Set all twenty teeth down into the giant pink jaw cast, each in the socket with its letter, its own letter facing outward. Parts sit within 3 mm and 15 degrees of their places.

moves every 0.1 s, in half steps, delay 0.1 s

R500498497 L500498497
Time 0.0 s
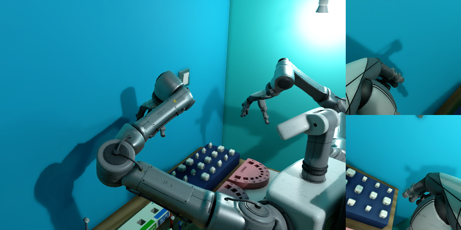C523 R587641576500600500434500575104t509490633i525612635m507613635r489613631e679632568 L478630529500600500566500425104t509510633i525388635m507387635r489387631e457612434

R500494497 L500494497
R500484497e496488502 L501484496e500488503
R501468496e496472502 L501468496e499472502
R501452496e496458502 L501454496e499458502
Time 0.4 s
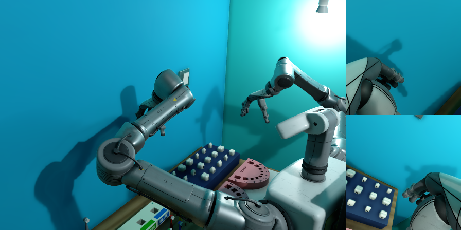C523 R587639576500600500434500576104t509490633i525612635m507613635r489613631e679631568 L478628529500600500566500425104t509510633i525388635m507387635r489387631e458611434

R501444496e492452504 L501444496e502452504
R500446497e492454504 L500446497e502454504
R500452497e495458504 L500452497e500458503
R500454497e495458504 L500454497e500458503
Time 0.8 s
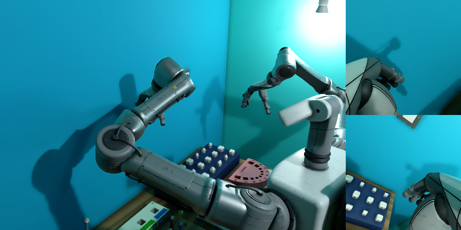C523 R587627576500600500434500575104t509490633i525612635m507613635r489613631e678619568 L478617529500600500566500425104t509510633i525388635m507387635r489387631e458599434

R501454496e496460502 L500456497e499460502
R501456496e496460502 L501458496e499460502
R501456496e496460502 L501456496e499460502
R500454497e496458502 L500454497e500460503
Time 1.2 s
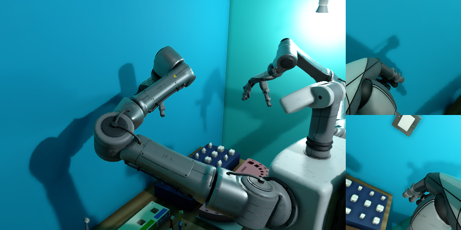C523 R587619576500600500434500575104t509490633i525612635m507613635r489613631e678613568 L478609529500600500566500425104t509510633i525388635m507387635r489387631e458592434

R500458497e496462502 L500458497e500462503
R500464497e499466502 L500466497e499466502
R501474496e502470501 L501474496e496470499
R501486496
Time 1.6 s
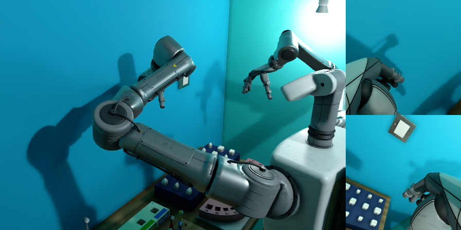C523 R587612576500600500434500575104t509490633i525612635m507613635r489613631e678604568 L478601529500600500566500425104t509510633i525388635m507387635r489387631e458584434

hold
hold
hold
L500496497
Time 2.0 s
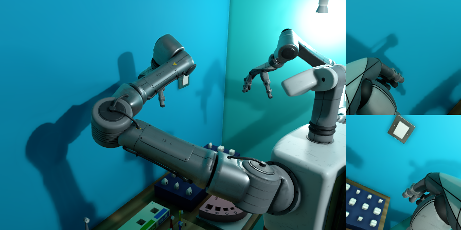C523 R587611576500600500434500575104t509490633i525612635m507613635r489613631e679602568 L478601529500600500566500425104t509510633i525388635m507387635r489387631e457582434

B499500500
B491498500
B477494500
B461491501
B450488501
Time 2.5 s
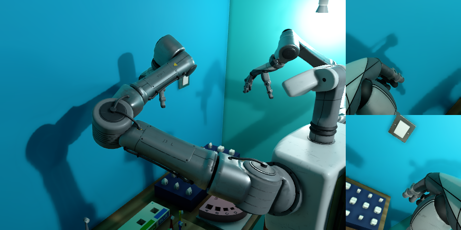C523 R589611575501600499434501575104t509490633i525612635m507613635r489613631e682602566 L480601527501600499566499425104t509510633i525388635m507387635r489387631e461582431

B444487500
B443486500
B448488501
B459490501
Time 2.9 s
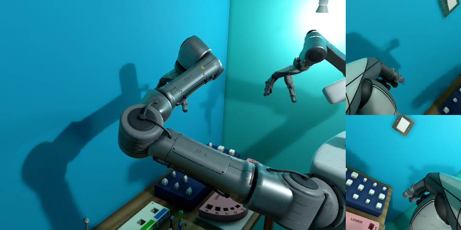C523 R609610560500600500434500575104t509490633i525612635m507613635r489613631e700602552 L500599512500600500566500425104t509510633i525388635m507387635r489387631e479582418

B474494500
B489497500
hold
hold
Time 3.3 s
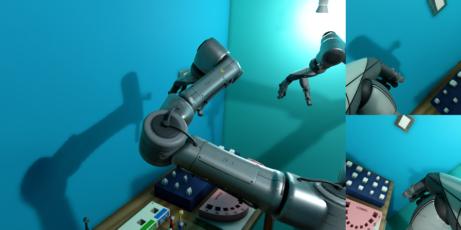C523 R619611553500600500434500575104t509490633i525612635m507613635r489613631e709602546 L510600505500600500566500425104t509510633i525388635m507387635r489387631e489582411

hold
hold
R509494491
hold
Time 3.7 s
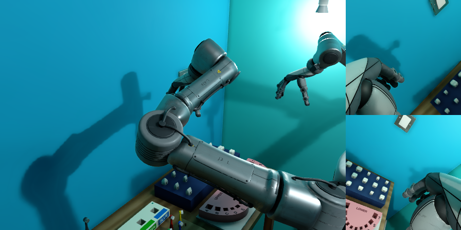C523 R618611554500600500434500575104t509490633i525612635m507613635r489613631e710602546 L509601506500600500566500425104t509510633i525388635m507387635r489387631e489582411

hold
hold
hold
hold
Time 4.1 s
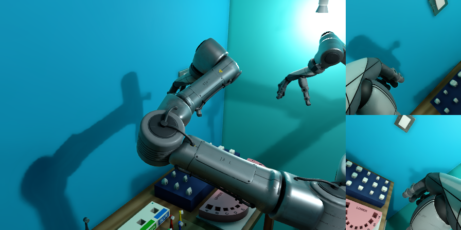C523 R618611554500600500434500575104t509490633i525612635m507613635r489613631e710602546 L509600506500600500566500425104t509510633i525388635m507387635r489387631e489582411

Ri499500500m500498500
Ri497500500m499479498r500489501
Ri494500500m498453484r499455493
Ri493500500m500441458r499437468
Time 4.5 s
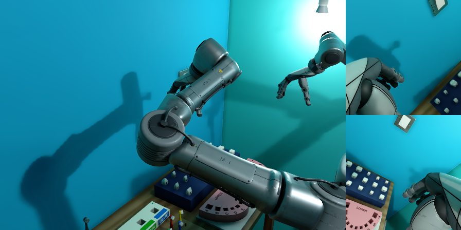C523 R618611554500600500434500575100t509490633i523612635m506600635r489606632e710602546 L509600506500600500566500425104t509510633i525388635m507387635r489387631e489582411

Rm501457454r500446443
Ri497500500m502482466r501474449
Rr501494475
Rm500499493r501499493
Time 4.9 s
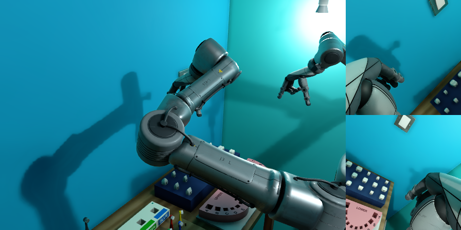C523 R618611554500600500434500575073t509490633i517611635m506548588r488543580e710602546 L509600506500600500566500425104t509510633i525388635m507387635r489387631e489582411

Rt501502501i500497501m500500495r501501497
R496510499t501506501i500493501 L489498488500498500500
R490526503t501509501i500490501r500501498 L474498472500496500500
R484550508t502510500i500490500 L451500451500490500500
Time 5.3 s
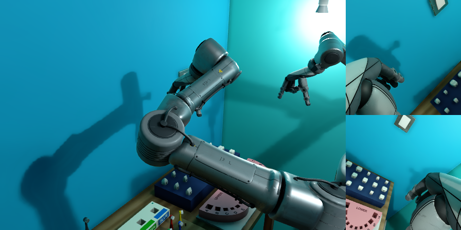C523 R618612554500600500434500575070t509492633i516609635m506547581r490544572e710602546 L509600505500600500566500425104t509510633i525388635m507387635r489387631e489582410

R479570512t501507500i500490500 L431500434500482500500
R474588516i500490500 L416498421500476500500
R470600518t501502499i500489500 L409498414500472500500
R472598519t501506500i500496500 L406498411500470500500
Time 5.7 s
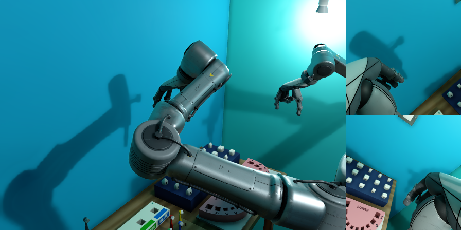C523 R613628558500600499434501575052t511502634i516593636m507547580r489544571e710611547 L493600491500600500576500435104t509510633i525388635m507387635r489387631e485584393

R476586517t502509500i500496500 L404498410500470500500e498502420
R481566513t502510500i500497500 L405498409500470500500e501500422
R487546508t500499500i500498500 L405498409499470502500e504502429
R493526503t500507500i501488499m500500498r500500498 L405498409499470502500
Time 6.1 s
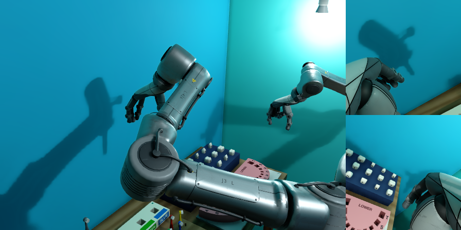C523 R608644561500600499434501575041t512510634i516588636m507547580r489544571e709617548 L476600476501600500587500450104t509510633i525388635m507387635r489387631e485584380

Rt500499500i500499500m500499500r500499500 L404500410499470502500
R501500498t500502500 L412500416500472500500
R501498498t500502500m500500501r500500501 L421498425500474500500
Rt500502500 L438498439499482502500
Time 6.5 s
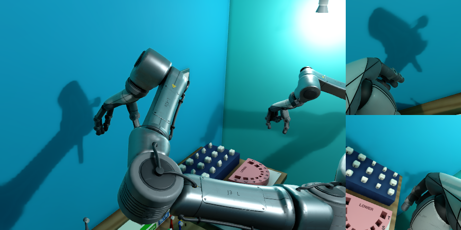C523 R607647562500600500434500575037t512512634i517584636m507547580r489543571e709619548 L457600458501600500595499469104t509510633i525388635m507387635r489387631e486586367

Rt501503500 L455498456499490502500
Rt500508499i500490499m500500499r500500499 L476500475
Rt501517498i502481497m500500496r500500497
Rt500499500i500502500m500500501r500500501 L501498498
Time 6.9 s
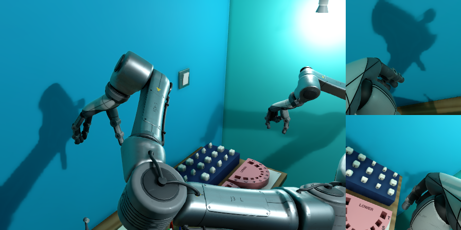C523 R607647562500600500434500575034t513516634i516584636m507547580r489543571e708619548 L446601448501600500598499478104t509510633i525388635m507387635r489387631e487586362

Rm500500501r500500501
hold
hold
hold
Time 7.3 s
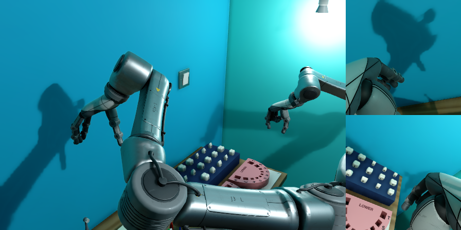C523 R607647562500600500434500575034t513516634i517585635m507547580r489543571e708619548 L446601448500600500597500478104t509510633i525388635m507387635r489387631e487586362

R502496497 L504496498
hold
R504498498
L502498497
hold
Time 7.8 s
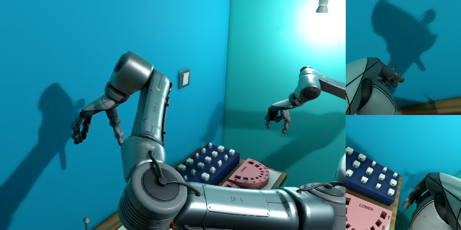C523 R608647562500600500434500575035t513515634i517586635m507547580r489543571e709619548 L446600448500600500597500478104t509510633i525388635m507387635r489387631e487586362

hold
R497500493496500502500
R492504484490502507500
R482508473481504513500
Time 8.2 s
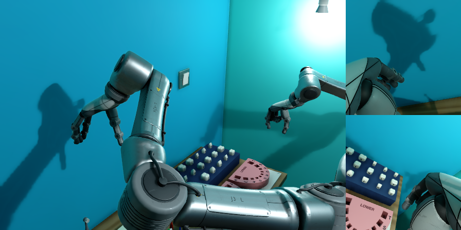C523 R607647561499600498434501575035t513515634i517586635m507547580r489543571e709619548 L446600448500600500597500478104t509510633i525388635m507387635r489387631e487586361

R473510459471508521500e494516501
R465508446459512527500e496516499
R457506433445516532500e498524499
R451498427433522536500e498534499
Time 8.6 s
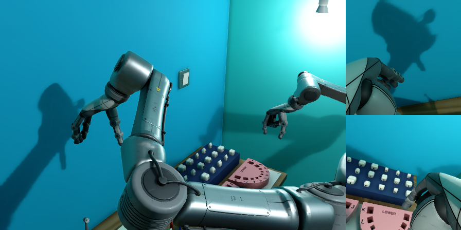C523 R600649551483595476439509578035t513515634i517586635m507547580r489543571e708622548 L446600448500600500597500478104t509510633i525388635m507387635r489387631e487586361

R447486423419528538500e494540498
R445470425405534538500e498542496
R446456435390542538500e500546493
R449440454375548534500e503554490
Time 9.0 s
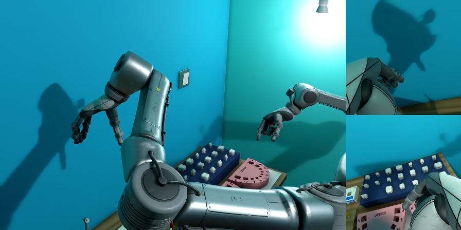C523 R587644534452559435449542575035t513515634i517586635m507547580r489543571e708629547 L446600448500600500597500478104t509510633i525388635m507387635r489387631e487586361

R454430482363554531500e502558487
R460430518351556524500e503558485
R467432553340558519500e504556483
R475434578338554515500e504540488
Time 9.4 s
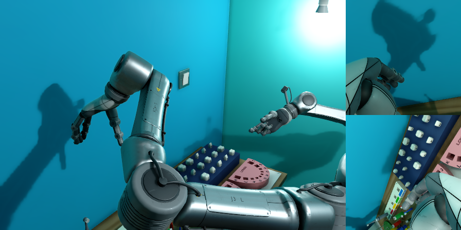C523 R577627533422480441458587526035t513515634i517586635m507547580r489543571e709639545 L446600448500600500597500478104t509510633i525388635m507387635r489387631e487586361

R481438589338550511500e499520494
R484452596336546507500e497504500
R488472597336542504500e497488505
R494488589338540501500
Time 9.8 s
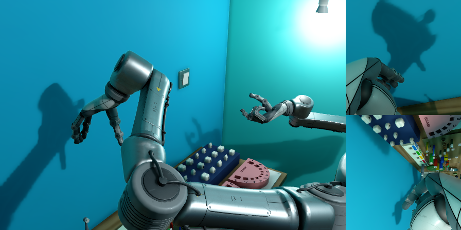C523 R572614555416450520448566445035t513515634i517586635m507547580r489543571e710642544 L446600448500600500597500478104t509510633i525388635m507387635r489387631e487586361

R499498575345540498500
R504512559350542497500
R514534546357546494500
R526552533364550492500e503436507
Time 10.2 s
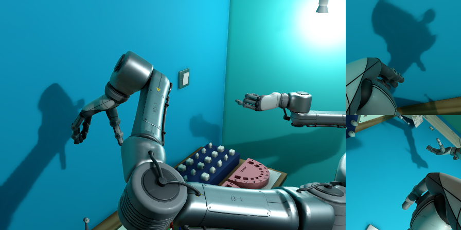C523 R572618572430506571429491430035t513515634i517586635m507547580r489543571e710633546 L446600448500600500597500478104t509510633i525388635m507387635r489387631e487586361

R537566521372554490500e505432503
R547574509382558490500e507436500
R557578499393560488500e510446497
R561582489404560486500e508458496
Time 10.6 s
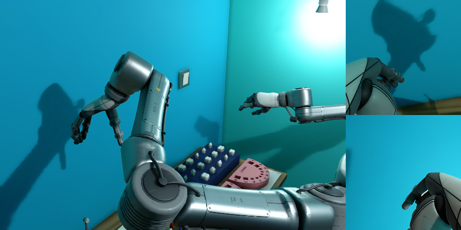C523 R582638576462576553410457497035t513515634i517586635m507547580r489543571e712617546 L446600448500600500597500478104t509510633i525388635m507387635r489387631e487586362

R560586484417560486500e501472498 Le500496503
R557588482427558485500e494486501
R551578480437552485500e498492503
R548570477449544486500
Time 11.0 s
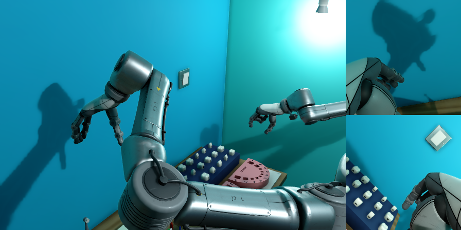C523 R594654572483597520415475547035t513515634i517586635m507547580r489543571e713613545 L446600448500600500597500478104t509510633i525388635m507387635r489387631e488586361

R539552479460536487500
R531538480471528489500
R520524485481518492500
R513512492491510496500
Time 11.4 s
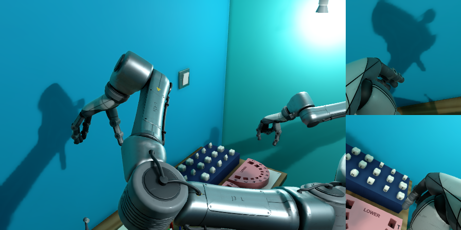C523 R601665567492600496429497570035t513515634i517586635m507547580r489543571e713613545 L446600448500600500597500478104t509510633i525388635m507387635r489387631e488586361

hold
hold
hold
R486504512502498497500t501504500i500497500
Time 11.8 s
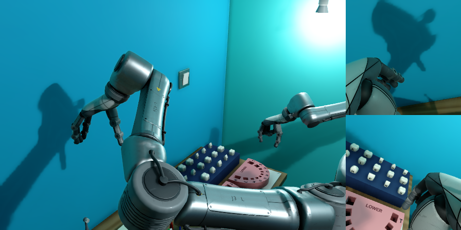C523 R602666566493600494431500572035t513515634i517586635m507547580r489543571e713613545 L446600448500600500597500478104t509510633i525388635m507387635r489387631e488586361

R470512528505496496500t500503500i500499500
R448524549510494493500t501511499i501491499m500500499r500500499
R431530566516490487500t500501500i500499500m500500501r500500501e411548540
R416538580519488484500i500499500m500500501r500500501e390546542
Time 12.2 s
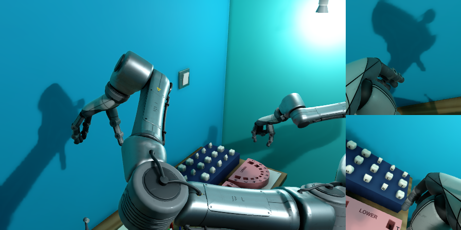C523 R595670574498600498428500570026t514521634i517581635m507547579r489543571e706618549 L446600448500600500597500478104t509510633i525388635m507387635r489387631e488586361

R410540586522488483500t500509499i500489499m500500499r500500499
R409544587523486482500t500500501i499499500m500501500r500500499
R412548583524486483500t500507499i500494499m500500499
R433562563520488485500t499495500i499506500m500500501r500500501
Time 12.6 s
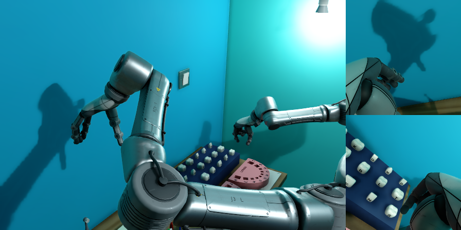C523 R577679592511599511422501562022t514524634i517577635m507547579r489543571e683627556 L446600448500600500597500478104t509510633i525388635m507387635r489387631e488586361

R458572542516492492500
R482564522510496497500
R498550506
R503526500
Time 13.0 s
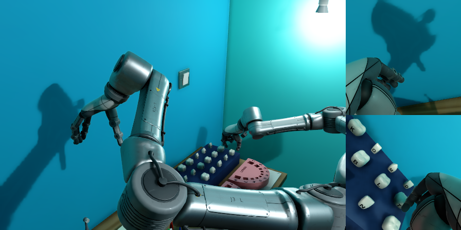C523 R569692600516597520419501559027t514521634i516581635m507547580r489543571e669636557 L446600448500600500597500478104t509510633i525388635m507387635r489387631e488586361

hold
R501500498
hold
hold
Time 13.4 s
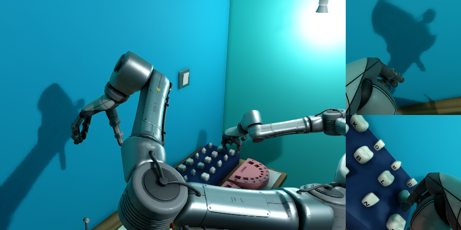C523 R569694600516597521419501559027t514521634i516581635m507547580r489543572e669638556 L446600448500600500597500478104t509510633i525388635m507387635r489387631e488586361

hold
R503498500
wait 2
R502500501
R502504501
R503508500
R503510500
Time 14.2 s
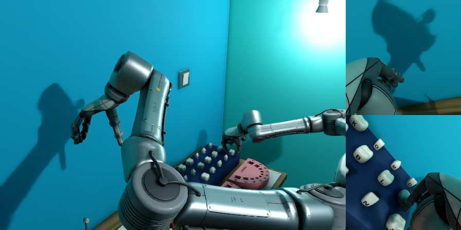C523 R569695601516597521419500559027t514521634i516581635m507547580r489543572e669638556 L446600448500600500597500478104t509510633i525388635m507387635r489387631e488586361

R503510500502500501500
R503510500
R503510500
R503510500
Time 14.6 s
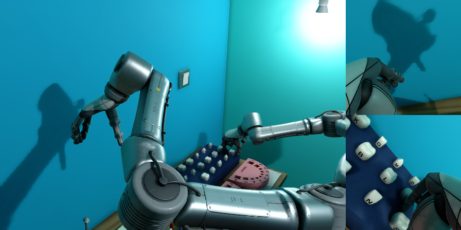C523 R569697601515597521419500559027t514521634i516581635m507547580r489543572e669640556 L446600448500600500597500478104t509510633i525388635m507387635r489387631e488586361

R503512500i500501501
R502500501500500500500i501501501
R503498500
hold
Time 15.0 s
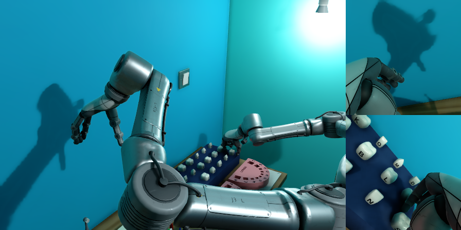C523 R569698601514596522419499558027t514520634i516580635m507547580r489543572e669641556 L446600448500600500597500478104t509510633i525388635m507387635r489387631e488586361

hold
hold
hold
R503500500498500499500
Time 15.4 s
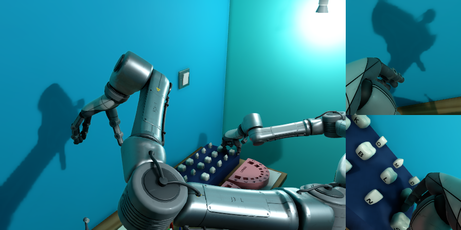C523 R569697601515596522419499558027t514520634i516581635m507547580r489543572e669640556 L446600448500600500597500478104t509510633i525388635m507387635r489387631e488586361

Rt501503500i500496500
R502498497t501507500i500492500
Rt502510500i500489500
Rt502510501i501487500
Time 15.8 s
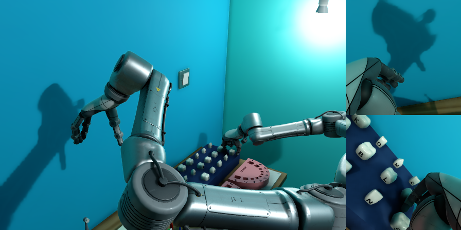C523 R569697600515597521419500558024t514523634i516579636m507547580r489543572e669640556 L446600448500600500597500478104t509510633i525388635m507387635r489387631e488586361

Ri500498500
Rt500504499i501493498m500500499r500500499
Rt501510497i502486496m500500497r500500497
Rt501516494i503480494
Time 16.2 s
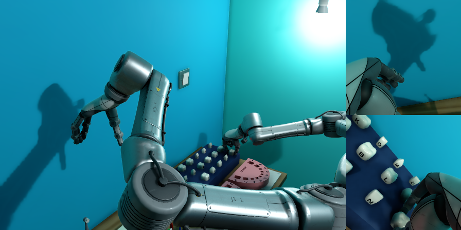C523 R569697600515597521419500558010t515532634i517570635m507547580r489543571e669640556 L446600448500600500597500478104t509510633i525388635m507387635r489387631e488586361

Rt501518495m500500496r500500497
Rt501512497i501489497m500500497r500500497
Rt500507498i500494498m500500497r500500497
R503496500t500507498m500500497r500500497
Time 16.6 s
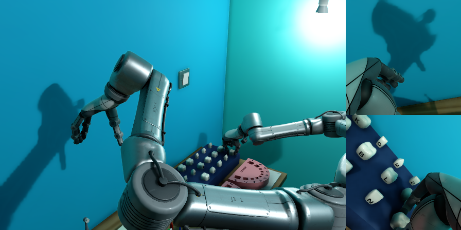C523 R569697600515597521419500558009t516532634i517568635m507547575r489544567e669640556 L446600448500600500597500478104t509510633i525388635m507387635r489387631e488586361

R503478500t501507498m500500497r500501497
R503456500500498500500t500507498m500500497r500501497
R502434497500492500500
R507424493500482500500t500507498m500500497r500501497
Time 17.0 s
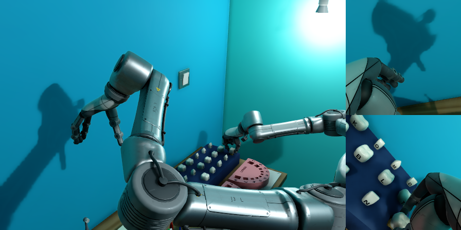C523 R569693600515597521419500558010t515532634i516568635m507547572r489544564e670638556 L446600448500600500597500478104t509510633i525388635m507387635r489387631e488586361

R524430480500466500500
R543448467500452500500t500508498i501492498m500501497r500501498
R558474456498446499500t501510498i502490498r500501499
R563492452498444499500t501512497i502488497
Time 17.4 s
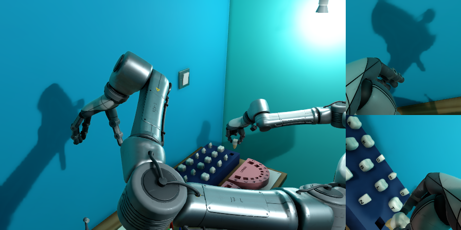C523 R573680597510596525408500539010t515532634i516568635m507548569r489545561e679629557 L446600448501600500597499478104t509510633i525388635m507387635r489387631e488586361

R565502450497444500500t501514496i502487496r500501500e575456484
R566504449497442500500t501516495i502485495
R565508450496444499500t501518495i502483495
R563516452497444498500t501517495
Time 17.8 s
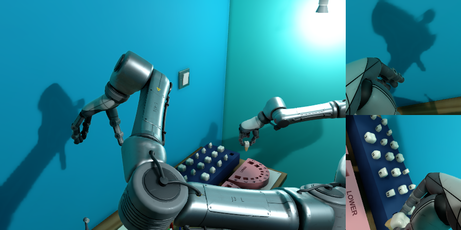C523 R587680586499596527400500495009t516532634i517567635m507548568r489547560e698618552 L446600448500600500597500478104t509510633i525388635m507387635r489387631e488586361

R552534461497444498500t501517495i503483494
R538550471497446500500t501517495
R522552483497460500500t501517495
R509544494498476499500t501517495
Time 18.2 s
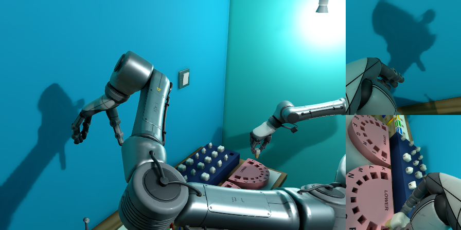C523 R595686579491597524408501462009t516532634i517567635m507548568r489547560e703616550 L446600448500600500597500478104t509510633i525388635m507387635r489387631e488586361

R502526497498490499500t501517495
Rt500511497i501489497
Rt500507498i501493498
Rt500507498
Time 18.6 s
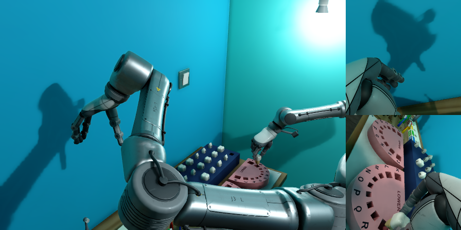C523 R596692578488597522412500452009t516532634i517567635m507548568r489547560e702619551 L446600448500600500597500478104t509510633i525388635m507387635r489387631e488586361

R503500500t500507498
R502510501t500507498i501493498
R503522500
R501530498
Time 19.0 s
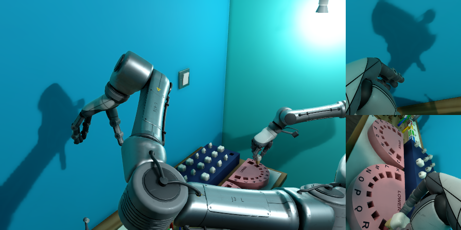C523 R596693578488597522412500452010t515532634i517568635m507548568r489547560e702620551 L446600448500600500597500478104t509510633i525388635m507387635r489387631e488586361

R501532498
R501528498
R501520498
R501510498
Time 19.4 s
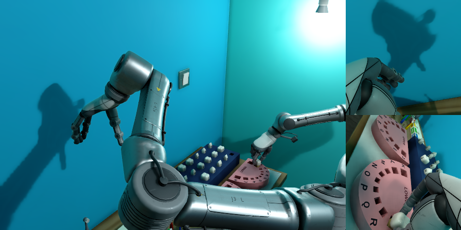C523 R596700578488597522412500452010t516532634i517568635m507548568r489547560e701624551 L446600448500600500597500478104t509510633i525388635m507387635r489387631e488586361

hold
hold
hold
Rt500504499i500496499
R501496498t500501500i500499500
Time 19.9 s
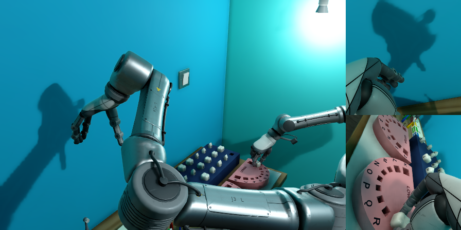C523 R596701578488597522412500452010t516532634i517568635m507548568r489547560e701624551 L446600448500600500597500478104t509510633i525388635m507387635r489387631e488586361

Rt500499500i500501500
R501494498t500499500
R501492498t500499500i500501500
R501488498t500499500i500501500
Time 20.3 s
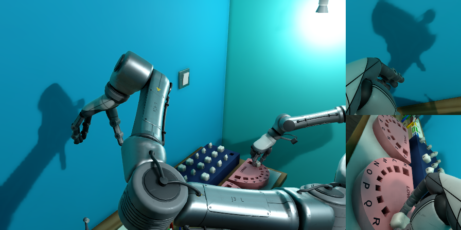C523 R596700578488597522412500452013t515530634i517570635m507548568r489547560e701624551 L446600448500600500597500478104t509510633i525388635m507387635r489387631e488586361

R501474498t499497500i500503500
R497456500500502500500i500504500m500499503r500499503
R476442517500514500500m500499506r500499506e479476509
R450438536500530500500i500502500m500500506
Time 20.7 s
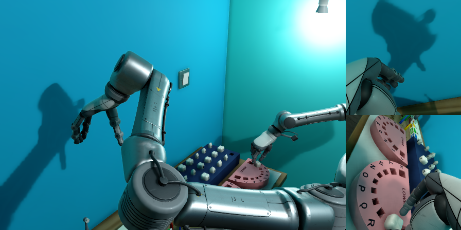C523 R596694579489597522411500453016t515528634i517573636m507548569r489546562e700620551 L446600448500600500597500478104t509510633i525388635m507387635r489387631e488586361

R422454558500546500500m500500507r500499506
R406478571501556498500m500500502r500498505
R395492575503562500500m500500502r500498504
R394492577504562501500m500500502
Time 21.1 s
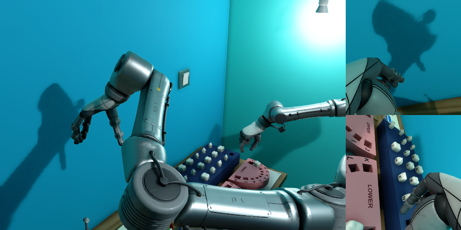C523 R580687591498597524401502485018t515527634i517575636m507547576r489544570e684623556 L446600448500600500597500478104t509510633i525388635m507387635r489387631e488586361

R397490577503562502500r500500501
R396490578503564502500m500500502
R396492578504564501500m500500502
R399500573504562501500m500500502e340522480
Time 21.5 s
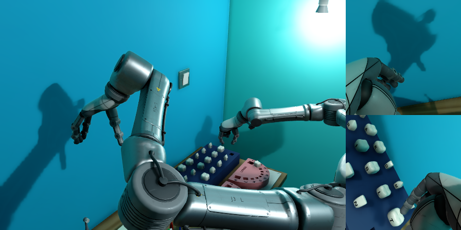C523 R561685606507597523403501523017t515527634i517575636m507547578r489544571e665628558 L446600448500600500597500478104t509510633i525388635m507387635r489387631e488586361

R422528558504550501500
R452556537506536499500
R480564518506520499500
R497552505504508501500
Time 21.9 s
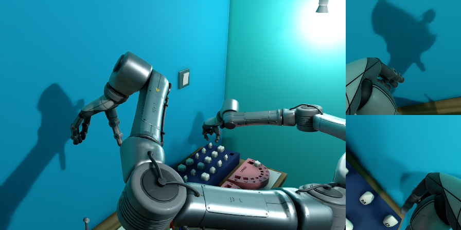C523 R545690618515597519417502556017t515527634i517575636m507547580r489544571e638633553 L446601448501600500597500478104t509510633i525388635m507387635r489387631e488586361

R504530501
hold
hold
hold
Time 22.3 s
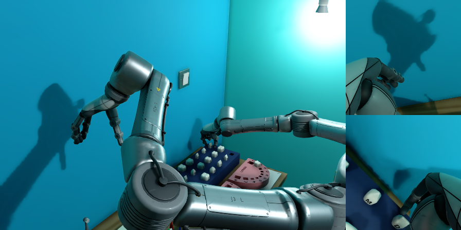C523 R544697619516597521419501559017t515527634i517574635m507547580r489544571e635638552 L446600448500600500597500478104t509510633i525388635m507387635r489387631e488586361

hold
Ri499501500
R504500498
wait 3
Rt500502500i500496500
Rt501506500i501493500
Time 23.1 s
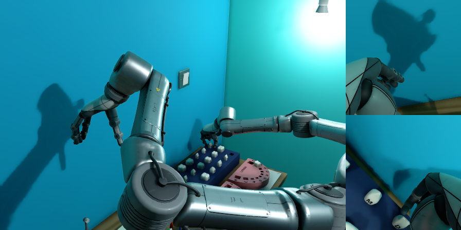C523 R544697619516597521419501559017t515527634i516575635m507547580r489544571e635638552 L446600448501600500597500478104t509510633i525388635m507387635r489387631e488586361

Rt501509500i501490500
Rt502510501i501491500
R504502498t501505501
Rt500503500i500495500
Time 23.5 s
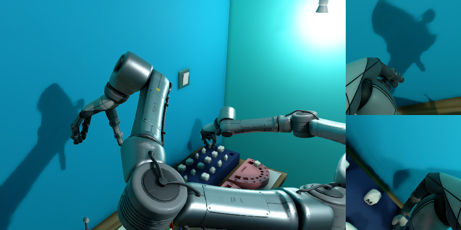C523 R544697619516597521419500559005t516536635i517567636m507547580r489544571e635638552 L446600448500600500597500478104t509510633i525388635m507387635r489387631e488586361

Rt500504498i501492498
Rt501511496i503485495m500500497r500500497
R504490498t501516494i503482493
R504470498t501517494m500500496r500500497
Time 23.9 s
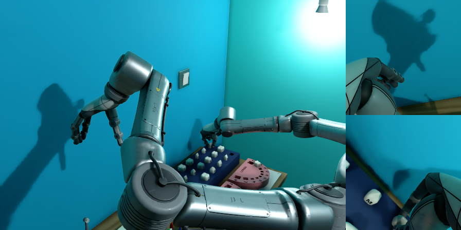C523 R544697619516596521419500559003t516536634i517564636m507547578r489544569e635638552 L446600448500600500597500478104t509510633i525388635m507387635r489387631e488586361

R503440495t501515495i502486495m500500497r500500497
R505412486500502500500t500509497i501492497m500500497r500500497
R506414457500508500500t500507498i501493498m500500497r500500497e518458513
R507442414500514500500t501509497i502491497m500500497r500501497e532476510
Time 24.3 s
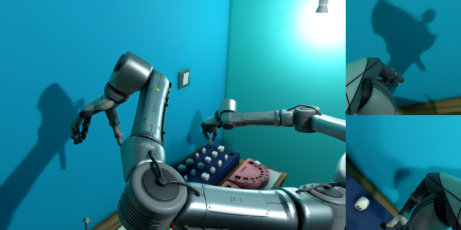C523 R545684617516596521420500560003t516536634i517564635m507547574r489544566e637633553 L446600448501600500597499478104t509510633i525388635m507387635r489387631e488586361

R510474382500518500500t501511496i502489496m500500497r500501497e530492509
R512492369498520499500t501513496i502487495m500500497r500501497e522506503
R513500367498520499500t501515496i502485495m500500497
R510502365498520499500t501517494i502484494m500500497r500501498
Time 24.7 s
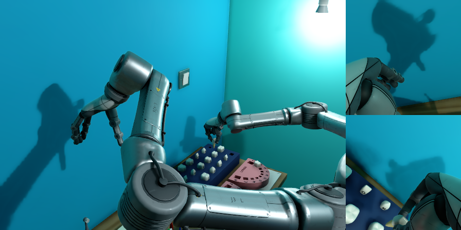C523 R546679593518596519428499569003t516536634i517564635m507548571r489545562e645630556 L446600448501600500597499478104t509510633i525388635m507387635r489387631e488586361

R510504365497520498500t502518494i503483494m500501498
R510502365497520498500t502517494r500502499
R511502366498520499500t501517494e462516488
R511504366498520499500t501517494e454516485
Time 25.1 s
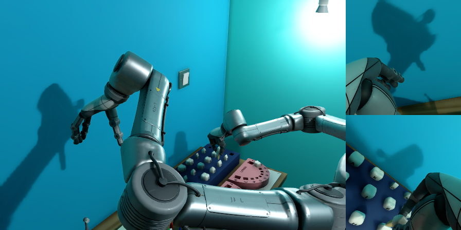C523 R548680566520597516438500578003t516537634i517564635m507548568r489546560e643634555 L446600448501600500597499478104t509510633i525388635m507387635r489387631e488586361

R511502366498520499500t502517494e447514482
R510502365497520498500t502517494m500500499e432484482
R508502364497520498500t502517494e424446483
R510500365500520497500t502517494e411420477
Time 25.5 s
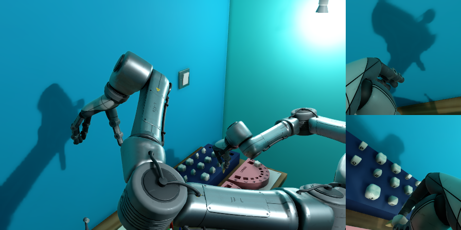C523 R550680539522597513449500586003t516537634i517564635m507549568r489547560e634635552 L446600448501600500597499478104t509510633i525388635m507387635r489387631e488586361

R511500366500520497500t502516494e408416467
R511502366498520499500t502516494e400410454 Le498500506
R512516379498518499500t502516494e404416445 Le498502506
R511542405500516497500t502517494e412438440
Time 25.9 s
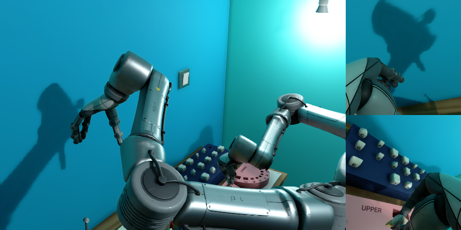C523 R552681512523597511461499592003t516537633i517564635m507548567r489547560e616618546 L446601448500600500597500478104t509510633i525388635m507387635r489387631e488585361

R507552439498512499500t502517495e434456448
R505554472t502517495e460474467
R505536493t502517495e479486481
R504516501498502499500t502517494
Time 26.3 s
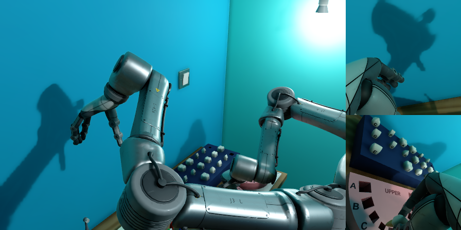C523 R553691501525597509468499595003t516537634i517564635m507548567r489547560e602609536 L446600448501600500597499478104t509510633i525388635m507387635r489387631e488586362

Rt501514495i502485495
Rt501508497i501491497
Rt501506498i501493498
hold
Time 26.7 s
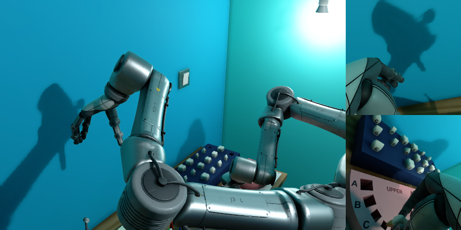C523 R553693501525596508468500595004t516536634i517564635m507548567r489547560e601608535 L446600448500600500597500478104t509510633i525388635m507387635r489387631e488586361

Rt501507498
R502496501t501507498
hold
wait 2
R503510500e497500498
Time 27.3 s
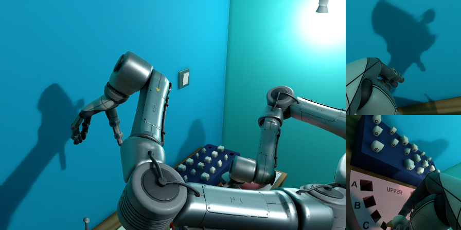C523 R553692501525596508468500595004t516536634i517564636m507548567r489547560e601607535 L446600448501600500597500478104t509510633i525388635m507387635r489387631e488586361

R504522498e492498494
R504532498e486496488
R503534500e486506488
R503530500e492514494
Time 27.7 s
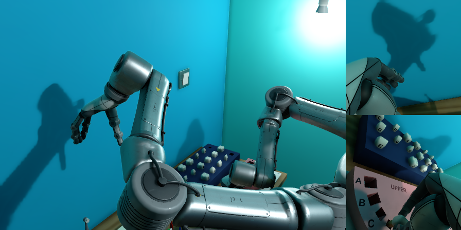C523 R553697501525596508468500595004t516536634i517564636m507548567r489547560e599607533 L446600448500600500597500478104t509510633i525388635m507387635r489387631e488586361

R503520500
hold
hold
R503500500t501508498i501492497
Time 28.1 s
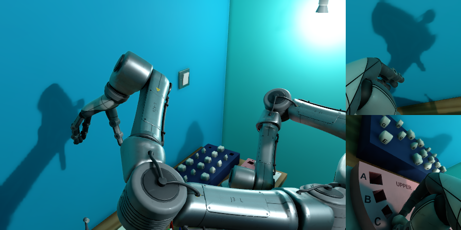C523 R553701501525596508468500595004t516536634i517564635m507548567r489547560e598609533 L446600448500600500597500478104t509510633i525388635m507387635r489387631e488586361

Rt501507498
Rt501506498i501494498
Rt500502500i500498500
R503498500t500499500i500500501
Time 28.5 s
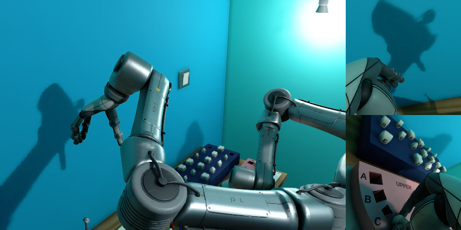C523 R553701501525596508468500595004t516536634i517564635m507548567r489547560e598609533 L446600448501600500597500478104t509510633i525388635m507387635r489387631e488586361

Ri500501500
R503496500i500501500
R503494500t500499500i500502500
R503488500t500497500i500503500
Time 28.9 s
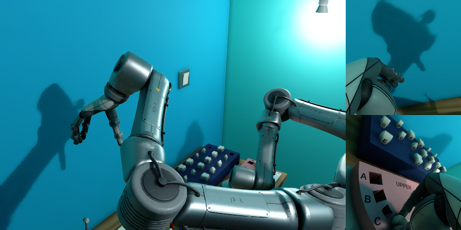C523 R553701501525596508468500595007t516534634i517566636m507548567r489547560e598609533 L446600448501600500597499478104t509510633i525388635m507387635r489387631e488586361

R503474500t499493500i499508500m500499503r500499503
R500458503500498500500m500499504r500497507
R489442522500492500500m499499509r500497507
R472436546500486500500m499501506r500498507
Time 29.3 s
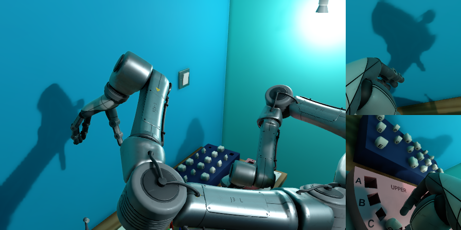C523 R552693503525596509466500594017t515528634i516574636m507547572r489544566e600603534 L446600448501600500597500478104t509510633i525388635m507387635r489387631e488586361

R454452575499476502500m500500503e539462525
R441474598499468502500m500500502r500500503e539476525
R433488612500466500500m500500502
R432490614502464501500r500500501
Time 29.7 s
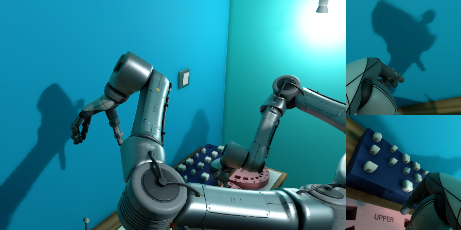C523 R540686521523596513448501586017t515527634i516575636m507547576r489544571e608597539 L446600448500600500597500478104t509510633i525388635m507387635r489387631e488586361

R432492614500464503500m500500502e533506523
R434492610500464503500m500500502e526508518
R434492610500464503500m500500502e515516513
R437502607500466503500m500500502e507528510
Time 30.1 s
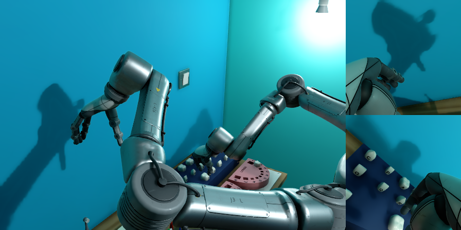C523 R527685541520596517431502572017t515527634i516575636m507547578r489544571e612598542 L446600448500600500597500478104t509510633i525388635m507387635r489387631e488586361

R455530581499472504500e500542507
R473558549499480504500e490556503
R491562520502490504500
R499550504
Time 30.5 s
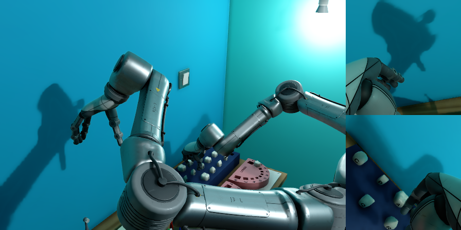C523 R518692556517597520419502559017t515527634i516575636m507547580r489544571e613604543 L446600448500600500597500478104t509510633i525388635m507387635r489387631e488586361

R504528498
hold
R503500500
hold
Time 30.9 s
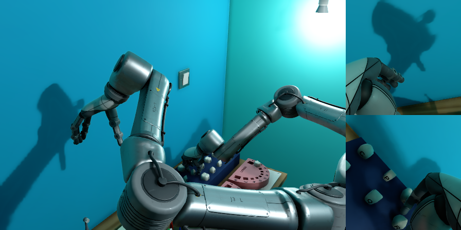C523 R518697556515597521419500559017t515527634i516575636m507547580r489544571e612610543 L446600448500600500597500478104t509510633i525388635m507387635r489387631e488586361

Ri500496500
Rt501504501i501493500
Rt501507501
Rt502510500i501493499
Rt501505500i500494500
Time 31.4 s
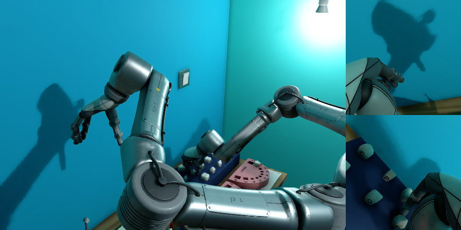C523 R518697556515597521419500559008t516533635i517568636m507547580r489544571e612610543 L446600448501600500597500478104t509510633i525388635m507387635r489387631e488586361

Rt501503500i500497500
Rt501506498i501493498r500500499
Rt501514495i502487495m500500497r500500497
R503496500t502518493i503483493
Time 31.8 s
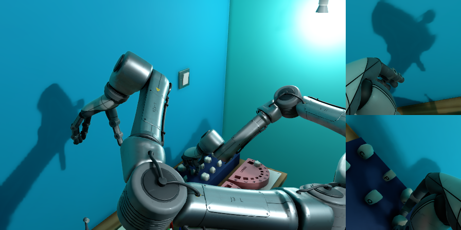C523 R518697556515597521419500559005t516535635i517566636m507547580r489544571e612610543 L446600448501600500597500478104t509510633i525388635m507387635r489387631e488586361

R503476500t502518494m500500496r500500497
R506450499t502519494i503482494m500500497r500500497
R516420502500494500500t502518494m500500497r500500497e518446505
R533408506500488500500t502518494m500500497r500500497e540432513
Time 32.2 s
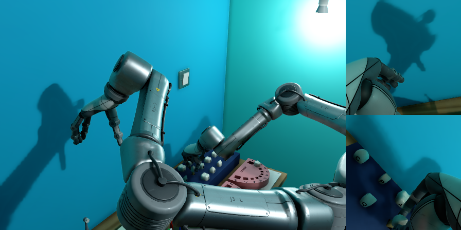C523 R519689556515597521418500558004t516536634i517565635m507547575r489544566e615604544 L446600448501600500597499478104t509510633i525388635m507387635r489387631e488586361

R573428515500478500500t502518494i503482493m500500497r500501497e585442533
R614464522498468499500t502518494m500500497r500501497e623466548
R640492528498464499500t502518494m500500497r500501497e645480548
R644502528498462499500t501518494m500500497e650486537
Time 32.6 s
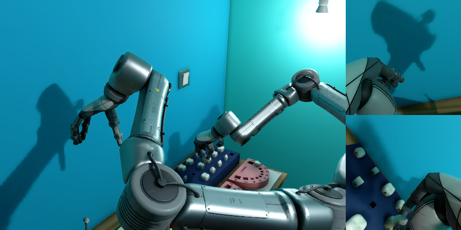C523 R534679559511596524410500543004t516536634i518565635m507547572r489545563e630595550 L446600448501600500597499478104t509510633i525388635m507387635r489387631e488586361

R642504524498462499500t501518494m500500497r500501498e652488524
R642504524498462499500t501518494m500501498e650490510
R642504524498462499500t501518494m500501498r500502499e646486498
R644504526498462499500t501518494e638482485
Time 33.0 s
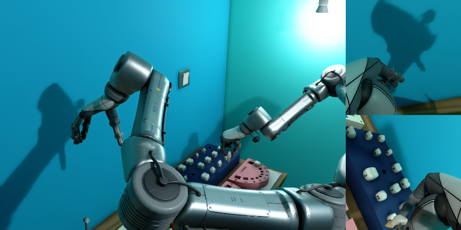C523 R562679565504596526402500518004t516536634i518565635m507548568r489546560e662593556 L446600448501600500597499478104t509510633i525388635m507387635r489387631e488586361

R644504526498462499500t501518494e624470473
R638510527498464499500t501518494e607466466
R617530522498466499500t501518494e576482473
R592550516498470499500t501518494e546506486
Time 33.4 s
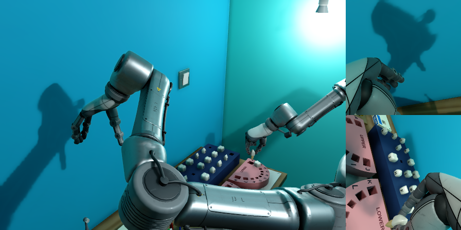C523 R590681570497596527400500492005t516536634i518565635m507548567r489547560e689588551 L446600448500600500597500478104t509510633i525388635m507387635r489387631e488586361

R552558510498480499500t501518494e519524501
R519550504t501518494
R504530498t501518494
Rt501518494
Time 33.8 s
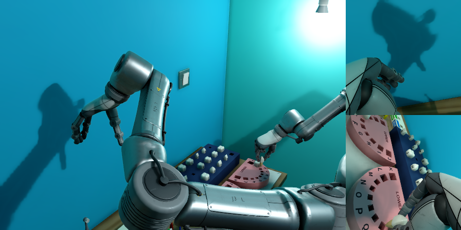C523 R599692572494597525402500480005t516536634i518565635m507548567r489547560e696592549 L446600448500600500597500478104t509510633i525388635m507387635r489387631e488586361

R502498497500500500500t501518494
Rt501518494
Rt501518494
Rt502518494
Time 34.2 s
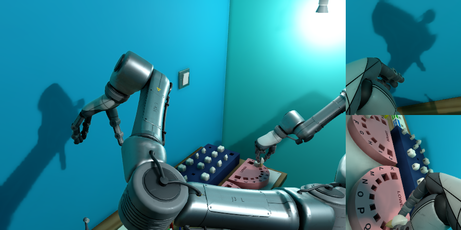C523 R599692571495597525402500480005t516536634i518565635m507548567r489547560e696593550 L446600448500600500597500478104t509510633i525388635m507387635r489387631e488586361

Rt502518494
Rt502518494
R500498497t502518494
Rt502518494
Rt502518494
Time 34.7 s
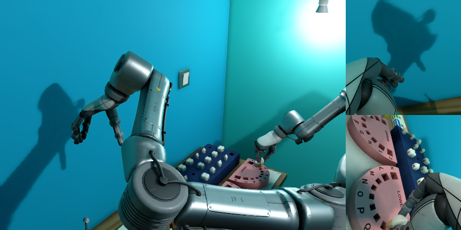C523 R599692572495597525402500480005t516536634i518565635m507548567r489547560e696593550 L446600448500600500597500478104t509510633i525388635m507387635r489387631e488586361

Rt502518494
Rt502518494
R501506498t502518494
R503516500t502518494
R503528500t502518494
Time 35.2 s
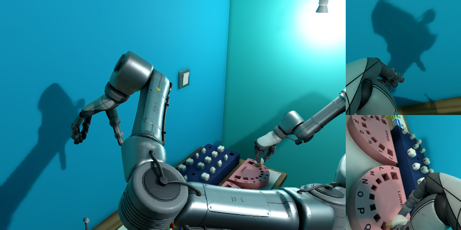C523 R599693571495597525402500480005t516536634i518565635m507548567r489547560e696593550 L446600448500600500597500478104t509510633i525388635m507387635r489387631e488586361

R503534500t502518494
R501532498t502518494
R501524498t502518494
R502516497t502518494
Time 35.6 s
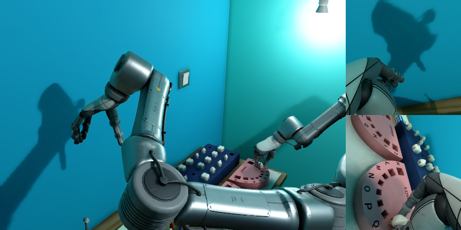C523 R599700572495597525402500480005t516536634i518565635m507548567r489547560e696599551 L446600448500600500597500478104t509510633i525388635m507387635r489387631e488586361

R502506497t502518494
Rt502518494
Rt502518494
Rt502518494
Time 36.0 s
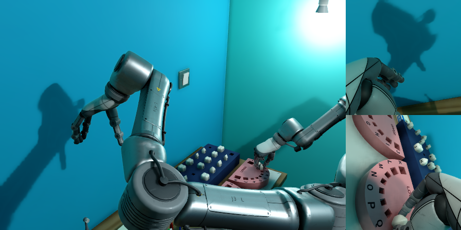C523 R599701572495597525402500480005t516536634i518565635m507548567r489547560e696601552 L446600448500600500597500478104t509510633i525388635m507387635r489387631e488586361

Rt501509497i501491497
R501498498t500501500i500499500
R501496498t500499500i500501500
hold
R501494498t500499500i500501500
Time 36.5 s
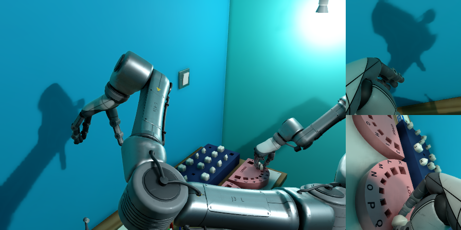C523 R599701572495597525402500480007t516534634i517566636m507548567r489547560e696601552 L446600448500600500597500478104t509510633i525388635m507387635r489387631e488586361

R501494498
R501482498t499496500i500505500m500500501
R501464498t499492500i500508500m500500502r500498505
R487446508500506500500t498490500i499511500m500499507
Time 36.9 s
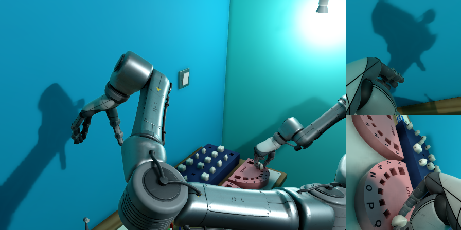C523 R599699572495597525402500480009t516533634i517568636m507548567r489547560e696600551 L446600448500600500597500478104t509510633i525388635m507387635r489387631e488586361

R464436531500520500500m499501508r500499506
R435444557500536500500m499500507r500499506
R411466577501548498500m500500506r500499505
R398484589501554498500m500500502r500498504e398526531
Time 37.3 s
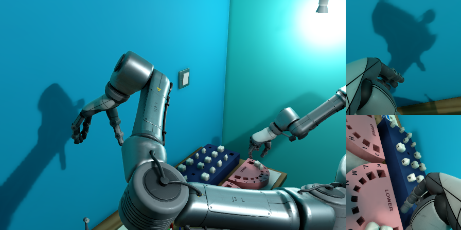C523 R592688578498597525400500493024t514523634i516579636m507548576r489545567e692594552 L446600448500600500597500478104t509510633i525388635m507387635r489387631e488586361

R393488593502556501500m500500502r500499502e380530528
R393486593502558501500m500500502e371528519
R394488591503558500500m500499502e363534511
R409508577504552501500e368540503
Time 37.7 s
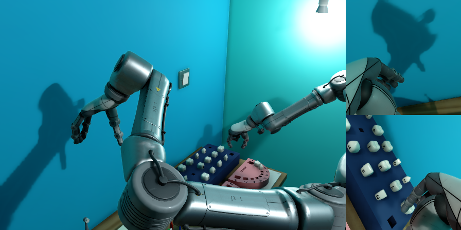C523 R571686597509597523405501531025t514522634i516579636m507548579r489543571e669598557 L446600448500600500597500478104t509510633i525388635m507387635r489387631e488586361

R435542557504542501500
R464562533504526501500
R488558514503512502500
R500538503
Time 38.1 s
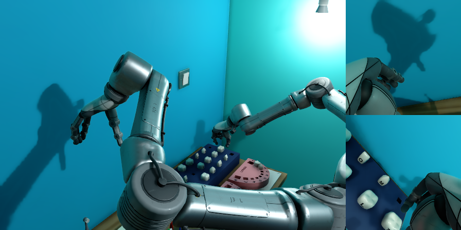C523 R557692609516597520418502557024t514522634i516579636m507547580r489543571e648607557 L446601448500600500597500478104t509510633i525388635m507387635r489387631e488586361

R506518499
hold
hold
hold
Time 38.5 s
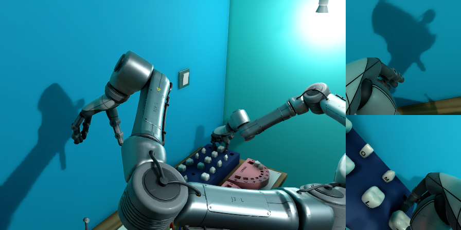C523 R557697609515597521419500559024t514522634i516579636m507547580r489543571e647612557 L446600448500600500597500478104t509510633i525388635m507387635r489387631e488586361

Rt501504500i500495500
Rt501507500i500492500
Rt502510500i500494500
Rt501504500i500493500
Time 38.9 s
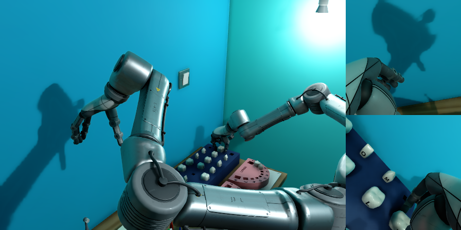C523 R556697609515597521419500559019t514526634i516576636m507547580r489543571e647612557 L446600448501600500597500478104t509510633i525388635m507387635r489387631e488586361

Rt501504500i500495500
Rt500503499i500494499
R503500500t501511497i502489496m500500498r500500498
Rt502518494i503483494m500500496r500500497
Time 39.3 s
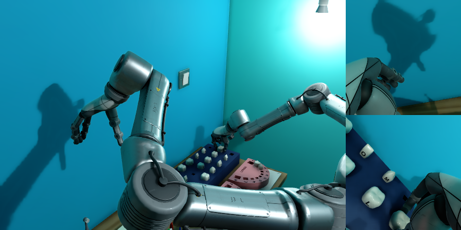C523 R556697609515597521419500559013t515530635i516571636m507547580r489543571e647612557 L446600448500600500597500478104t509510633i525388635m507387635r489387631e488586361

R503488500t502518494r500500497
R503466500t501519495i502482495m500500497r500500497
R504442498500494500500t502518495m500500497r500500497
R508424496500484500500t501518495m500500497r500500497
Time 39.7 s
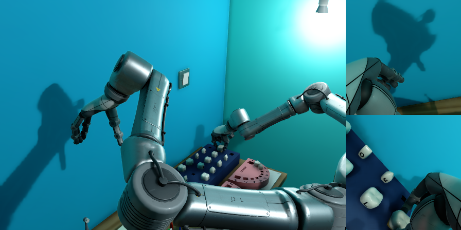C523 R557695610515597521419500559011t515531634i517570635m507547576r489543568e648610557 L446600448501600500597500478104t509510633i525388635m507387635r489387631e488586361

R519424487500470500500t501518495m500500497r500501497e531442498
R537440475500456500500t502518495i503482494m500500497r500501497
R553464464498446499500t502518495m500500497r500501497
R563486459498440499500t502518495m500500497r500501497
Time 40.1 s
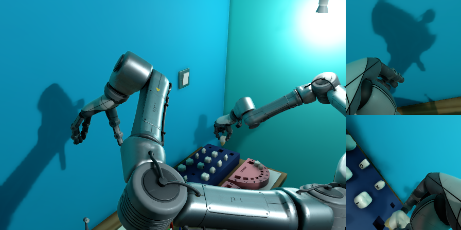C523 R560681607511596524409500542011t515531634i517570636m507547572r489544564e656599557 L446600448501600500597499478104t509510633i525388635m507387635r489387631e488586361

R567498457498440499500t501518494m500500497
R567504457497440500500t501518494m500501498r500501499
R566504456497442500500t502518494m500501498r500502499
R567504454498440499500t502518494m500501499
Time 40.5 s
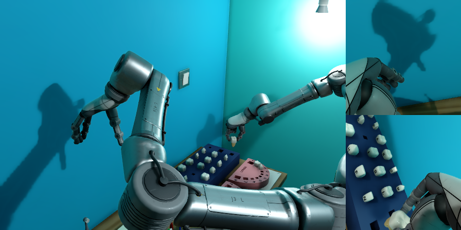C523 R572679599500597526400500501011t515531634i517570635m507548569r489545561e670592555 L446600448500600500597500478104t509510633i525388635m507387635r489387631e488586361

R565506453498440499500t502518495
R566510456498438499500t502518495
R558522460498438499500t502518495e535548503
R548540467497440500500t502518495e510550507
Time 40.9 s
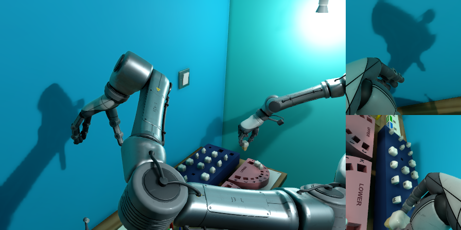C523 R584681590490596525408500460012t515531634i517570635m507548568r489547560e684597554 L446600448501600500597500478104t509510633i525388635m507387635r489387631e488586361

R529552479497450500500t502519495e490554510
R515552489497466498500t502519495
R505538496497480498500t502519495
R502518497498492499500t502519494
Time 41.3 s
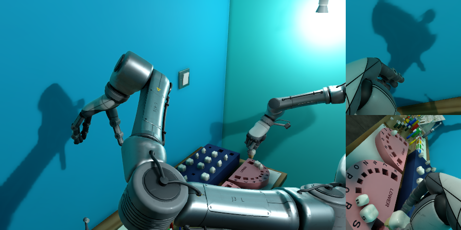C523 R591690586482596519428500431012t515531634i517570635m507548568r489547560e685606556 L446600448500600500597500478104t509510633i525388635m507387635r489387631e488586361

Rt502519494
Rt502518494
Rt502518494
R501504498t502518494
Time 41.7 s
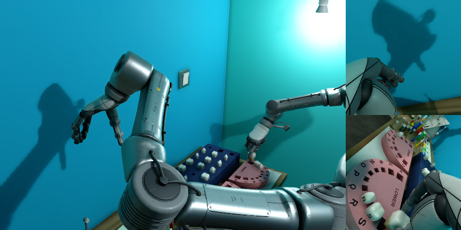C523 R591692585482597518430500429012t515531634i517570635m507548568r489547560e684608556 L446600448500600500597500478104t509510633i525388635m507387635r489387631e488586361

R503516500t502518495
R504526498t502518495
R502532497t502518495
R502530497t502518495
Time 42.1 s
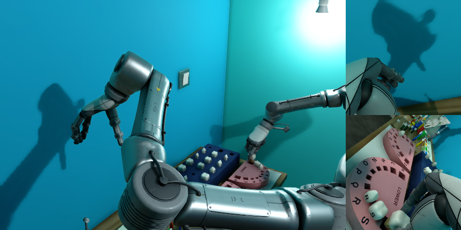C523 R591696585482597518430500428012t515531634i517570635m507548568r489547560e684611556 L446600448500600500597500478104t509510633i525388635m507387635r489387631e488586361

R501524498t502519495
R503516500t502519495
Rt502519495
Rt502518494
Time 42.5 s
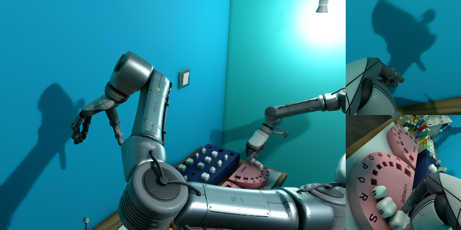C523 R591701585482597518430500429012t515531634i517570635m507548568r489547560e683613557 L446600448500600500597500478104t509510633i525388635m507387635r489387631e488586361

Rt502518494
Rt502519494
Rt501509498i501491498
Rt500500501i500499500
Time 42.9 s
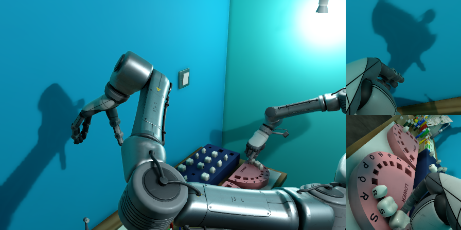C523 R591701585482597518430500429012t515531634i517570635m507548568r489547560e683613557 L446600448500600500597500478104t509510633i525388635m507387635r489387631e488586361

R501496498t500499500i500501500
R501494498
R501494498t500500499i500501500
R501492498t500499500i500501500
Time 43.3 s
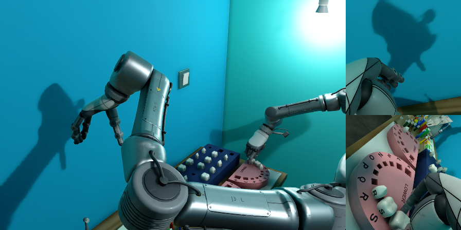C523 R591701585482597518430500429015t515529634i517572636m507548568r489547560e683613557 L446600448500600500597500478104t509510633i525388635m507387635r489387631e488586361

R501482498t499495500i500505500m500500501e496488499
R501464498m500499506r500498505e500476497
R492448501500510500500m500498508
R473440503500526500500t500499500m500498508r500499506
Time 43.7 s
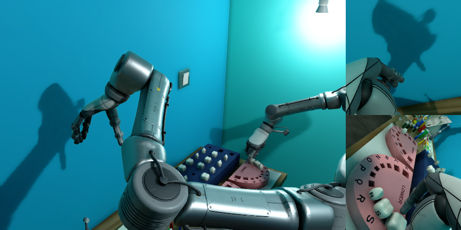C523 R591697585482597518430500429020t514525634i517576636m507548569r489547561e683610556 L446600448500600500597500478104t509510633i525388635m507387635r489387631e488586361

R454448507500542500500i499500500m500500506r500499506
R438466512501554498500m500501504r500499505
R432484513501560498500m500500502r500498504e440448502
R432490513502558501500m500500502r500499502e421432498
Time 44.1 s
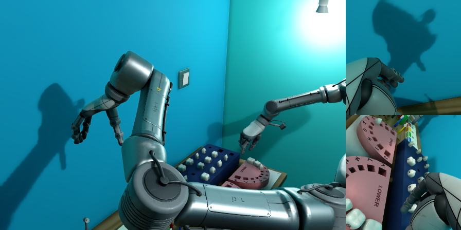C523 R583688588488597522414501450021t514524634i516577636m507547578r489544569e681602556 L446600448500600500597500478104t509510633i525388635m507387635r489387631e488586361

R436490514503554502500e410428493
R445490512503548502500e424454493
R449494506502542501500e456508503
R451496507500542503500e481554513
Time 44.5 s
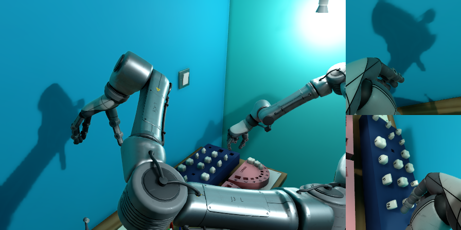C523 R570686591497597525401501486021t514524634i516577636m507547580r489543571e665590555 L446600448500600500597500478104t509510633i525388635m507387635r489387631e488586361

R444496514502550501500
R435496520502558501500
R426498519503562502500
R430508516503562502500
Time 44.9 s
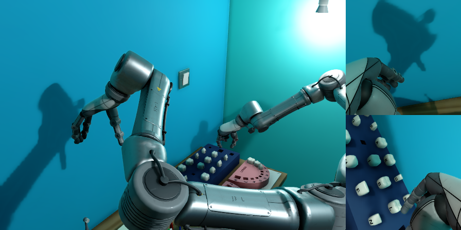C523 R559685593506597524402501520021t514524634i516577636m507547580r489543571e659599557 L446600448500600500597500478104t509510633i525388635m507387635r489387631e488586361

R449532510502554501500
R470554508503544500500
R489560505503526500500e453550494
R499548502e473536496
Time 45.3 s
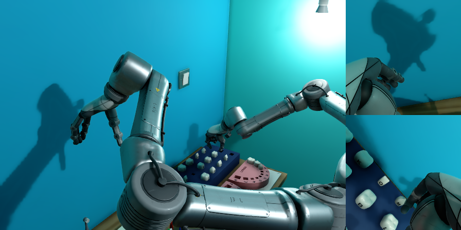C523 R547691596515597521417501555021t514524634i516577636m507547580r489543571e644609556 L446600448501600500597500478104t509510633i525388635m507387635r489387631e488586361

R504526501
hold
hold
hold
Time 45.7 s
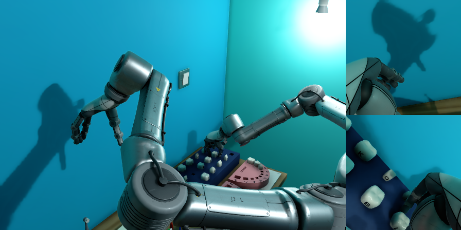C523 R547697596516597521419500559021t514524634i516577636m507547580r489543571e642613556 L446600448500600500597500478104t509510633i525388635m507387635r489387631e488586361

Rt500502500i500496500
Rt501505500i500494500
Rt501509500i500493500
Rt501509500i500493499
Rt501504500i501494500
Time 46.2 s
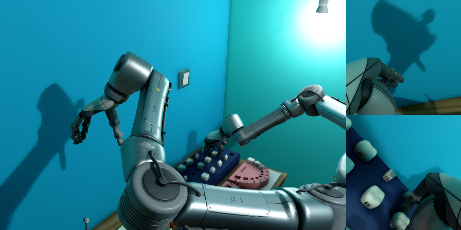C523 R547697596516597521419500559014t515529634i516572636m507547580r489543571e642613556 L446600448501600500597500478104t509510633i525388635m507387635r489387631e488586361

Rt500499500i501498500
Rt500506498i501491498m500500499r500500499
Rt501514496i502485495m500500496r500500497
R501494498t502519494i503482494
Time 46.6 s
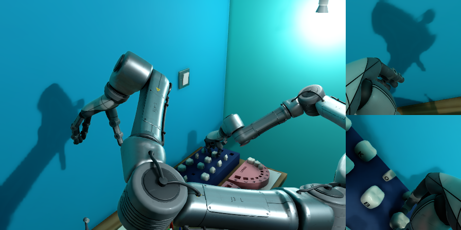C523 R547697596516597521419500559010t515531634i517569636m507547580r489543571e642613556 L446600448500600500597500478104t509510633i525388635m507387635r489387631e488586361

R502476497t502518494i503483494m500500496r500500497
R504452498500502500500t502519494i503482494m500500497r500500497
R507426493500508500500t501518495m500500497r500500497
R514414483500520500500t501518495m500500497r500500497e505448496
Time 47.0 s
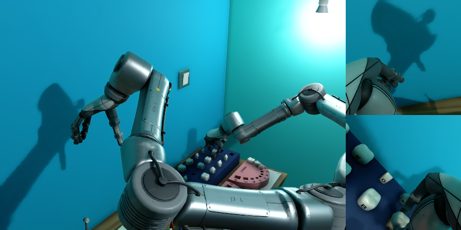C523 R547693596516597521419500559008t516533634i517568635m507547575r489543567e642611556 L446600448501600500597499478104t509510633i525388635m507387635r489387631e488586361

R530430455500538500500t502518495m500500497r500501497e503450495
R550458430500552500500t502518495m500500497r500501497e505464496
R561486413500558500500t502518494m500500497r500501497e500482497
R565498409498560499500t502518494m500500497r500501498e491488496
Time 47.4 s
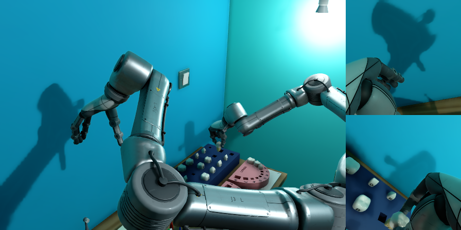C523 R553680588519597517435500576008t516533634i517567635m507547571r489544563e645601556 L446600448501600500597499478104t509510633i525388635m507387635r489387631e488586361

R565504409500560497500t502518494m500501498e483492496
R565504409500560497500t502518495m500501498r500502499e479494495
R566506407500560497500t502518495e475498494
R563512410498558496500t502518495m500501499e472506495
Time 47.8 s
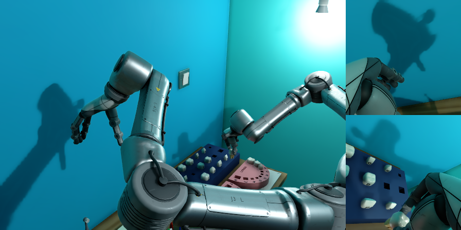C523 R565680569523597508472499596008t516533634i517568636m507548568r489546561e645598555 L446600448501600500597499478104t509510633i525388635m507387635r489387631e488586361

R555532426498556496500t502518494e466522496
R541554446498550496500
R522558472500534497500
R510546490500518497500
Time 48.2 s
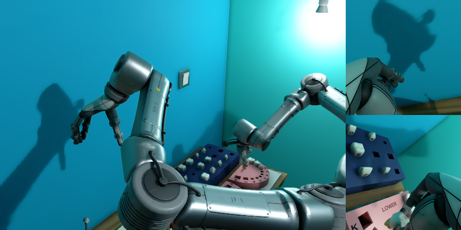C523 R576686554525597498510500600009t516533634i517568636m507549567r489547560e640602555 L446600448500600500597500478104t509510633i525388635m507387635r489387631e488586361

R504524498
hold
hold
R503500500
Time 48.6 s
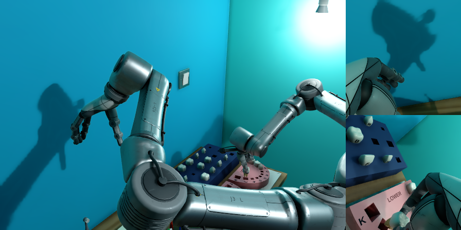C523 R577692552526596495518500598009t516533634i517568636m507549567r489547560e637606554 L446600448501600500597500478104t509510633i525388635m507387635r489387631e488586361

R503502500
R504512501
R504524501
R504534501
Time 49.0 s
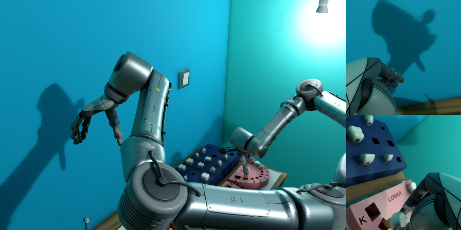C523 R577694552526596495518500598009t516533634i517568636m507549567r489547560e637608554 L446600448501600500597500478104t509510633i525388635m507387635r489387631e488586361

R503534500
R501528498
R501520498
R503508500
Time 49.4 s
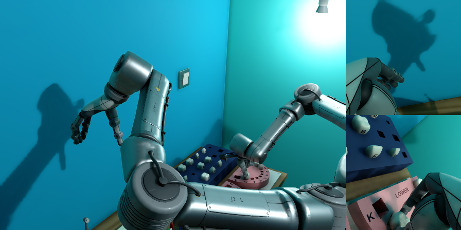C523 R577700552526596495518500598009t516533634i517568636m507549567r489547560e636612554 L446600448501600500597500478104t509510633i525388635m507387635r489387631e488586361

hold
hold
Rt503517495i502483494
Rt502508498i501492498
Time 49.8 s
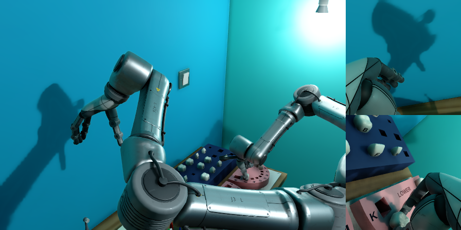C523 R577701552526596496518500598009t516533634i517568635m507549567r489547560e636613554 L446600448500600500597500478104t509510633i525388635m507387635r489387631e488586361

Rt500499500i501500500
R503498500i501501500
R503496500i500501500
R503494500t500499500
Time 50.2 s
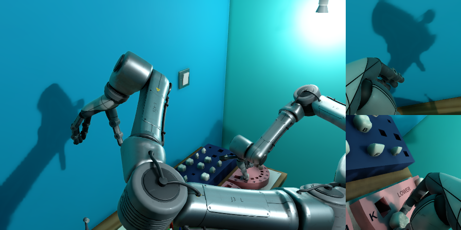C523 R577701552526596495518500598012t515531634i518569636m507549567r489547560e636612554 L446600448501600500597500478104t509510633i525388635m507387635r489387631e488586361

R503490500i500501500
R503474500t499495500i500506500m500500501r500499501e498480499
R499454502499498502500t499492500i500509500m500499506r500498505
R475438512499486502500i499508500m500498508r500499506
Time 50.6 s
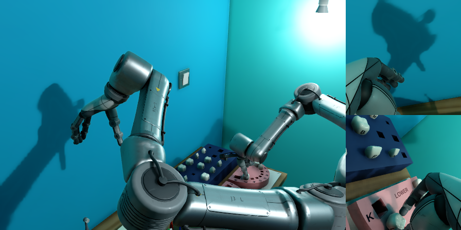C523 R577697552526596495518500598016t515528634i517573636m507549568r489546561e636611554 L446600448500600500597500478104t509510633i525388635m507387635r489387631e488586361

R445438522500472500500m499498508r500499506
R411454535500456500500m499500506r500499506
R391476543500444500500m499500505e456492483
R382490549502438501500m500500502r500499503e456502483
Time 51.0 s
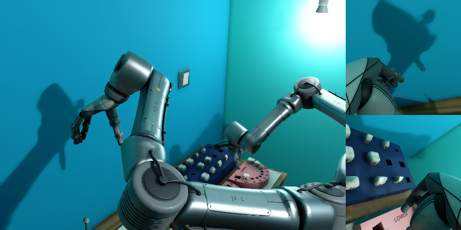C523 R564687558527596501495501600024t514523634i516579636m507547577r489544569e634604553 L446600448500600500597500478104t509510633i525388635m507387635r489387631e488585361

R379490549500436503500m500500502e456508483
R381490548500436503500e462514485
R382490549502436504500e458518483
R382494549501436506500e455522480
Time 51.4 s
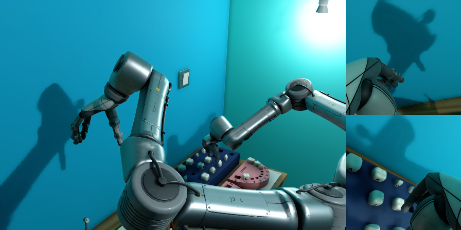C523 R539685568525596512452502588024t514522634i516580636m507547580r489543571e625604550 L446600448500600500597500478104t509510633i525388635m507387635r489387631e488586361

R387500550501438506500
R413528536502450504500
R447558524502464504500
R475562512499480504500
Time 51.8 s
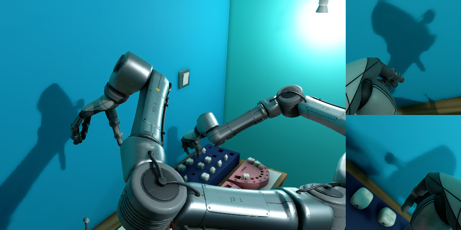C523 R517688577518596520423501564025t514522634i516580636m507547580r489543571e615610545 L446600448500600500597500478104t509510633i525388635m507387635r489387631e488586361

R494550505499492504500
R503528500
hold
hold
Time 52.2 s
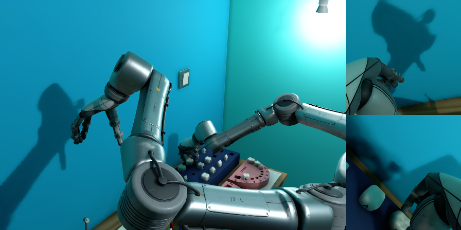C523 R515697578515597521419500559025t514522634i516580636m507547580r489543571e613618544 L446600448500600500597500478104t509510633i525388635m507387635r489387631e488586361

hold
hold
hold
R504498501
R507498500
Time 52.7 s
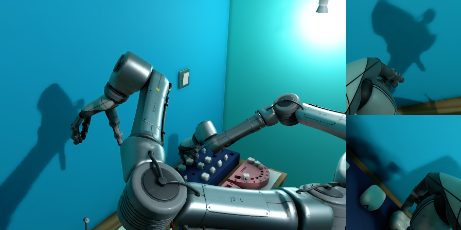C523 R515697578515597521419500559025t514522634i516580636m507547580r489543571e613618544 L446600448501600500597500478104t509510633i525388635m507387635r489387631e488586361

hold
hold
hold
Rt501503500i500495500
Rt501507500i500492500
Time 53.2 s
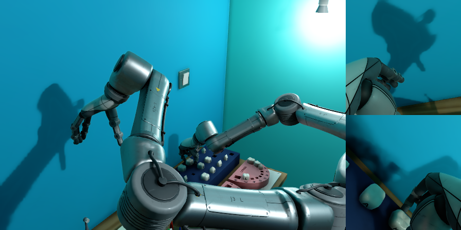C523 R515697579515597521419500559024t514522634i516580636m507547580r489543571e614618544 L446600448501600500597500478104t509510633i525388635m507387635r489387631e488586361

R503498500t502510500i500494499
Rt501504500i500493499
Rt501503500i500495500
Ri500497500
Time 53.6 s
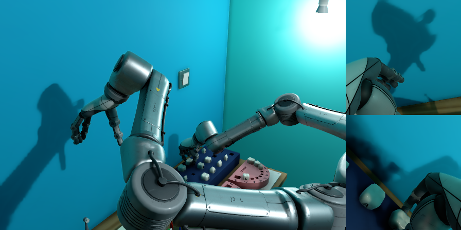C523 R515697579515597521419500559014t515530634i517572635m507547580r489543571e613618544 L446600448501600500597500478104t509510633i525388635m507387635r489387631e488586361

Rt501510498i501492498m500500498r500500498
Rt501517495i502486495m500500496r500500497
R503486500t501518494i502484494r500500497
R503466500t501519494i502483494m500500497r500500497
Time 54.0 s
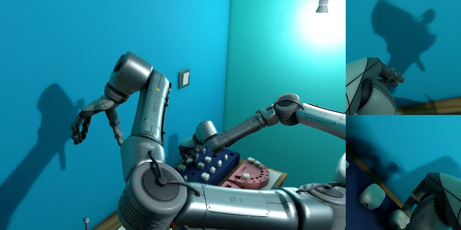C523 R515697579515597521419500559011t515531634i517570635m507547577r489544569e613618544 L446600448501600500597500478104t509510633i525388635m507387635r489387631e488586361

R507438497500504500500t501518495m500500497r500500497e498460499 Le498502506
R513416495500514500500t502518495i503483495m500500497r500500497e501442498
R532416489500530500500t501518495m500500497r500500497
R559442476500548500500t501518495m500500497r500501497
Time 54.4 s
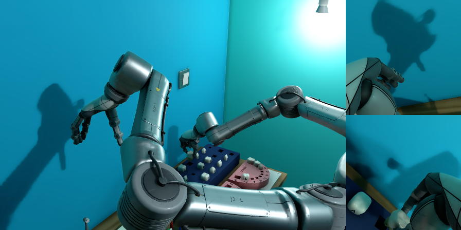C523 R517684578516597520423500564011t515532634i517570635m507547574r489544565e615610545 L446600448501600500597499478104t509510633i525388635m507387635r489387631e488586361

R579472468501558498500t501518495m500500497r500501497
R590492463500562497500t501518495m500500497
R593500463498562499500t501518495i502482495m500501497r500501498e509486504
R594502464498562499500t501518495e514486505
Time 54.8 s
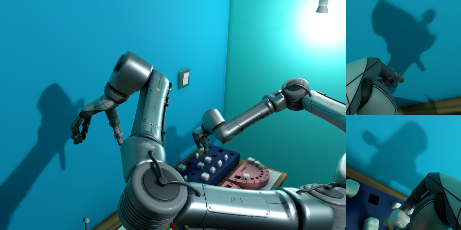C523 R533679571522597512454499589011t516532634i517571635m507547570r489545562e620603547 L446600448501600500597499478104t509510633i525388635m507387635r489387631e488586361

R593502463500562497500t501518495r500501499e508492503
R594502461500562497500t501518495m500501499r500501499e511498505
R595504462500562497500t501518494e513502506
R597506463498562496500t501518494e519502508
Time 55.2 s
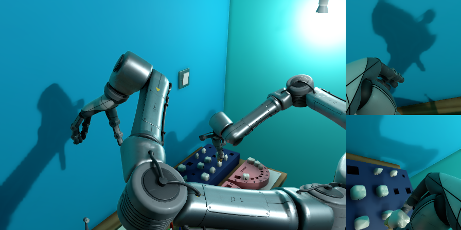C523 R554680562524597500501499600012t515532634i516571635m507549568r489546560e625600549 L446600448501600500597499478104t509510633i525388635m507387635r489387631e488586361

R587518466498562496500t501518494e513510506
R572540470498562496500t501518495e496510499
R551556480500550497500t501518495e482514495
R526554491500532497500t501518495e476518493
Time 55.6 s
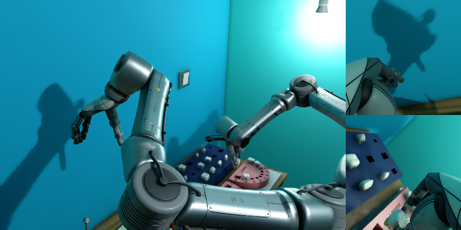C523 R568687556523597490540500592012t515532634i516571635m507549568r489546560e627601550 L446600448500600500597500478104t509510633i525388635m507387635r489387631e488586361

R510538497t501518494e485524497
R503518500498504499500t501518494e491518499
Rt501518494e496510499
Rt501518495
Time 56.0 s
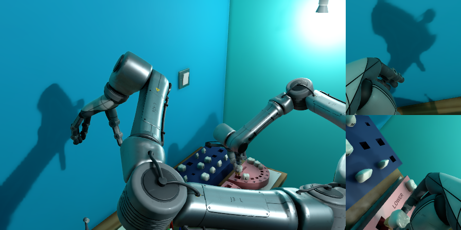C523 R569692556523597488546500589012t516532634i516571635m507549568r489546560e625604550 L446600448500600500597500478104t509510633i525388635m507387635r489387631e488586361

Rt501517495
R503504500t501517495
R503516500t501518494
R504528498t501518494
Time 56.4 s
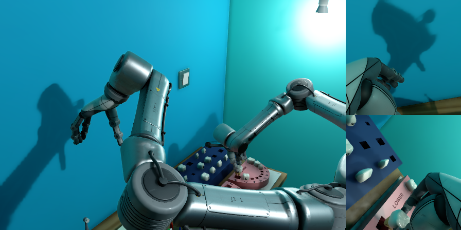C523 R569693555523596488546500589012t515532634i516570635m507549568r489546560e625604550 L446600448501600500597500478104t509510633i525388635m507387635r489387631e488586361

R504534498t501518494
R503532500t501518495
R503526500t501517495
R503516500t501517495
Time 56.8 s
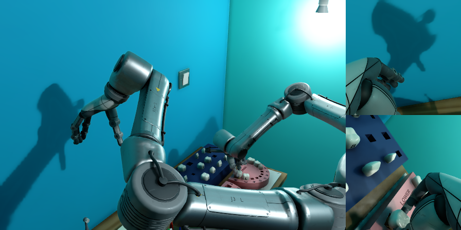C523 R569700555523596488546500589012t515532634i517570635m507549568r489546560e624609550 L446600448501600500597500478104t509510633i525388635m507387635r489387631e488586361

Rt501518495
Rt501518495
Rt501518495
Rt501518494
Rt500509498i501491498
Rt500501500i500501500
R503498500t500499500
R503496500i500501500
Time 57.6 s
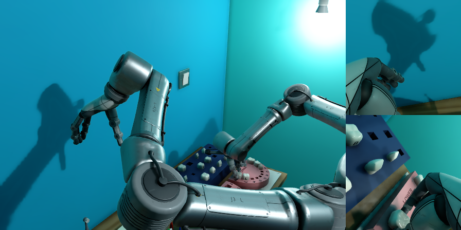C523 R569701555523597488546500589014t515530634i516571635m507549568r489546560e624610550 L446600448501600500597500478104t509510633i525388635m507387635r489387631e488586361

R503494500t500499500
R503492500i500501500
R503482500t499496500i500504500m500500501r500500501
R503464500t499496500i500505500m500499506r500498505
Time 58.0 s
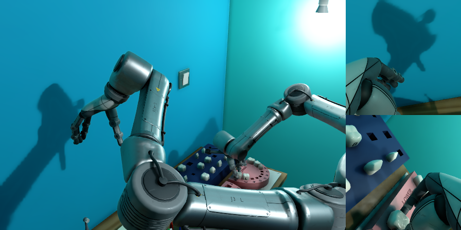C523 R569700555523596488546500589016t515529634i516573636m507549568r489546560e624610550 L446600448501600500597500478104t509510633i525388635m507387635r489387631e488586361

R495446511500492500500i500503500r500499506e504464498
R482438529500476500500m500500506r500499506e502460497
R467446550500458500500m500500506r500499506e504468498
R455468566500446500500m500499505r500499505e503486500
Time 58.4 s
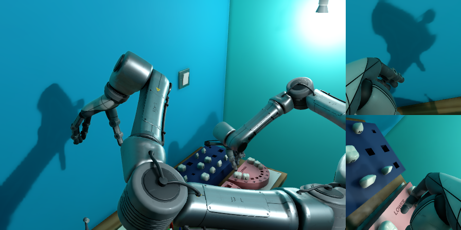C523 R566689559525596491536500593021t514525634i516577636m507548574r489545567e625603550 L446600448501600500597500478104t509510633i525388635m507387635r489387631e488586361

R450486575500438500500m500499504e506500502
R447492578500436503500m500500502e509504504
R449492579500436503500m500500502
R450492577502436504500
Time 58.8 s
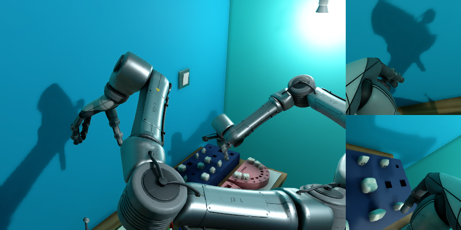C523 R555686575527596501494501600021t514525634i516577636m507547579r489544571e627601550 L446600448501600500597499478104t509510633i525388635m507387635r489387631e488586361

R450494577502434504500
R450494577500434503500e508516506
R449494579500436503500e500520503
R449496579502436504500e494524501
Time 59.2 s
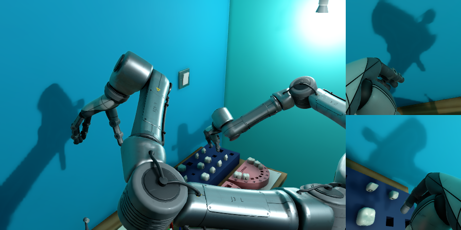C523 R544685591524596512450502587020t514525634i516577636m507547580r489544571e629603551 L446600448500600500597500478104t509510633i525388635m507387635r489387631e488586361

R457516568502440504500
R470544550500450503500
R484562530500466503500
R494558513
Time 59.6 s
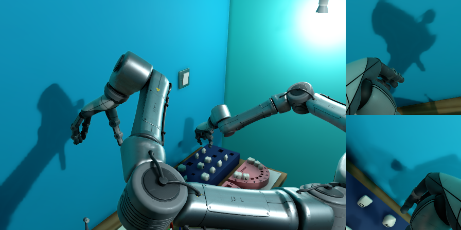C523 R536690604518596520422502562020t514525634i516577636m507547580r489544571e627609551 L446600448500600500597500478104t509510633i525388635m507387635r489387631e488586361

R502540501
R502518497500498503500
hold
hold
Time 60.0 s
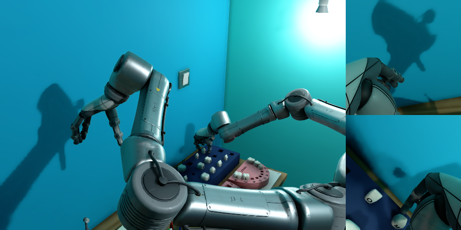C523 R535697605516597521419500558020t514525634i516577636m507547580r489544571e627616551 L446600448501600500597500478104t509510633i525388635m507387635r489387631e488586361

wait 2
Rt500502500i500498500
Rt501505500i500494500
Rt501509500i500491500
Rt502510500i501489500
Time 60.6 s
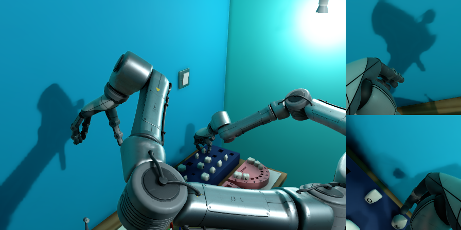C523 R535697605515597521419500558018t515527634i516575636m507547580r489544571e627616551 L446600448501600500597500478104t509510633i525388635m507387635r489387631e488586361

Rt500502499i500497499
Rt501508498i501491498m500500498r500500499
Rt501514496i502486495m500500496r500500497
Rt502518495i503482494
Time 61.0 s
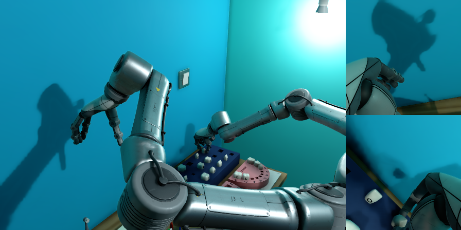C523 R535697605515597521419500558007t516534634i517566635m507547580r489544571e627616551 L446600448501600500597500478104t509510633i525388635m507387635r489387631e488586361

R504496498t501517495m500500497r500500497
R504478498t501517494m500500497r500500497
R504456498500502500500t501517494m500500497r500500497
R506428495500504500500t501517494m500500497r500500497e501452498
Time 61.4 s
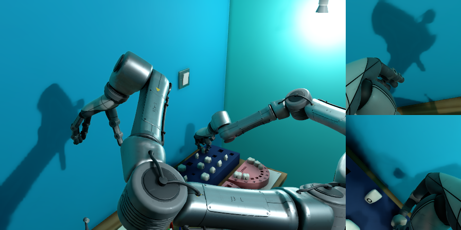C523 R535694605515597521419500558004t516536634i518565635m507547575r489544566e628613551 L446600448501600500597499478104t509510633i525388635m507387635r489387631e488586361

R516414487500510500500t501516495i502483494m500500497r500501497
R542426458500522500500t501516495m500500497r500501497
R570458429498532499500t501517495m500500497r500501497
R586484414498538499500t501517495m500500497r500501498e556460510
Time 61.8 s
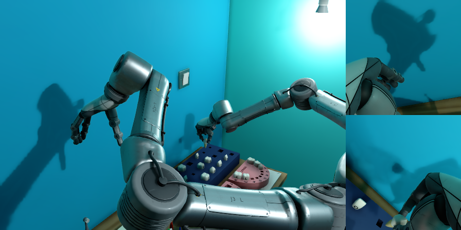C523 R538681602517597520424500564004t516536634i517565635m507547572r489545563e632603552 L446600448501600500597499478104t509510633i525388635m507387635r489387631e488586361

R589496409498538499500t501517494m500501497e546472508
R589502406498540499500t501517494r500501499e538478505
R590506404498540499500t501517494m500501499e532484503
R590506407498540499500t501517495e522484501
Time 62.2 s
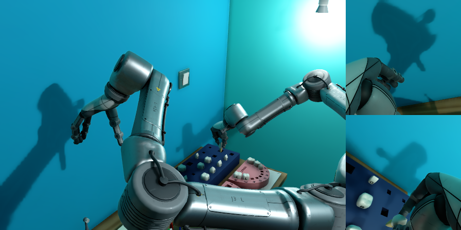C523 R555679583520597515443499582004t516536634i517565635m507548568r489546561e644596555 L446600448501600500597499478104t509510633i525388635m507387635r489387631e488586361

R590504407498540496500t501517495
R590504407498540496500t501517495
R587512407498538496500t501517494e504500501
R574532427498534496500t501517494e492516501
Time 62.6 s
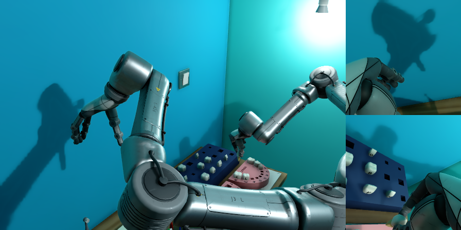C523 R575680562524597508471499596005t516536634i517565635m507548568r489546560e650594555 L446600448501600500597499478104t509510633i525388635m507387635r489387631e488586361

R553552449498530496500t501517494e480530503
R530558472498520499500t501516495e476538503
R511548488498510499500t501516495
R504526498t501516495
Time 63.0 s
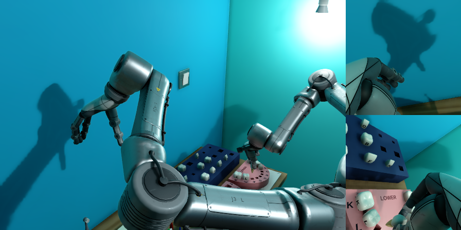C523 R584688552525597504487499599004t516536634i517565635m507548568r489546560e648598556 L446600448501600500597500478104t509510633i525388635m507387635r489387631e488586361

Rt501517494
R504500498t501517494
Rt501517494
Rt501516495
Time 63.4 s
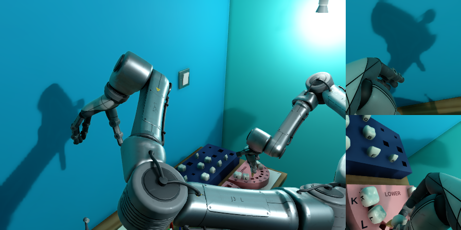C523 R584692552526597503489500599004t516536634i517565635m507548568r489546560e647600556 L446600448500600500597500478104t509510633i525388635m507387635r489387631e488586361

Rt501516495
Rt500516495
R500498500t500517494
Rt500517494
Rt500517494
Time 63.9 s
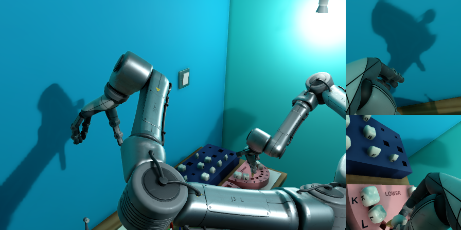C523 R584692552526597503489500599005t516536634i517565635m507548568r489546560e647600556 L446600448501600500597500478104t509510633i525388635m507387635r489387631e488586361

Rt500517495
Rt500516495
R503506500t500516494
R504516498t500517494
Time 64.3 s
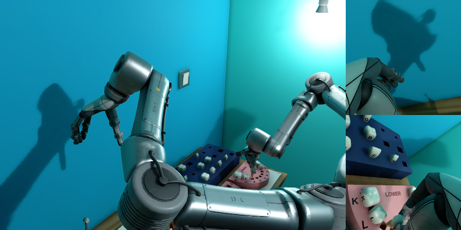C523 R584692552526597503489500599005t516536634i517565635m507548568r489546560e647600556 L446600448501600500597500478104t509510633i525388635m507387635r489387631e488586361

R504528498t500517494
R503534500t500517495
R504532501t500517495
R504524501t500517495
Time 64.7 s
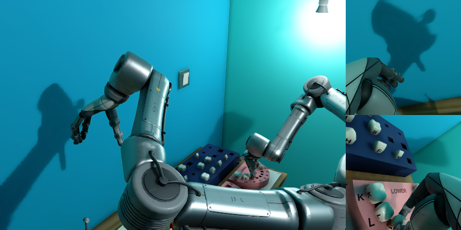C523 R584698552526597503489500599005t516536634i517565635m507548568r489546560e646604556 L446600448500600500597500478104t509510633i525388635m507387635r489387631e488586361

R503516500t500517494
Rt500517494
Rt500517494
Rt500516494
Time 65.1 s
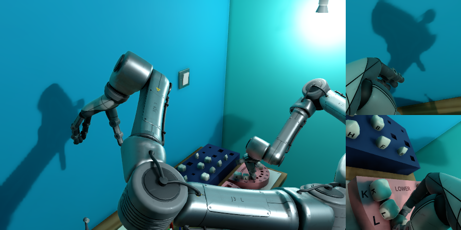C523 R584701552526597503489500599004t516536634i517565635m507548568r489546560e645607556 L446600448500600500597500478104t509510633i525388635m507387635r489387631e488586361

Rt500516494
Rt500508497i502491497
R503498500t500500501i500501500
R503496500t500500501
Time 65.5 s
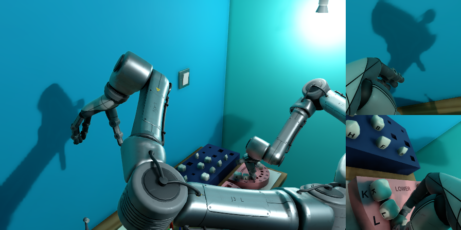C523 R584701552526597503489500599006t516535634i517565635m507548568r489546560e645607556 L446600448501600500597500478104t509510633i525388635m507387635r489387631e488586361

Rt500499500
R503494500i500501500
R503494500t500499499
R503482500t499496500i499505500m500500501r500500501
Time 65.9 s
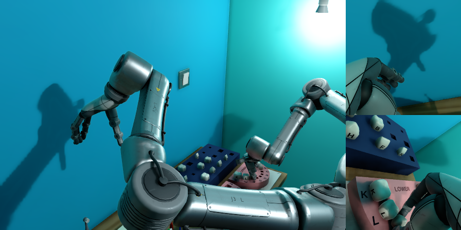C523 R584700552526597503489500599008t516534634i517567635m507548568r489546560e646607556 L446600448501600500597500478104t509510633i525388635m507387635r489387631e488586361

R503464500t499495500m500500502r500498505e504474498
R486446510500496500500m500499508r500499506e501460496
R459438527500486500500m500499505r500499506e493460493
R429446548500472500500i500501500m500497505r500499506e486470492
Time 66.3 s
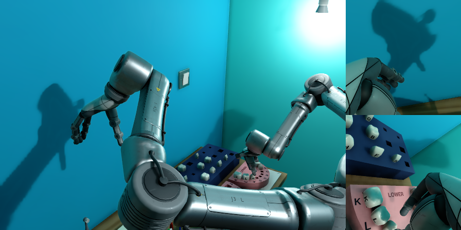C523 R581691554526597504485500599015t515529634i516572635m507547574r489545566e646600556 L446600448500600500597500478104t509510633i525388635m507387635r489387631e488586361

R405468565500462500500m499498504e471488492
R392484573500456500500r500499503e461504492
R385492576502452501500e457512492
R387492577502452504500m500501502r500500501e457518492
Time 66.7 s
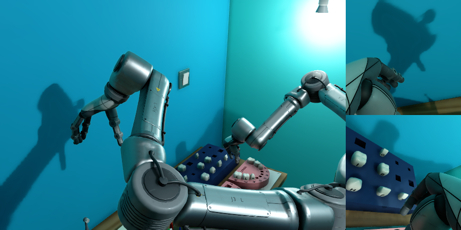C523 R562686567525596509461501592014t515529634i516573635m507545577r489543571e641598554 L446600448500600500597500478104t509510633i525388635m507387635r489387631e488586361

R387490577502452504500e451526490
R388490575500452503500e444526485
R388494575500452503500m500501502e438534481
R402512566502458504500e439546479
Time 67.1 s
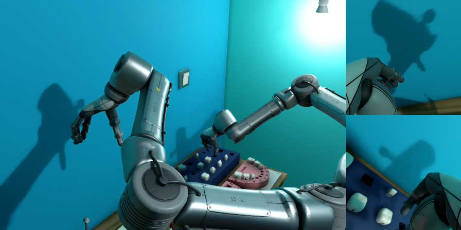C523 R538685583521596517433502574015t515529634i516573635m507546579r489544571e631601552 L446600448500600500597500478104t509510633i525388635m507387635r489387631e488586361

R432544548502468504500e447562482
R463562528502480504500m500501501e463562486
R486560512502490504500
R500540503
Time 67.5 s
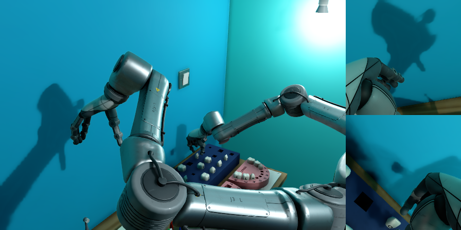C523 R525693592517596520419501559015t515529634i516573635m507547580r489544571e620610548 L446600448500600500597500478104t509510633i525388635m507387635r489387631e488586361

R504520498
hold
hold
hold
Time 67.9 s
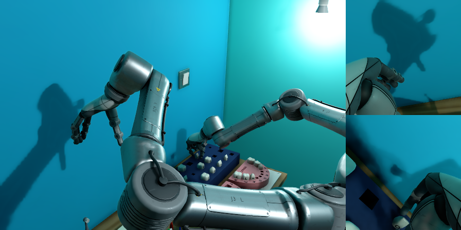C523 R525697592515596521419500559015t515529634i516573635m507547580r489544571e619614548 L446600448500600500597500478104t509510633i525388635m507387635r489387631e488586361

hold
hold
R506498499
hold
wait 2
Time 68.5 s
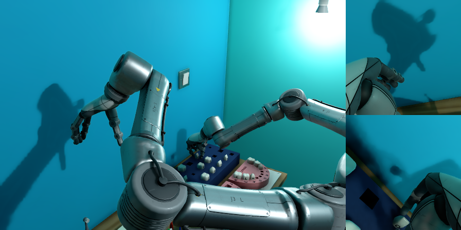C523 R525697592515597521419500559015t515529634i516573635m507547580r489544571e620615548 L446600448501600500597500478104t509510633i525388635m507387635r489387631e488586361

Rt500503500i500496500
Rt501506500i501493500
Rt502509500i501490500
Rt501509500i500495500
Rt500503500i500495500
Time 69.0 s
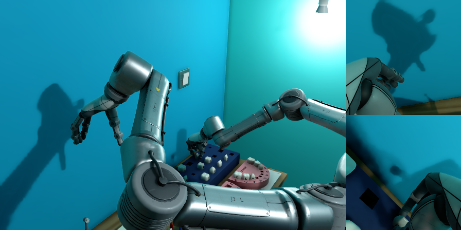C523 R525697592515597521419500559005t516535634i517566636m507547581r489544571e620615548 L446600448501600500597500478104t509510633i525388635m507387635r489387631e488586361

Ri501496499
Rt500507497i502488496m500500497r500500498
Rt501515495i503483494r500500497
R504486498t502518493i503483493m500500496r500500497
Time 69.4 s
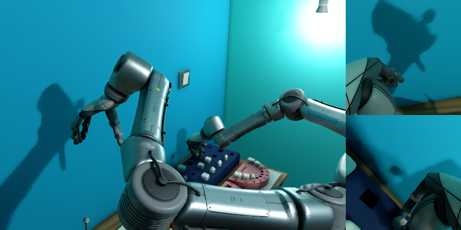C523 R525697592515597521419500559003t516536634i517563635m507547579r489544570e620614548 L446600448501600500597500478104t509510633i525388635m507387635r489387631e488586361

R504466498t502518494i503483494m500500497r500500497
R510438497t501518494m500500497r500500497
R516414492t501517494m500500497r500500497
R541414480500504500500t501517494m500500497r500500497e541436512
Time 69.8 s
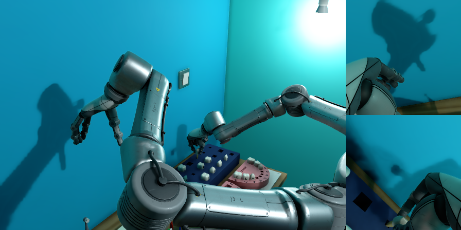C523 R526689592515597521419500559002t516537634i518563635m507547575r489544566e621611549 L446600448501600500597499478104t509510633i525388635m507387635r489387631e488586361

R580444459498506499500t501517494m500500497r500501497e571440521
R611478446498508499500t502517494i502482493m500500497r500501497e596456526
R625496441498508499500t502517494m500500497r500501497e598474525
R624502438498510499500t501517494m500500497r500501498e595480518
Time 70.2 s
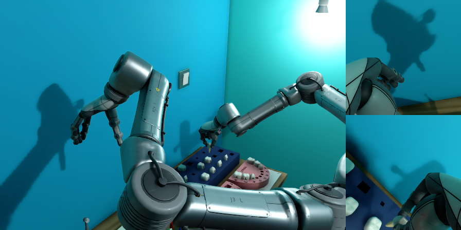C523 R545679582516597521422499562002t516537634i517563635m507548571r489545562e642597554 L446600448501600500597499478104t509510633i525388635m507387635r489387631e488586361

R623504437498510499500t502517494m500500497e590482512
R623506437497508498500t502517494m500501498r500502499
R622506439497508498500t502517494
R624506438497510498500t502517494m500501499
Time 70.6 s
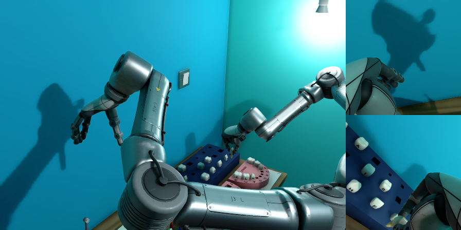C523 R566679571516597520425499566002t516537634i517563635m507548568r489546561e657594556 L446600448501600500597499478104t509510633i525388635m507387635r489387631e488586361

R624506438498510499500t501517494e587496495
R612520445500508497500t501517494
R588544455500508497500t501517494
R557558472t501517494
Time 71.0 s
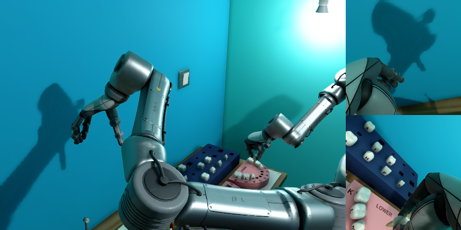C523 R590682559517597519429499571003t516537634i517563635m507549568r489547560e676595555 L446600448501600500597500478104t509510633i525388635m507387635r489387631e488586361

R528558485t501517494
R508540496498502499500t501517494
Rt501517494
Rt501517494
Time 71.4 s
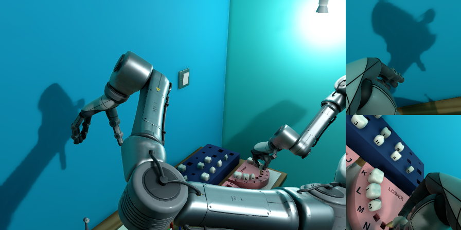C523 R594692556518597518431500572003t516537634i517563635m507549568r489547560e678602556 L446600448501600500597499478104t509510633i525388635m507387635r489387631e488586361

R504498498t501517494
Rt501517494
R503506500t501517494
R500518500t501517494
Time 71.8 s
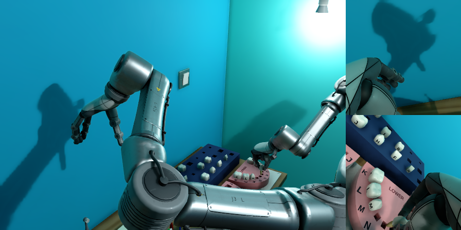C523 R595692556519597518431500573003t516537634i517563635m507549568r489547560e678602556 L446600448500600500597500478104t509510633i525388635m507387635r489387631e488586361

R500528500t501517494e485514504
R501534498t501517494
R501532498t501517494
R504526498t501517494
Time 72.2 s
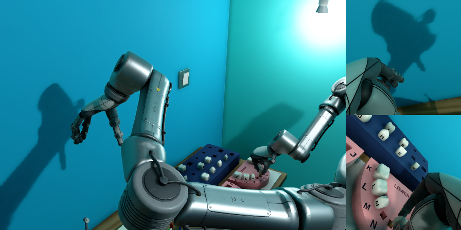C523 R594698556519597518431500573003t516537634i517563635m507549568r489547560e676605557 L446600448500600500597500478104t509510633i525388635m507387635r489387631e488586361

R504516498t501517494
Rt501517494
Rt501517494
Rt501517494
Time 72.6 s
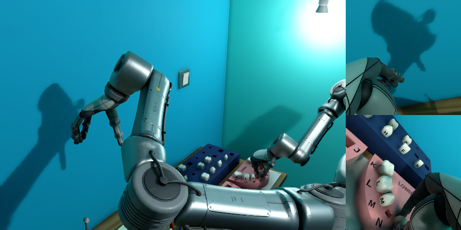C523 R595701556519597518431500573003t516537634i517563635m507549568r489547560e675608557 L446600448500600500597500478104t509510633i525388635m507387635r489387631e488586361

Rt501517494
Rt500508498i501491497
R503498500t500501500i500499500
Rt500499500i500501500
R501498498
R501496498t500499500i500500499
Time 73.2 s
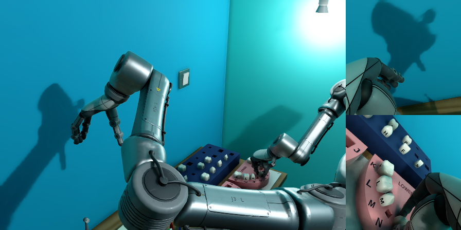C523 R595701556519597518431500573005t516535634i517565636m507549568r489547560e676608557 L446600448500600500597500478104t509510633i525388635m507387635r489387631e488586361

R501492498i500501500
R503482500t499495500i499505500m500500501
R503468500t498491500i499510500m500500502r500498505
R490450503500498500500t499492500i500508500m500498507
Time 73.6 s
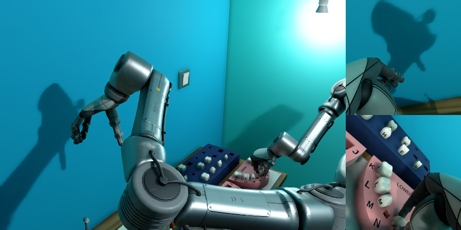C523 R595699556519597518431500572010t516533634i516568636m507549568r489547560e676607557 L446600448500600500597500478104t509510633i525388635m507387635r489387631e488586361

R470436511500496500500t499496500i500504500m500499505r500499506e488454496
R442442523500492500500m500499508r500499506e462456498
R410460534500490500500t500501500r500499505e433472501
R390478542500488500500m499500506r500499504e413490502
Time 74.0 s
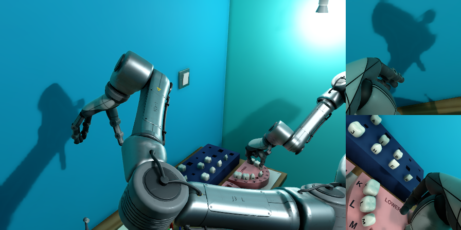C523 R583687561518597519428500569018t515527634i516574636m507547577r489544569e670598557 L446600448500600500597500478104t509510633i525388635m507387635r489387631e488586361

R383484545500486500500m499500502r500499502e410498500
R383490545500486500500m500500502e409504497
R384492543500486503500m500500501e409510494
R406512536500488503500
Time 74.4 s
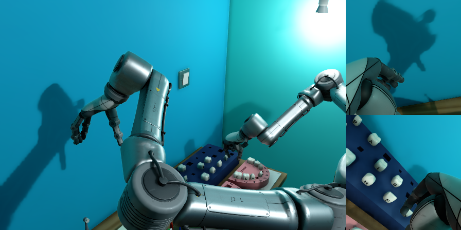C523 R559685570517597519422501562017t515527634i516574636m507547580r489543571e652598556 L446600448500600500597500478104t509510633i525388635m507387635r489387631e488586361

R441544524503492502500
R475562512503496502500
R495556504500498503500
R502536501
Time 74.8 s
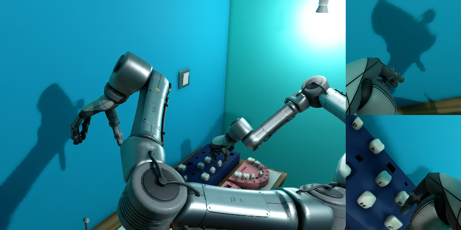C523 R550694574516597521419501559017t515527634i516574636m507547580r489543571e644604556 L446600448501600500597500478104t509510633i525388635m507387635r489387631e488586361

R503516500
hold
hold
hold
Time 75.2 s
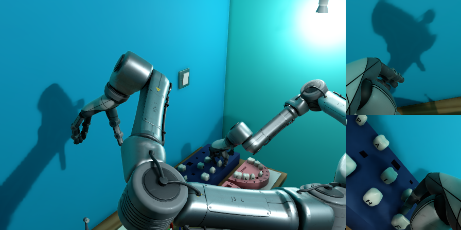C523 R550697574515597521419500559017t515527634i516574636m507547580r489543571e644608556 L446600448500600500597500478104t509510633i525388635m507387635r489387631e488586361

Rt501503500i500496500
Rt501506500i500492500
Rt501509500i500490500
Rt500503501i500494500
Rt500503501i500495500
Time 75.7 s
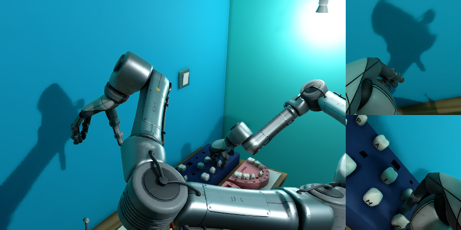C523 R550697574515597521419500559007t516534634i516567636m507547580r489543571e644608556 L446600448501600500597500478104t509510633i525388635m507387635r489387631e488586361

Rt500502499i501494498
Rt501510497i502488496m500500497r500500497
Rt501516494i503482493
R504486498t501517494m500500496r500500497
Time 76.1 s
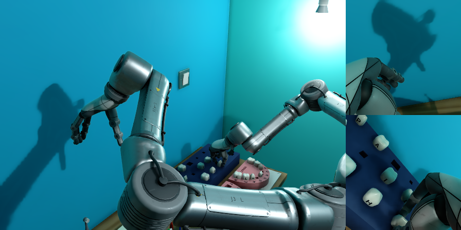C523 R550697574515597521419500559006t516534634i517565636m507547580r489543571e644608556 L446600448501600500597500478104t509510633i525388635m507387635r489387631e488586361

R504464498t501517494i503483493m500500497r500500497e500474497
R505436493500498500500t501516494i503482493m500500497r500500497e503452495
R508412486t501516495m500500497r500500497e512440494
R511416456500494500500t501517495i503483494m500500497r500500497e515444493
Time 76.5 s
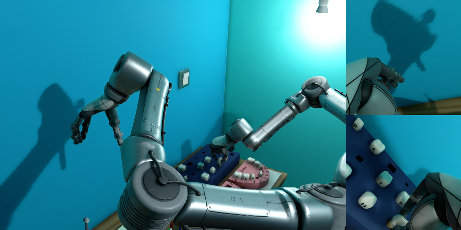C523 R550691573515597521419500558005t516535634i517564635m507547575r489543566e645603556 L446600448501600500597499478104t509510633i525388635m507387635r489387631e488586361

R520446413500490500500t501517495m500500497r500501497e509464494
R527480382501488498500t502517494m500500497r500501497e502482497
R531496370501488498500t502517495m500500497e492494497
R530502367498488499500t502517495m500500497r500501498e481502496
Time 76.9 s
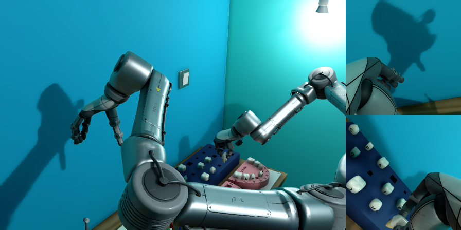C523 R553679558513597522415499553005t516535634i517564635m507548572r489544563e648594555 L446600448501600500597500478104t509510633i525388635m507387635r489387631e488586361

R529504366498488499500t502517495m500501497e475502497
R530506364498488499500t502517494r499501499e460508494
R530508364498488499500t502517494r499502499e450512491
R528520378498490499500t502517494e443524491
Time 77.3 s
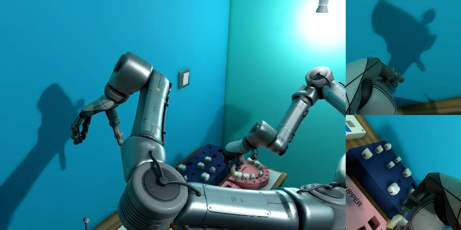C523 R559680531511596524411499546005t516535634i517564635m507548568r489545561e644594554 L446600448501600500597499478104t509510633i525388635m507387635r489387631e488586361

R524544404498490499500t502517495e444542492
R515558437498492499500t502517495
R508554471t502517495
R506538492t502517495
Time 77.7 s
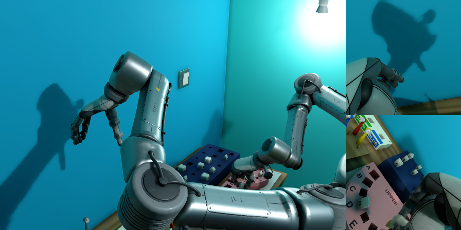C523 R563687511510597524408500540005t516535634i517564635m507549568r488547560e633602553 L446600448501600500597500478104t509510633i525388635m507387635r489387631e488586361

Rt502517494
R503502500500498500500t502517494
Rt502517494
Rt502516495
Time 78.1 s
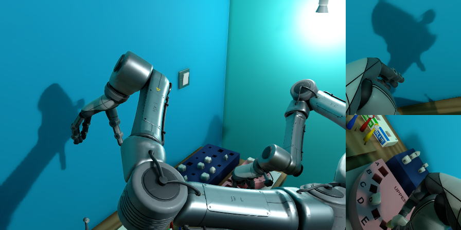C523 R563692510510597524408500539005t516535634i517564635m507549568r488547560e632606553 L446600448500600500597500478104t509510633i525388635m507387635r489387631e488586361

R502506501t502516495
R502518501t502516495
R503528500t502517495
R503534500t502517495
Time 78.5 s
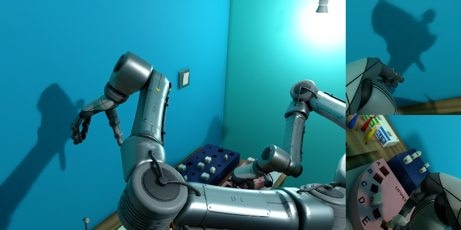C523 R563694510510597524408500539005t516535634i517564635m507549568r488547560e631609553 L446600448501600500597500478104t509510633i525388635m507387635r489387631e488586361

R503532500t502517495e494522501
R503526500t502517495
R503514500t502516494
R503506500t502517494
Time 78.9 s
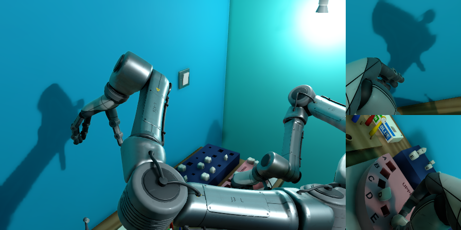C523 R563700510510597524408500539005t516535634i517564635m507549568r488547560e630613553 L446600448501600500597499478104t509510633i525388635m507387635r489387631e488586361

Rt502517494
Rt502516495
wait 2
Rt502512496i502487495
R503498500t501504499i501496499
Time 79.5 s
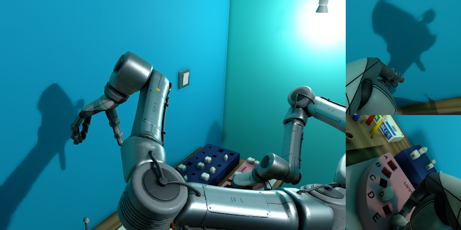C523 R563701510510597524408500539005t516535634i517564635m507549568r488547560e630614553 L446600448501600500597500478104t509510633i525388635m507387635r489387631e488586361

R503496500t500499500i500501500
hold
R503494500t500499500
R503490500i500501500
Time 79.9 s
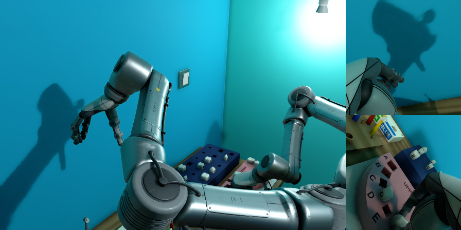C523 R563701510510597524408500539008t516533634i517566636m507549568r488547560e630613553 L446600448501600500597500478104t509510633i525388635m507387635r489387631e488586361

R503474500t500497500i500503500
R499456502t499494500i499507500m500499503r500499503
R481440513500502500500t499495500m500498505r501497507e501446496
R455438529500504500500t499498500i499504500m500499508r501497507e493442490
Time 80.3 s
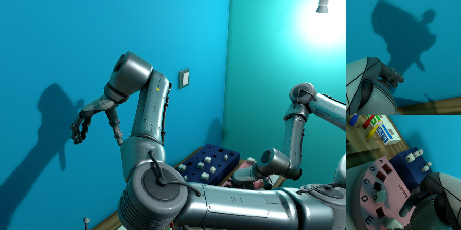C523 R563695510510597524408500539014t515529634i517571636m507548569r489546562e631610553 L446600448501600500597500478104t509510633i525388635m507387635r489387631e488586361

R422454548500508500500t500501500r500498507e479454488
R400476562500510500500m500501504r500499505e464478482
R390486569499510502500m500500502e455494480
R389490571500510503500m500500502e450500477
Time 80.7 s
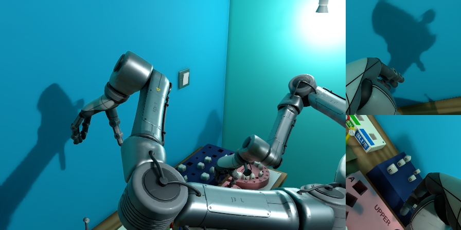C523 R546687521512596523410501544015t515529634i516573636m507547576r489543570e627600550 L446600448500600500597500478104t509510633i525388635m507387635r489387631e488586361

R389488571500512503500m500500502
R390492569502512501500m500500502
R390492569500510503500m499500502e432522464
R390494569502510504500e430522458
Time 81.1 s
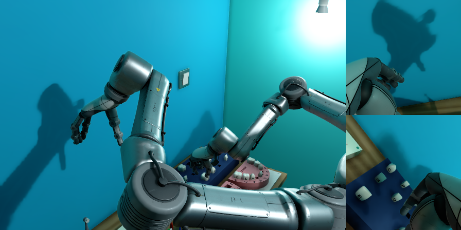C523 R520685537515597521415502552015t515529634i516573636m507547579r489543571e613602543 L446600448500600500597500478104t509510633i525388635m507387635r489387631e488586361

R389494571502510504500
R394502567503510502500m500500501
R423530551503508502500
R455558529
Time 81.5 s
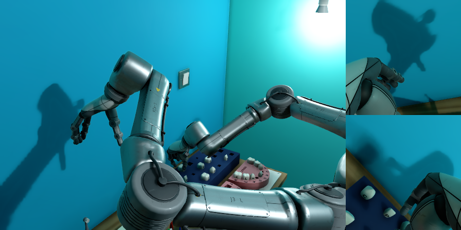C523 R500685549516597520418502557015t515529634i516573636m506547580r489543571e601606535 L446600448500600500597500478104t509510633i525388635m507387635r489387631e488586361

R484562513502502504500e474554474
R499550504e486540485
R504526501
hold
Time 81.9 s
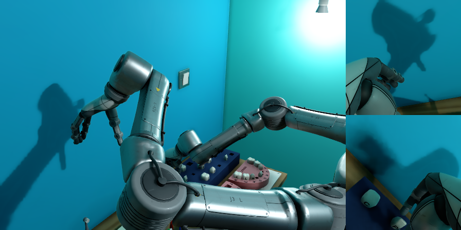C523 R496697552515597520419500559015t515529634i516573636m507547580r489543571e595617529 L446600448500600500597500478104t509510633i525388635m507387635r489387631e488586361

hold
hold
Rt500502501i500495500
Rt501506501i501492500
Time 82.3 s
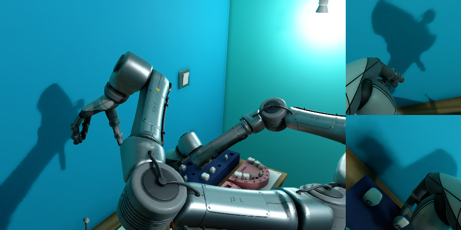C523 R496697552515597521419500559014t515529634i516573636m507547580r489543571e595617529 L446600448501600500597500478104t509510633i525388635m507387635r489387631e488586361

Rt502509500i501492500
Rt501506500i501493500
Rt501506500i500495500
Rt500506498i500493498m500500499
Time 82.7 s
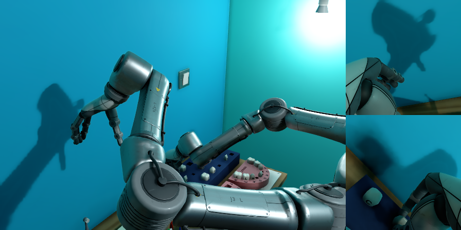C523 R496697552515597521419500559004t516536635i517565636m507547580r489543571e595617529 L446600448501600500597500478104t509510633i525388635m507387635r489387631e488586361

Rt501513495i502487495m500500497r500500497
Rt502516494i503484493m500500496
R503488500t502516494r500500497
R503466500t501517494i502484494m500500497r500500497
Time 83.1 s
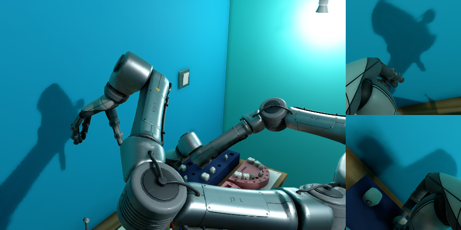C523 R496697552515597521419500559002t516537634i517563635m507547577r489543568e595617529 L446600448501600500597500478104t509510633i525388635m507387635r489387631e488586361

R507438500t501517494m500500497r500500497
R514416500t501517494i503483494m500500497r500500497
R543418501500498500500t501517494m500500497r500501497e534438529
R586442507501496498500t501517494m500500497r500501497e571438552
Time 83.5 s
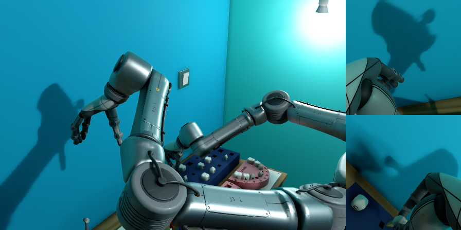C523 R497684552514597521419499559002t516537634i517563635m507547574r489543565e597611532 L446600448501600500597499478104t509510633i525388635m507387635r489387631e488586361

R620472511498494499500t501517494m500500497r500501497e595452567
R633492513498494499500t501517494m500500497r500501498e608468566
R636500513498494499500t501517494m500500497e612478560
R637504511500494497500t501517494m500501497r500502499e613484551
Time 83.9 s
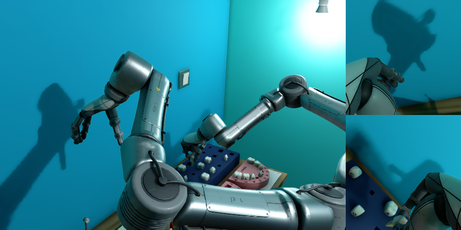C523 R524679554513597523416499554002t516537634i518563635m507547570r489545561e622598547 L446600448501600500597499478104t509510633i525388635m507387635r489387631e488586361

R635504510498494496500t501517494e616484543
R635504510497494498500t501517494e615490535
R636504513498494499500t501517494e624492529
R636506513498494499500t501517494e627496521
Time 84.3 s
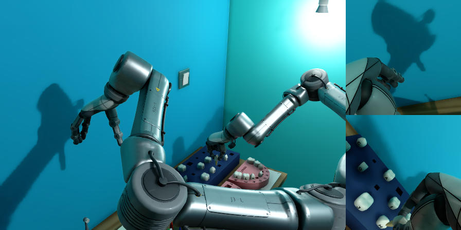C523 R547679556512597523414499551002t516537634i518563635m507548568r489546561e640596554 L446600448501600500597499478104t509510633i525388635m507387635r489387631e488586361

R636504513498494499500t501517494e627496511
R637504511500494497500t501517494e626494501
R635506510500494497500t501517494
R635506510497494498500t501517494
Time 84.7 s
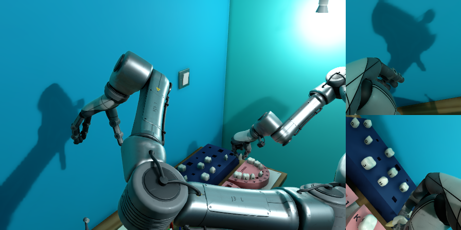C523 R577680559511596524411499546002t516537634i518563635m507548568r489546561e674595556 L446600448501600500597499478104t509510633i525388635m507387635r489387631e488586361

R621520509498494499500t501517494
R596544509498494499500t501517494
R563558505t501517494
R528554502t501517494e508524503
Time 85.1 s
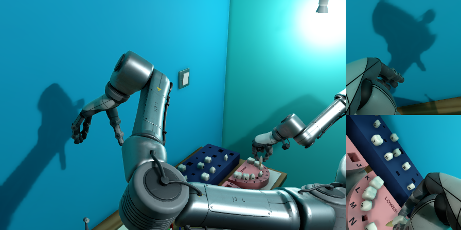C523 R596685560510597523410499543002t516537634i518563635m507548568r489546561e691597553 L446600448500600500597500478104t509510633i525388635m507387635r489387631e488586361

R507538500t501517494
Rt501517494
Rt501517494
Rt501517494
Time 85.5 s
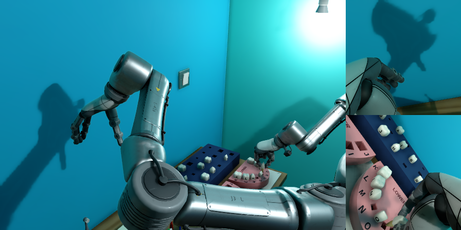C523 R598692561511597523410500543002t516537634i518563635m507548568r489546561e693601553 L446600448501600500597499478104t509510633i525388635m507387635r489387631e488586361

Rt501517494
R501500498t501517494
Rt501517494
R500510500t501517494
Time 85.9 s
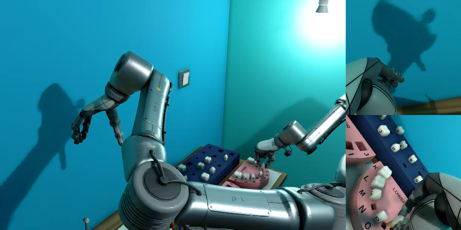C523 R598692560511597523410500543002t516537634i518563635m507548568r489546561e693601553 L446600448500600500597500478104t509510633i525388635m507387635r489387631e488586361

R500522500t501517494
R500532500t501517494
R500534500t501517494
R501530498t501517494
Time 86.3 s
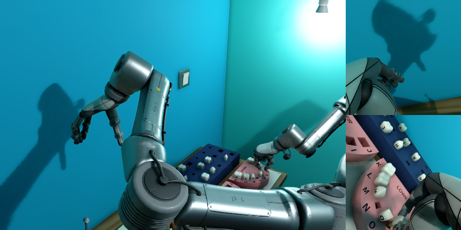C523 R597697561511597523410500543002t516537634i518563635m507548568r489546561e692604554 L446600448500600500597500478104t509510633i525388635m507387635r489387631e488586361

R501520498t501517494
R502510497t501517494
Rt501516494
Rt501516494
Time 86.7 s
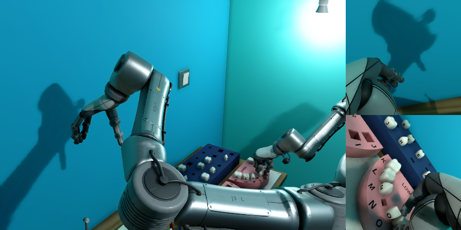C523 R598701561511597523410500543002t516537634i518563635m507548568r489546561e690607554 L446600448500600500597500478104t509510633i525388635m507387635r489387631e488586361

Rt501516494
Rt501516494
Rt501516495
Rt501516495
R498498499t501516495
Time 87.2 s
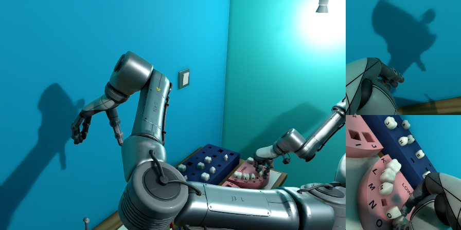C523 R598701561511597523410500543002t516537633i518563635m507548568r489546561e691607554 L446600448500600500597500478104t509510633i525388635m507387635r489387631e488586361

Rt501517494
Rt501517494
Rt501517494
Rt501517494
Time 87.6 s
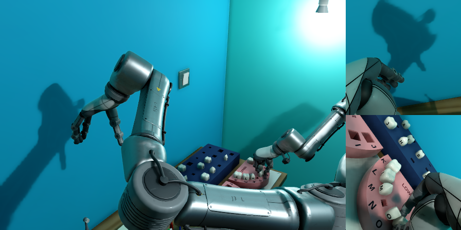C523 R597701561511597523410500543003t516537634i518563635m507548568r489546561e690607554 L446600448500600500597500478104t509510633i525388635m507387635r489387631e488586361

Rt500509497i501491497
Rt500500501i500499500
R501496498t500499500i500501500
hold
R501494498t500500499i500501500
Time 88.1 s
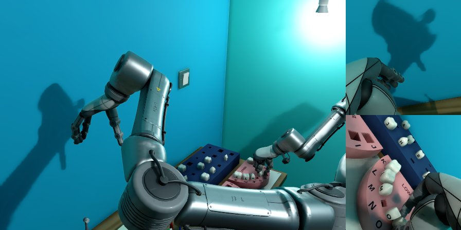C523 R597701561511597523410500543006t516535634i517564636m507548568r489546561e690607554 L446600448500600500597500478104t509510633i525388635m507387635r489387631e488586361

R501492498i500501500
R501484498t499496500i499505500m500500501
R503470500t499493500i499508500m500500502r500498505
R494452505t499494500m500499508r500499506e493468495
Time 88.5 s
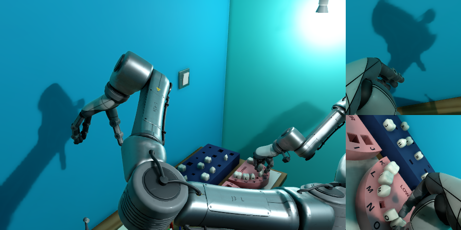C523 R597699560511597523410500543009t516533634i517568636m507548568r489546561e691606554 L446600448500600500597500478104t509510633i525388635m507387635r489387631e488586361

R477438518500504500500m500499505r500499506e484456498
R450442533500506500500m500497505r500499506e452462505
R421460552501510498500m500498504
R404478567501512498500m500499504r500499503
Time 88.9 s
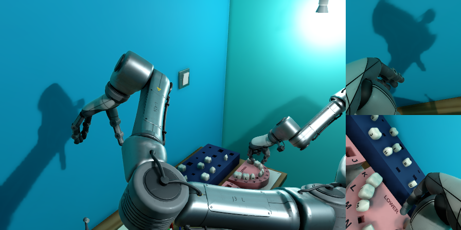C523 R590688566512597523411500546015t515528634i516573636m507546575r489544569e688599554 L446600448500600500597500478104t509510633i525388635m507387635r489387631e488586361

R399486570500514500500
R399490570502514501500m500501502r500500501e395502509
R400494569502514501500e387504504
R419512556502512501500m500501502
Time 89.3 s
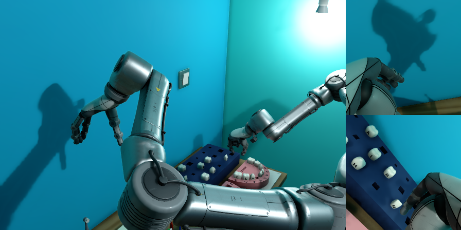C523 R567686582515597520417501555016t515528634i516574636m507546578r489544571e662598557 L446600448500600500597500478104t509510633i525388635m507387635r489387631e488586361

R449542535503508502500
R478560517503504502500
R495556507
R504536501
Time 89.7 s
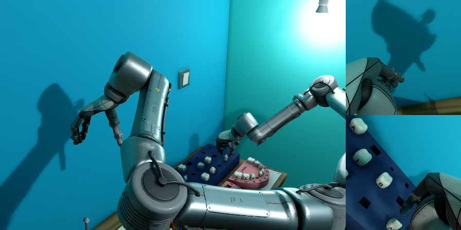C523 R559695587516597521419501558016t515528634i516574636m507546580r489544571e653606557 L446600448500600500597500478104t509510633i525388635m507387635r489387631e488586361

hold
hold
hold
hold
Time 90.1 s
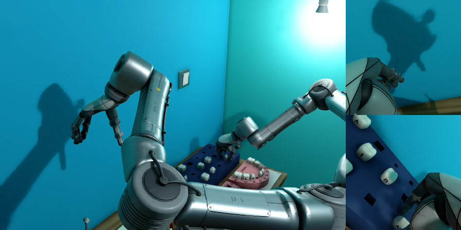C523 R559697587515597521419500558016t515528634i516574636m507546580r489544571e653607558 L446600448500600500597500478104t509510633i525388635m507387635r489387631e488586361

Rt500502501i500496500
Rt501506501i500492500
Rt501509501i500489500
Rt501506500i500494500
Rt501506500i501495500
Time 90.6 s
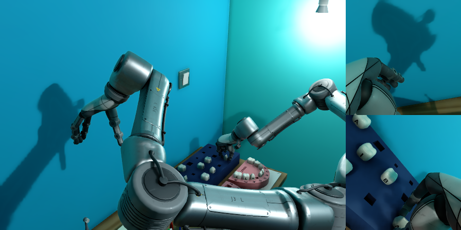C523 R559697587515597521419500558008t516533635i517567636m507547580r489544571e653607558 L446600448500600500597500478104t509510633i525388635m507387635r489387631e488586361

Rt501505498i501494498
Rt501512496i502487496m500500498r500500498
Rt502517494i503482493m500500496r500500497
R501488498t502517495r500500497
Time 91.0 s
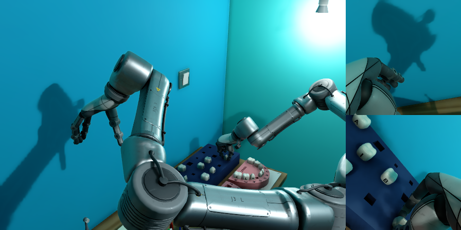C523 R559697587515597521419500558004t516535635i517564636m507547580r489544571e653607558 L446600448500600500597500478104t509510633i525388635m507387635r489387631e488586361

R501470498t501518494i503481493m500500497r500500497
R504442498500504500500t501518494m500500497r500500497e501460496
R509420494500508500500t501519494m500500497r500500497e503442492
R524418473500514500500t501519494m500500497r500500497
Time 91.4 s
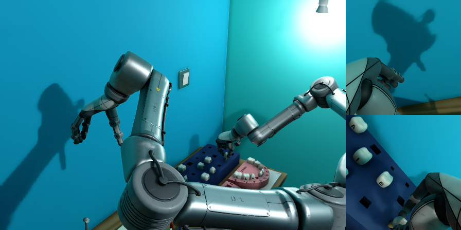C523 R560689587515597521420500560003t516536634i517563636m507547575r489544566e654600557 L446600448500600500597500478104t509510633i525388635m507387635r489387631e488586361

R552444444500524500500t501518494m500500497r500501497
R574472420498534499500t501518494i503482493m500500497r500501497
R585492411500536497500t501517494i503483493m500500497r500501497e528486498
R586502406500536497500t501517495m500500497e518490498
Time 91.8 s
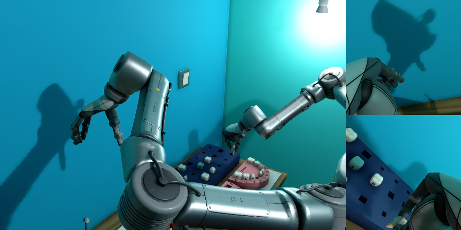C523 R568679577517597518429499571003t516536634i517563636m507547571r489545563e661595556 L446600448501600500597499478104t509510633i525388635m507387635r489387631e488586361

R586508406500536497500t501516495i503484494m500501498r500501498e513496499
R576524417498534499500t502518494i503483494m500501498e499510502
R559548437498532499500t502519493i503482493m500501499r500501499
R538558461500524497500t502519493
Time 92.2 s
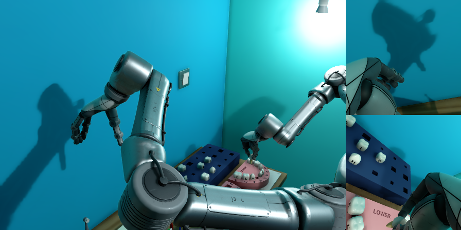C523 R585681559521597514449499586004t516536634i517563635m507548568r489546560e665594556 L446600448501600500597499478104t509510633i525388635m507387635r489387631e488586361

R518554481500514497500t501518494
R506536495t501518494
R501516498498502499500t501518494
Rt501518494
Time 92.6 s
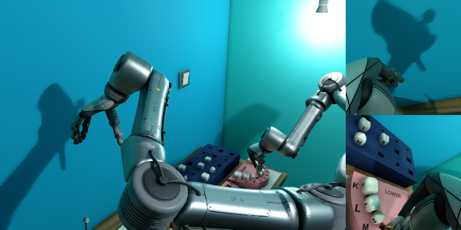C523 R590691553523597511459499591003t516536634i517563636m507548568r489546560e661601557 L446600448501600500597499478104t509510633i525388635m507387635r489387631e488586361

Rt501518494
Rt501518494
R503506500t501518494
R500518500t501518494
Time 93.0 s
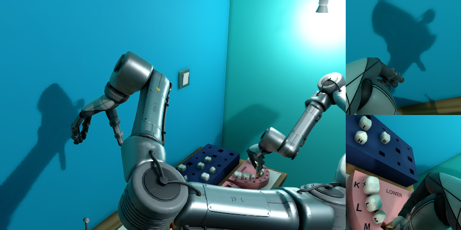C523 R590692553524597510460500591003t516536634i517563636m507548568r489546560e661601557 L446600448500600500597500478104t509510633i525388635m507387635r489387631e488586361

R500528500t501518494
R501534498t501518494e486520502
R504532498t501518494
R506524499t501518494
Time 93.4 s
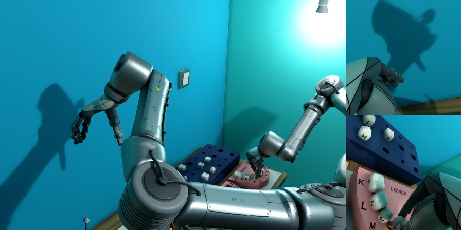C523 R589697553524597510460500591003t516536634i517563636m507548568r489546560e659605558 L446600448500600500597500478104t509510633i525388635m507387635r489387631e488586361

R506516499t501518494
Rt501518494
Rt501518494
Rt501518494
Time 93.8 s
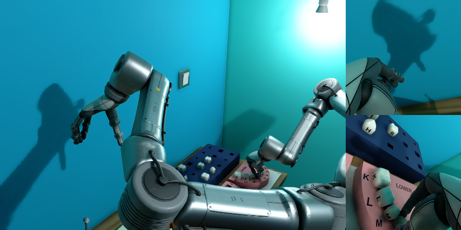C523 R590701553524597510460500591003t516536634i517563636m507548568r489546560e659607558 L446600448500600500597500478104t509510633i525388635m507387635r489387631e488586361

Rt501518494
Rt501509497i502490497
R501498498t500499500i500499500
R501496498i500501500
hold
R503494500t500499500i500500499
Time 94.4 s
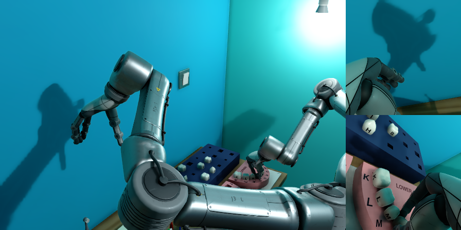C523 R590701553524597510460500591006t516534634i517565636m507548568r489546560e658607558 L446600448500600500597500478104t509510633i525388635m507387635r489387631e488586361

R503492500i500501500
R503482500t499495500i499505500m500500501r500500501
R503468500t499492500i499510500m500500502r500498505
R489450502500496500500t499492500m500499507r500499506
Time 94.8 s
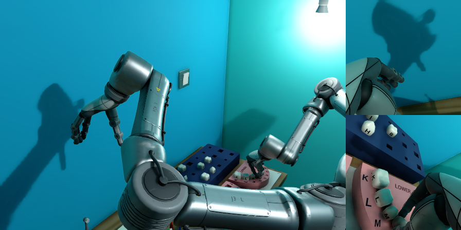C523 R590699553524597510460500591008t516533634i517567636m507548568r489546560e659606558 L446600448500600500597500478104t509510633i525388635m507387635r489387631e488586361

R465438505500488500500t499496500m499499505r500499506e486458492
R431442508500480500500m500497505r500499506e463460491
R399462512500470500500m500498504r500499505e443478491
R379480515500464500500m500499504e433494492
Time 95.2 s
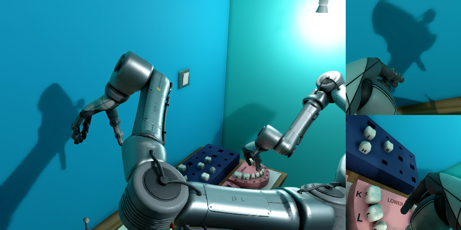C523 R583688554523597512453500588019t514526634i516576636m507547574r489544568e657598557 L446600448500600500597500478104t509510633i525388635m507387635r489387631e488586361

R374488516502462501500e426504490
R375490517500462503500m500501502e426510487
R376492515500462503500m500501502e427514485
R396512512500466503500e436526487
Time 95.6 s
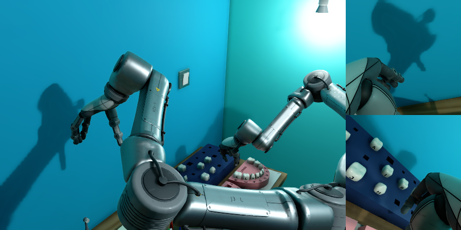C523 R557685558520596518432501573019t514526634i516576636m507546578r489544571e642598554 L446600448500600500597500478104t509510633i525388635m507387635r489387631e488586361

R433544509500474503500e456544493
R469562505500484503500m499501501e474552499
R493556503
R503538500
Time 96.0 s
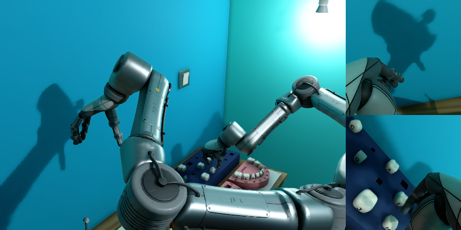C523 R540692560517596521419501559019t514526634i516576636m507546579r489544571e632604553 L446601448501600500597499478104t509510633i525388635m507387635r489387631e488586361

hold
hold
hold
hold
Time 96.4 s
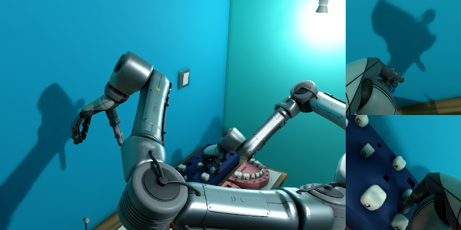C523 R540697560516596521419500559019t514526634i516576636m506547580r489544571e632608553 L446600448500600500597500478104t509510633i525388635m507387635r489387631e488586361

hold
hold
R503498502
hold
hold
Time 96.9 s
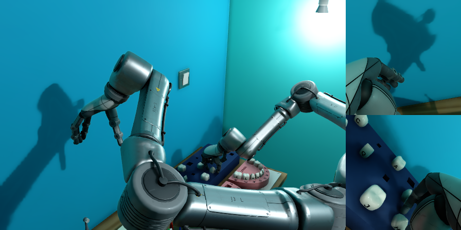C523 R540697560515597521419500559019t514526634i516576636m506547580r489544571e632608553 L446600448501600500597500478104t509510633i525388635m507387635r489387631e488586361

hold
Rt501504500i500496500
Rt501507500i500492500
Rt501505500i501489500
Rt501505500i501494500
Rt501504500i501495500
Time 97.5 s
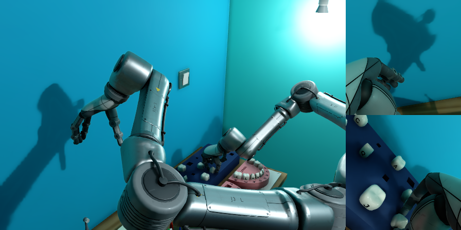C523 R540697560515597521419500559010t515531634i517568636m506547580r489544571e632608553 L446600448501600500597500478104t509510633i525388635m507387635r489387631e488586361

Rt500503499i500496499
Rt501509497i501488496m500500498r500500498
Rt501516495i502482494m501500496r500500497
R504488501t502518494i503481493r500500497
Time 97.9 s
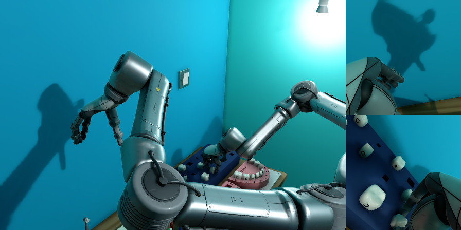C523 R540697560515597521419500559008t516532634i517566636m506547580r489544570e632608553 L446600448501600500597500478104t509510633i525388635m507387635r489387631e488586361

R504468501t502519494m500500497r500500497
R505440496500494500500t501518494m500500497r500500497
R508416489500486500500t501518494m500500497r500500497e523440499
R523420467500472500500t501518494m500500497r500501497e542440503
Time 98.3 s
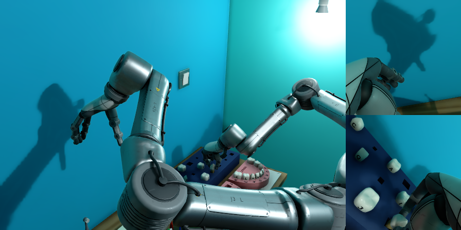C523 R540691560515596521418500558007t516533634i517565635m507547575r489544566e634604553 L446600448501600500597499478104t509510633i525388635m507387635r489387631e488586361

R545444436500456500500t501518494m500500497r500501497e559456507
R561476413498446499500t501518494m500500497r500501497e568480511
R568494401498442499500t501518494m500500497r500501497e568492511
R569506399498440499500t501518494m500500497e562502509
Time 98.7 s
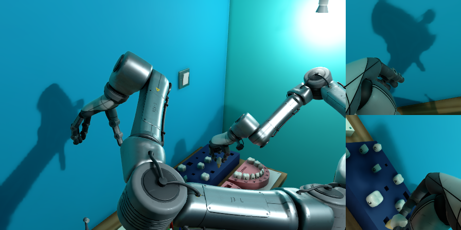C523 R549679547507596526404500528007t516533634i517565635m507548571r489545562e649594555 L446600448501600500597499478104t509510633i525388635m507387635r489387631e488586361

R567508398498440499500t501518494m500501497r500501499e560500508
R562522409497442500500t501518494e547512506
R552546427497446500500t501518494e536530508
R533558453497458498500t501518495e516542509
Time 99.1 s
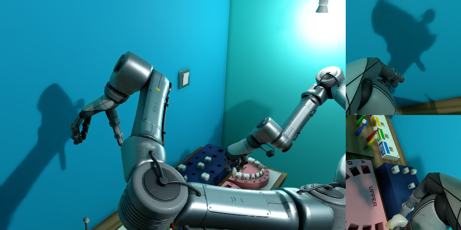C523 R561682528496596527401499487007t516533634i517565635m507548568r489546561e659597557 L446600448501600500597499478104t509510633i525388635m507387635r489387631e488586361

R518558478497474498500t501518495e503542507
R505538493498488499500t501518494
R504518498t501518494
Rt501518494
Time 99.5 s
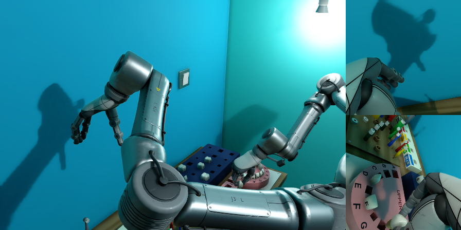C523 R564691524493597525404500472007t516533634i517565635m507549568r489546561e660602558 L446600448501600500597499478104t509510633i525388635m507387635r489387631e488586361

R504500498t501518494
Rt501518494
Rt501518494
Rt501518494
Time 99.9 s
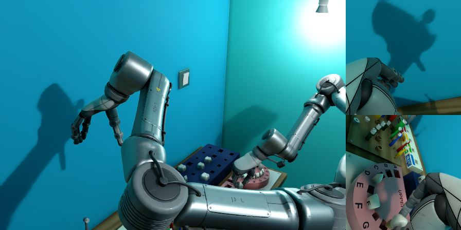C523 R564692523493597525404500471007t516533634i517565635m507549568r489546561e660603558 L446600448500600500597500478104t509510633i525388635m507387635r489387631e488586361

R501498498t501518494
R501498498t501518494
Rt501518494
Rt501518494
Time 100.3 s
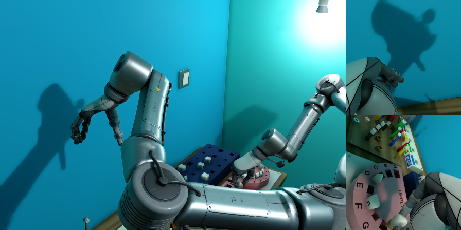C523 R564692523493597525404500471007t516533634i517565635m507549568r489546561e660603558 L446600448500600500597500478104t509510633i525388635m507387635r489387631e488586361

Rt501518494
R501500498t501518494
R501510498t501518494
R500522500t501518494
R502532501t501518494
R504534501t501518494
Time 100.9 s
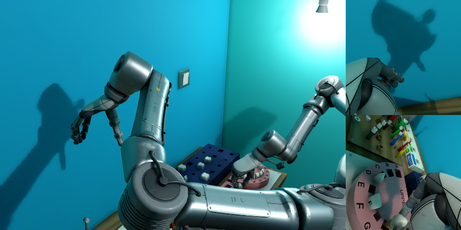C523 R563694523493597525404500471007t516533634i517565635m507549568r489546561e659605558 L446600448500600500597500478104t509510633i525388635m507387635r489387631e488586361

R504528498t501518494
R504520498t501518494
R503510500t500518494
Rt500518494
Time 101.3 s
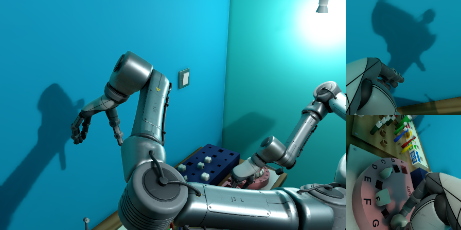C523 R563700523493597525404500471007t516533634i517565635m507549568r489546561e659611558 L446600448501600500597500478104t509510633i525388635m507387635r489387631e488586361

Rt500518494
Rt500518494
Rt500514496i502486495
Rt500505499i501495499
R503498500t500499500i500501500
R503496500
Rt500499500i500501500
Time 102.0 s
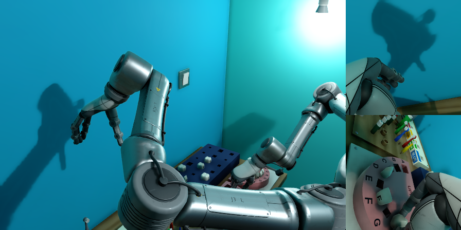C523 R564701523493597525404500471010t515532634i517567636m507549568r489546561e659611558 L446600448500600500597500478104t509510633i525388635m507387635r489387631e488586361

R503494500
R503490500t500497500i500502500
R503474500t499494499i499507499m500499503r500499503
R496456499t499495500m500500505r500498506
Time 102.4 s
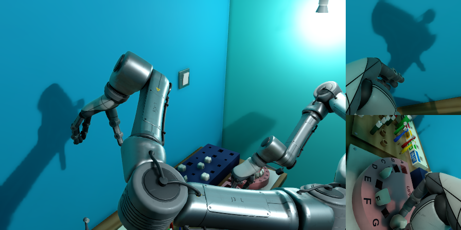C523 R564699523493597525404500471012t515530634i517568636m507549568r489546561e659610558 L446600448501600500597500478104t509510633i525388635m507387635r489387631e488586361

R471440496500514500500t500498500m500499508r500497507e466450493
R440436494500530500500i500501500r500499506e432456489
R404454493500546500500m499501504r500499505e391478481
R381474492500558500500m499500502r500500503e359498471
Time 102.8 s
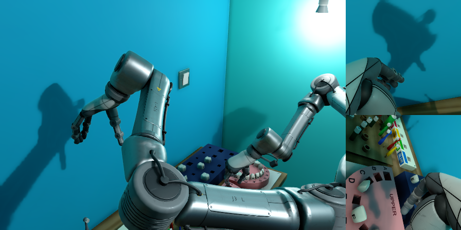C523 R556688523496597525401500485018t515527634i516575635m507547576r489544568e653602557 L446600448500600500597500478104t509510633i525388635m507387635r489387631e488586361

R369486491502562501500m500500502r500500502e345504456
R368486490502562501500m500500502
R370490489502562501500m500500502
R376494491503562502500m500500502
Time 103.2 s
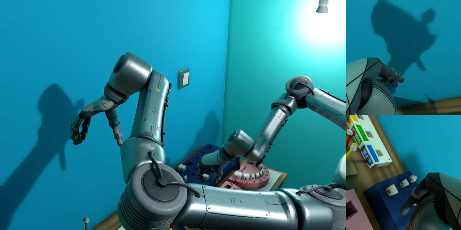C523 R529686521508597524404501527018t515527634i516574635m507547578r489544571e624602549 L446601448501600500597499478104t509510633i525388635m507387635r489387631e488586361

R404524494503552502500m500500502
R437554495503538502500e415552440
R471562499502522501500
R493548500
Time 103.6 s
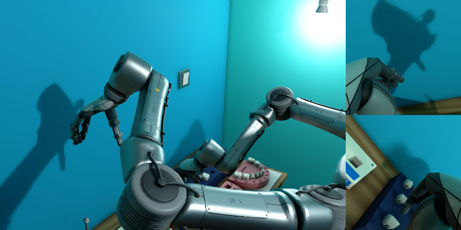C523 R511693520516597521419501558018t515527634i516574635m507547580r489544571e599610533 L446600448500600500597500478104t509510633i525388635m507387635r489387631e488586361

R504528501
hold
hold
hold
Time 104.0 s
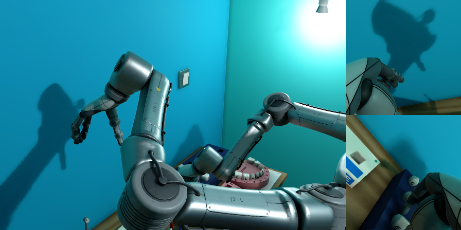C523 R511697520516597521419501559018t515527634i516574635m507547580r489544571e599613533 L446600448500600500597500478104t509510633i525388635m507387635r489387631e488586361

Rt500501500
Rt501504500i500496500
Rt501508500i500493500
Rt502510500i501490500
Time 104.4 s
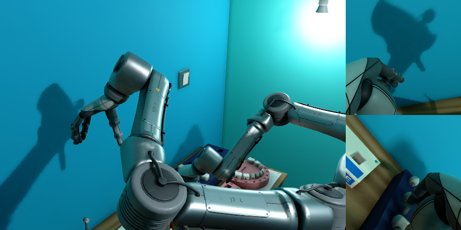C523 R511697520516597521419500559015t515529634i516573635m507547580r489544571e599613533 L446600448501600500597499478104t509510633i525388635m507387635r489387631e488586361

Rt500502500i500498500
Rt500507498i501493498m500500498r500500498
Rt501513495i502487495m500500496r500500497
Rt501517494i502484494r500500497
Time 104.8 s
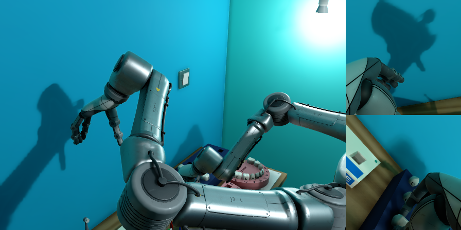C523 R511697520516597521419500559006t516535634i517566635m507547579r489544570e599613533 L446600448501600500597500478104t509510633i525388635m507387635r489387631e488586361

R503494500t501515495m500500497r500500497
R503476500t501515495m500500497r500500497
R504454501t501515495m500500497r500500497
R511426498502502501500t501515495m500500497r500500497
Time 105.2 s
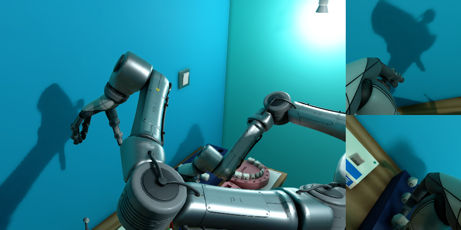C523 R511694520516597521419500559004t516536633i517566634m507548575r489544566e599612533 L446600448501600500597499478104t509510633i525388635m507387635r489387631e488586361

R526412491500504500500t501515495m500500497r500501497e514438505
R564428479500510500500t501515495m500500497r500501497
R602460467500514500500t501515495m500500497r500501497
R624488460498514499500t501515495m500500497r500501498
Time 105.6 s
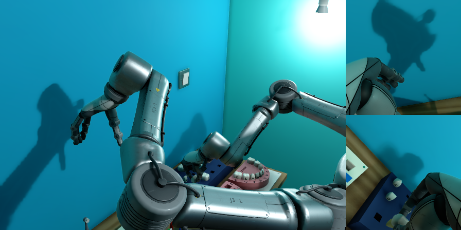C523 R520680517516597521422499562004t516536633i517566634m507548571r489545562e603601536 L446600448501600500597499478104t509510633i525388635m507387635r489387631e488586361

R629500459498514499500t501515495m500501497e537488524
R630506457500516497500t501515495r500502499e532490520
R625512458500516497500t501515495e524500515
R606534465500514497500t501515495
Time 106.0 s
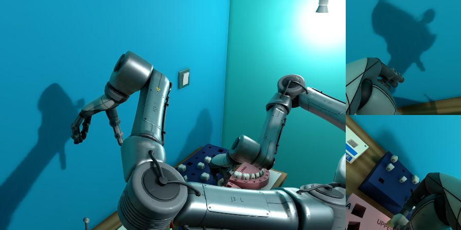C523 R545680509517597519428499570005t516536633i517566634m507549568r489546560e612598542 L446600448501600500597499478104t509510633i525388635m507387635r489387631e488586361

R579552475500512497500t501515495
R546558486500510497500t501515495
R519548494t500515495
R504528498t500515495
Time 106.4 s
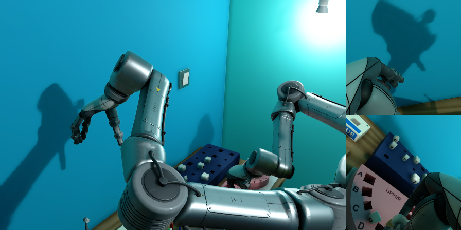C523 R559690505519597517434499575005t516536633i517566634m507549568r489547560e614605544 L446600448501600500597500478104t509510633i525388635m507387635r489387631e488586361

Rt500515495
Rt500515495
Rt500515495
Rt500515495
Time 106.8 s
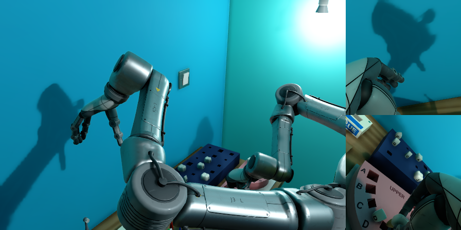C523 R559692504519597517434500575005t516536633i517566634m507549568r489547560e613608544 L446600448501600500597500478104t509510633i525388635m507387635r489387631e488586361

Rt500515495
R504506501t500515495
R506516499t500515495
R506526499t500515495e496516499
R503532500500500500500t500515495
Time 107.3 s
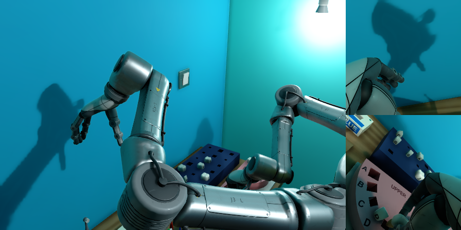C523 R559694504519597517434500575005t516536633i517566634m507549568r489547560e613609544 L446600448501600500597500478104t509510633i525388635m507387635r489387631e488586361

R503532500t500515495
R503526500t500515495
R503516500t500515495
Rt500515495
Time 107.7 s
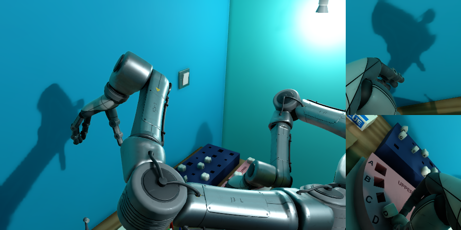C523 R559700504519597517434500575005t516536633i517566634m507549568r489547560e612613543 L446600448501600500597500478104t509510633i525388635m507387635r489387631e488586361

Rt500515495
Rt500515495
Rt500515495
Rt500507498i501492498
R503496500t500501500i500499500
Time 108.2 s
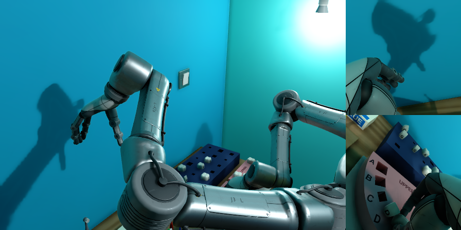C523 R559701504519597517434500575005t516536633i517566634m507549568r489547560e612614543 L446600448501600500597500478104t509510633i525388635m507387635r489387631e488586361

Rt500499500i500501500
R502496501
R502496501t500499500i500501500
R503492500i500501500
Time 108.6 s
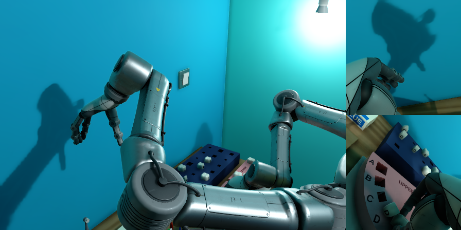C523 R559701504519597517434500575008t516534633i517568635m507549568r489547560e612614543 L446600448501600500597500478104t509510633i525388635m507387635r489387631e488586361

R503482500t500498500i500502500
R503468500
R493452507500498500500t500497500i500502500m500499503r500499503e506458502
R472438522500496500500t500497500i500502500m500499506r500497506
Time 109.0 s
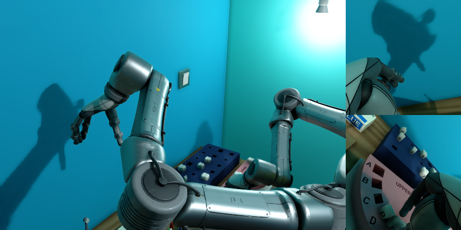C523 R559697504519597517434500575010t516533633i517569635m507549568r489547560e612612544 L446600448501600500597500478104t509510633i525388635m507387635r489387631e488586361

R444442544500494500500t499497501i499503501m500499506r500497507
R419464563500490500500m500499508r500498507
R404482574500488500500t500498500r500499505e498486496
R399488578500486500500t500499500m499500505e490494493
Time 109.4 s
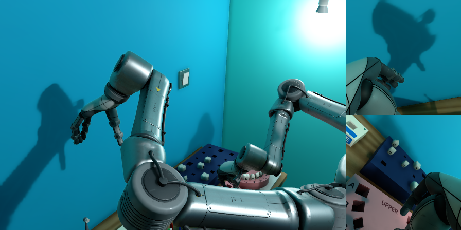C523 R548687512519597518431500572014t515529634i516573636m507547575r489544568e614603544 L446600448500600500597500478104t509510633i525388635m507387635r489387631e488586361

R399488578500486503500r500500502e486504492
R399490580500486503500m500500502e481508489
R400494579500486503500e473514483
R399496578500486503500e466522479
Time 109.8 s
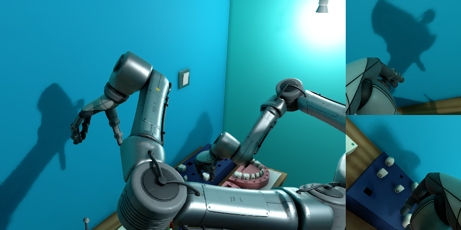C523 R527685528518596519425501566015t515528634i516573636m507547579r489543571e611602542 L446600448500600500597500478104t509510633i525388635m507387635r489387631e488586361

R415514565502488504500e462538478
R446546545502492504500e468554482
R475562522502494504500e481554489
R494556508
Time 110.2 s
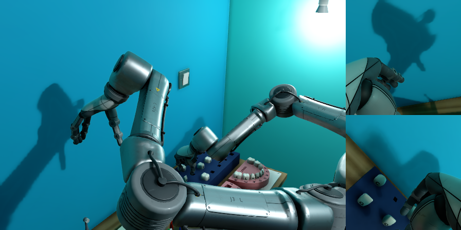C523 R509689542517596520420501560015t515528634i516573636m507546580r489543571e604608538 L446600448500600500597500478104t509510633i525388635m507387635r489387631e488585361

R502536501
R503516500
hold
hold
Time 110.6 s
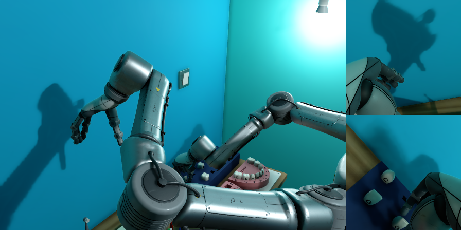C523 R508697543515597521419500558015t515528634i516573636m507546580r489543571e603614537 L446600448500600500597500478104t509510633i525388635m507387635r489387631e488586361

hold
hold
R504498501
hold
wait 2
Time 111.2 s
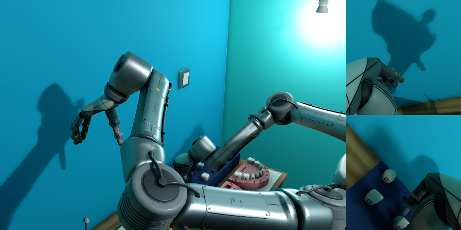C523 R508697543515597521419500558015t515528634i516573636m507546580r489543571e603614537 L446600448501600500597500478104t509510633i525388635m507387635r489387631e488586361

Rt501503500i501495500
Rt501507500i501494500
Rt502510500i501494500
Rt500504500i500494500
Rt500504500i500494500
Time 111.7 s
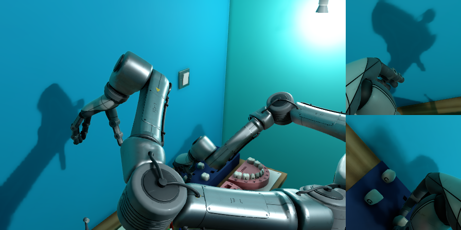C523 R508697543515597521419500558005t516536634i517567636m507547580r489543571e603614537 L446600448501600500597500478104t509510633i525388635m507387635r489387631e488586361

Rt500503499i500495499
Rt501511496i502490496m500500497r500500497
R506498499t502518493i503484493
R506486499t502518493i503483493m500500496r500500497
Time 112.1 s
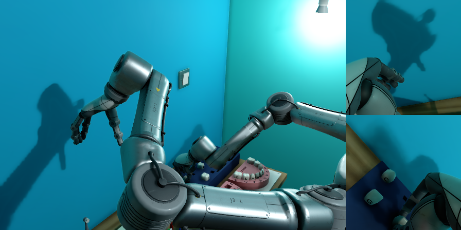C523 R508697543515597521419500558003t516536634i517564635m507547579r489543570e603614537 L446600448501600500597500478104t509510633i525388635m507387635r489387631e488586361

R504464501t502518494m500500497r500500497
R507436500t501517495i503483494m500500497r500500497
R516412502500496500500t501517495m500500497r500500497e520438509
R546416511500490500500t501517495m500500497r500500497
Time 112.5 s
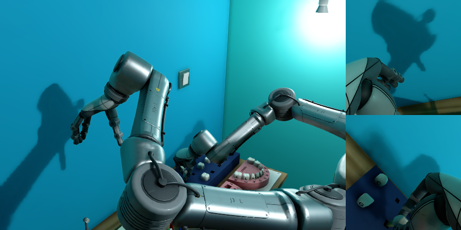C523 R509689543515597521419500558002t516537634i517564635m507547575r489543566e605610538 L446600448501600500597499478104t509510633i525388635m507387635r489387631e488586361

R590446522498486499500t501517494m500500497r500501497
R625478532498482499500t501517494i502482493m500500497r500501497
R637494535498480499500t501517494m500500497e628484558
R639502535498478499500t501517494m500500497r500501498e635486549
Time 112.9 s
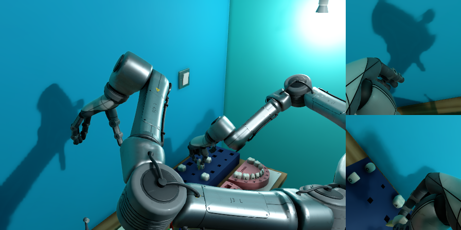C523 R527678547512597523413499549002t516537634i517565635m507547571r489544562e621600547 L446600448501600500597499478104t509510633i525388635m507387635r489387631e488586361

R636504533498478499500t501517494m500501498e637488538
R635504531498480499500t501517494m500501498r500501499e640492528
R636506533498480499500t501517494r500502499e641494516
R638506534498478499500t501517494
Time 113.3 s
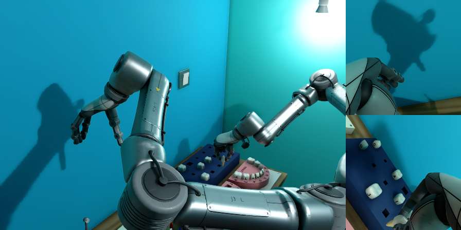C523 R554679554508597525407499535003t516537634i517565635m507548568r489545561e650597556 L446600448501600500597499478104t509510633i525388635m507387635r489387631e488586361

R639504535500478497500t501517494
R638504537500480497500t501517494
R638506534498480499500t501517494
R624520529498480499500t501517494e617492465
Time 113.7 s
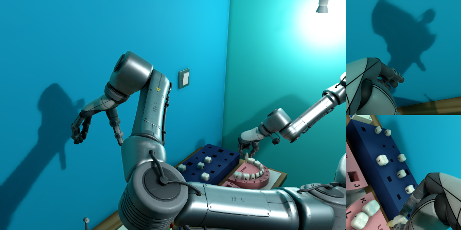C523 R582680561505596526402500521003t516537634i517565635m507548568r489547560e681596555 L446600448501600500597499478104t509510633i525388635m507387635r489387631e488586361

R600542524498482499500t501517494e583506473
R564556516498488499500t501517494e542520488
R530556506498494499500t501517494
R509540501t501517494
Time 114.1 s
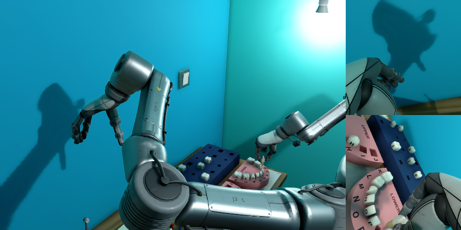C523 R599688566502597526401500510003t516537634i517565635m507548568r489547560e700597549 L446600448500600500597500478104t509510633i525388635m507387635r489387631e488586361

R501518498500498500500t501517494
Rt501517494
Rt501517494
Rt501517494
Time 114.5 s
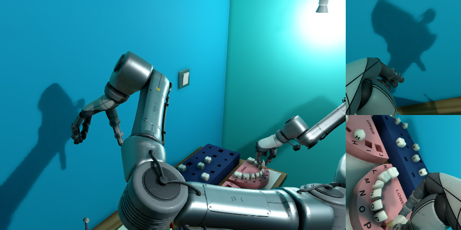C523 R599692566502597526400500509003t516537634i517565635m507548568r489547560e700600550 L446600448500600500597500478104t509510633i525388635m507387635r489387631e488586361

Rt501517494
Rt501517494
R498498499t501517494
Rt501517494
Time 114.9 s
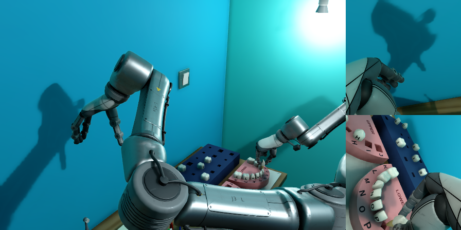C523 R599692566502597525400500509003t516537634i517565635m507548568r489547560e700600550 L446600448500600500597500478104t509510633i525388635m507387635r489387631e488586361

Rt501517494
Rt501517494
Rt500517494
R501502498t500517494
R501512498t500517494
R504522498t500517494
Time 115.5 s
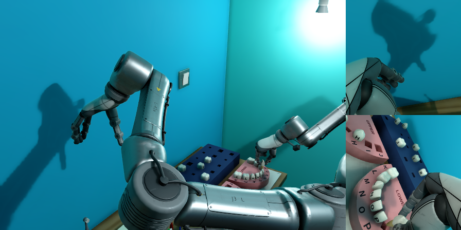C523 R599693566502597525400500509003t516537634i517565635m507548568r489547560e700600550 L446600448500600500597500478104t509510633i525388635m507387635r489387631e488586361

R504530498t500517494
R502534497t500517494
R500530497t500517494
R500520500t500517494
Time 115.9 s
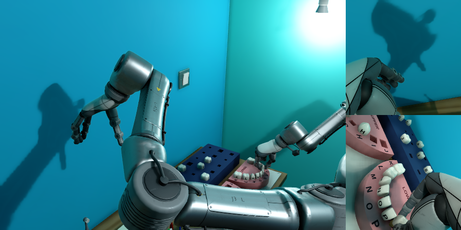C523 R599699566502597525400500509003t516537634i517565635m507548568r489547560e699604551 L446600448500600500597500478104t509510633i525388635m507387635r489387631e488586361

R501510498t500517494
Rt500517494
Rt500517494
Rt500517494
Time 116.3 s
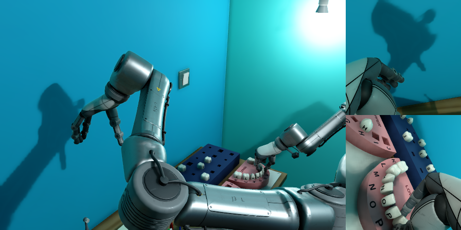C523 R599701566502597526400500509003t516537634i517564635m507548568r489547560e699607551 L446600448500600500597500478104t509510633i525388635m507387635r489387631e488586361

Rt500513496i502487496
Rt500504499i501495499
R501498498t500499500i500501500
R501496498
Ri500501500
R501494498t500499500
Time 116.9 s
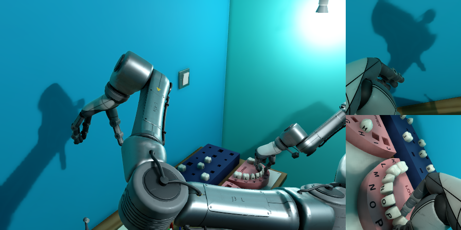C523 R599701566502597525400500509006t516535634i517566636m507548568r489547560e699607551 L446600448500600500597500478104t509510633i525388635m507387635r489387631e488586361

R501490498t500497500i500503500
R501472498t499493500i499507500m500500502r500498503
R496454499500502500500t498490500i499510500m500500505r500497506
R468440500500508500500t498490500i499510500m500497506r500497507
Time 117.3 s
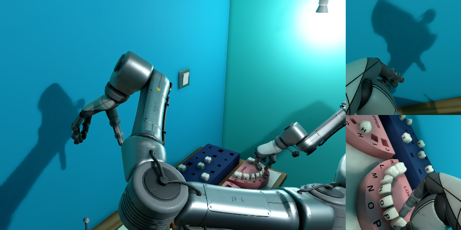C523 R599697566502597525400500509012t515531634i516571636m507548569r489546562e699603551 L446600448500600500597500478104t509510633i525388635m507387635r489387631e488586361

R434438503500514500500i500506500m499499507r500498507e440466516
R396454505500520500500m499500507r500500505e399480529
R371474506501526498500m499501506e366496533
R359488506501530498500m500500502r500500502e350514529
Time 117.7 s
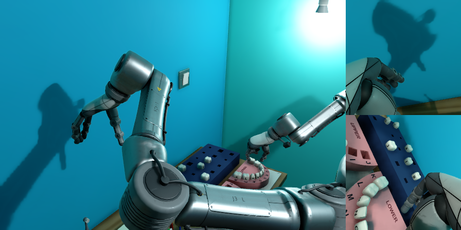C523 R587687567504597525402500518024t514523634i516579636m507546576r489543569e689599554 L446600448500600500597500478104t509510633i525388635m507387635r489387631e488586361

R357490504502530501500m500500502e346514516
R360488504502530501500
R360488504502530501500
R357490504503530502500
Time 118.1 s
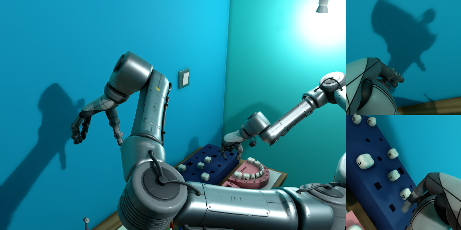C523 R555685568511597522409501541024t514522634i516579636m507546580r489543571e651601557 L446600448500600500597500478104t509510633i525388635m507387635r489387631e488586361

R364500505503528502500e349524467
R394528504502522501500
R434554503502516501500
R472562502502510501500
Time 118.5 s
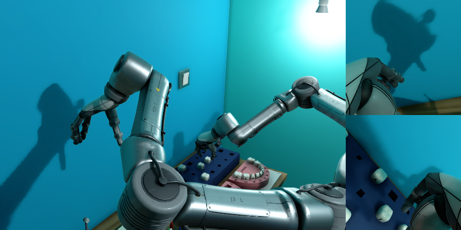C523 R532686569515597521417501555024t514522634i516579636m507547580r489543571e630604552 L446601448500600500597500478104t509510633i525388635m507387635r489387631e488586361

R493550503
R503530502
R504512501
hold
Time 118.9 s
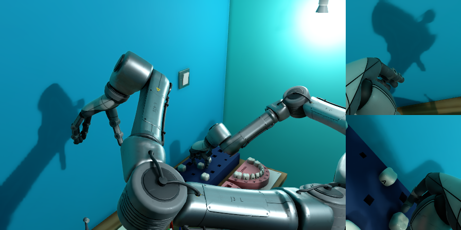C523 R528697569516597520419501559024t514522634i516579636m507547580r489543571e624613550 L446600448500600500597500478104t509510633i525388635m507387635r489387631e488586361

hold
hold
hold
R504498501
R506498499
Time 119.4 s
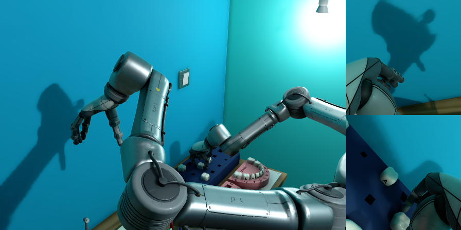C523 R527697569516597521419501559024t514522634i516579636m507547580r489543571e624613550 L446600448501600500597499478104t509510633i525388635m507387635r489387631e488586361

R506498499
hold
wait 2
Rt501504500i500495500
Rt501507500i500492500
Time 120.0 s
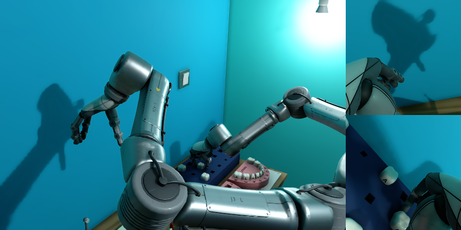C523 R528697569516597521419500559024t514522634i516579636m507547580r489543571e624613550 L446600448501600500597500478104t509510633i525388635m507387635r489387631e488586361

Rt502510500i500494500
Rt501504500i500493500
Rt501503500i500495500
Rt500502499i500495498
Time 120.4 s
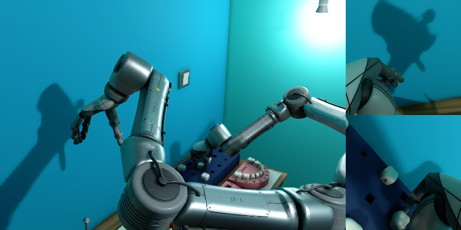C523 R528697569516597521419500559013t515530634i516573636m507547580r489543571e624613550 L446600448501600500597500478104t509510633i525388635m507387635r489387631e488586361

Rt501510497i501490496m500500497r500500498
Rt501518495i502484495r500500497
R503486500t502519494i503483495m500500496r500500497
R503466500t502518495m500500497r500500497e497478498
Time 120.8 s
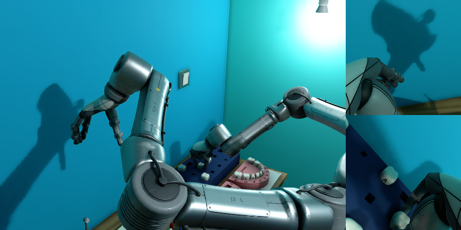C523 R528697569516597521419500559012t515530634i516570635m507547578r489543570e624613550 L446600448501600500597500478104t509510633i525388635m507387635r489387631e488586361

R505438496502494501500t501518495m500500497r500500497e509458501
R511416491500484500500t501517495m500500497r500500497e524440505
R526418474500470500500t501518495m500500497r500500497
R549444449500454500500t502518495m500500497r500501497
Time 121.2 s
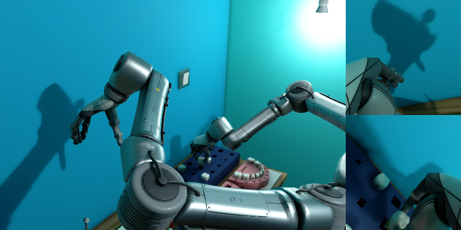C523 R528686569514597522416500555011t515531634i517570635m507547574r489543566e627605551 L446600448501600500597499478104t509510633i525388635m507387635r489387631e488586361

R565474429500444500500t502518495m500500497r500501497
R571492420497440500500t502517495m500500497
R573502417498438499500t502517495m500500497r500501498e578484514
R573506417498438499500t502517495m500501498e570482508
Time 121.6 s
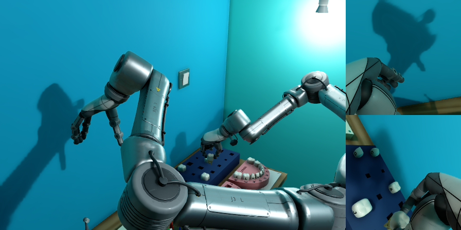C523 R539679556505596526402499522011t515531634i517570635m507547571r489544562e643599555 L446600448501600500597499478104t509510633i525388635m507387635r489387631e488586361

R573506417498438499500t502517495m500501498r500501499e565482505
R573506417497440498500t502517495m500502499r499502499e558480502
R568520425497440498500t502517495m500501499e542486500
R557544437498442499500t502518495e523498502
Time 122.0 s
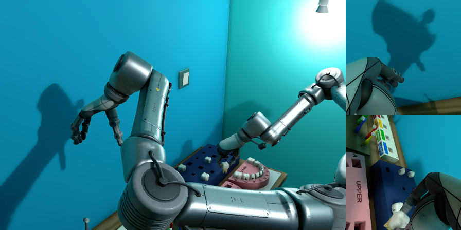C523 R553680539494596526402500478012t515531634i517570635m507548568r489546561e658595556 L446600448501600500597499478104t509510633i525388635m507387635r489387631e488586361

R539558459497452500500t502518495
R519556479498470499500t502517495
R506540495498486499500t502517495
R504518498498494499500t502517495
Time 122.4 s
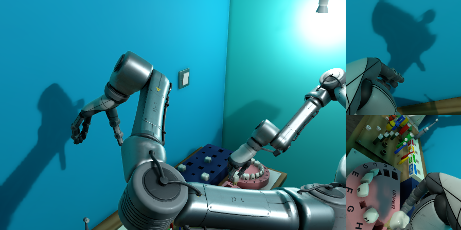C523 R561689530486596523414500448012t515531634i517570635m507549568r488547560e661597557 L446600448500600500597500478104t509510633i525388635m507387635r489387631e488586361

Rt502518495
Rt502518495
Rt502517495
Rt502517495
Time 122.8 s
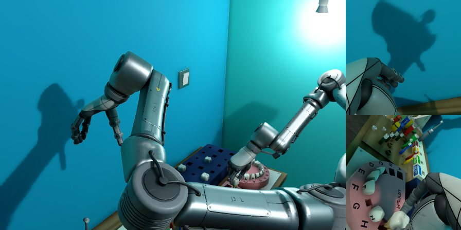C523 R561692530486597522416500446012t515531634i517570635m507549568r488547560e660598557 L446600448500600500597500478104t509510633i525388635m507387635r489387631e488586361

Rt502517495
R501500498t502518495
R501500498t502518495
hold
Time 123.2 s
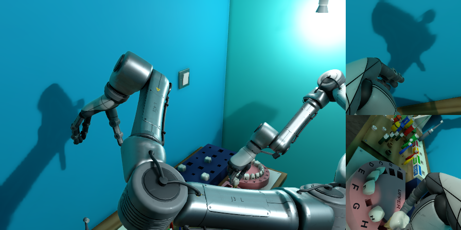C523 R561692530486597522416500446012t515531634i517570635m507549568r488547560e660598557 L446600448501600500597500478104t509510633i525388635m507387635r489387631e488586361

hold
R501510498
R501522498
R501532498
R503534500
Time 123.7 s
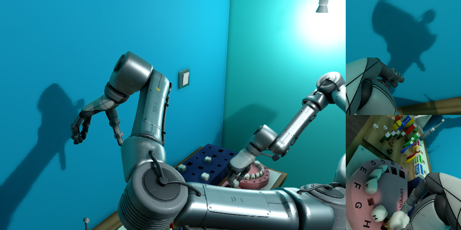C523 R560696530486597522416500446012t515531634i517570635m507549568r488547560e659602557 L446600448500600500597500478104t509510633i525388635m507387635r489387631e488586361

R502528501
R503520500
hold
R501504498
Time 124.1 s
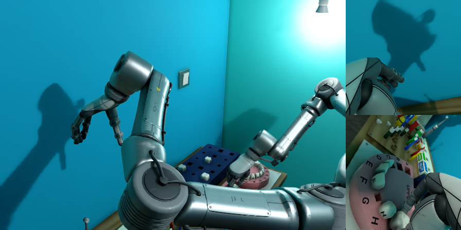C523 R561701530486597522416500446012t515531634i517570635m507549568r488547560e659606558 L446600448500600500597500478104t509510633i525388635m507387635r489387631e488586361

hold
hold
R501498498t502513496i501488496
R501496498t500504499i500496499
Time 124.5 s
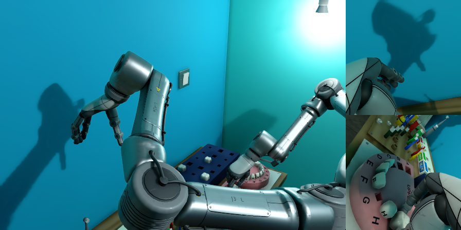C523 R560701530486597522416500446012t515531634i517570635m507549568r488547560e659607558 L446600448500600500597500478104t509510633i525388635m507387635r489387631e488586361

Rt500499500i500501500
R503494500
R503494500
R503490500t500499500i500501500
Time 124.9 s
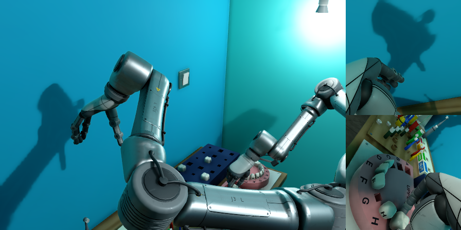C523 R560700530486597522416500446015t515529634i517572635m507549568r488547560e659606558 L446600448501600500597500478104t509510633i525388635m507387635r489387631e488586361

R503472500t499497500i500503500
R500454503500504500500t499493500i500508500m500499504r500499503
R490440525500518500500i500506500m500498507r501497507
R479440551500534500500m500498508r501497507
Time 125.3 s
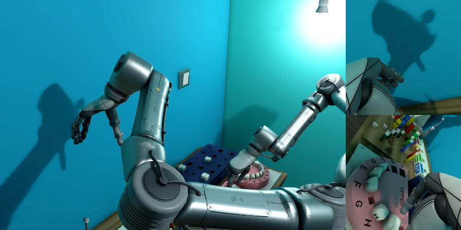C523 R560693532487597523413500450023t514524634i517578635m507547571r489545563e660600557 L446600448500600500597500478104t509510633i525388635m507387635r489387631e488586361

R466456576500548500500t500499500m500499508r500498507
R460476592500558500500e480508501
R455488598500562500500i499501500m500501504r500500503
R454490600502564501500
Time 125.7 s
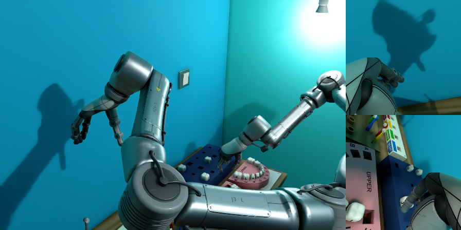C523 R553687547496597525402500481024t514522634i517579635m507546579r489543570e659599557 L446600448500600500597500478104t509510633i525388635m507387635r489387631e488586361

R456492601502564501500
R456492601502564501500r500500501
R456492601503564500500e428516491
R456500596504562501500e423520487
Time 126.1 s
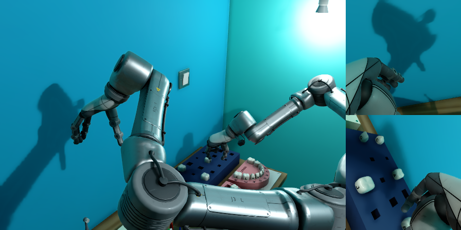C523 R544685568507597524403501525025t514522634i516580635m507547580r489544571e650603557 L446600448500600500597500478104t509510633i525388635m507387635r489387631e488586361

R465526578504554501500e424534486
R477554553502542501500
R490560527502524501500
R499552509
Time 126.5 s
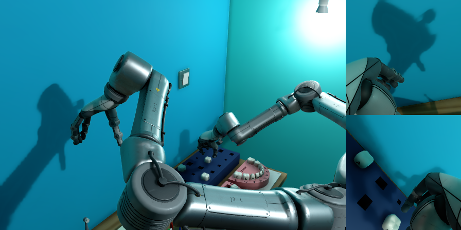C523 R537692582515597520418501557025t514522634i516580635m507547580r489544571e636608554 L446601448501600500597500478104t509510633i525388635m507387635r489387631e488586361

R503530500
R504510498502500501500
hold
hold
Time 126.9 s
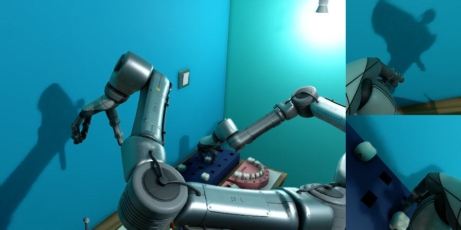C523 R537697583515597521419500558025t514522634i516580635m507547580r489544571e634614554 L446600448500600500597500478104t509510633i525388635m507387635r489387631e488586361

Rt500502500i500498500
Rt501505500i500495500
Rt501508500i500492500
Rt501506500i500490500
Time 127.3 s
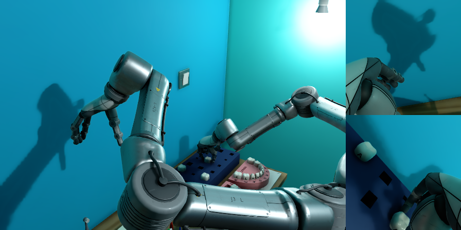C523 R537697583515597521419500558020t514526634i516577635m507547580r489544571e634614554 L446600448501600500597500478104t509510633i525388635m507387635r489387631e488586361

Rt500504499i500495499r500500499
Rt500499500i500499500r500499500
Rt500505499i501494499m500500499r500500499
Rt501513497i502487497m500500496r500500497
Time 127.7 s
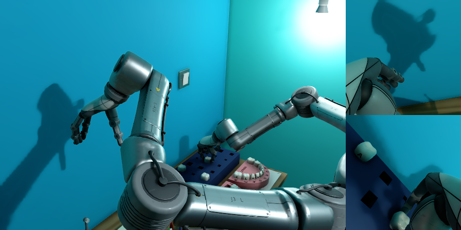C523 R537697583515597521419500558015t515529634i516572635m507547580r489543571e634614554 L446600448501600500597500478104t509510633i525388635m507387635r489387631e488586361

R504494498t502519495i503482495
R504476498t501518495m500500497r500500497
R502452497500502500500t501518495i502482494m500500497r500500497
R501422488500508500500t501518495m500500497r500500497e498452496
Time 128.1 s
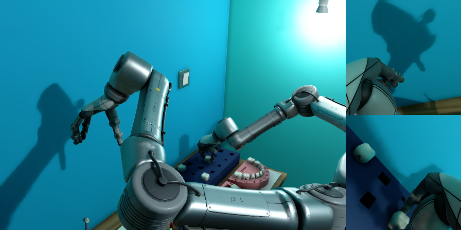C523 R537694583515597521419500559012t515531634i517570635m507547576r489543568e635613554 L446600448501600500597499478104t509510633i525388635m507387635r489387631e488586361

R502406470500516500500t501518495m500500497r500500497e491436491
R502428431501532498500t502518495m500500497r500501497e472450485
R504464390501546498500t502518495m500500497r500501497e449474479
R501492366501554498500t502518495m500500497r500501497e426490470
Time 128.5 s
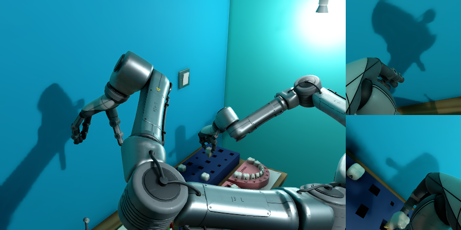C523 R538680573518597518429500571012t515531634i516569635m507548572r489544564e634602553 L446600448500600500597500478104t509510633i525388635m507387635r489387631e488586361

R502498362500554500500t502518495m500500497r500501498e418494464
R503502360498554499500t502518495m500501497r500501498
R505502361500554497500t502518495r500501499
R505504361500556497500t502518495r500501499
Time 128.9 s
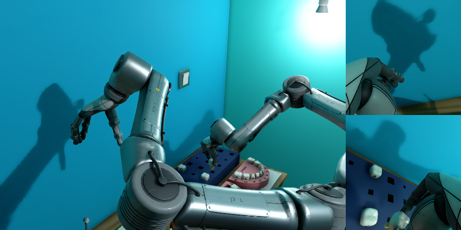C523 R538679542523597509465499594012t515531634i516569635m507548568r489546561e615601544 L446600448501600500597499478104t509510633i525388635m507387635r489387631e488586361

R503504360500556497500t502518495e402496431
R503504360500554497500t502518495e399460411
R505504364500552497500t502518495e400440395
R506524384500550497500t502518495e417474407
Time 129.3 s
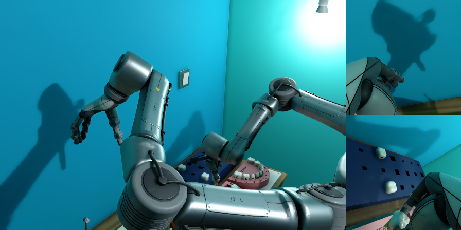C523 R538680517525597501498500600012t515531634i516569635m507549568r489546560e601598534 L446600448501600500597499478104t509510633i525388635m507387635r489387631e488586361

R506548411498544499500t502518495e433510425
R505556452498530499500t501518495e454518448
R503548482498514499500t501518495e471518468
R502526497t501518495
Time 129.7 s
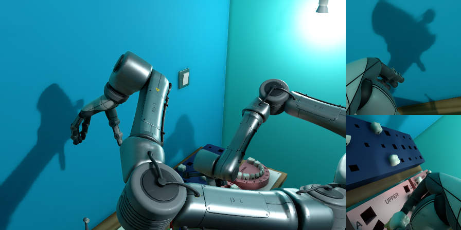C523 R539690501525597494524500597012t515531634i516569635m507549568r489546560e588595518 L446600448501600500597500478104t509510633i525388635m507387635r489387631e488586361

Rt501518495
R503498500t501518495
Rt501518495
R503500500t501518495
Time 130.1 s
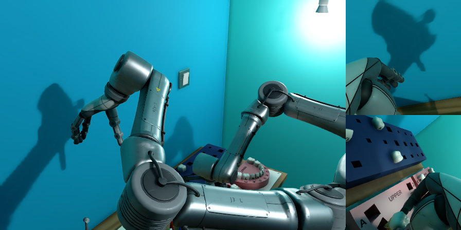C523 R539692501525597494524500597012t515531634i516569635m507549568r489546560e586597517 L446600448500600500597500478104t509510633i525388635m507387635r489387631e488586361

R503510500t501518495
R503522500t501518495
R503532500t501518495
R504532501t501518495
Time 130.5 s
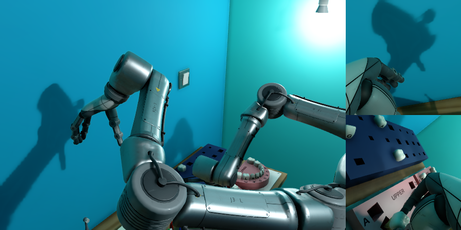C523 R539695501525597493524500597012t515531634i516569635m507549568r489546560e586599517 L446600448501600500597500478104t509510633i525388635m507387635r489387631e488586361

R504528501t501518495
R503520500t501518495
R503510500t501518495
R503502500t501518495
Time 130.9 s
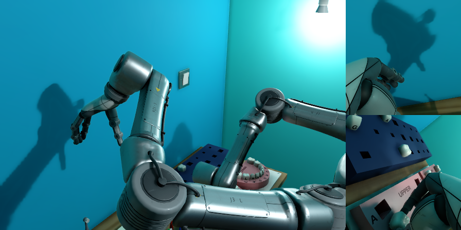C523 R539701501526596494524500597012t515531634i516569635m507549568r489546560e585603516 L446600448501600500597500478104t509510633i525388635m507387635r489387631e488586361

Rt501518495
Rt501518495
Rt501514496i502487496
R503498500t500505499i501496499
Rt500499500i500501500
R503496500
Rt500499500
R503494500t500499500i500501500
R503488500t500497500i500503500
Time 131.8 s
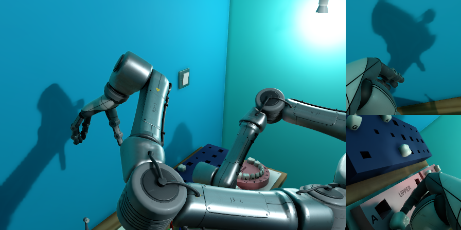C523 R539701501525597494524500597015t515529634i516571635m507549568r489546560e585603517 L446600448501600500597500478104t509510633i525388635m507387635r489387631e488586361

R503474500t499495500i500505500m500499504r500499503
R500460503t499497500m500499506r500498506
R485446511500490500500m500500506r500498508
R465440525500478500500m499500507r500498507
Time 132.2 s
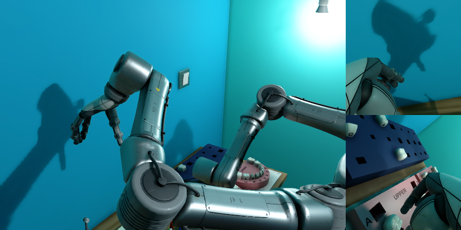C523 R538695501525597494524500597021t514525634i516576635m507547572r489545564e586600517 L446600448501600500597500478104t509510633i525388635m507387635r489387631e488586361

R441452542500462500500m499500506r500499505e500476493
R425474555500450500500m500499504
R414488559502444501500m500500502
R413492561500442503500m500500502r500500501
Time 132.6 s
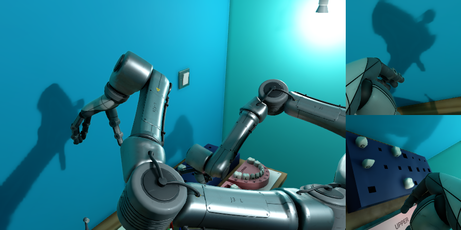C523 R525687511527596501495500600021t514525634i516577635m507547579r489543571e586595516 L446600448500600500597500478104t509510633i525388635m507387635r489387631e488586361

R413492561500442503500e499514502
R416492563500442503500
R416492560500442503500
R415494562500442503500
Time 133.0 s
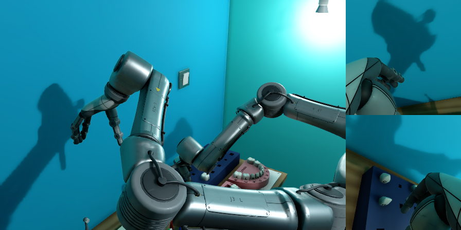C523 R507685524525596511456501590021t514525634i516577635m507547580r489543571e586598517 L446600448500600500597500478104t509510633i525388635m507387635r489387631e488586361

R415498562501442506500e494538501
R421506559501444506500e491548499
R443532543499454504500e489556495
R468556524500468503500
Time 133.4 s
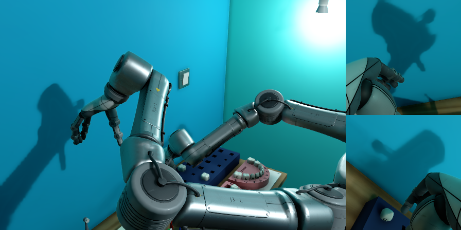C523 R489686536519596519425501567021t514525634i516577635m507547580r489543571e585605517 L446600448500600500597500478104t509510633i525388635m507387635r489387631e488586361

R489560509
R499548502
R503526500
hold
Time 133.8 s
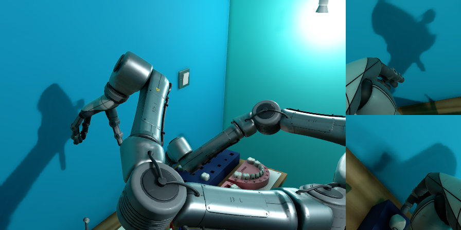C523 R486697538516596521419500559021t514525634i516577635m507547580r489543571e584615516 L446600448500600500597500478104t509510633i525388635m507387635r489387631e488586361

hold
hold
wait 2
R506498499
hold
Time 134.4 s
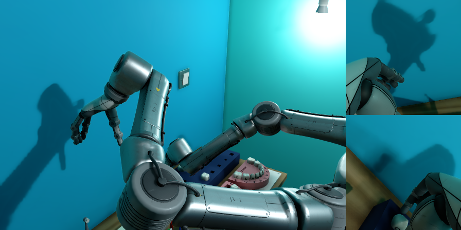C523 R486697538516596521419500559021t514525634i516577635m507547580r489543571e584616516 L446600448501600500597500478104t509510633i525388635m507387635r489387631e488586361

R506496499
hold
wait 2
Rt501503500i500496500
Rt501507500i500493500
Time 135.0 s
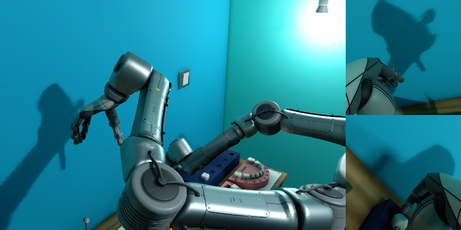C523 R486697538516596521419500559020t514525634i516577635m507547580r489543571e584615516 L446600448501600500597500478104t509510633i525388635m507387635r489387631e488586361

Rt501510500i500490500
Rt500502500i500497500
Rt500505499i500494499m500500499r500500499
Rt501512497i502487496m500500497r500500497
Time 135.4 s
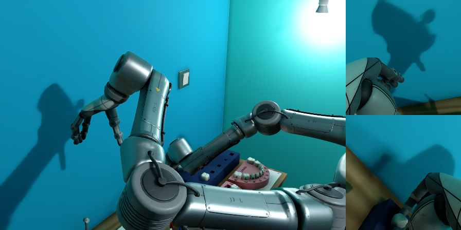C523 R486697538516596521419500559010t515532634i517570636m507547580r489543571e584615516 L446600448501600500597500478104t509510633i525388635m507387635r489387631e488586361

Rt502519495i503481494m500500496
Rt502517495r500500497
R506486499t501517494m500500497r500500497
R506468499t501517494m500500497r500500497
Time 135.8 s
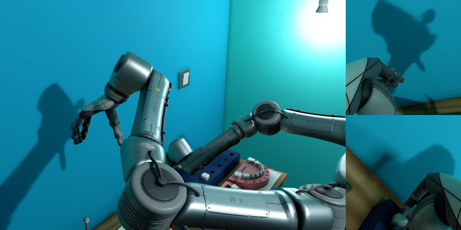C523 R486696538516596521419500559006t516535634i517567635m507547576r489543567e584615516 L446600448501600500597500478104t509510633i525388635m507387635r489387631e488586361

R506442499t501517494i502483494m500500497r500500497
R509418494499504502500t501517495m500500497r500501497e505448503
R533418481500516500500t501517495i503483494m500500497r500501497e509432504
R568438460500530500500t501517495m500500497r500501497
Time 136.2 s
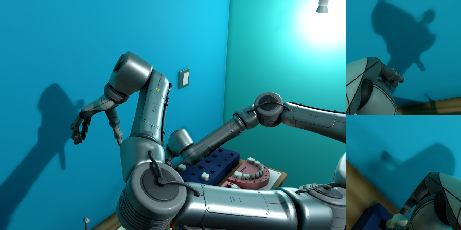C523 R487685538515597521421499561006t516535634i517567635m507547573r489544564e585608518 L446600448501600500597499478104t509510633i525388635m507387635r489387631e488586361

R595468442498540499500t501517494m500500497
R605488435498544499500t501517494m500500497r500501498e519452508
R608500434500544497500t501517495m500501498
R609504433500544497500t501517495m500501498r500502499
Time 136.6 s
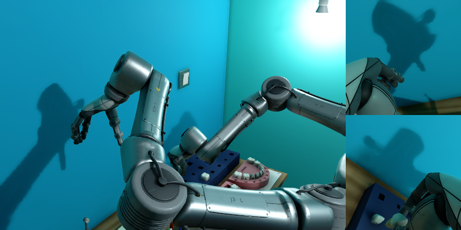C523 R506679526519597516440499580006t516535634i517567635m507547569r489545561e591594522 L446600448501600500597499478104t509510633i525388635m507387635r489387631e488586361

R611504434500544497500t501517495e507478500
R611504434500544497500t501517494e503478495
R612504432498544496500t501517494e500482493
R612506432498544496500t501517494e499490494
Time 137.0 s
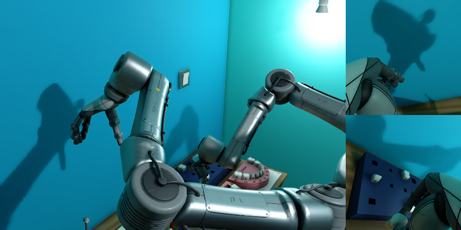C523 R528680512523597509466499594007t516535634i517567635m507548568r489547560e594587523 L446600448501600500597499478104t509510633i525388635m507387635r489387631e488586361

R598520442500542497500t501517495e493502493
R576544455500538497500t501517495
R547556472498528496500t501517495
R522552486500516497500t501517494
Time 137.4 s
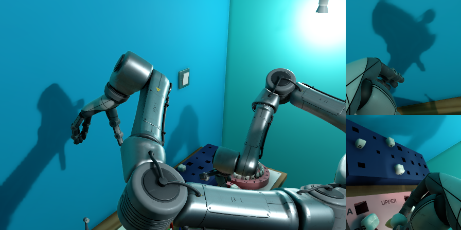C523 R545686501524597502493500600007t516535634i517567635m507548567r489547560e593587522 L446600448500600500597500478104t509510633i525388635m507387635r489387631e488586361

R508536496500506497500t501517494
R504516498t502517494
Rt502517495
Rt502517495
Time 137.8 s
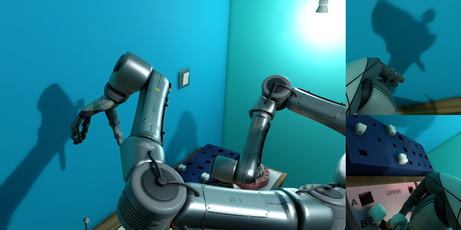C523 R547692500526597501497500600007t516535634i517567635m507548567r489547560e591593521 L446600448501600500597499478104t509510633i525388635m507387635r489387631e488586361

Rt502517495
R502506501t502517494
R502516504t502517494
R503528502t502517494
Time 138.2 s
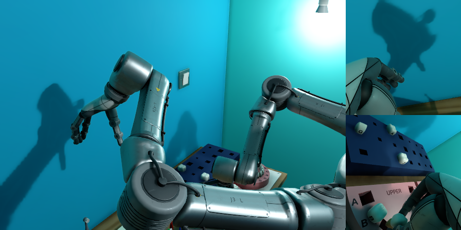C523 R547693500526597500497500600007t516535634i517567635m507548567r489547560e591593521 L446600448500600500597500478104t509510633i525388635m507387635r489387631e488586361

R503532500t502517495
R501532498t502517495
R501524498t502517495
R503516500t502517494
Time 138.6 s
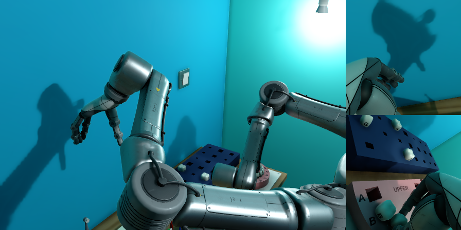C523 R546700500526596500497500600007t516535634i517567635m507548567r489547560e589598521 L446600448501600500597500478104t509510633i525388635m507387635r489387631e488586361

R503506500t502517494
Rt502517494
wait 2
Rt501509498i501491498
R503498500t500501500i500499500
R503496500t500499500i500501500
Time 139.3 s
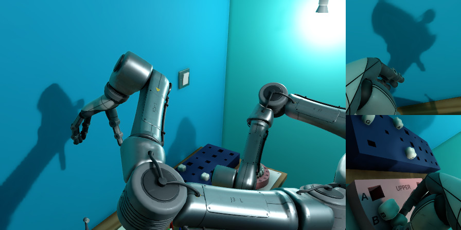C523 R546701500526597501497500600007t516534634i517567635m507548567r489547560e589600521 L446600448501600500597500478104t509510633i525388635m507387635r489387631e488586361

hold
R503494500t500499500i500501500
R503488500
R503472500t499497500i500503500
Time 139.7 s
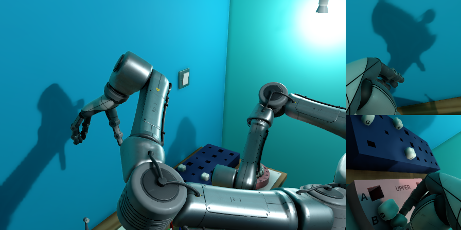C523 R546700500526597500497500600010t516532634i517569635m507548567r489547560e589599521 L446600448501600500597499478104t509510633i525388635m507387635r489387631e488586361

R498456503500498500500
R476440517500486500500m500499504r500499503
R448436532500470500500m500499506r500499506e512460501
R418452550500454500500t500499500i499501500m500500506r500499506e507476500
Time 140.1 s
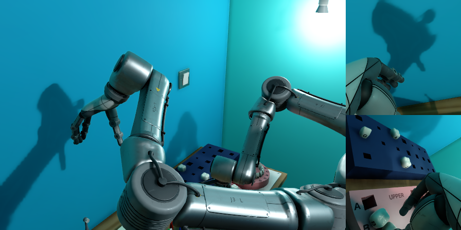C523 R543691502526597502491500600014t515530634i517572635m507548569r489546562e591594522 L446600448500600500597500478104t509510633i525388635m507387635r489387631e488586361

R397474562502444501500i499501500m500501505r500499506e503498502
R387486570500438503500t500499500m500501504r500498505e503512507
R386488571500436503500m500501504e500518507
R386490571500436503500m500500502r500499502e500528510
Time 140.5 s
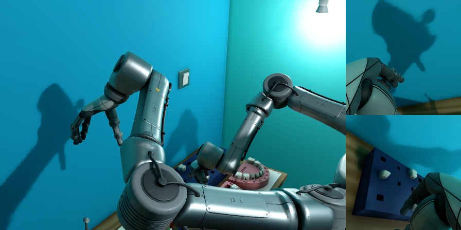C523 R521686515524596512453501588015t515529634i516573635m507548576r489544570e592591522 L446600448501600500597500478104t509510633i525388635m507387635r489387631e488586361

R391498568500438503500m500500502r500500501e497538508
R419526553499448504500e494550508
R446554535499460504500m500500502
R477562515499478504500
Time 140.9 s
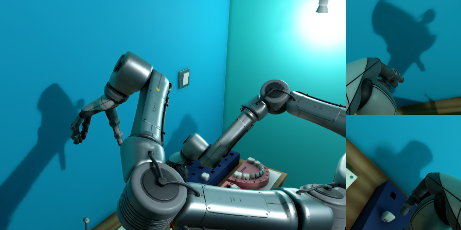C523 R501688528518596520423502564015t515529634i516573635m507548578r489544571e591597523 L446600448500600500597500478104t509510633i525388635m507387635r489387631e488586361

R494552505m499499501
R503528500m499499501
R504510498500498503500
hold
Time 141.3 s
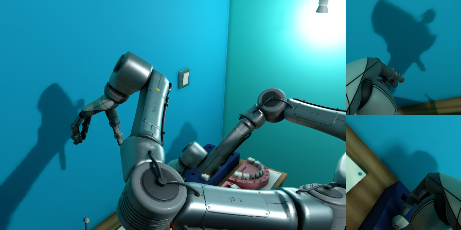C523 R499697529516597521419500559015t515529634i516573635m506547580r489544571e590606524 L446600448501600500597500478104t509510633i525388635m507387635r489387631e488586361

hold
Rt500501500i500498500
Rt501504500i500495500
Rt501508500i500492500
Rt501509501i500495500
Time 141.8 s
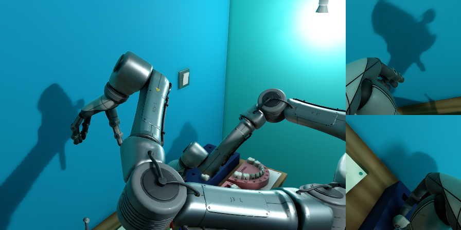C523 R499697529515597521419500558011t515531634i517570636m506547580r489544571e590606524 L446600448501600500597500478104t509510633i525388635m507387635r489387631e488586361

Rt500503500i500494500
Rt500499500i500499500
Rt500505498i501491498m500500499r500500499
R503498500t501514496i502486495m500500497r500500497
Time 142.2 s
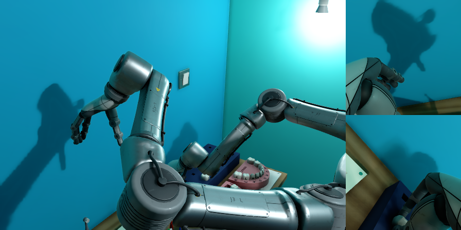C523 R499697529515597521419500558006t516535634i517566636m506547580r489544571e590606524 L446600448500600500597500478104t509510633i525388635m507387635r489387631e488586361

R503494500t501518494i503482493
R503476500t501517494m500500497r500500497
R506450499t502519494i503482494m500500497r500500497
R514422498500496500500t502518494m500500497r500500497e515444506
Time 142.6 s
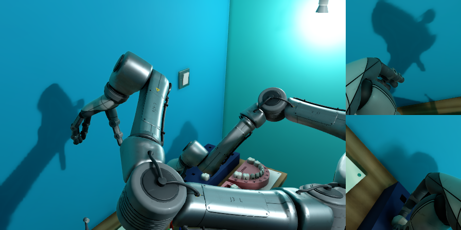C523 R499694529515597521419500558003t516536634i517563635m506547577r489544568e591605524 L446600448501600500597499478104t509510633i525388635m507387635r489387631e488586361

R532408493500490500500t502518494i503482493m500500497r500500497e528428515
R572430488500480500500t501518494m500500497r500501497e560428540
R613464479500472500500t501518494m500500497r500501497
R637490476498468499500t502519494m500500497r500501497
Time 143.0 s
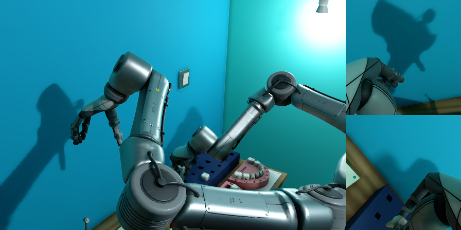C523 R508680527512597523413499550003t516536634i517563635m507548573r489544564e598591529 L446600448501600500597499478104t509510633i525388635m507387635r489387631e488586361

R642500476498468499500t502519493m500500497r500501498
R641506474498468499500t502519493m500500497r500501498e603486558
R640506472500466497500t502519493m500500497r500501499
R640506472498466496500t501518494m500501498r500501499
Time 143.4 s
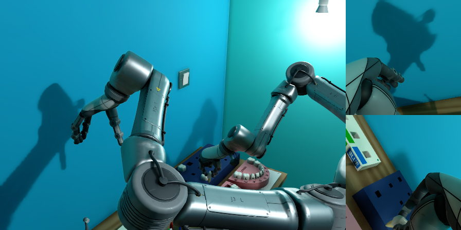C523 R536679522506596526404498529003t516536634i517563635m507548570r489546561e620586543 L446600448501600500597499478104t509510633i525388635m507387635r489387631e488586361

R637510472498468496500t501518494
R618532478498470499500t501518494e594528537
R592552484498474499500t501518494e568546528
R553560491500482497500t501518494
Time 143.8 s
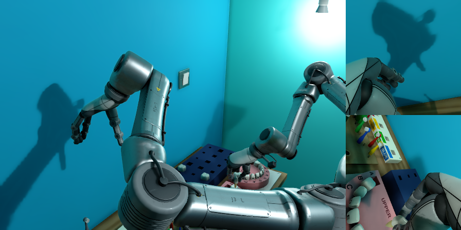C523 R560683517500596527400498507003t516536634i517563635m507549568r489546560e642588552 L446600448501600500597500478104t509510633i525388635m507387635r489387631e488586361

R521550495t501518494
R504530498t501518494
R504510498498500499500t501518494
Rt501518494
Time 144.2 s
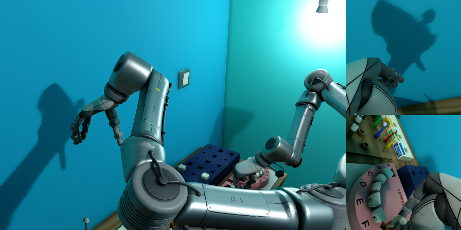C523 R565692516500597526400500501003t516536634i517563635m507549568r489546560e646597555 L446601448501600500597499478104t509510633i525388635m507387635r489387631e488586361

Rt501518494
R502500501t501518494
R499510502t501518494
R499522502t501518494
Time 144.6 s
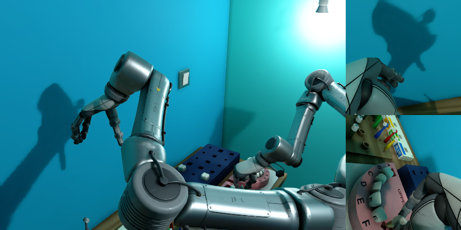C523 R565692517500597526400500501003t516536634i517563635m507549568r489546560e646597555 L446600448500600500597500478104t509510633i525388635m507387635r489387631e488586361

R502532501t501518494
R504534501t501518494
R504528498t501518494
R503520500t502518494e493518500
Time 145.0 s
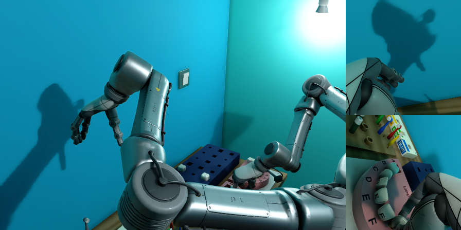C523 R565699517500597526400500501003t516536634i517563635m507549568r489546560e645603556 L446600448501600500597500478104t509510633i525388635m507387635r489387631e488586361

R503512500t502518494e494504501
Rt502518494e497502500
Rt501518494
R503498500t502518494
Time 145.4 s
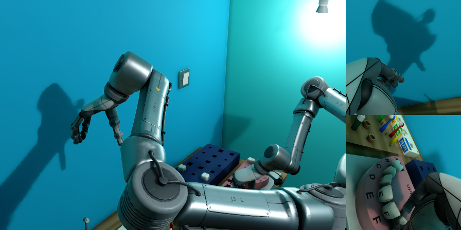C523 R565701517500597526400500501003t516536634i517563635m507549568r489546560e644605556 L446600448501600500597500478104t509510633i525388635m507387635r489387631e488586361

Rt502518494
Rt502518494
Rt502518494
R502498501t502518494
Rt502518494
Rt502518494
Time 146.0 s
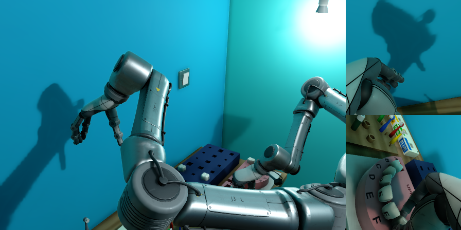C523 R564701517500597526400500501003t516536634i517563635m507549568r489546560e644605556 L446600448501600500597500478104t509510633i525388635m507387635r489387631e488586361

Rt502518494
Rt502518494
Rt501509497i502491497
R503496500t500499500i500499500
Ri500501500
R501496498
R501496498t500500499i500501500
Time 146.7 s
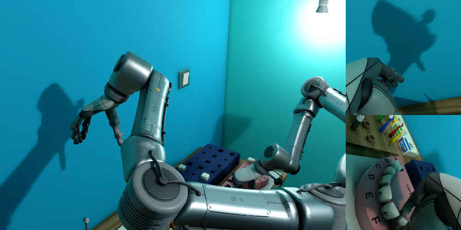C523 R564700517500597526400500501006t516534634i517565636m507549568r489546560e644605556 L446600448501600500597500478104t509510633i525388635m507387635r489387631e488586361

R503492500t500499500i500501500
R503484500t499495500i499505500m500500501r500500501
R503470500t499492500i499509499m500501504r500498505
R495454507500504500500t498490500i499511500m500499507r500497507
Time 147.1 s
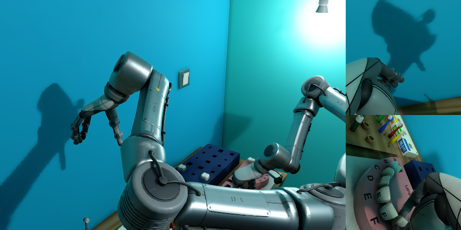C523 R564698517500597526400500501011t515532634i517568636m507549569r489546561e645602556 L446600448501600500597500478104t509510633i525388635m507387635r489387631e488586361

R481438521500512500500t499490500i500511500m500496506r500497507e494440488
R457442540500524500500m500498506r500499506e474440482
R429460562500534500500i500504500m500499504r500500504e452458478
R411478577500542500500m500501504e434476475
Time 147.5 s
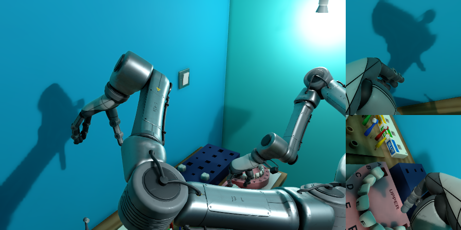C523 R558688523503597525401500513026t514521634i516580636m507546577r489543569e641592553 L446600448500600500597500478104t509510633i525388635m507387635r489387631e488586361

R408484582502546501500
R408488582502546501500r500500501
R411496581502546501500e420508471
R427516566502538501500m500500501
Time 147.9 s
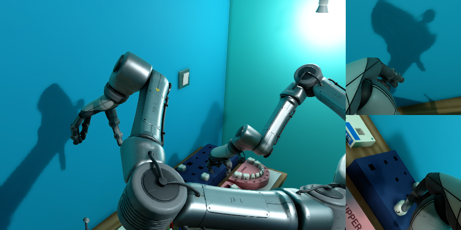C523 R541685537511597523408501539027t514520634i516581636m507547580r489543571e630590549 L446601448501600500597500478104t509510633i525388635m507387635r489387631e488586361

R457544540502528501500
R482560519502516501500
R497554508
R503534502
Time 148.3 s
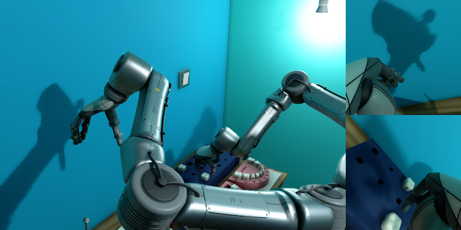C523 R530692547516597520419501558028t514520634i516581636m507547580r489543571e618597545 L446601448501600500597500478104t509510633i525388635m507387635r489387631e488586361

hold
R504502498502500501500
hold
hold
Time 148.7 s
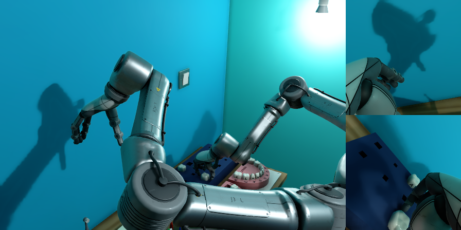C523 R531697547515597521419500559028t514520634i516581636m507547580r489543571e617601545 L446600448500600500597500478104t509510633i525388635m507387635r489387631e488586361

R503500500t501503500i500496500
Rt501507500i500493500
Rt502510500i500490500
Rt501506500i500494500
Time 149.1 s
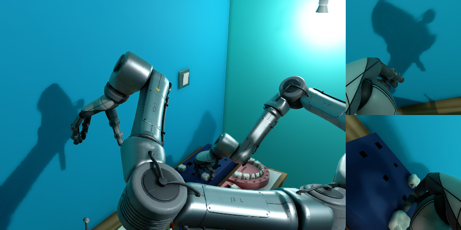C523 R530697547515597521419500559023t514523634i516578636m507547580r489543571e617601545 L446600448501600500597500478104t509510633i525388635m507387635r489387631e488586361

Ri500495500
Ri501495499
Rt500509498i501488497m500500497r500500497
Rt501517495i502483494
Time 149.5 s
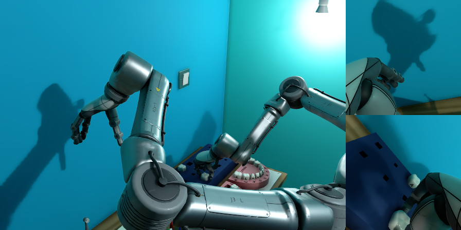C523 R530697547515597521419500559017t515527634i516573636m507547580r489543571e617601545 L446600448501600500597500478104t509510633i525388635m507387635r489387631e488586361

R503486500t501519495i502483495m500500496r500500497e493490495
R503466500t502520495i503482495m500500497r500500497e499472494
R503446500500494500500t502519495m500500497r500500497
R507434497500486500500t502519495m500500497r500500497
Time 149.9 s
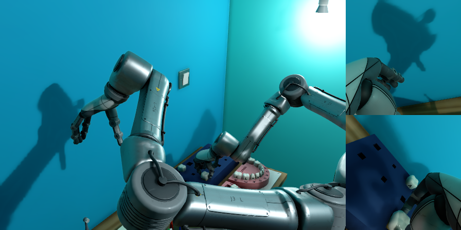C523 R530694547515597521419500559015t515528634i517571635m507547576r489543568e617598545 L446600448501600500597500478104t509510633i525388635m507387635r489387631e488586361

R513434495500472500500t501519495m500500497r500501497
R523444492500456500500t501519495m500500497r500501497
R535462488500444500500t501519495m500500497r500501497e567470520
R546476483499440502500t501519495m500500497r500501497e571478521
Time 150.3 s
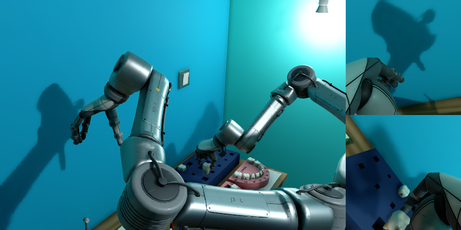C523 R532682546511596524409500542014t515528634i517571636m507547573r489544564e626589547 L446600448501600500597499478104t509510633i525388635m507387635r489387631e488586361

R553490481499442502500t502519495m500500497
R554498479498442499500t502519495m500501498r500501499
R554504479498440499500t502519495m500501498r500502499
R554506479498440499500t502519495m500501499
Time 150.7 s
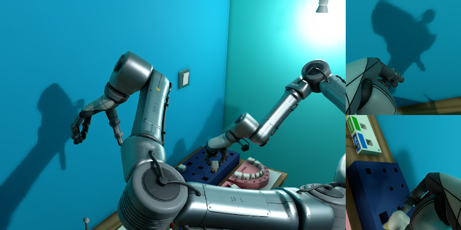C523 R541679543500596527400500502015t515528634i517571636m507547569r489545561e641586551 L446600448501600500597499478104t509510633i525388635m507387635r489387631e488586361

R554512482498440499500t502519495m500501499
R552518483497442500500t502519495
R543528484497442500500t502519495
R534540490498442499500t502519495
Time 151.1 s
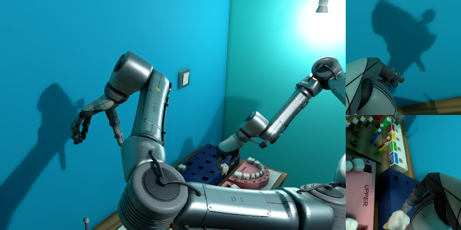C523 R551681538489596524408500461015t515528634i517571636m507549568r489547560e650583552 L446600448501600500597500478104t509510633i525388635m507387635r489387631e488586361

R521544495498448499500t502519495
R511544498498460499500t502519495
R506532499500476500500t502519495
R504516501500490500500t502519495
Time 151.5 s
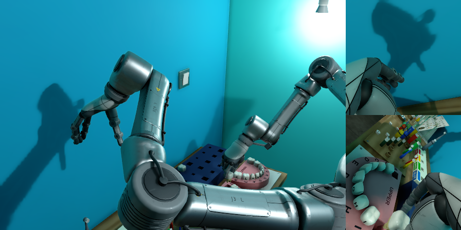C523 R555690537482597518428499431015t515528634i517571636m507549568r489547560e646582551 L446600448500600500597500478104t509510633i525388635m507387635r489387631e488586361

Rt502519495
Rt502519495
Rt502519495
R501504498t502519495
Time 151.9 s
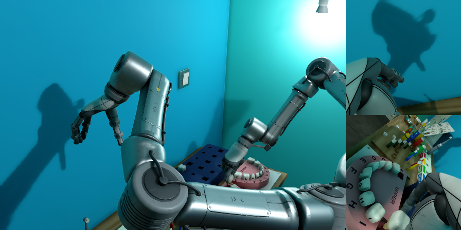C523 R555692537481597518431500428015t515528634i517571636m507549568r489547560e645583551 L446600448500600500597500478104t509510633i525388635m507387635r489387631e488586361

R501516498t502519495
R501528498t502519495
R503534500t502519495
R503532500t502519495
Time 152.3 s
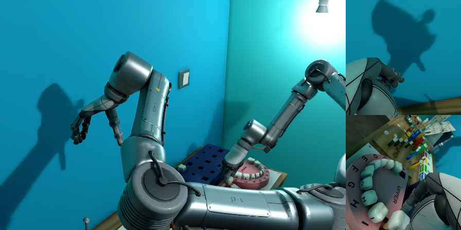C523 R555695537481597518431500428015t515528634i517571636m507549568r489547560e644587552 L446600448501600500597500478104t509510633i525388635m507387635r489387631e488586361

R503524500t502519495
R504514498t502519495
Rt502519495
R503500500t502519495
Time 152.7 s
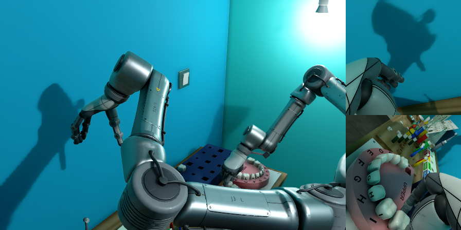C523 R555700537481597518431500428015t515528634i517571636m507549568r489547560e644592554 L446600448501600500597500478104t509510633i525388635m507387635r489387631e488586361

Rt502519495
hold
Rt501510498i501491498
Rt500501500i500499500
R503496500t500499500i500501500
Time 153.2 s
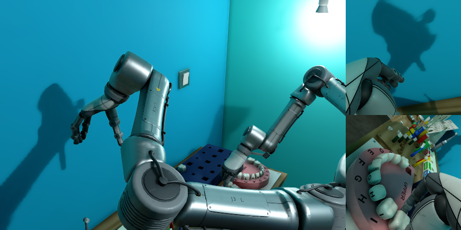C523 R555701537481597518431500428015t515528634i517571636m507549568r489547560e644592554 L446600448500600500597500478104t509510633i525388635m507387635r489387631e488586361

hold
R503494500t500499500i500501500
R501494498
R501482498t499495500i500505500m500500501
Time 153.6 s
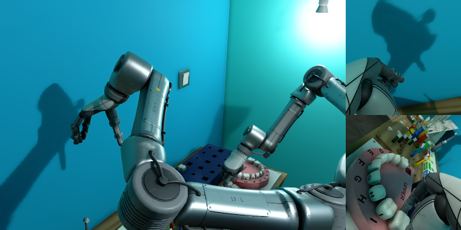C523 R555700537481597518431500428018t515526634i517573636m507549568r489547560e644592554 L446600448501600500597500478104t509510633i525388635m507387635r489387631e488586361

R503464500t499493500i500508500m500499506r500498505
R491446506500508500500t499494500
R471440516500526500500t500498500m500500506r500499506
R448448529500542500500m500500506r500499506
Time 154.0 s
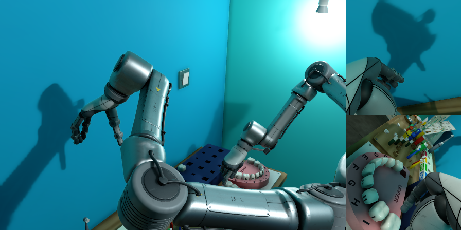C523 R553692538482597518428500431028t514520634i517581636m507548573r489545565e644584551 L446600448500600500597500478104t509510633i525388635m507387635r489387631e488586361

R432468538500556500500m500499506r500499505
R421484542500562500500r500498504
R420492544502564501500r500499502e451534497
R420492544502564501500m500500501e438532491
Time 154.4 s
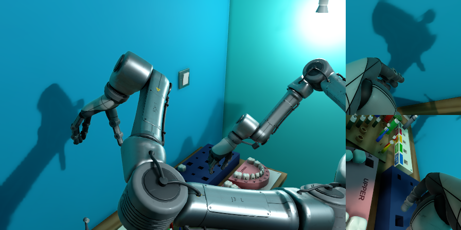C523 R541687545490597523409500458027t514521634i517581636m507547579r489544570e640586551 L446600448500600500597500478104t509510633i525388635m507387635r489387631e488586361

R421492542502564501500
R423492543502564501500
R422492545504564501500
R419494546504564501500
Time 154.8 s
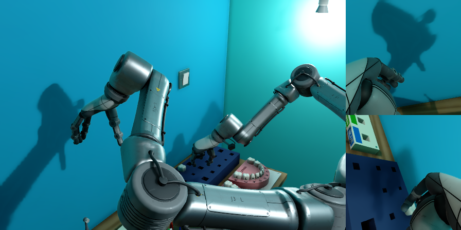C523 R523685555502597524400500508027t514521634i517582636m507547580r489543571e622591545 L446600448500600500597500478104t509510633i525388635m507387635r489387631e488586361

R419496546502564501500e393530444
R431512539502560501500e399542441
R450540529504550501500e414564449
R471560516504536501500e441574463
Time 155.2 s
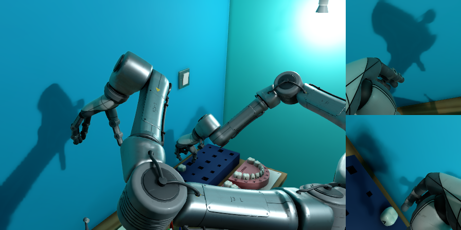C523 R509686563512597522411501545027t514521634i517582636m507547580r489543571e607595537 L446600448500600500597500478104t509510633i525388635m507387635r489387631e488586361

R490558507e462562478
R500538503
R504516501
hold
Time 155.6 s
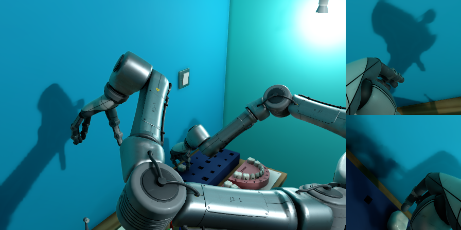C523 R505696565516597521419501559027t514521634i517582636m507547580r489543571e599605533 L446600448500600500597500478104t509510633i525388635m507387635r489387631e488586361

R504500498
hold
R503500500t501504500i500495500
Rt501507500i499491500
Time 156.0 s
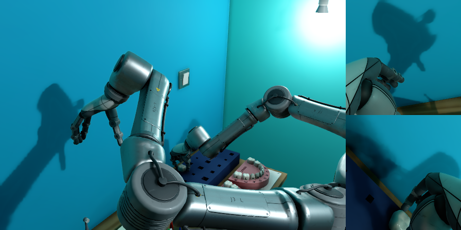C523 R505697565515597521419500558027t514521634i517582636m507547580r489543571e599606533 L446600448501600500597500478104t509510633i525388635m507387635r489387631e488586361

Ri499493499
Rt501505500i500493499
Rt501504500
Rt500500499i500499500
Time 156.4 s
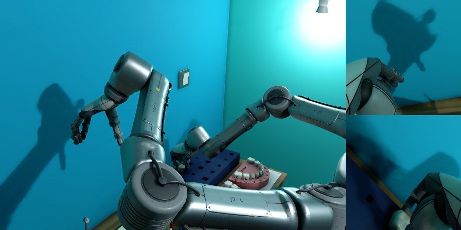C523 R505697565515597521419500558017t515527634i516574635m507547580r489543571e599606533 L446600448501600500597500478104t509510633i525388635m507387635r489387631e488586361

Rt501507498i501493498m500500499r500500499
Rt501514496i502486496m500500496r500500497
Rt502519495i503482495
Rt501518495i502483495m500500496r500500497
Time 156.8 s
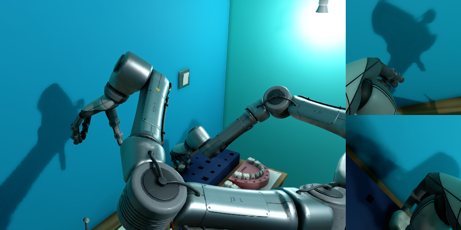C523 R505697565515597521419500558015t515528634i517572635m507547579r489543570e599606533 L446600448501600500597500478104t509510633i525388635m507387635r489387631e488586361

R503486500t501518495m500500497r500500497
R503464500t501517495m500500497r500500497
R506436495500506500500t501517495m500500497r500500497
R509412487499516502500t501517495m500500497r500501497
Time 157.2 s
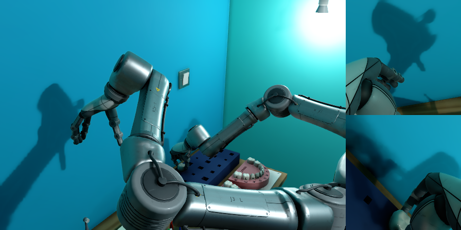C523 R505694565515596521419500558014t515529634i516571635m507547574r489543566e599604533 L446600448501600500597499478104t509510633i525388635m507387635r489387631e488586361

R518416464500532500500t501517496m500500497r500501497e492438477
R528444432500548500500t501517496m500500497r500501497e477448464
R539476407500558497500t501517496m500501497r500501498e466464454
R543494398500562497500t501517495e461478451
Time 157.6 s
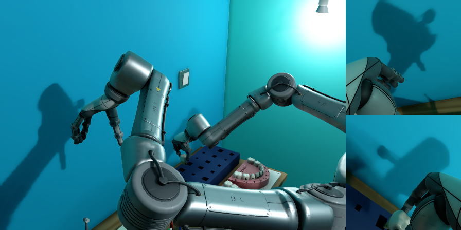C523 R508680558518597518432499574014t515528634i516571635m507547570r489544562e599592530 L446600448500600500597500478104t509510633i525388635m507387635r489387631e488586361

R544500399500564497500t501517495r500502499e459484447
R546502400500564497500t501517495e456494447
R546502397500564497500t501517495e458502448
R546502397500562497500t501517495e460504450
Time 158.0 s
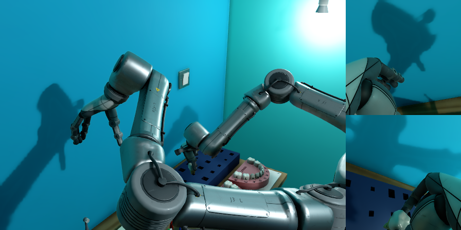C523 R517679538524597508470500595015t515529634i516571635m507548568r489546561e592587521 L446600448501600500597499478104t509510633i525388635m507387635r489387631e488586361

R546504397500562497500t501517495e463506449
R547504399500564497500t501517495e466510454
R544518406500564497500t501517495e467524460
R537538421500560497500t501517495e465540463
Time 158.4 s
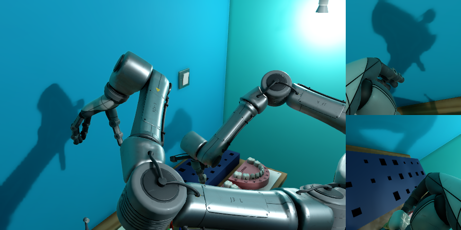C523 R527680514525597495519500598015t515529634i516571635m507548568r489547560e585587510 L446600448501600500597499478104t509510633i525388635m507387635r489387631e488586361

R526554445498548499500t501517495e470550474
R514554473498530499500t501517495
R507538493498514499500t501517495
R504518498t501517495
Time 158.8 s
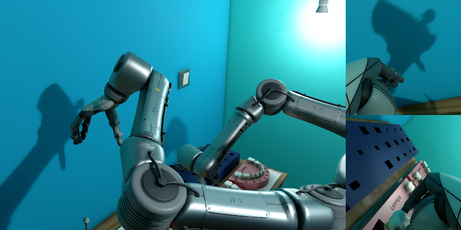C523 R531689505523597489545500589015t515529633i516571635m507548568r489547560e581593507 L446600448501600500597500478104t509510633i525388635m507387635r489387631e488586362

Rt501517496
Rt501517496
Rt501517496
R503504500t501517495
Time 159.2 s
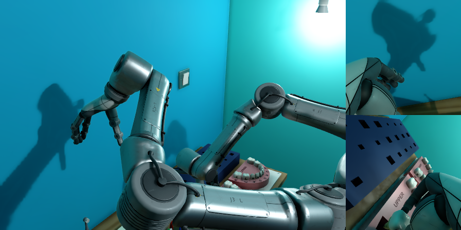C523 R531692504523597488547500588015t515528634i516571635m507548568r489547560e580595507 L446600448500600500597500478104t509510633i525388635m507387635r489387631e488586361

R504516501t501517495
R504528501t501517495
R506534499t501517495
R504532498t501517495
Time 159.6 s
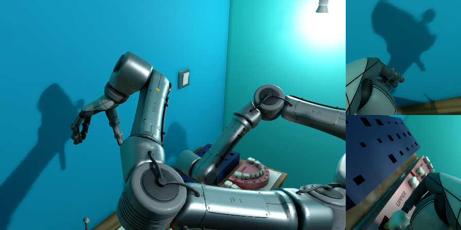C523 R531695504523597488547500588015t515529634i516571635m507548568r489547560e580597507 L446600448501600500597500478104t509510633i525388635m507387635r489387631e488586361

R503524500t501517495
R503514500t501517495
Rt501517495
Rt501517495
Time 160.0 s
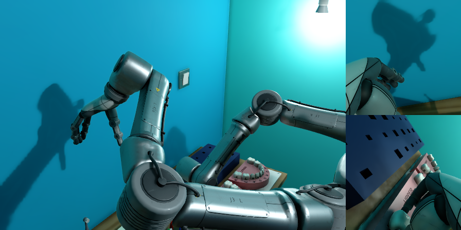C523 R531701504523596487547500588015t515529634i516571635m507548568r489547560e579602507 L446600448501600500597500478104t509510633i525388635m507387635r489387631e488586361

Rt501517496
Rt501517496
Rt500509498i501491498
Rt500500499i500500501
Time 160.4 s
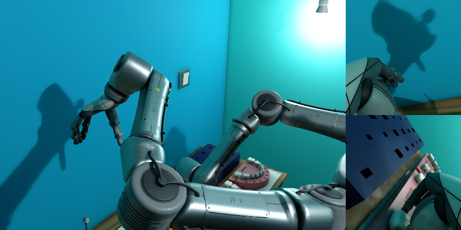C523 R531701504523597488547500588015t515528634i516571635m507548568r489547560e579602507 L446600448501600500597500478104t509510633i525388635m507387635r489387631e488586361

R503496500t500499500i500501500
hold
R503494500t500499500i500500499
R503492500i500501500
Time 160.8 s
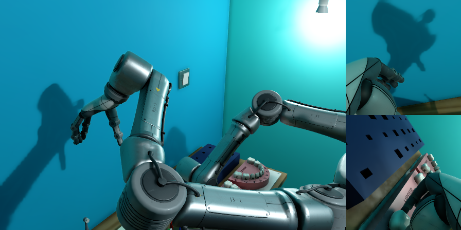C523 R531700504523597488547500588018t515526634i516573635m507548568r489547560e579601507 L446600448501600500597500478104t509510633i525388635m507387635r489387631e488586361

R503482500t499496500i500505500m500500501
R504466501t499492500i500509500m500499506r500498505
R505444503500494500500t498489500i500512500m500498508r500497507
R507422507500482500500t498488500i500512500m499499508r500497507e515440503
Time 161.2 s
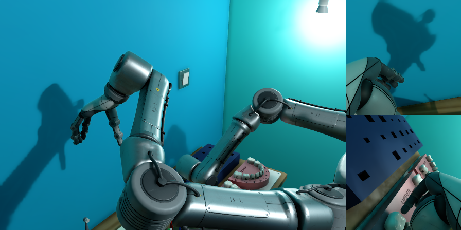C523 R531697504523597488547500588024t514523634i516578635m507548570r489546561e580599507 L446600448501600500597499478104t509510633i525388635m507387635r489387631e488586361

R513410516500468500500t498489500i500512500m499500506r500499506
R522408531500454500500
R532416545500446500500r500500503
R535424554500444500500m500500501
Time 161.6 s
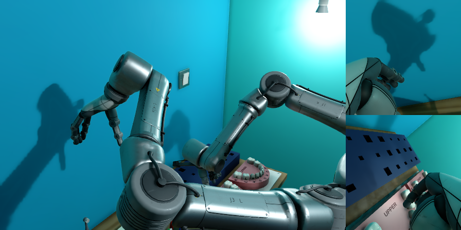C523 R533680508525597493528500596044t512510634i516593635m506547579r489543570e586583510 L446600448501600500597499478104t509510633i525388635m507387635r489387631e488586361

R533440550500452500500
R526456540500468500500
R517474524500484500500
R507486510500494500500
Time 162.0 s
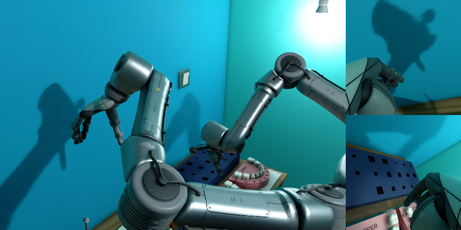C523 R540667519525597502493500600046t512508634i516594635m506547580r489543571e601570520 L446600448500600500597500478104t509510633i525388635m507387635r489387631e488586361

R503496502
hold
hold
hold
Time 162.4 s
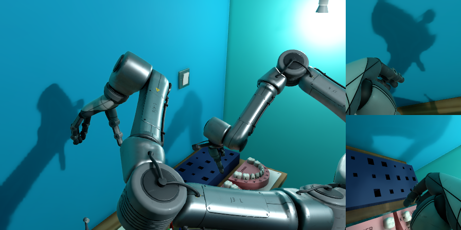C523 R540666520526597502492500600046t512508634i516594635m506547580r489543571e601570521 L446600448501600500597499478104t509510633i525388635m507387635r489387631e488586361

hold
R506498499
hold
hold
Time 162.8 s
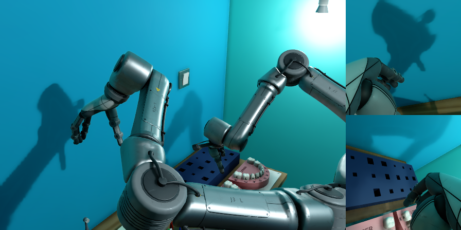C523 R540666520526597502492500600046t512508634i516594635m506547580r489543571e601570521 L446600448501600500597500478104t509510633i525388635m507387635r489387631e488586361

hold
hold
hold
hold
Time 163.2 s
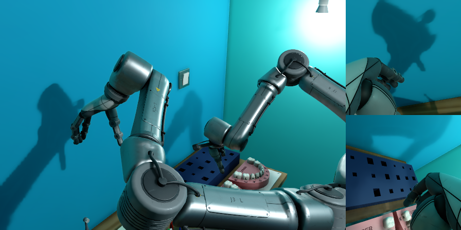C523 R540666520526597502492500600046t512508634i516594635m506547580r489543571e601570521 L446600448501600500597500478104t509510633i525388635m507387635r489387631e488586361

hold
hold
hold
hold
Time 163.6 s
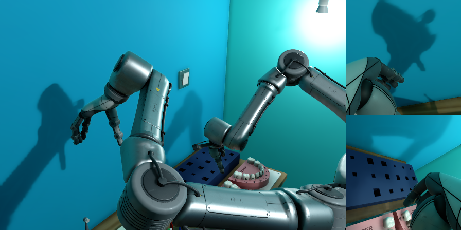C523 R540666520526597502492500600046t512508634i516594635m506547580r489543571e601570521 L446600448501600500597500478104t509510633i525388635m507387635r489387631e488586361

done
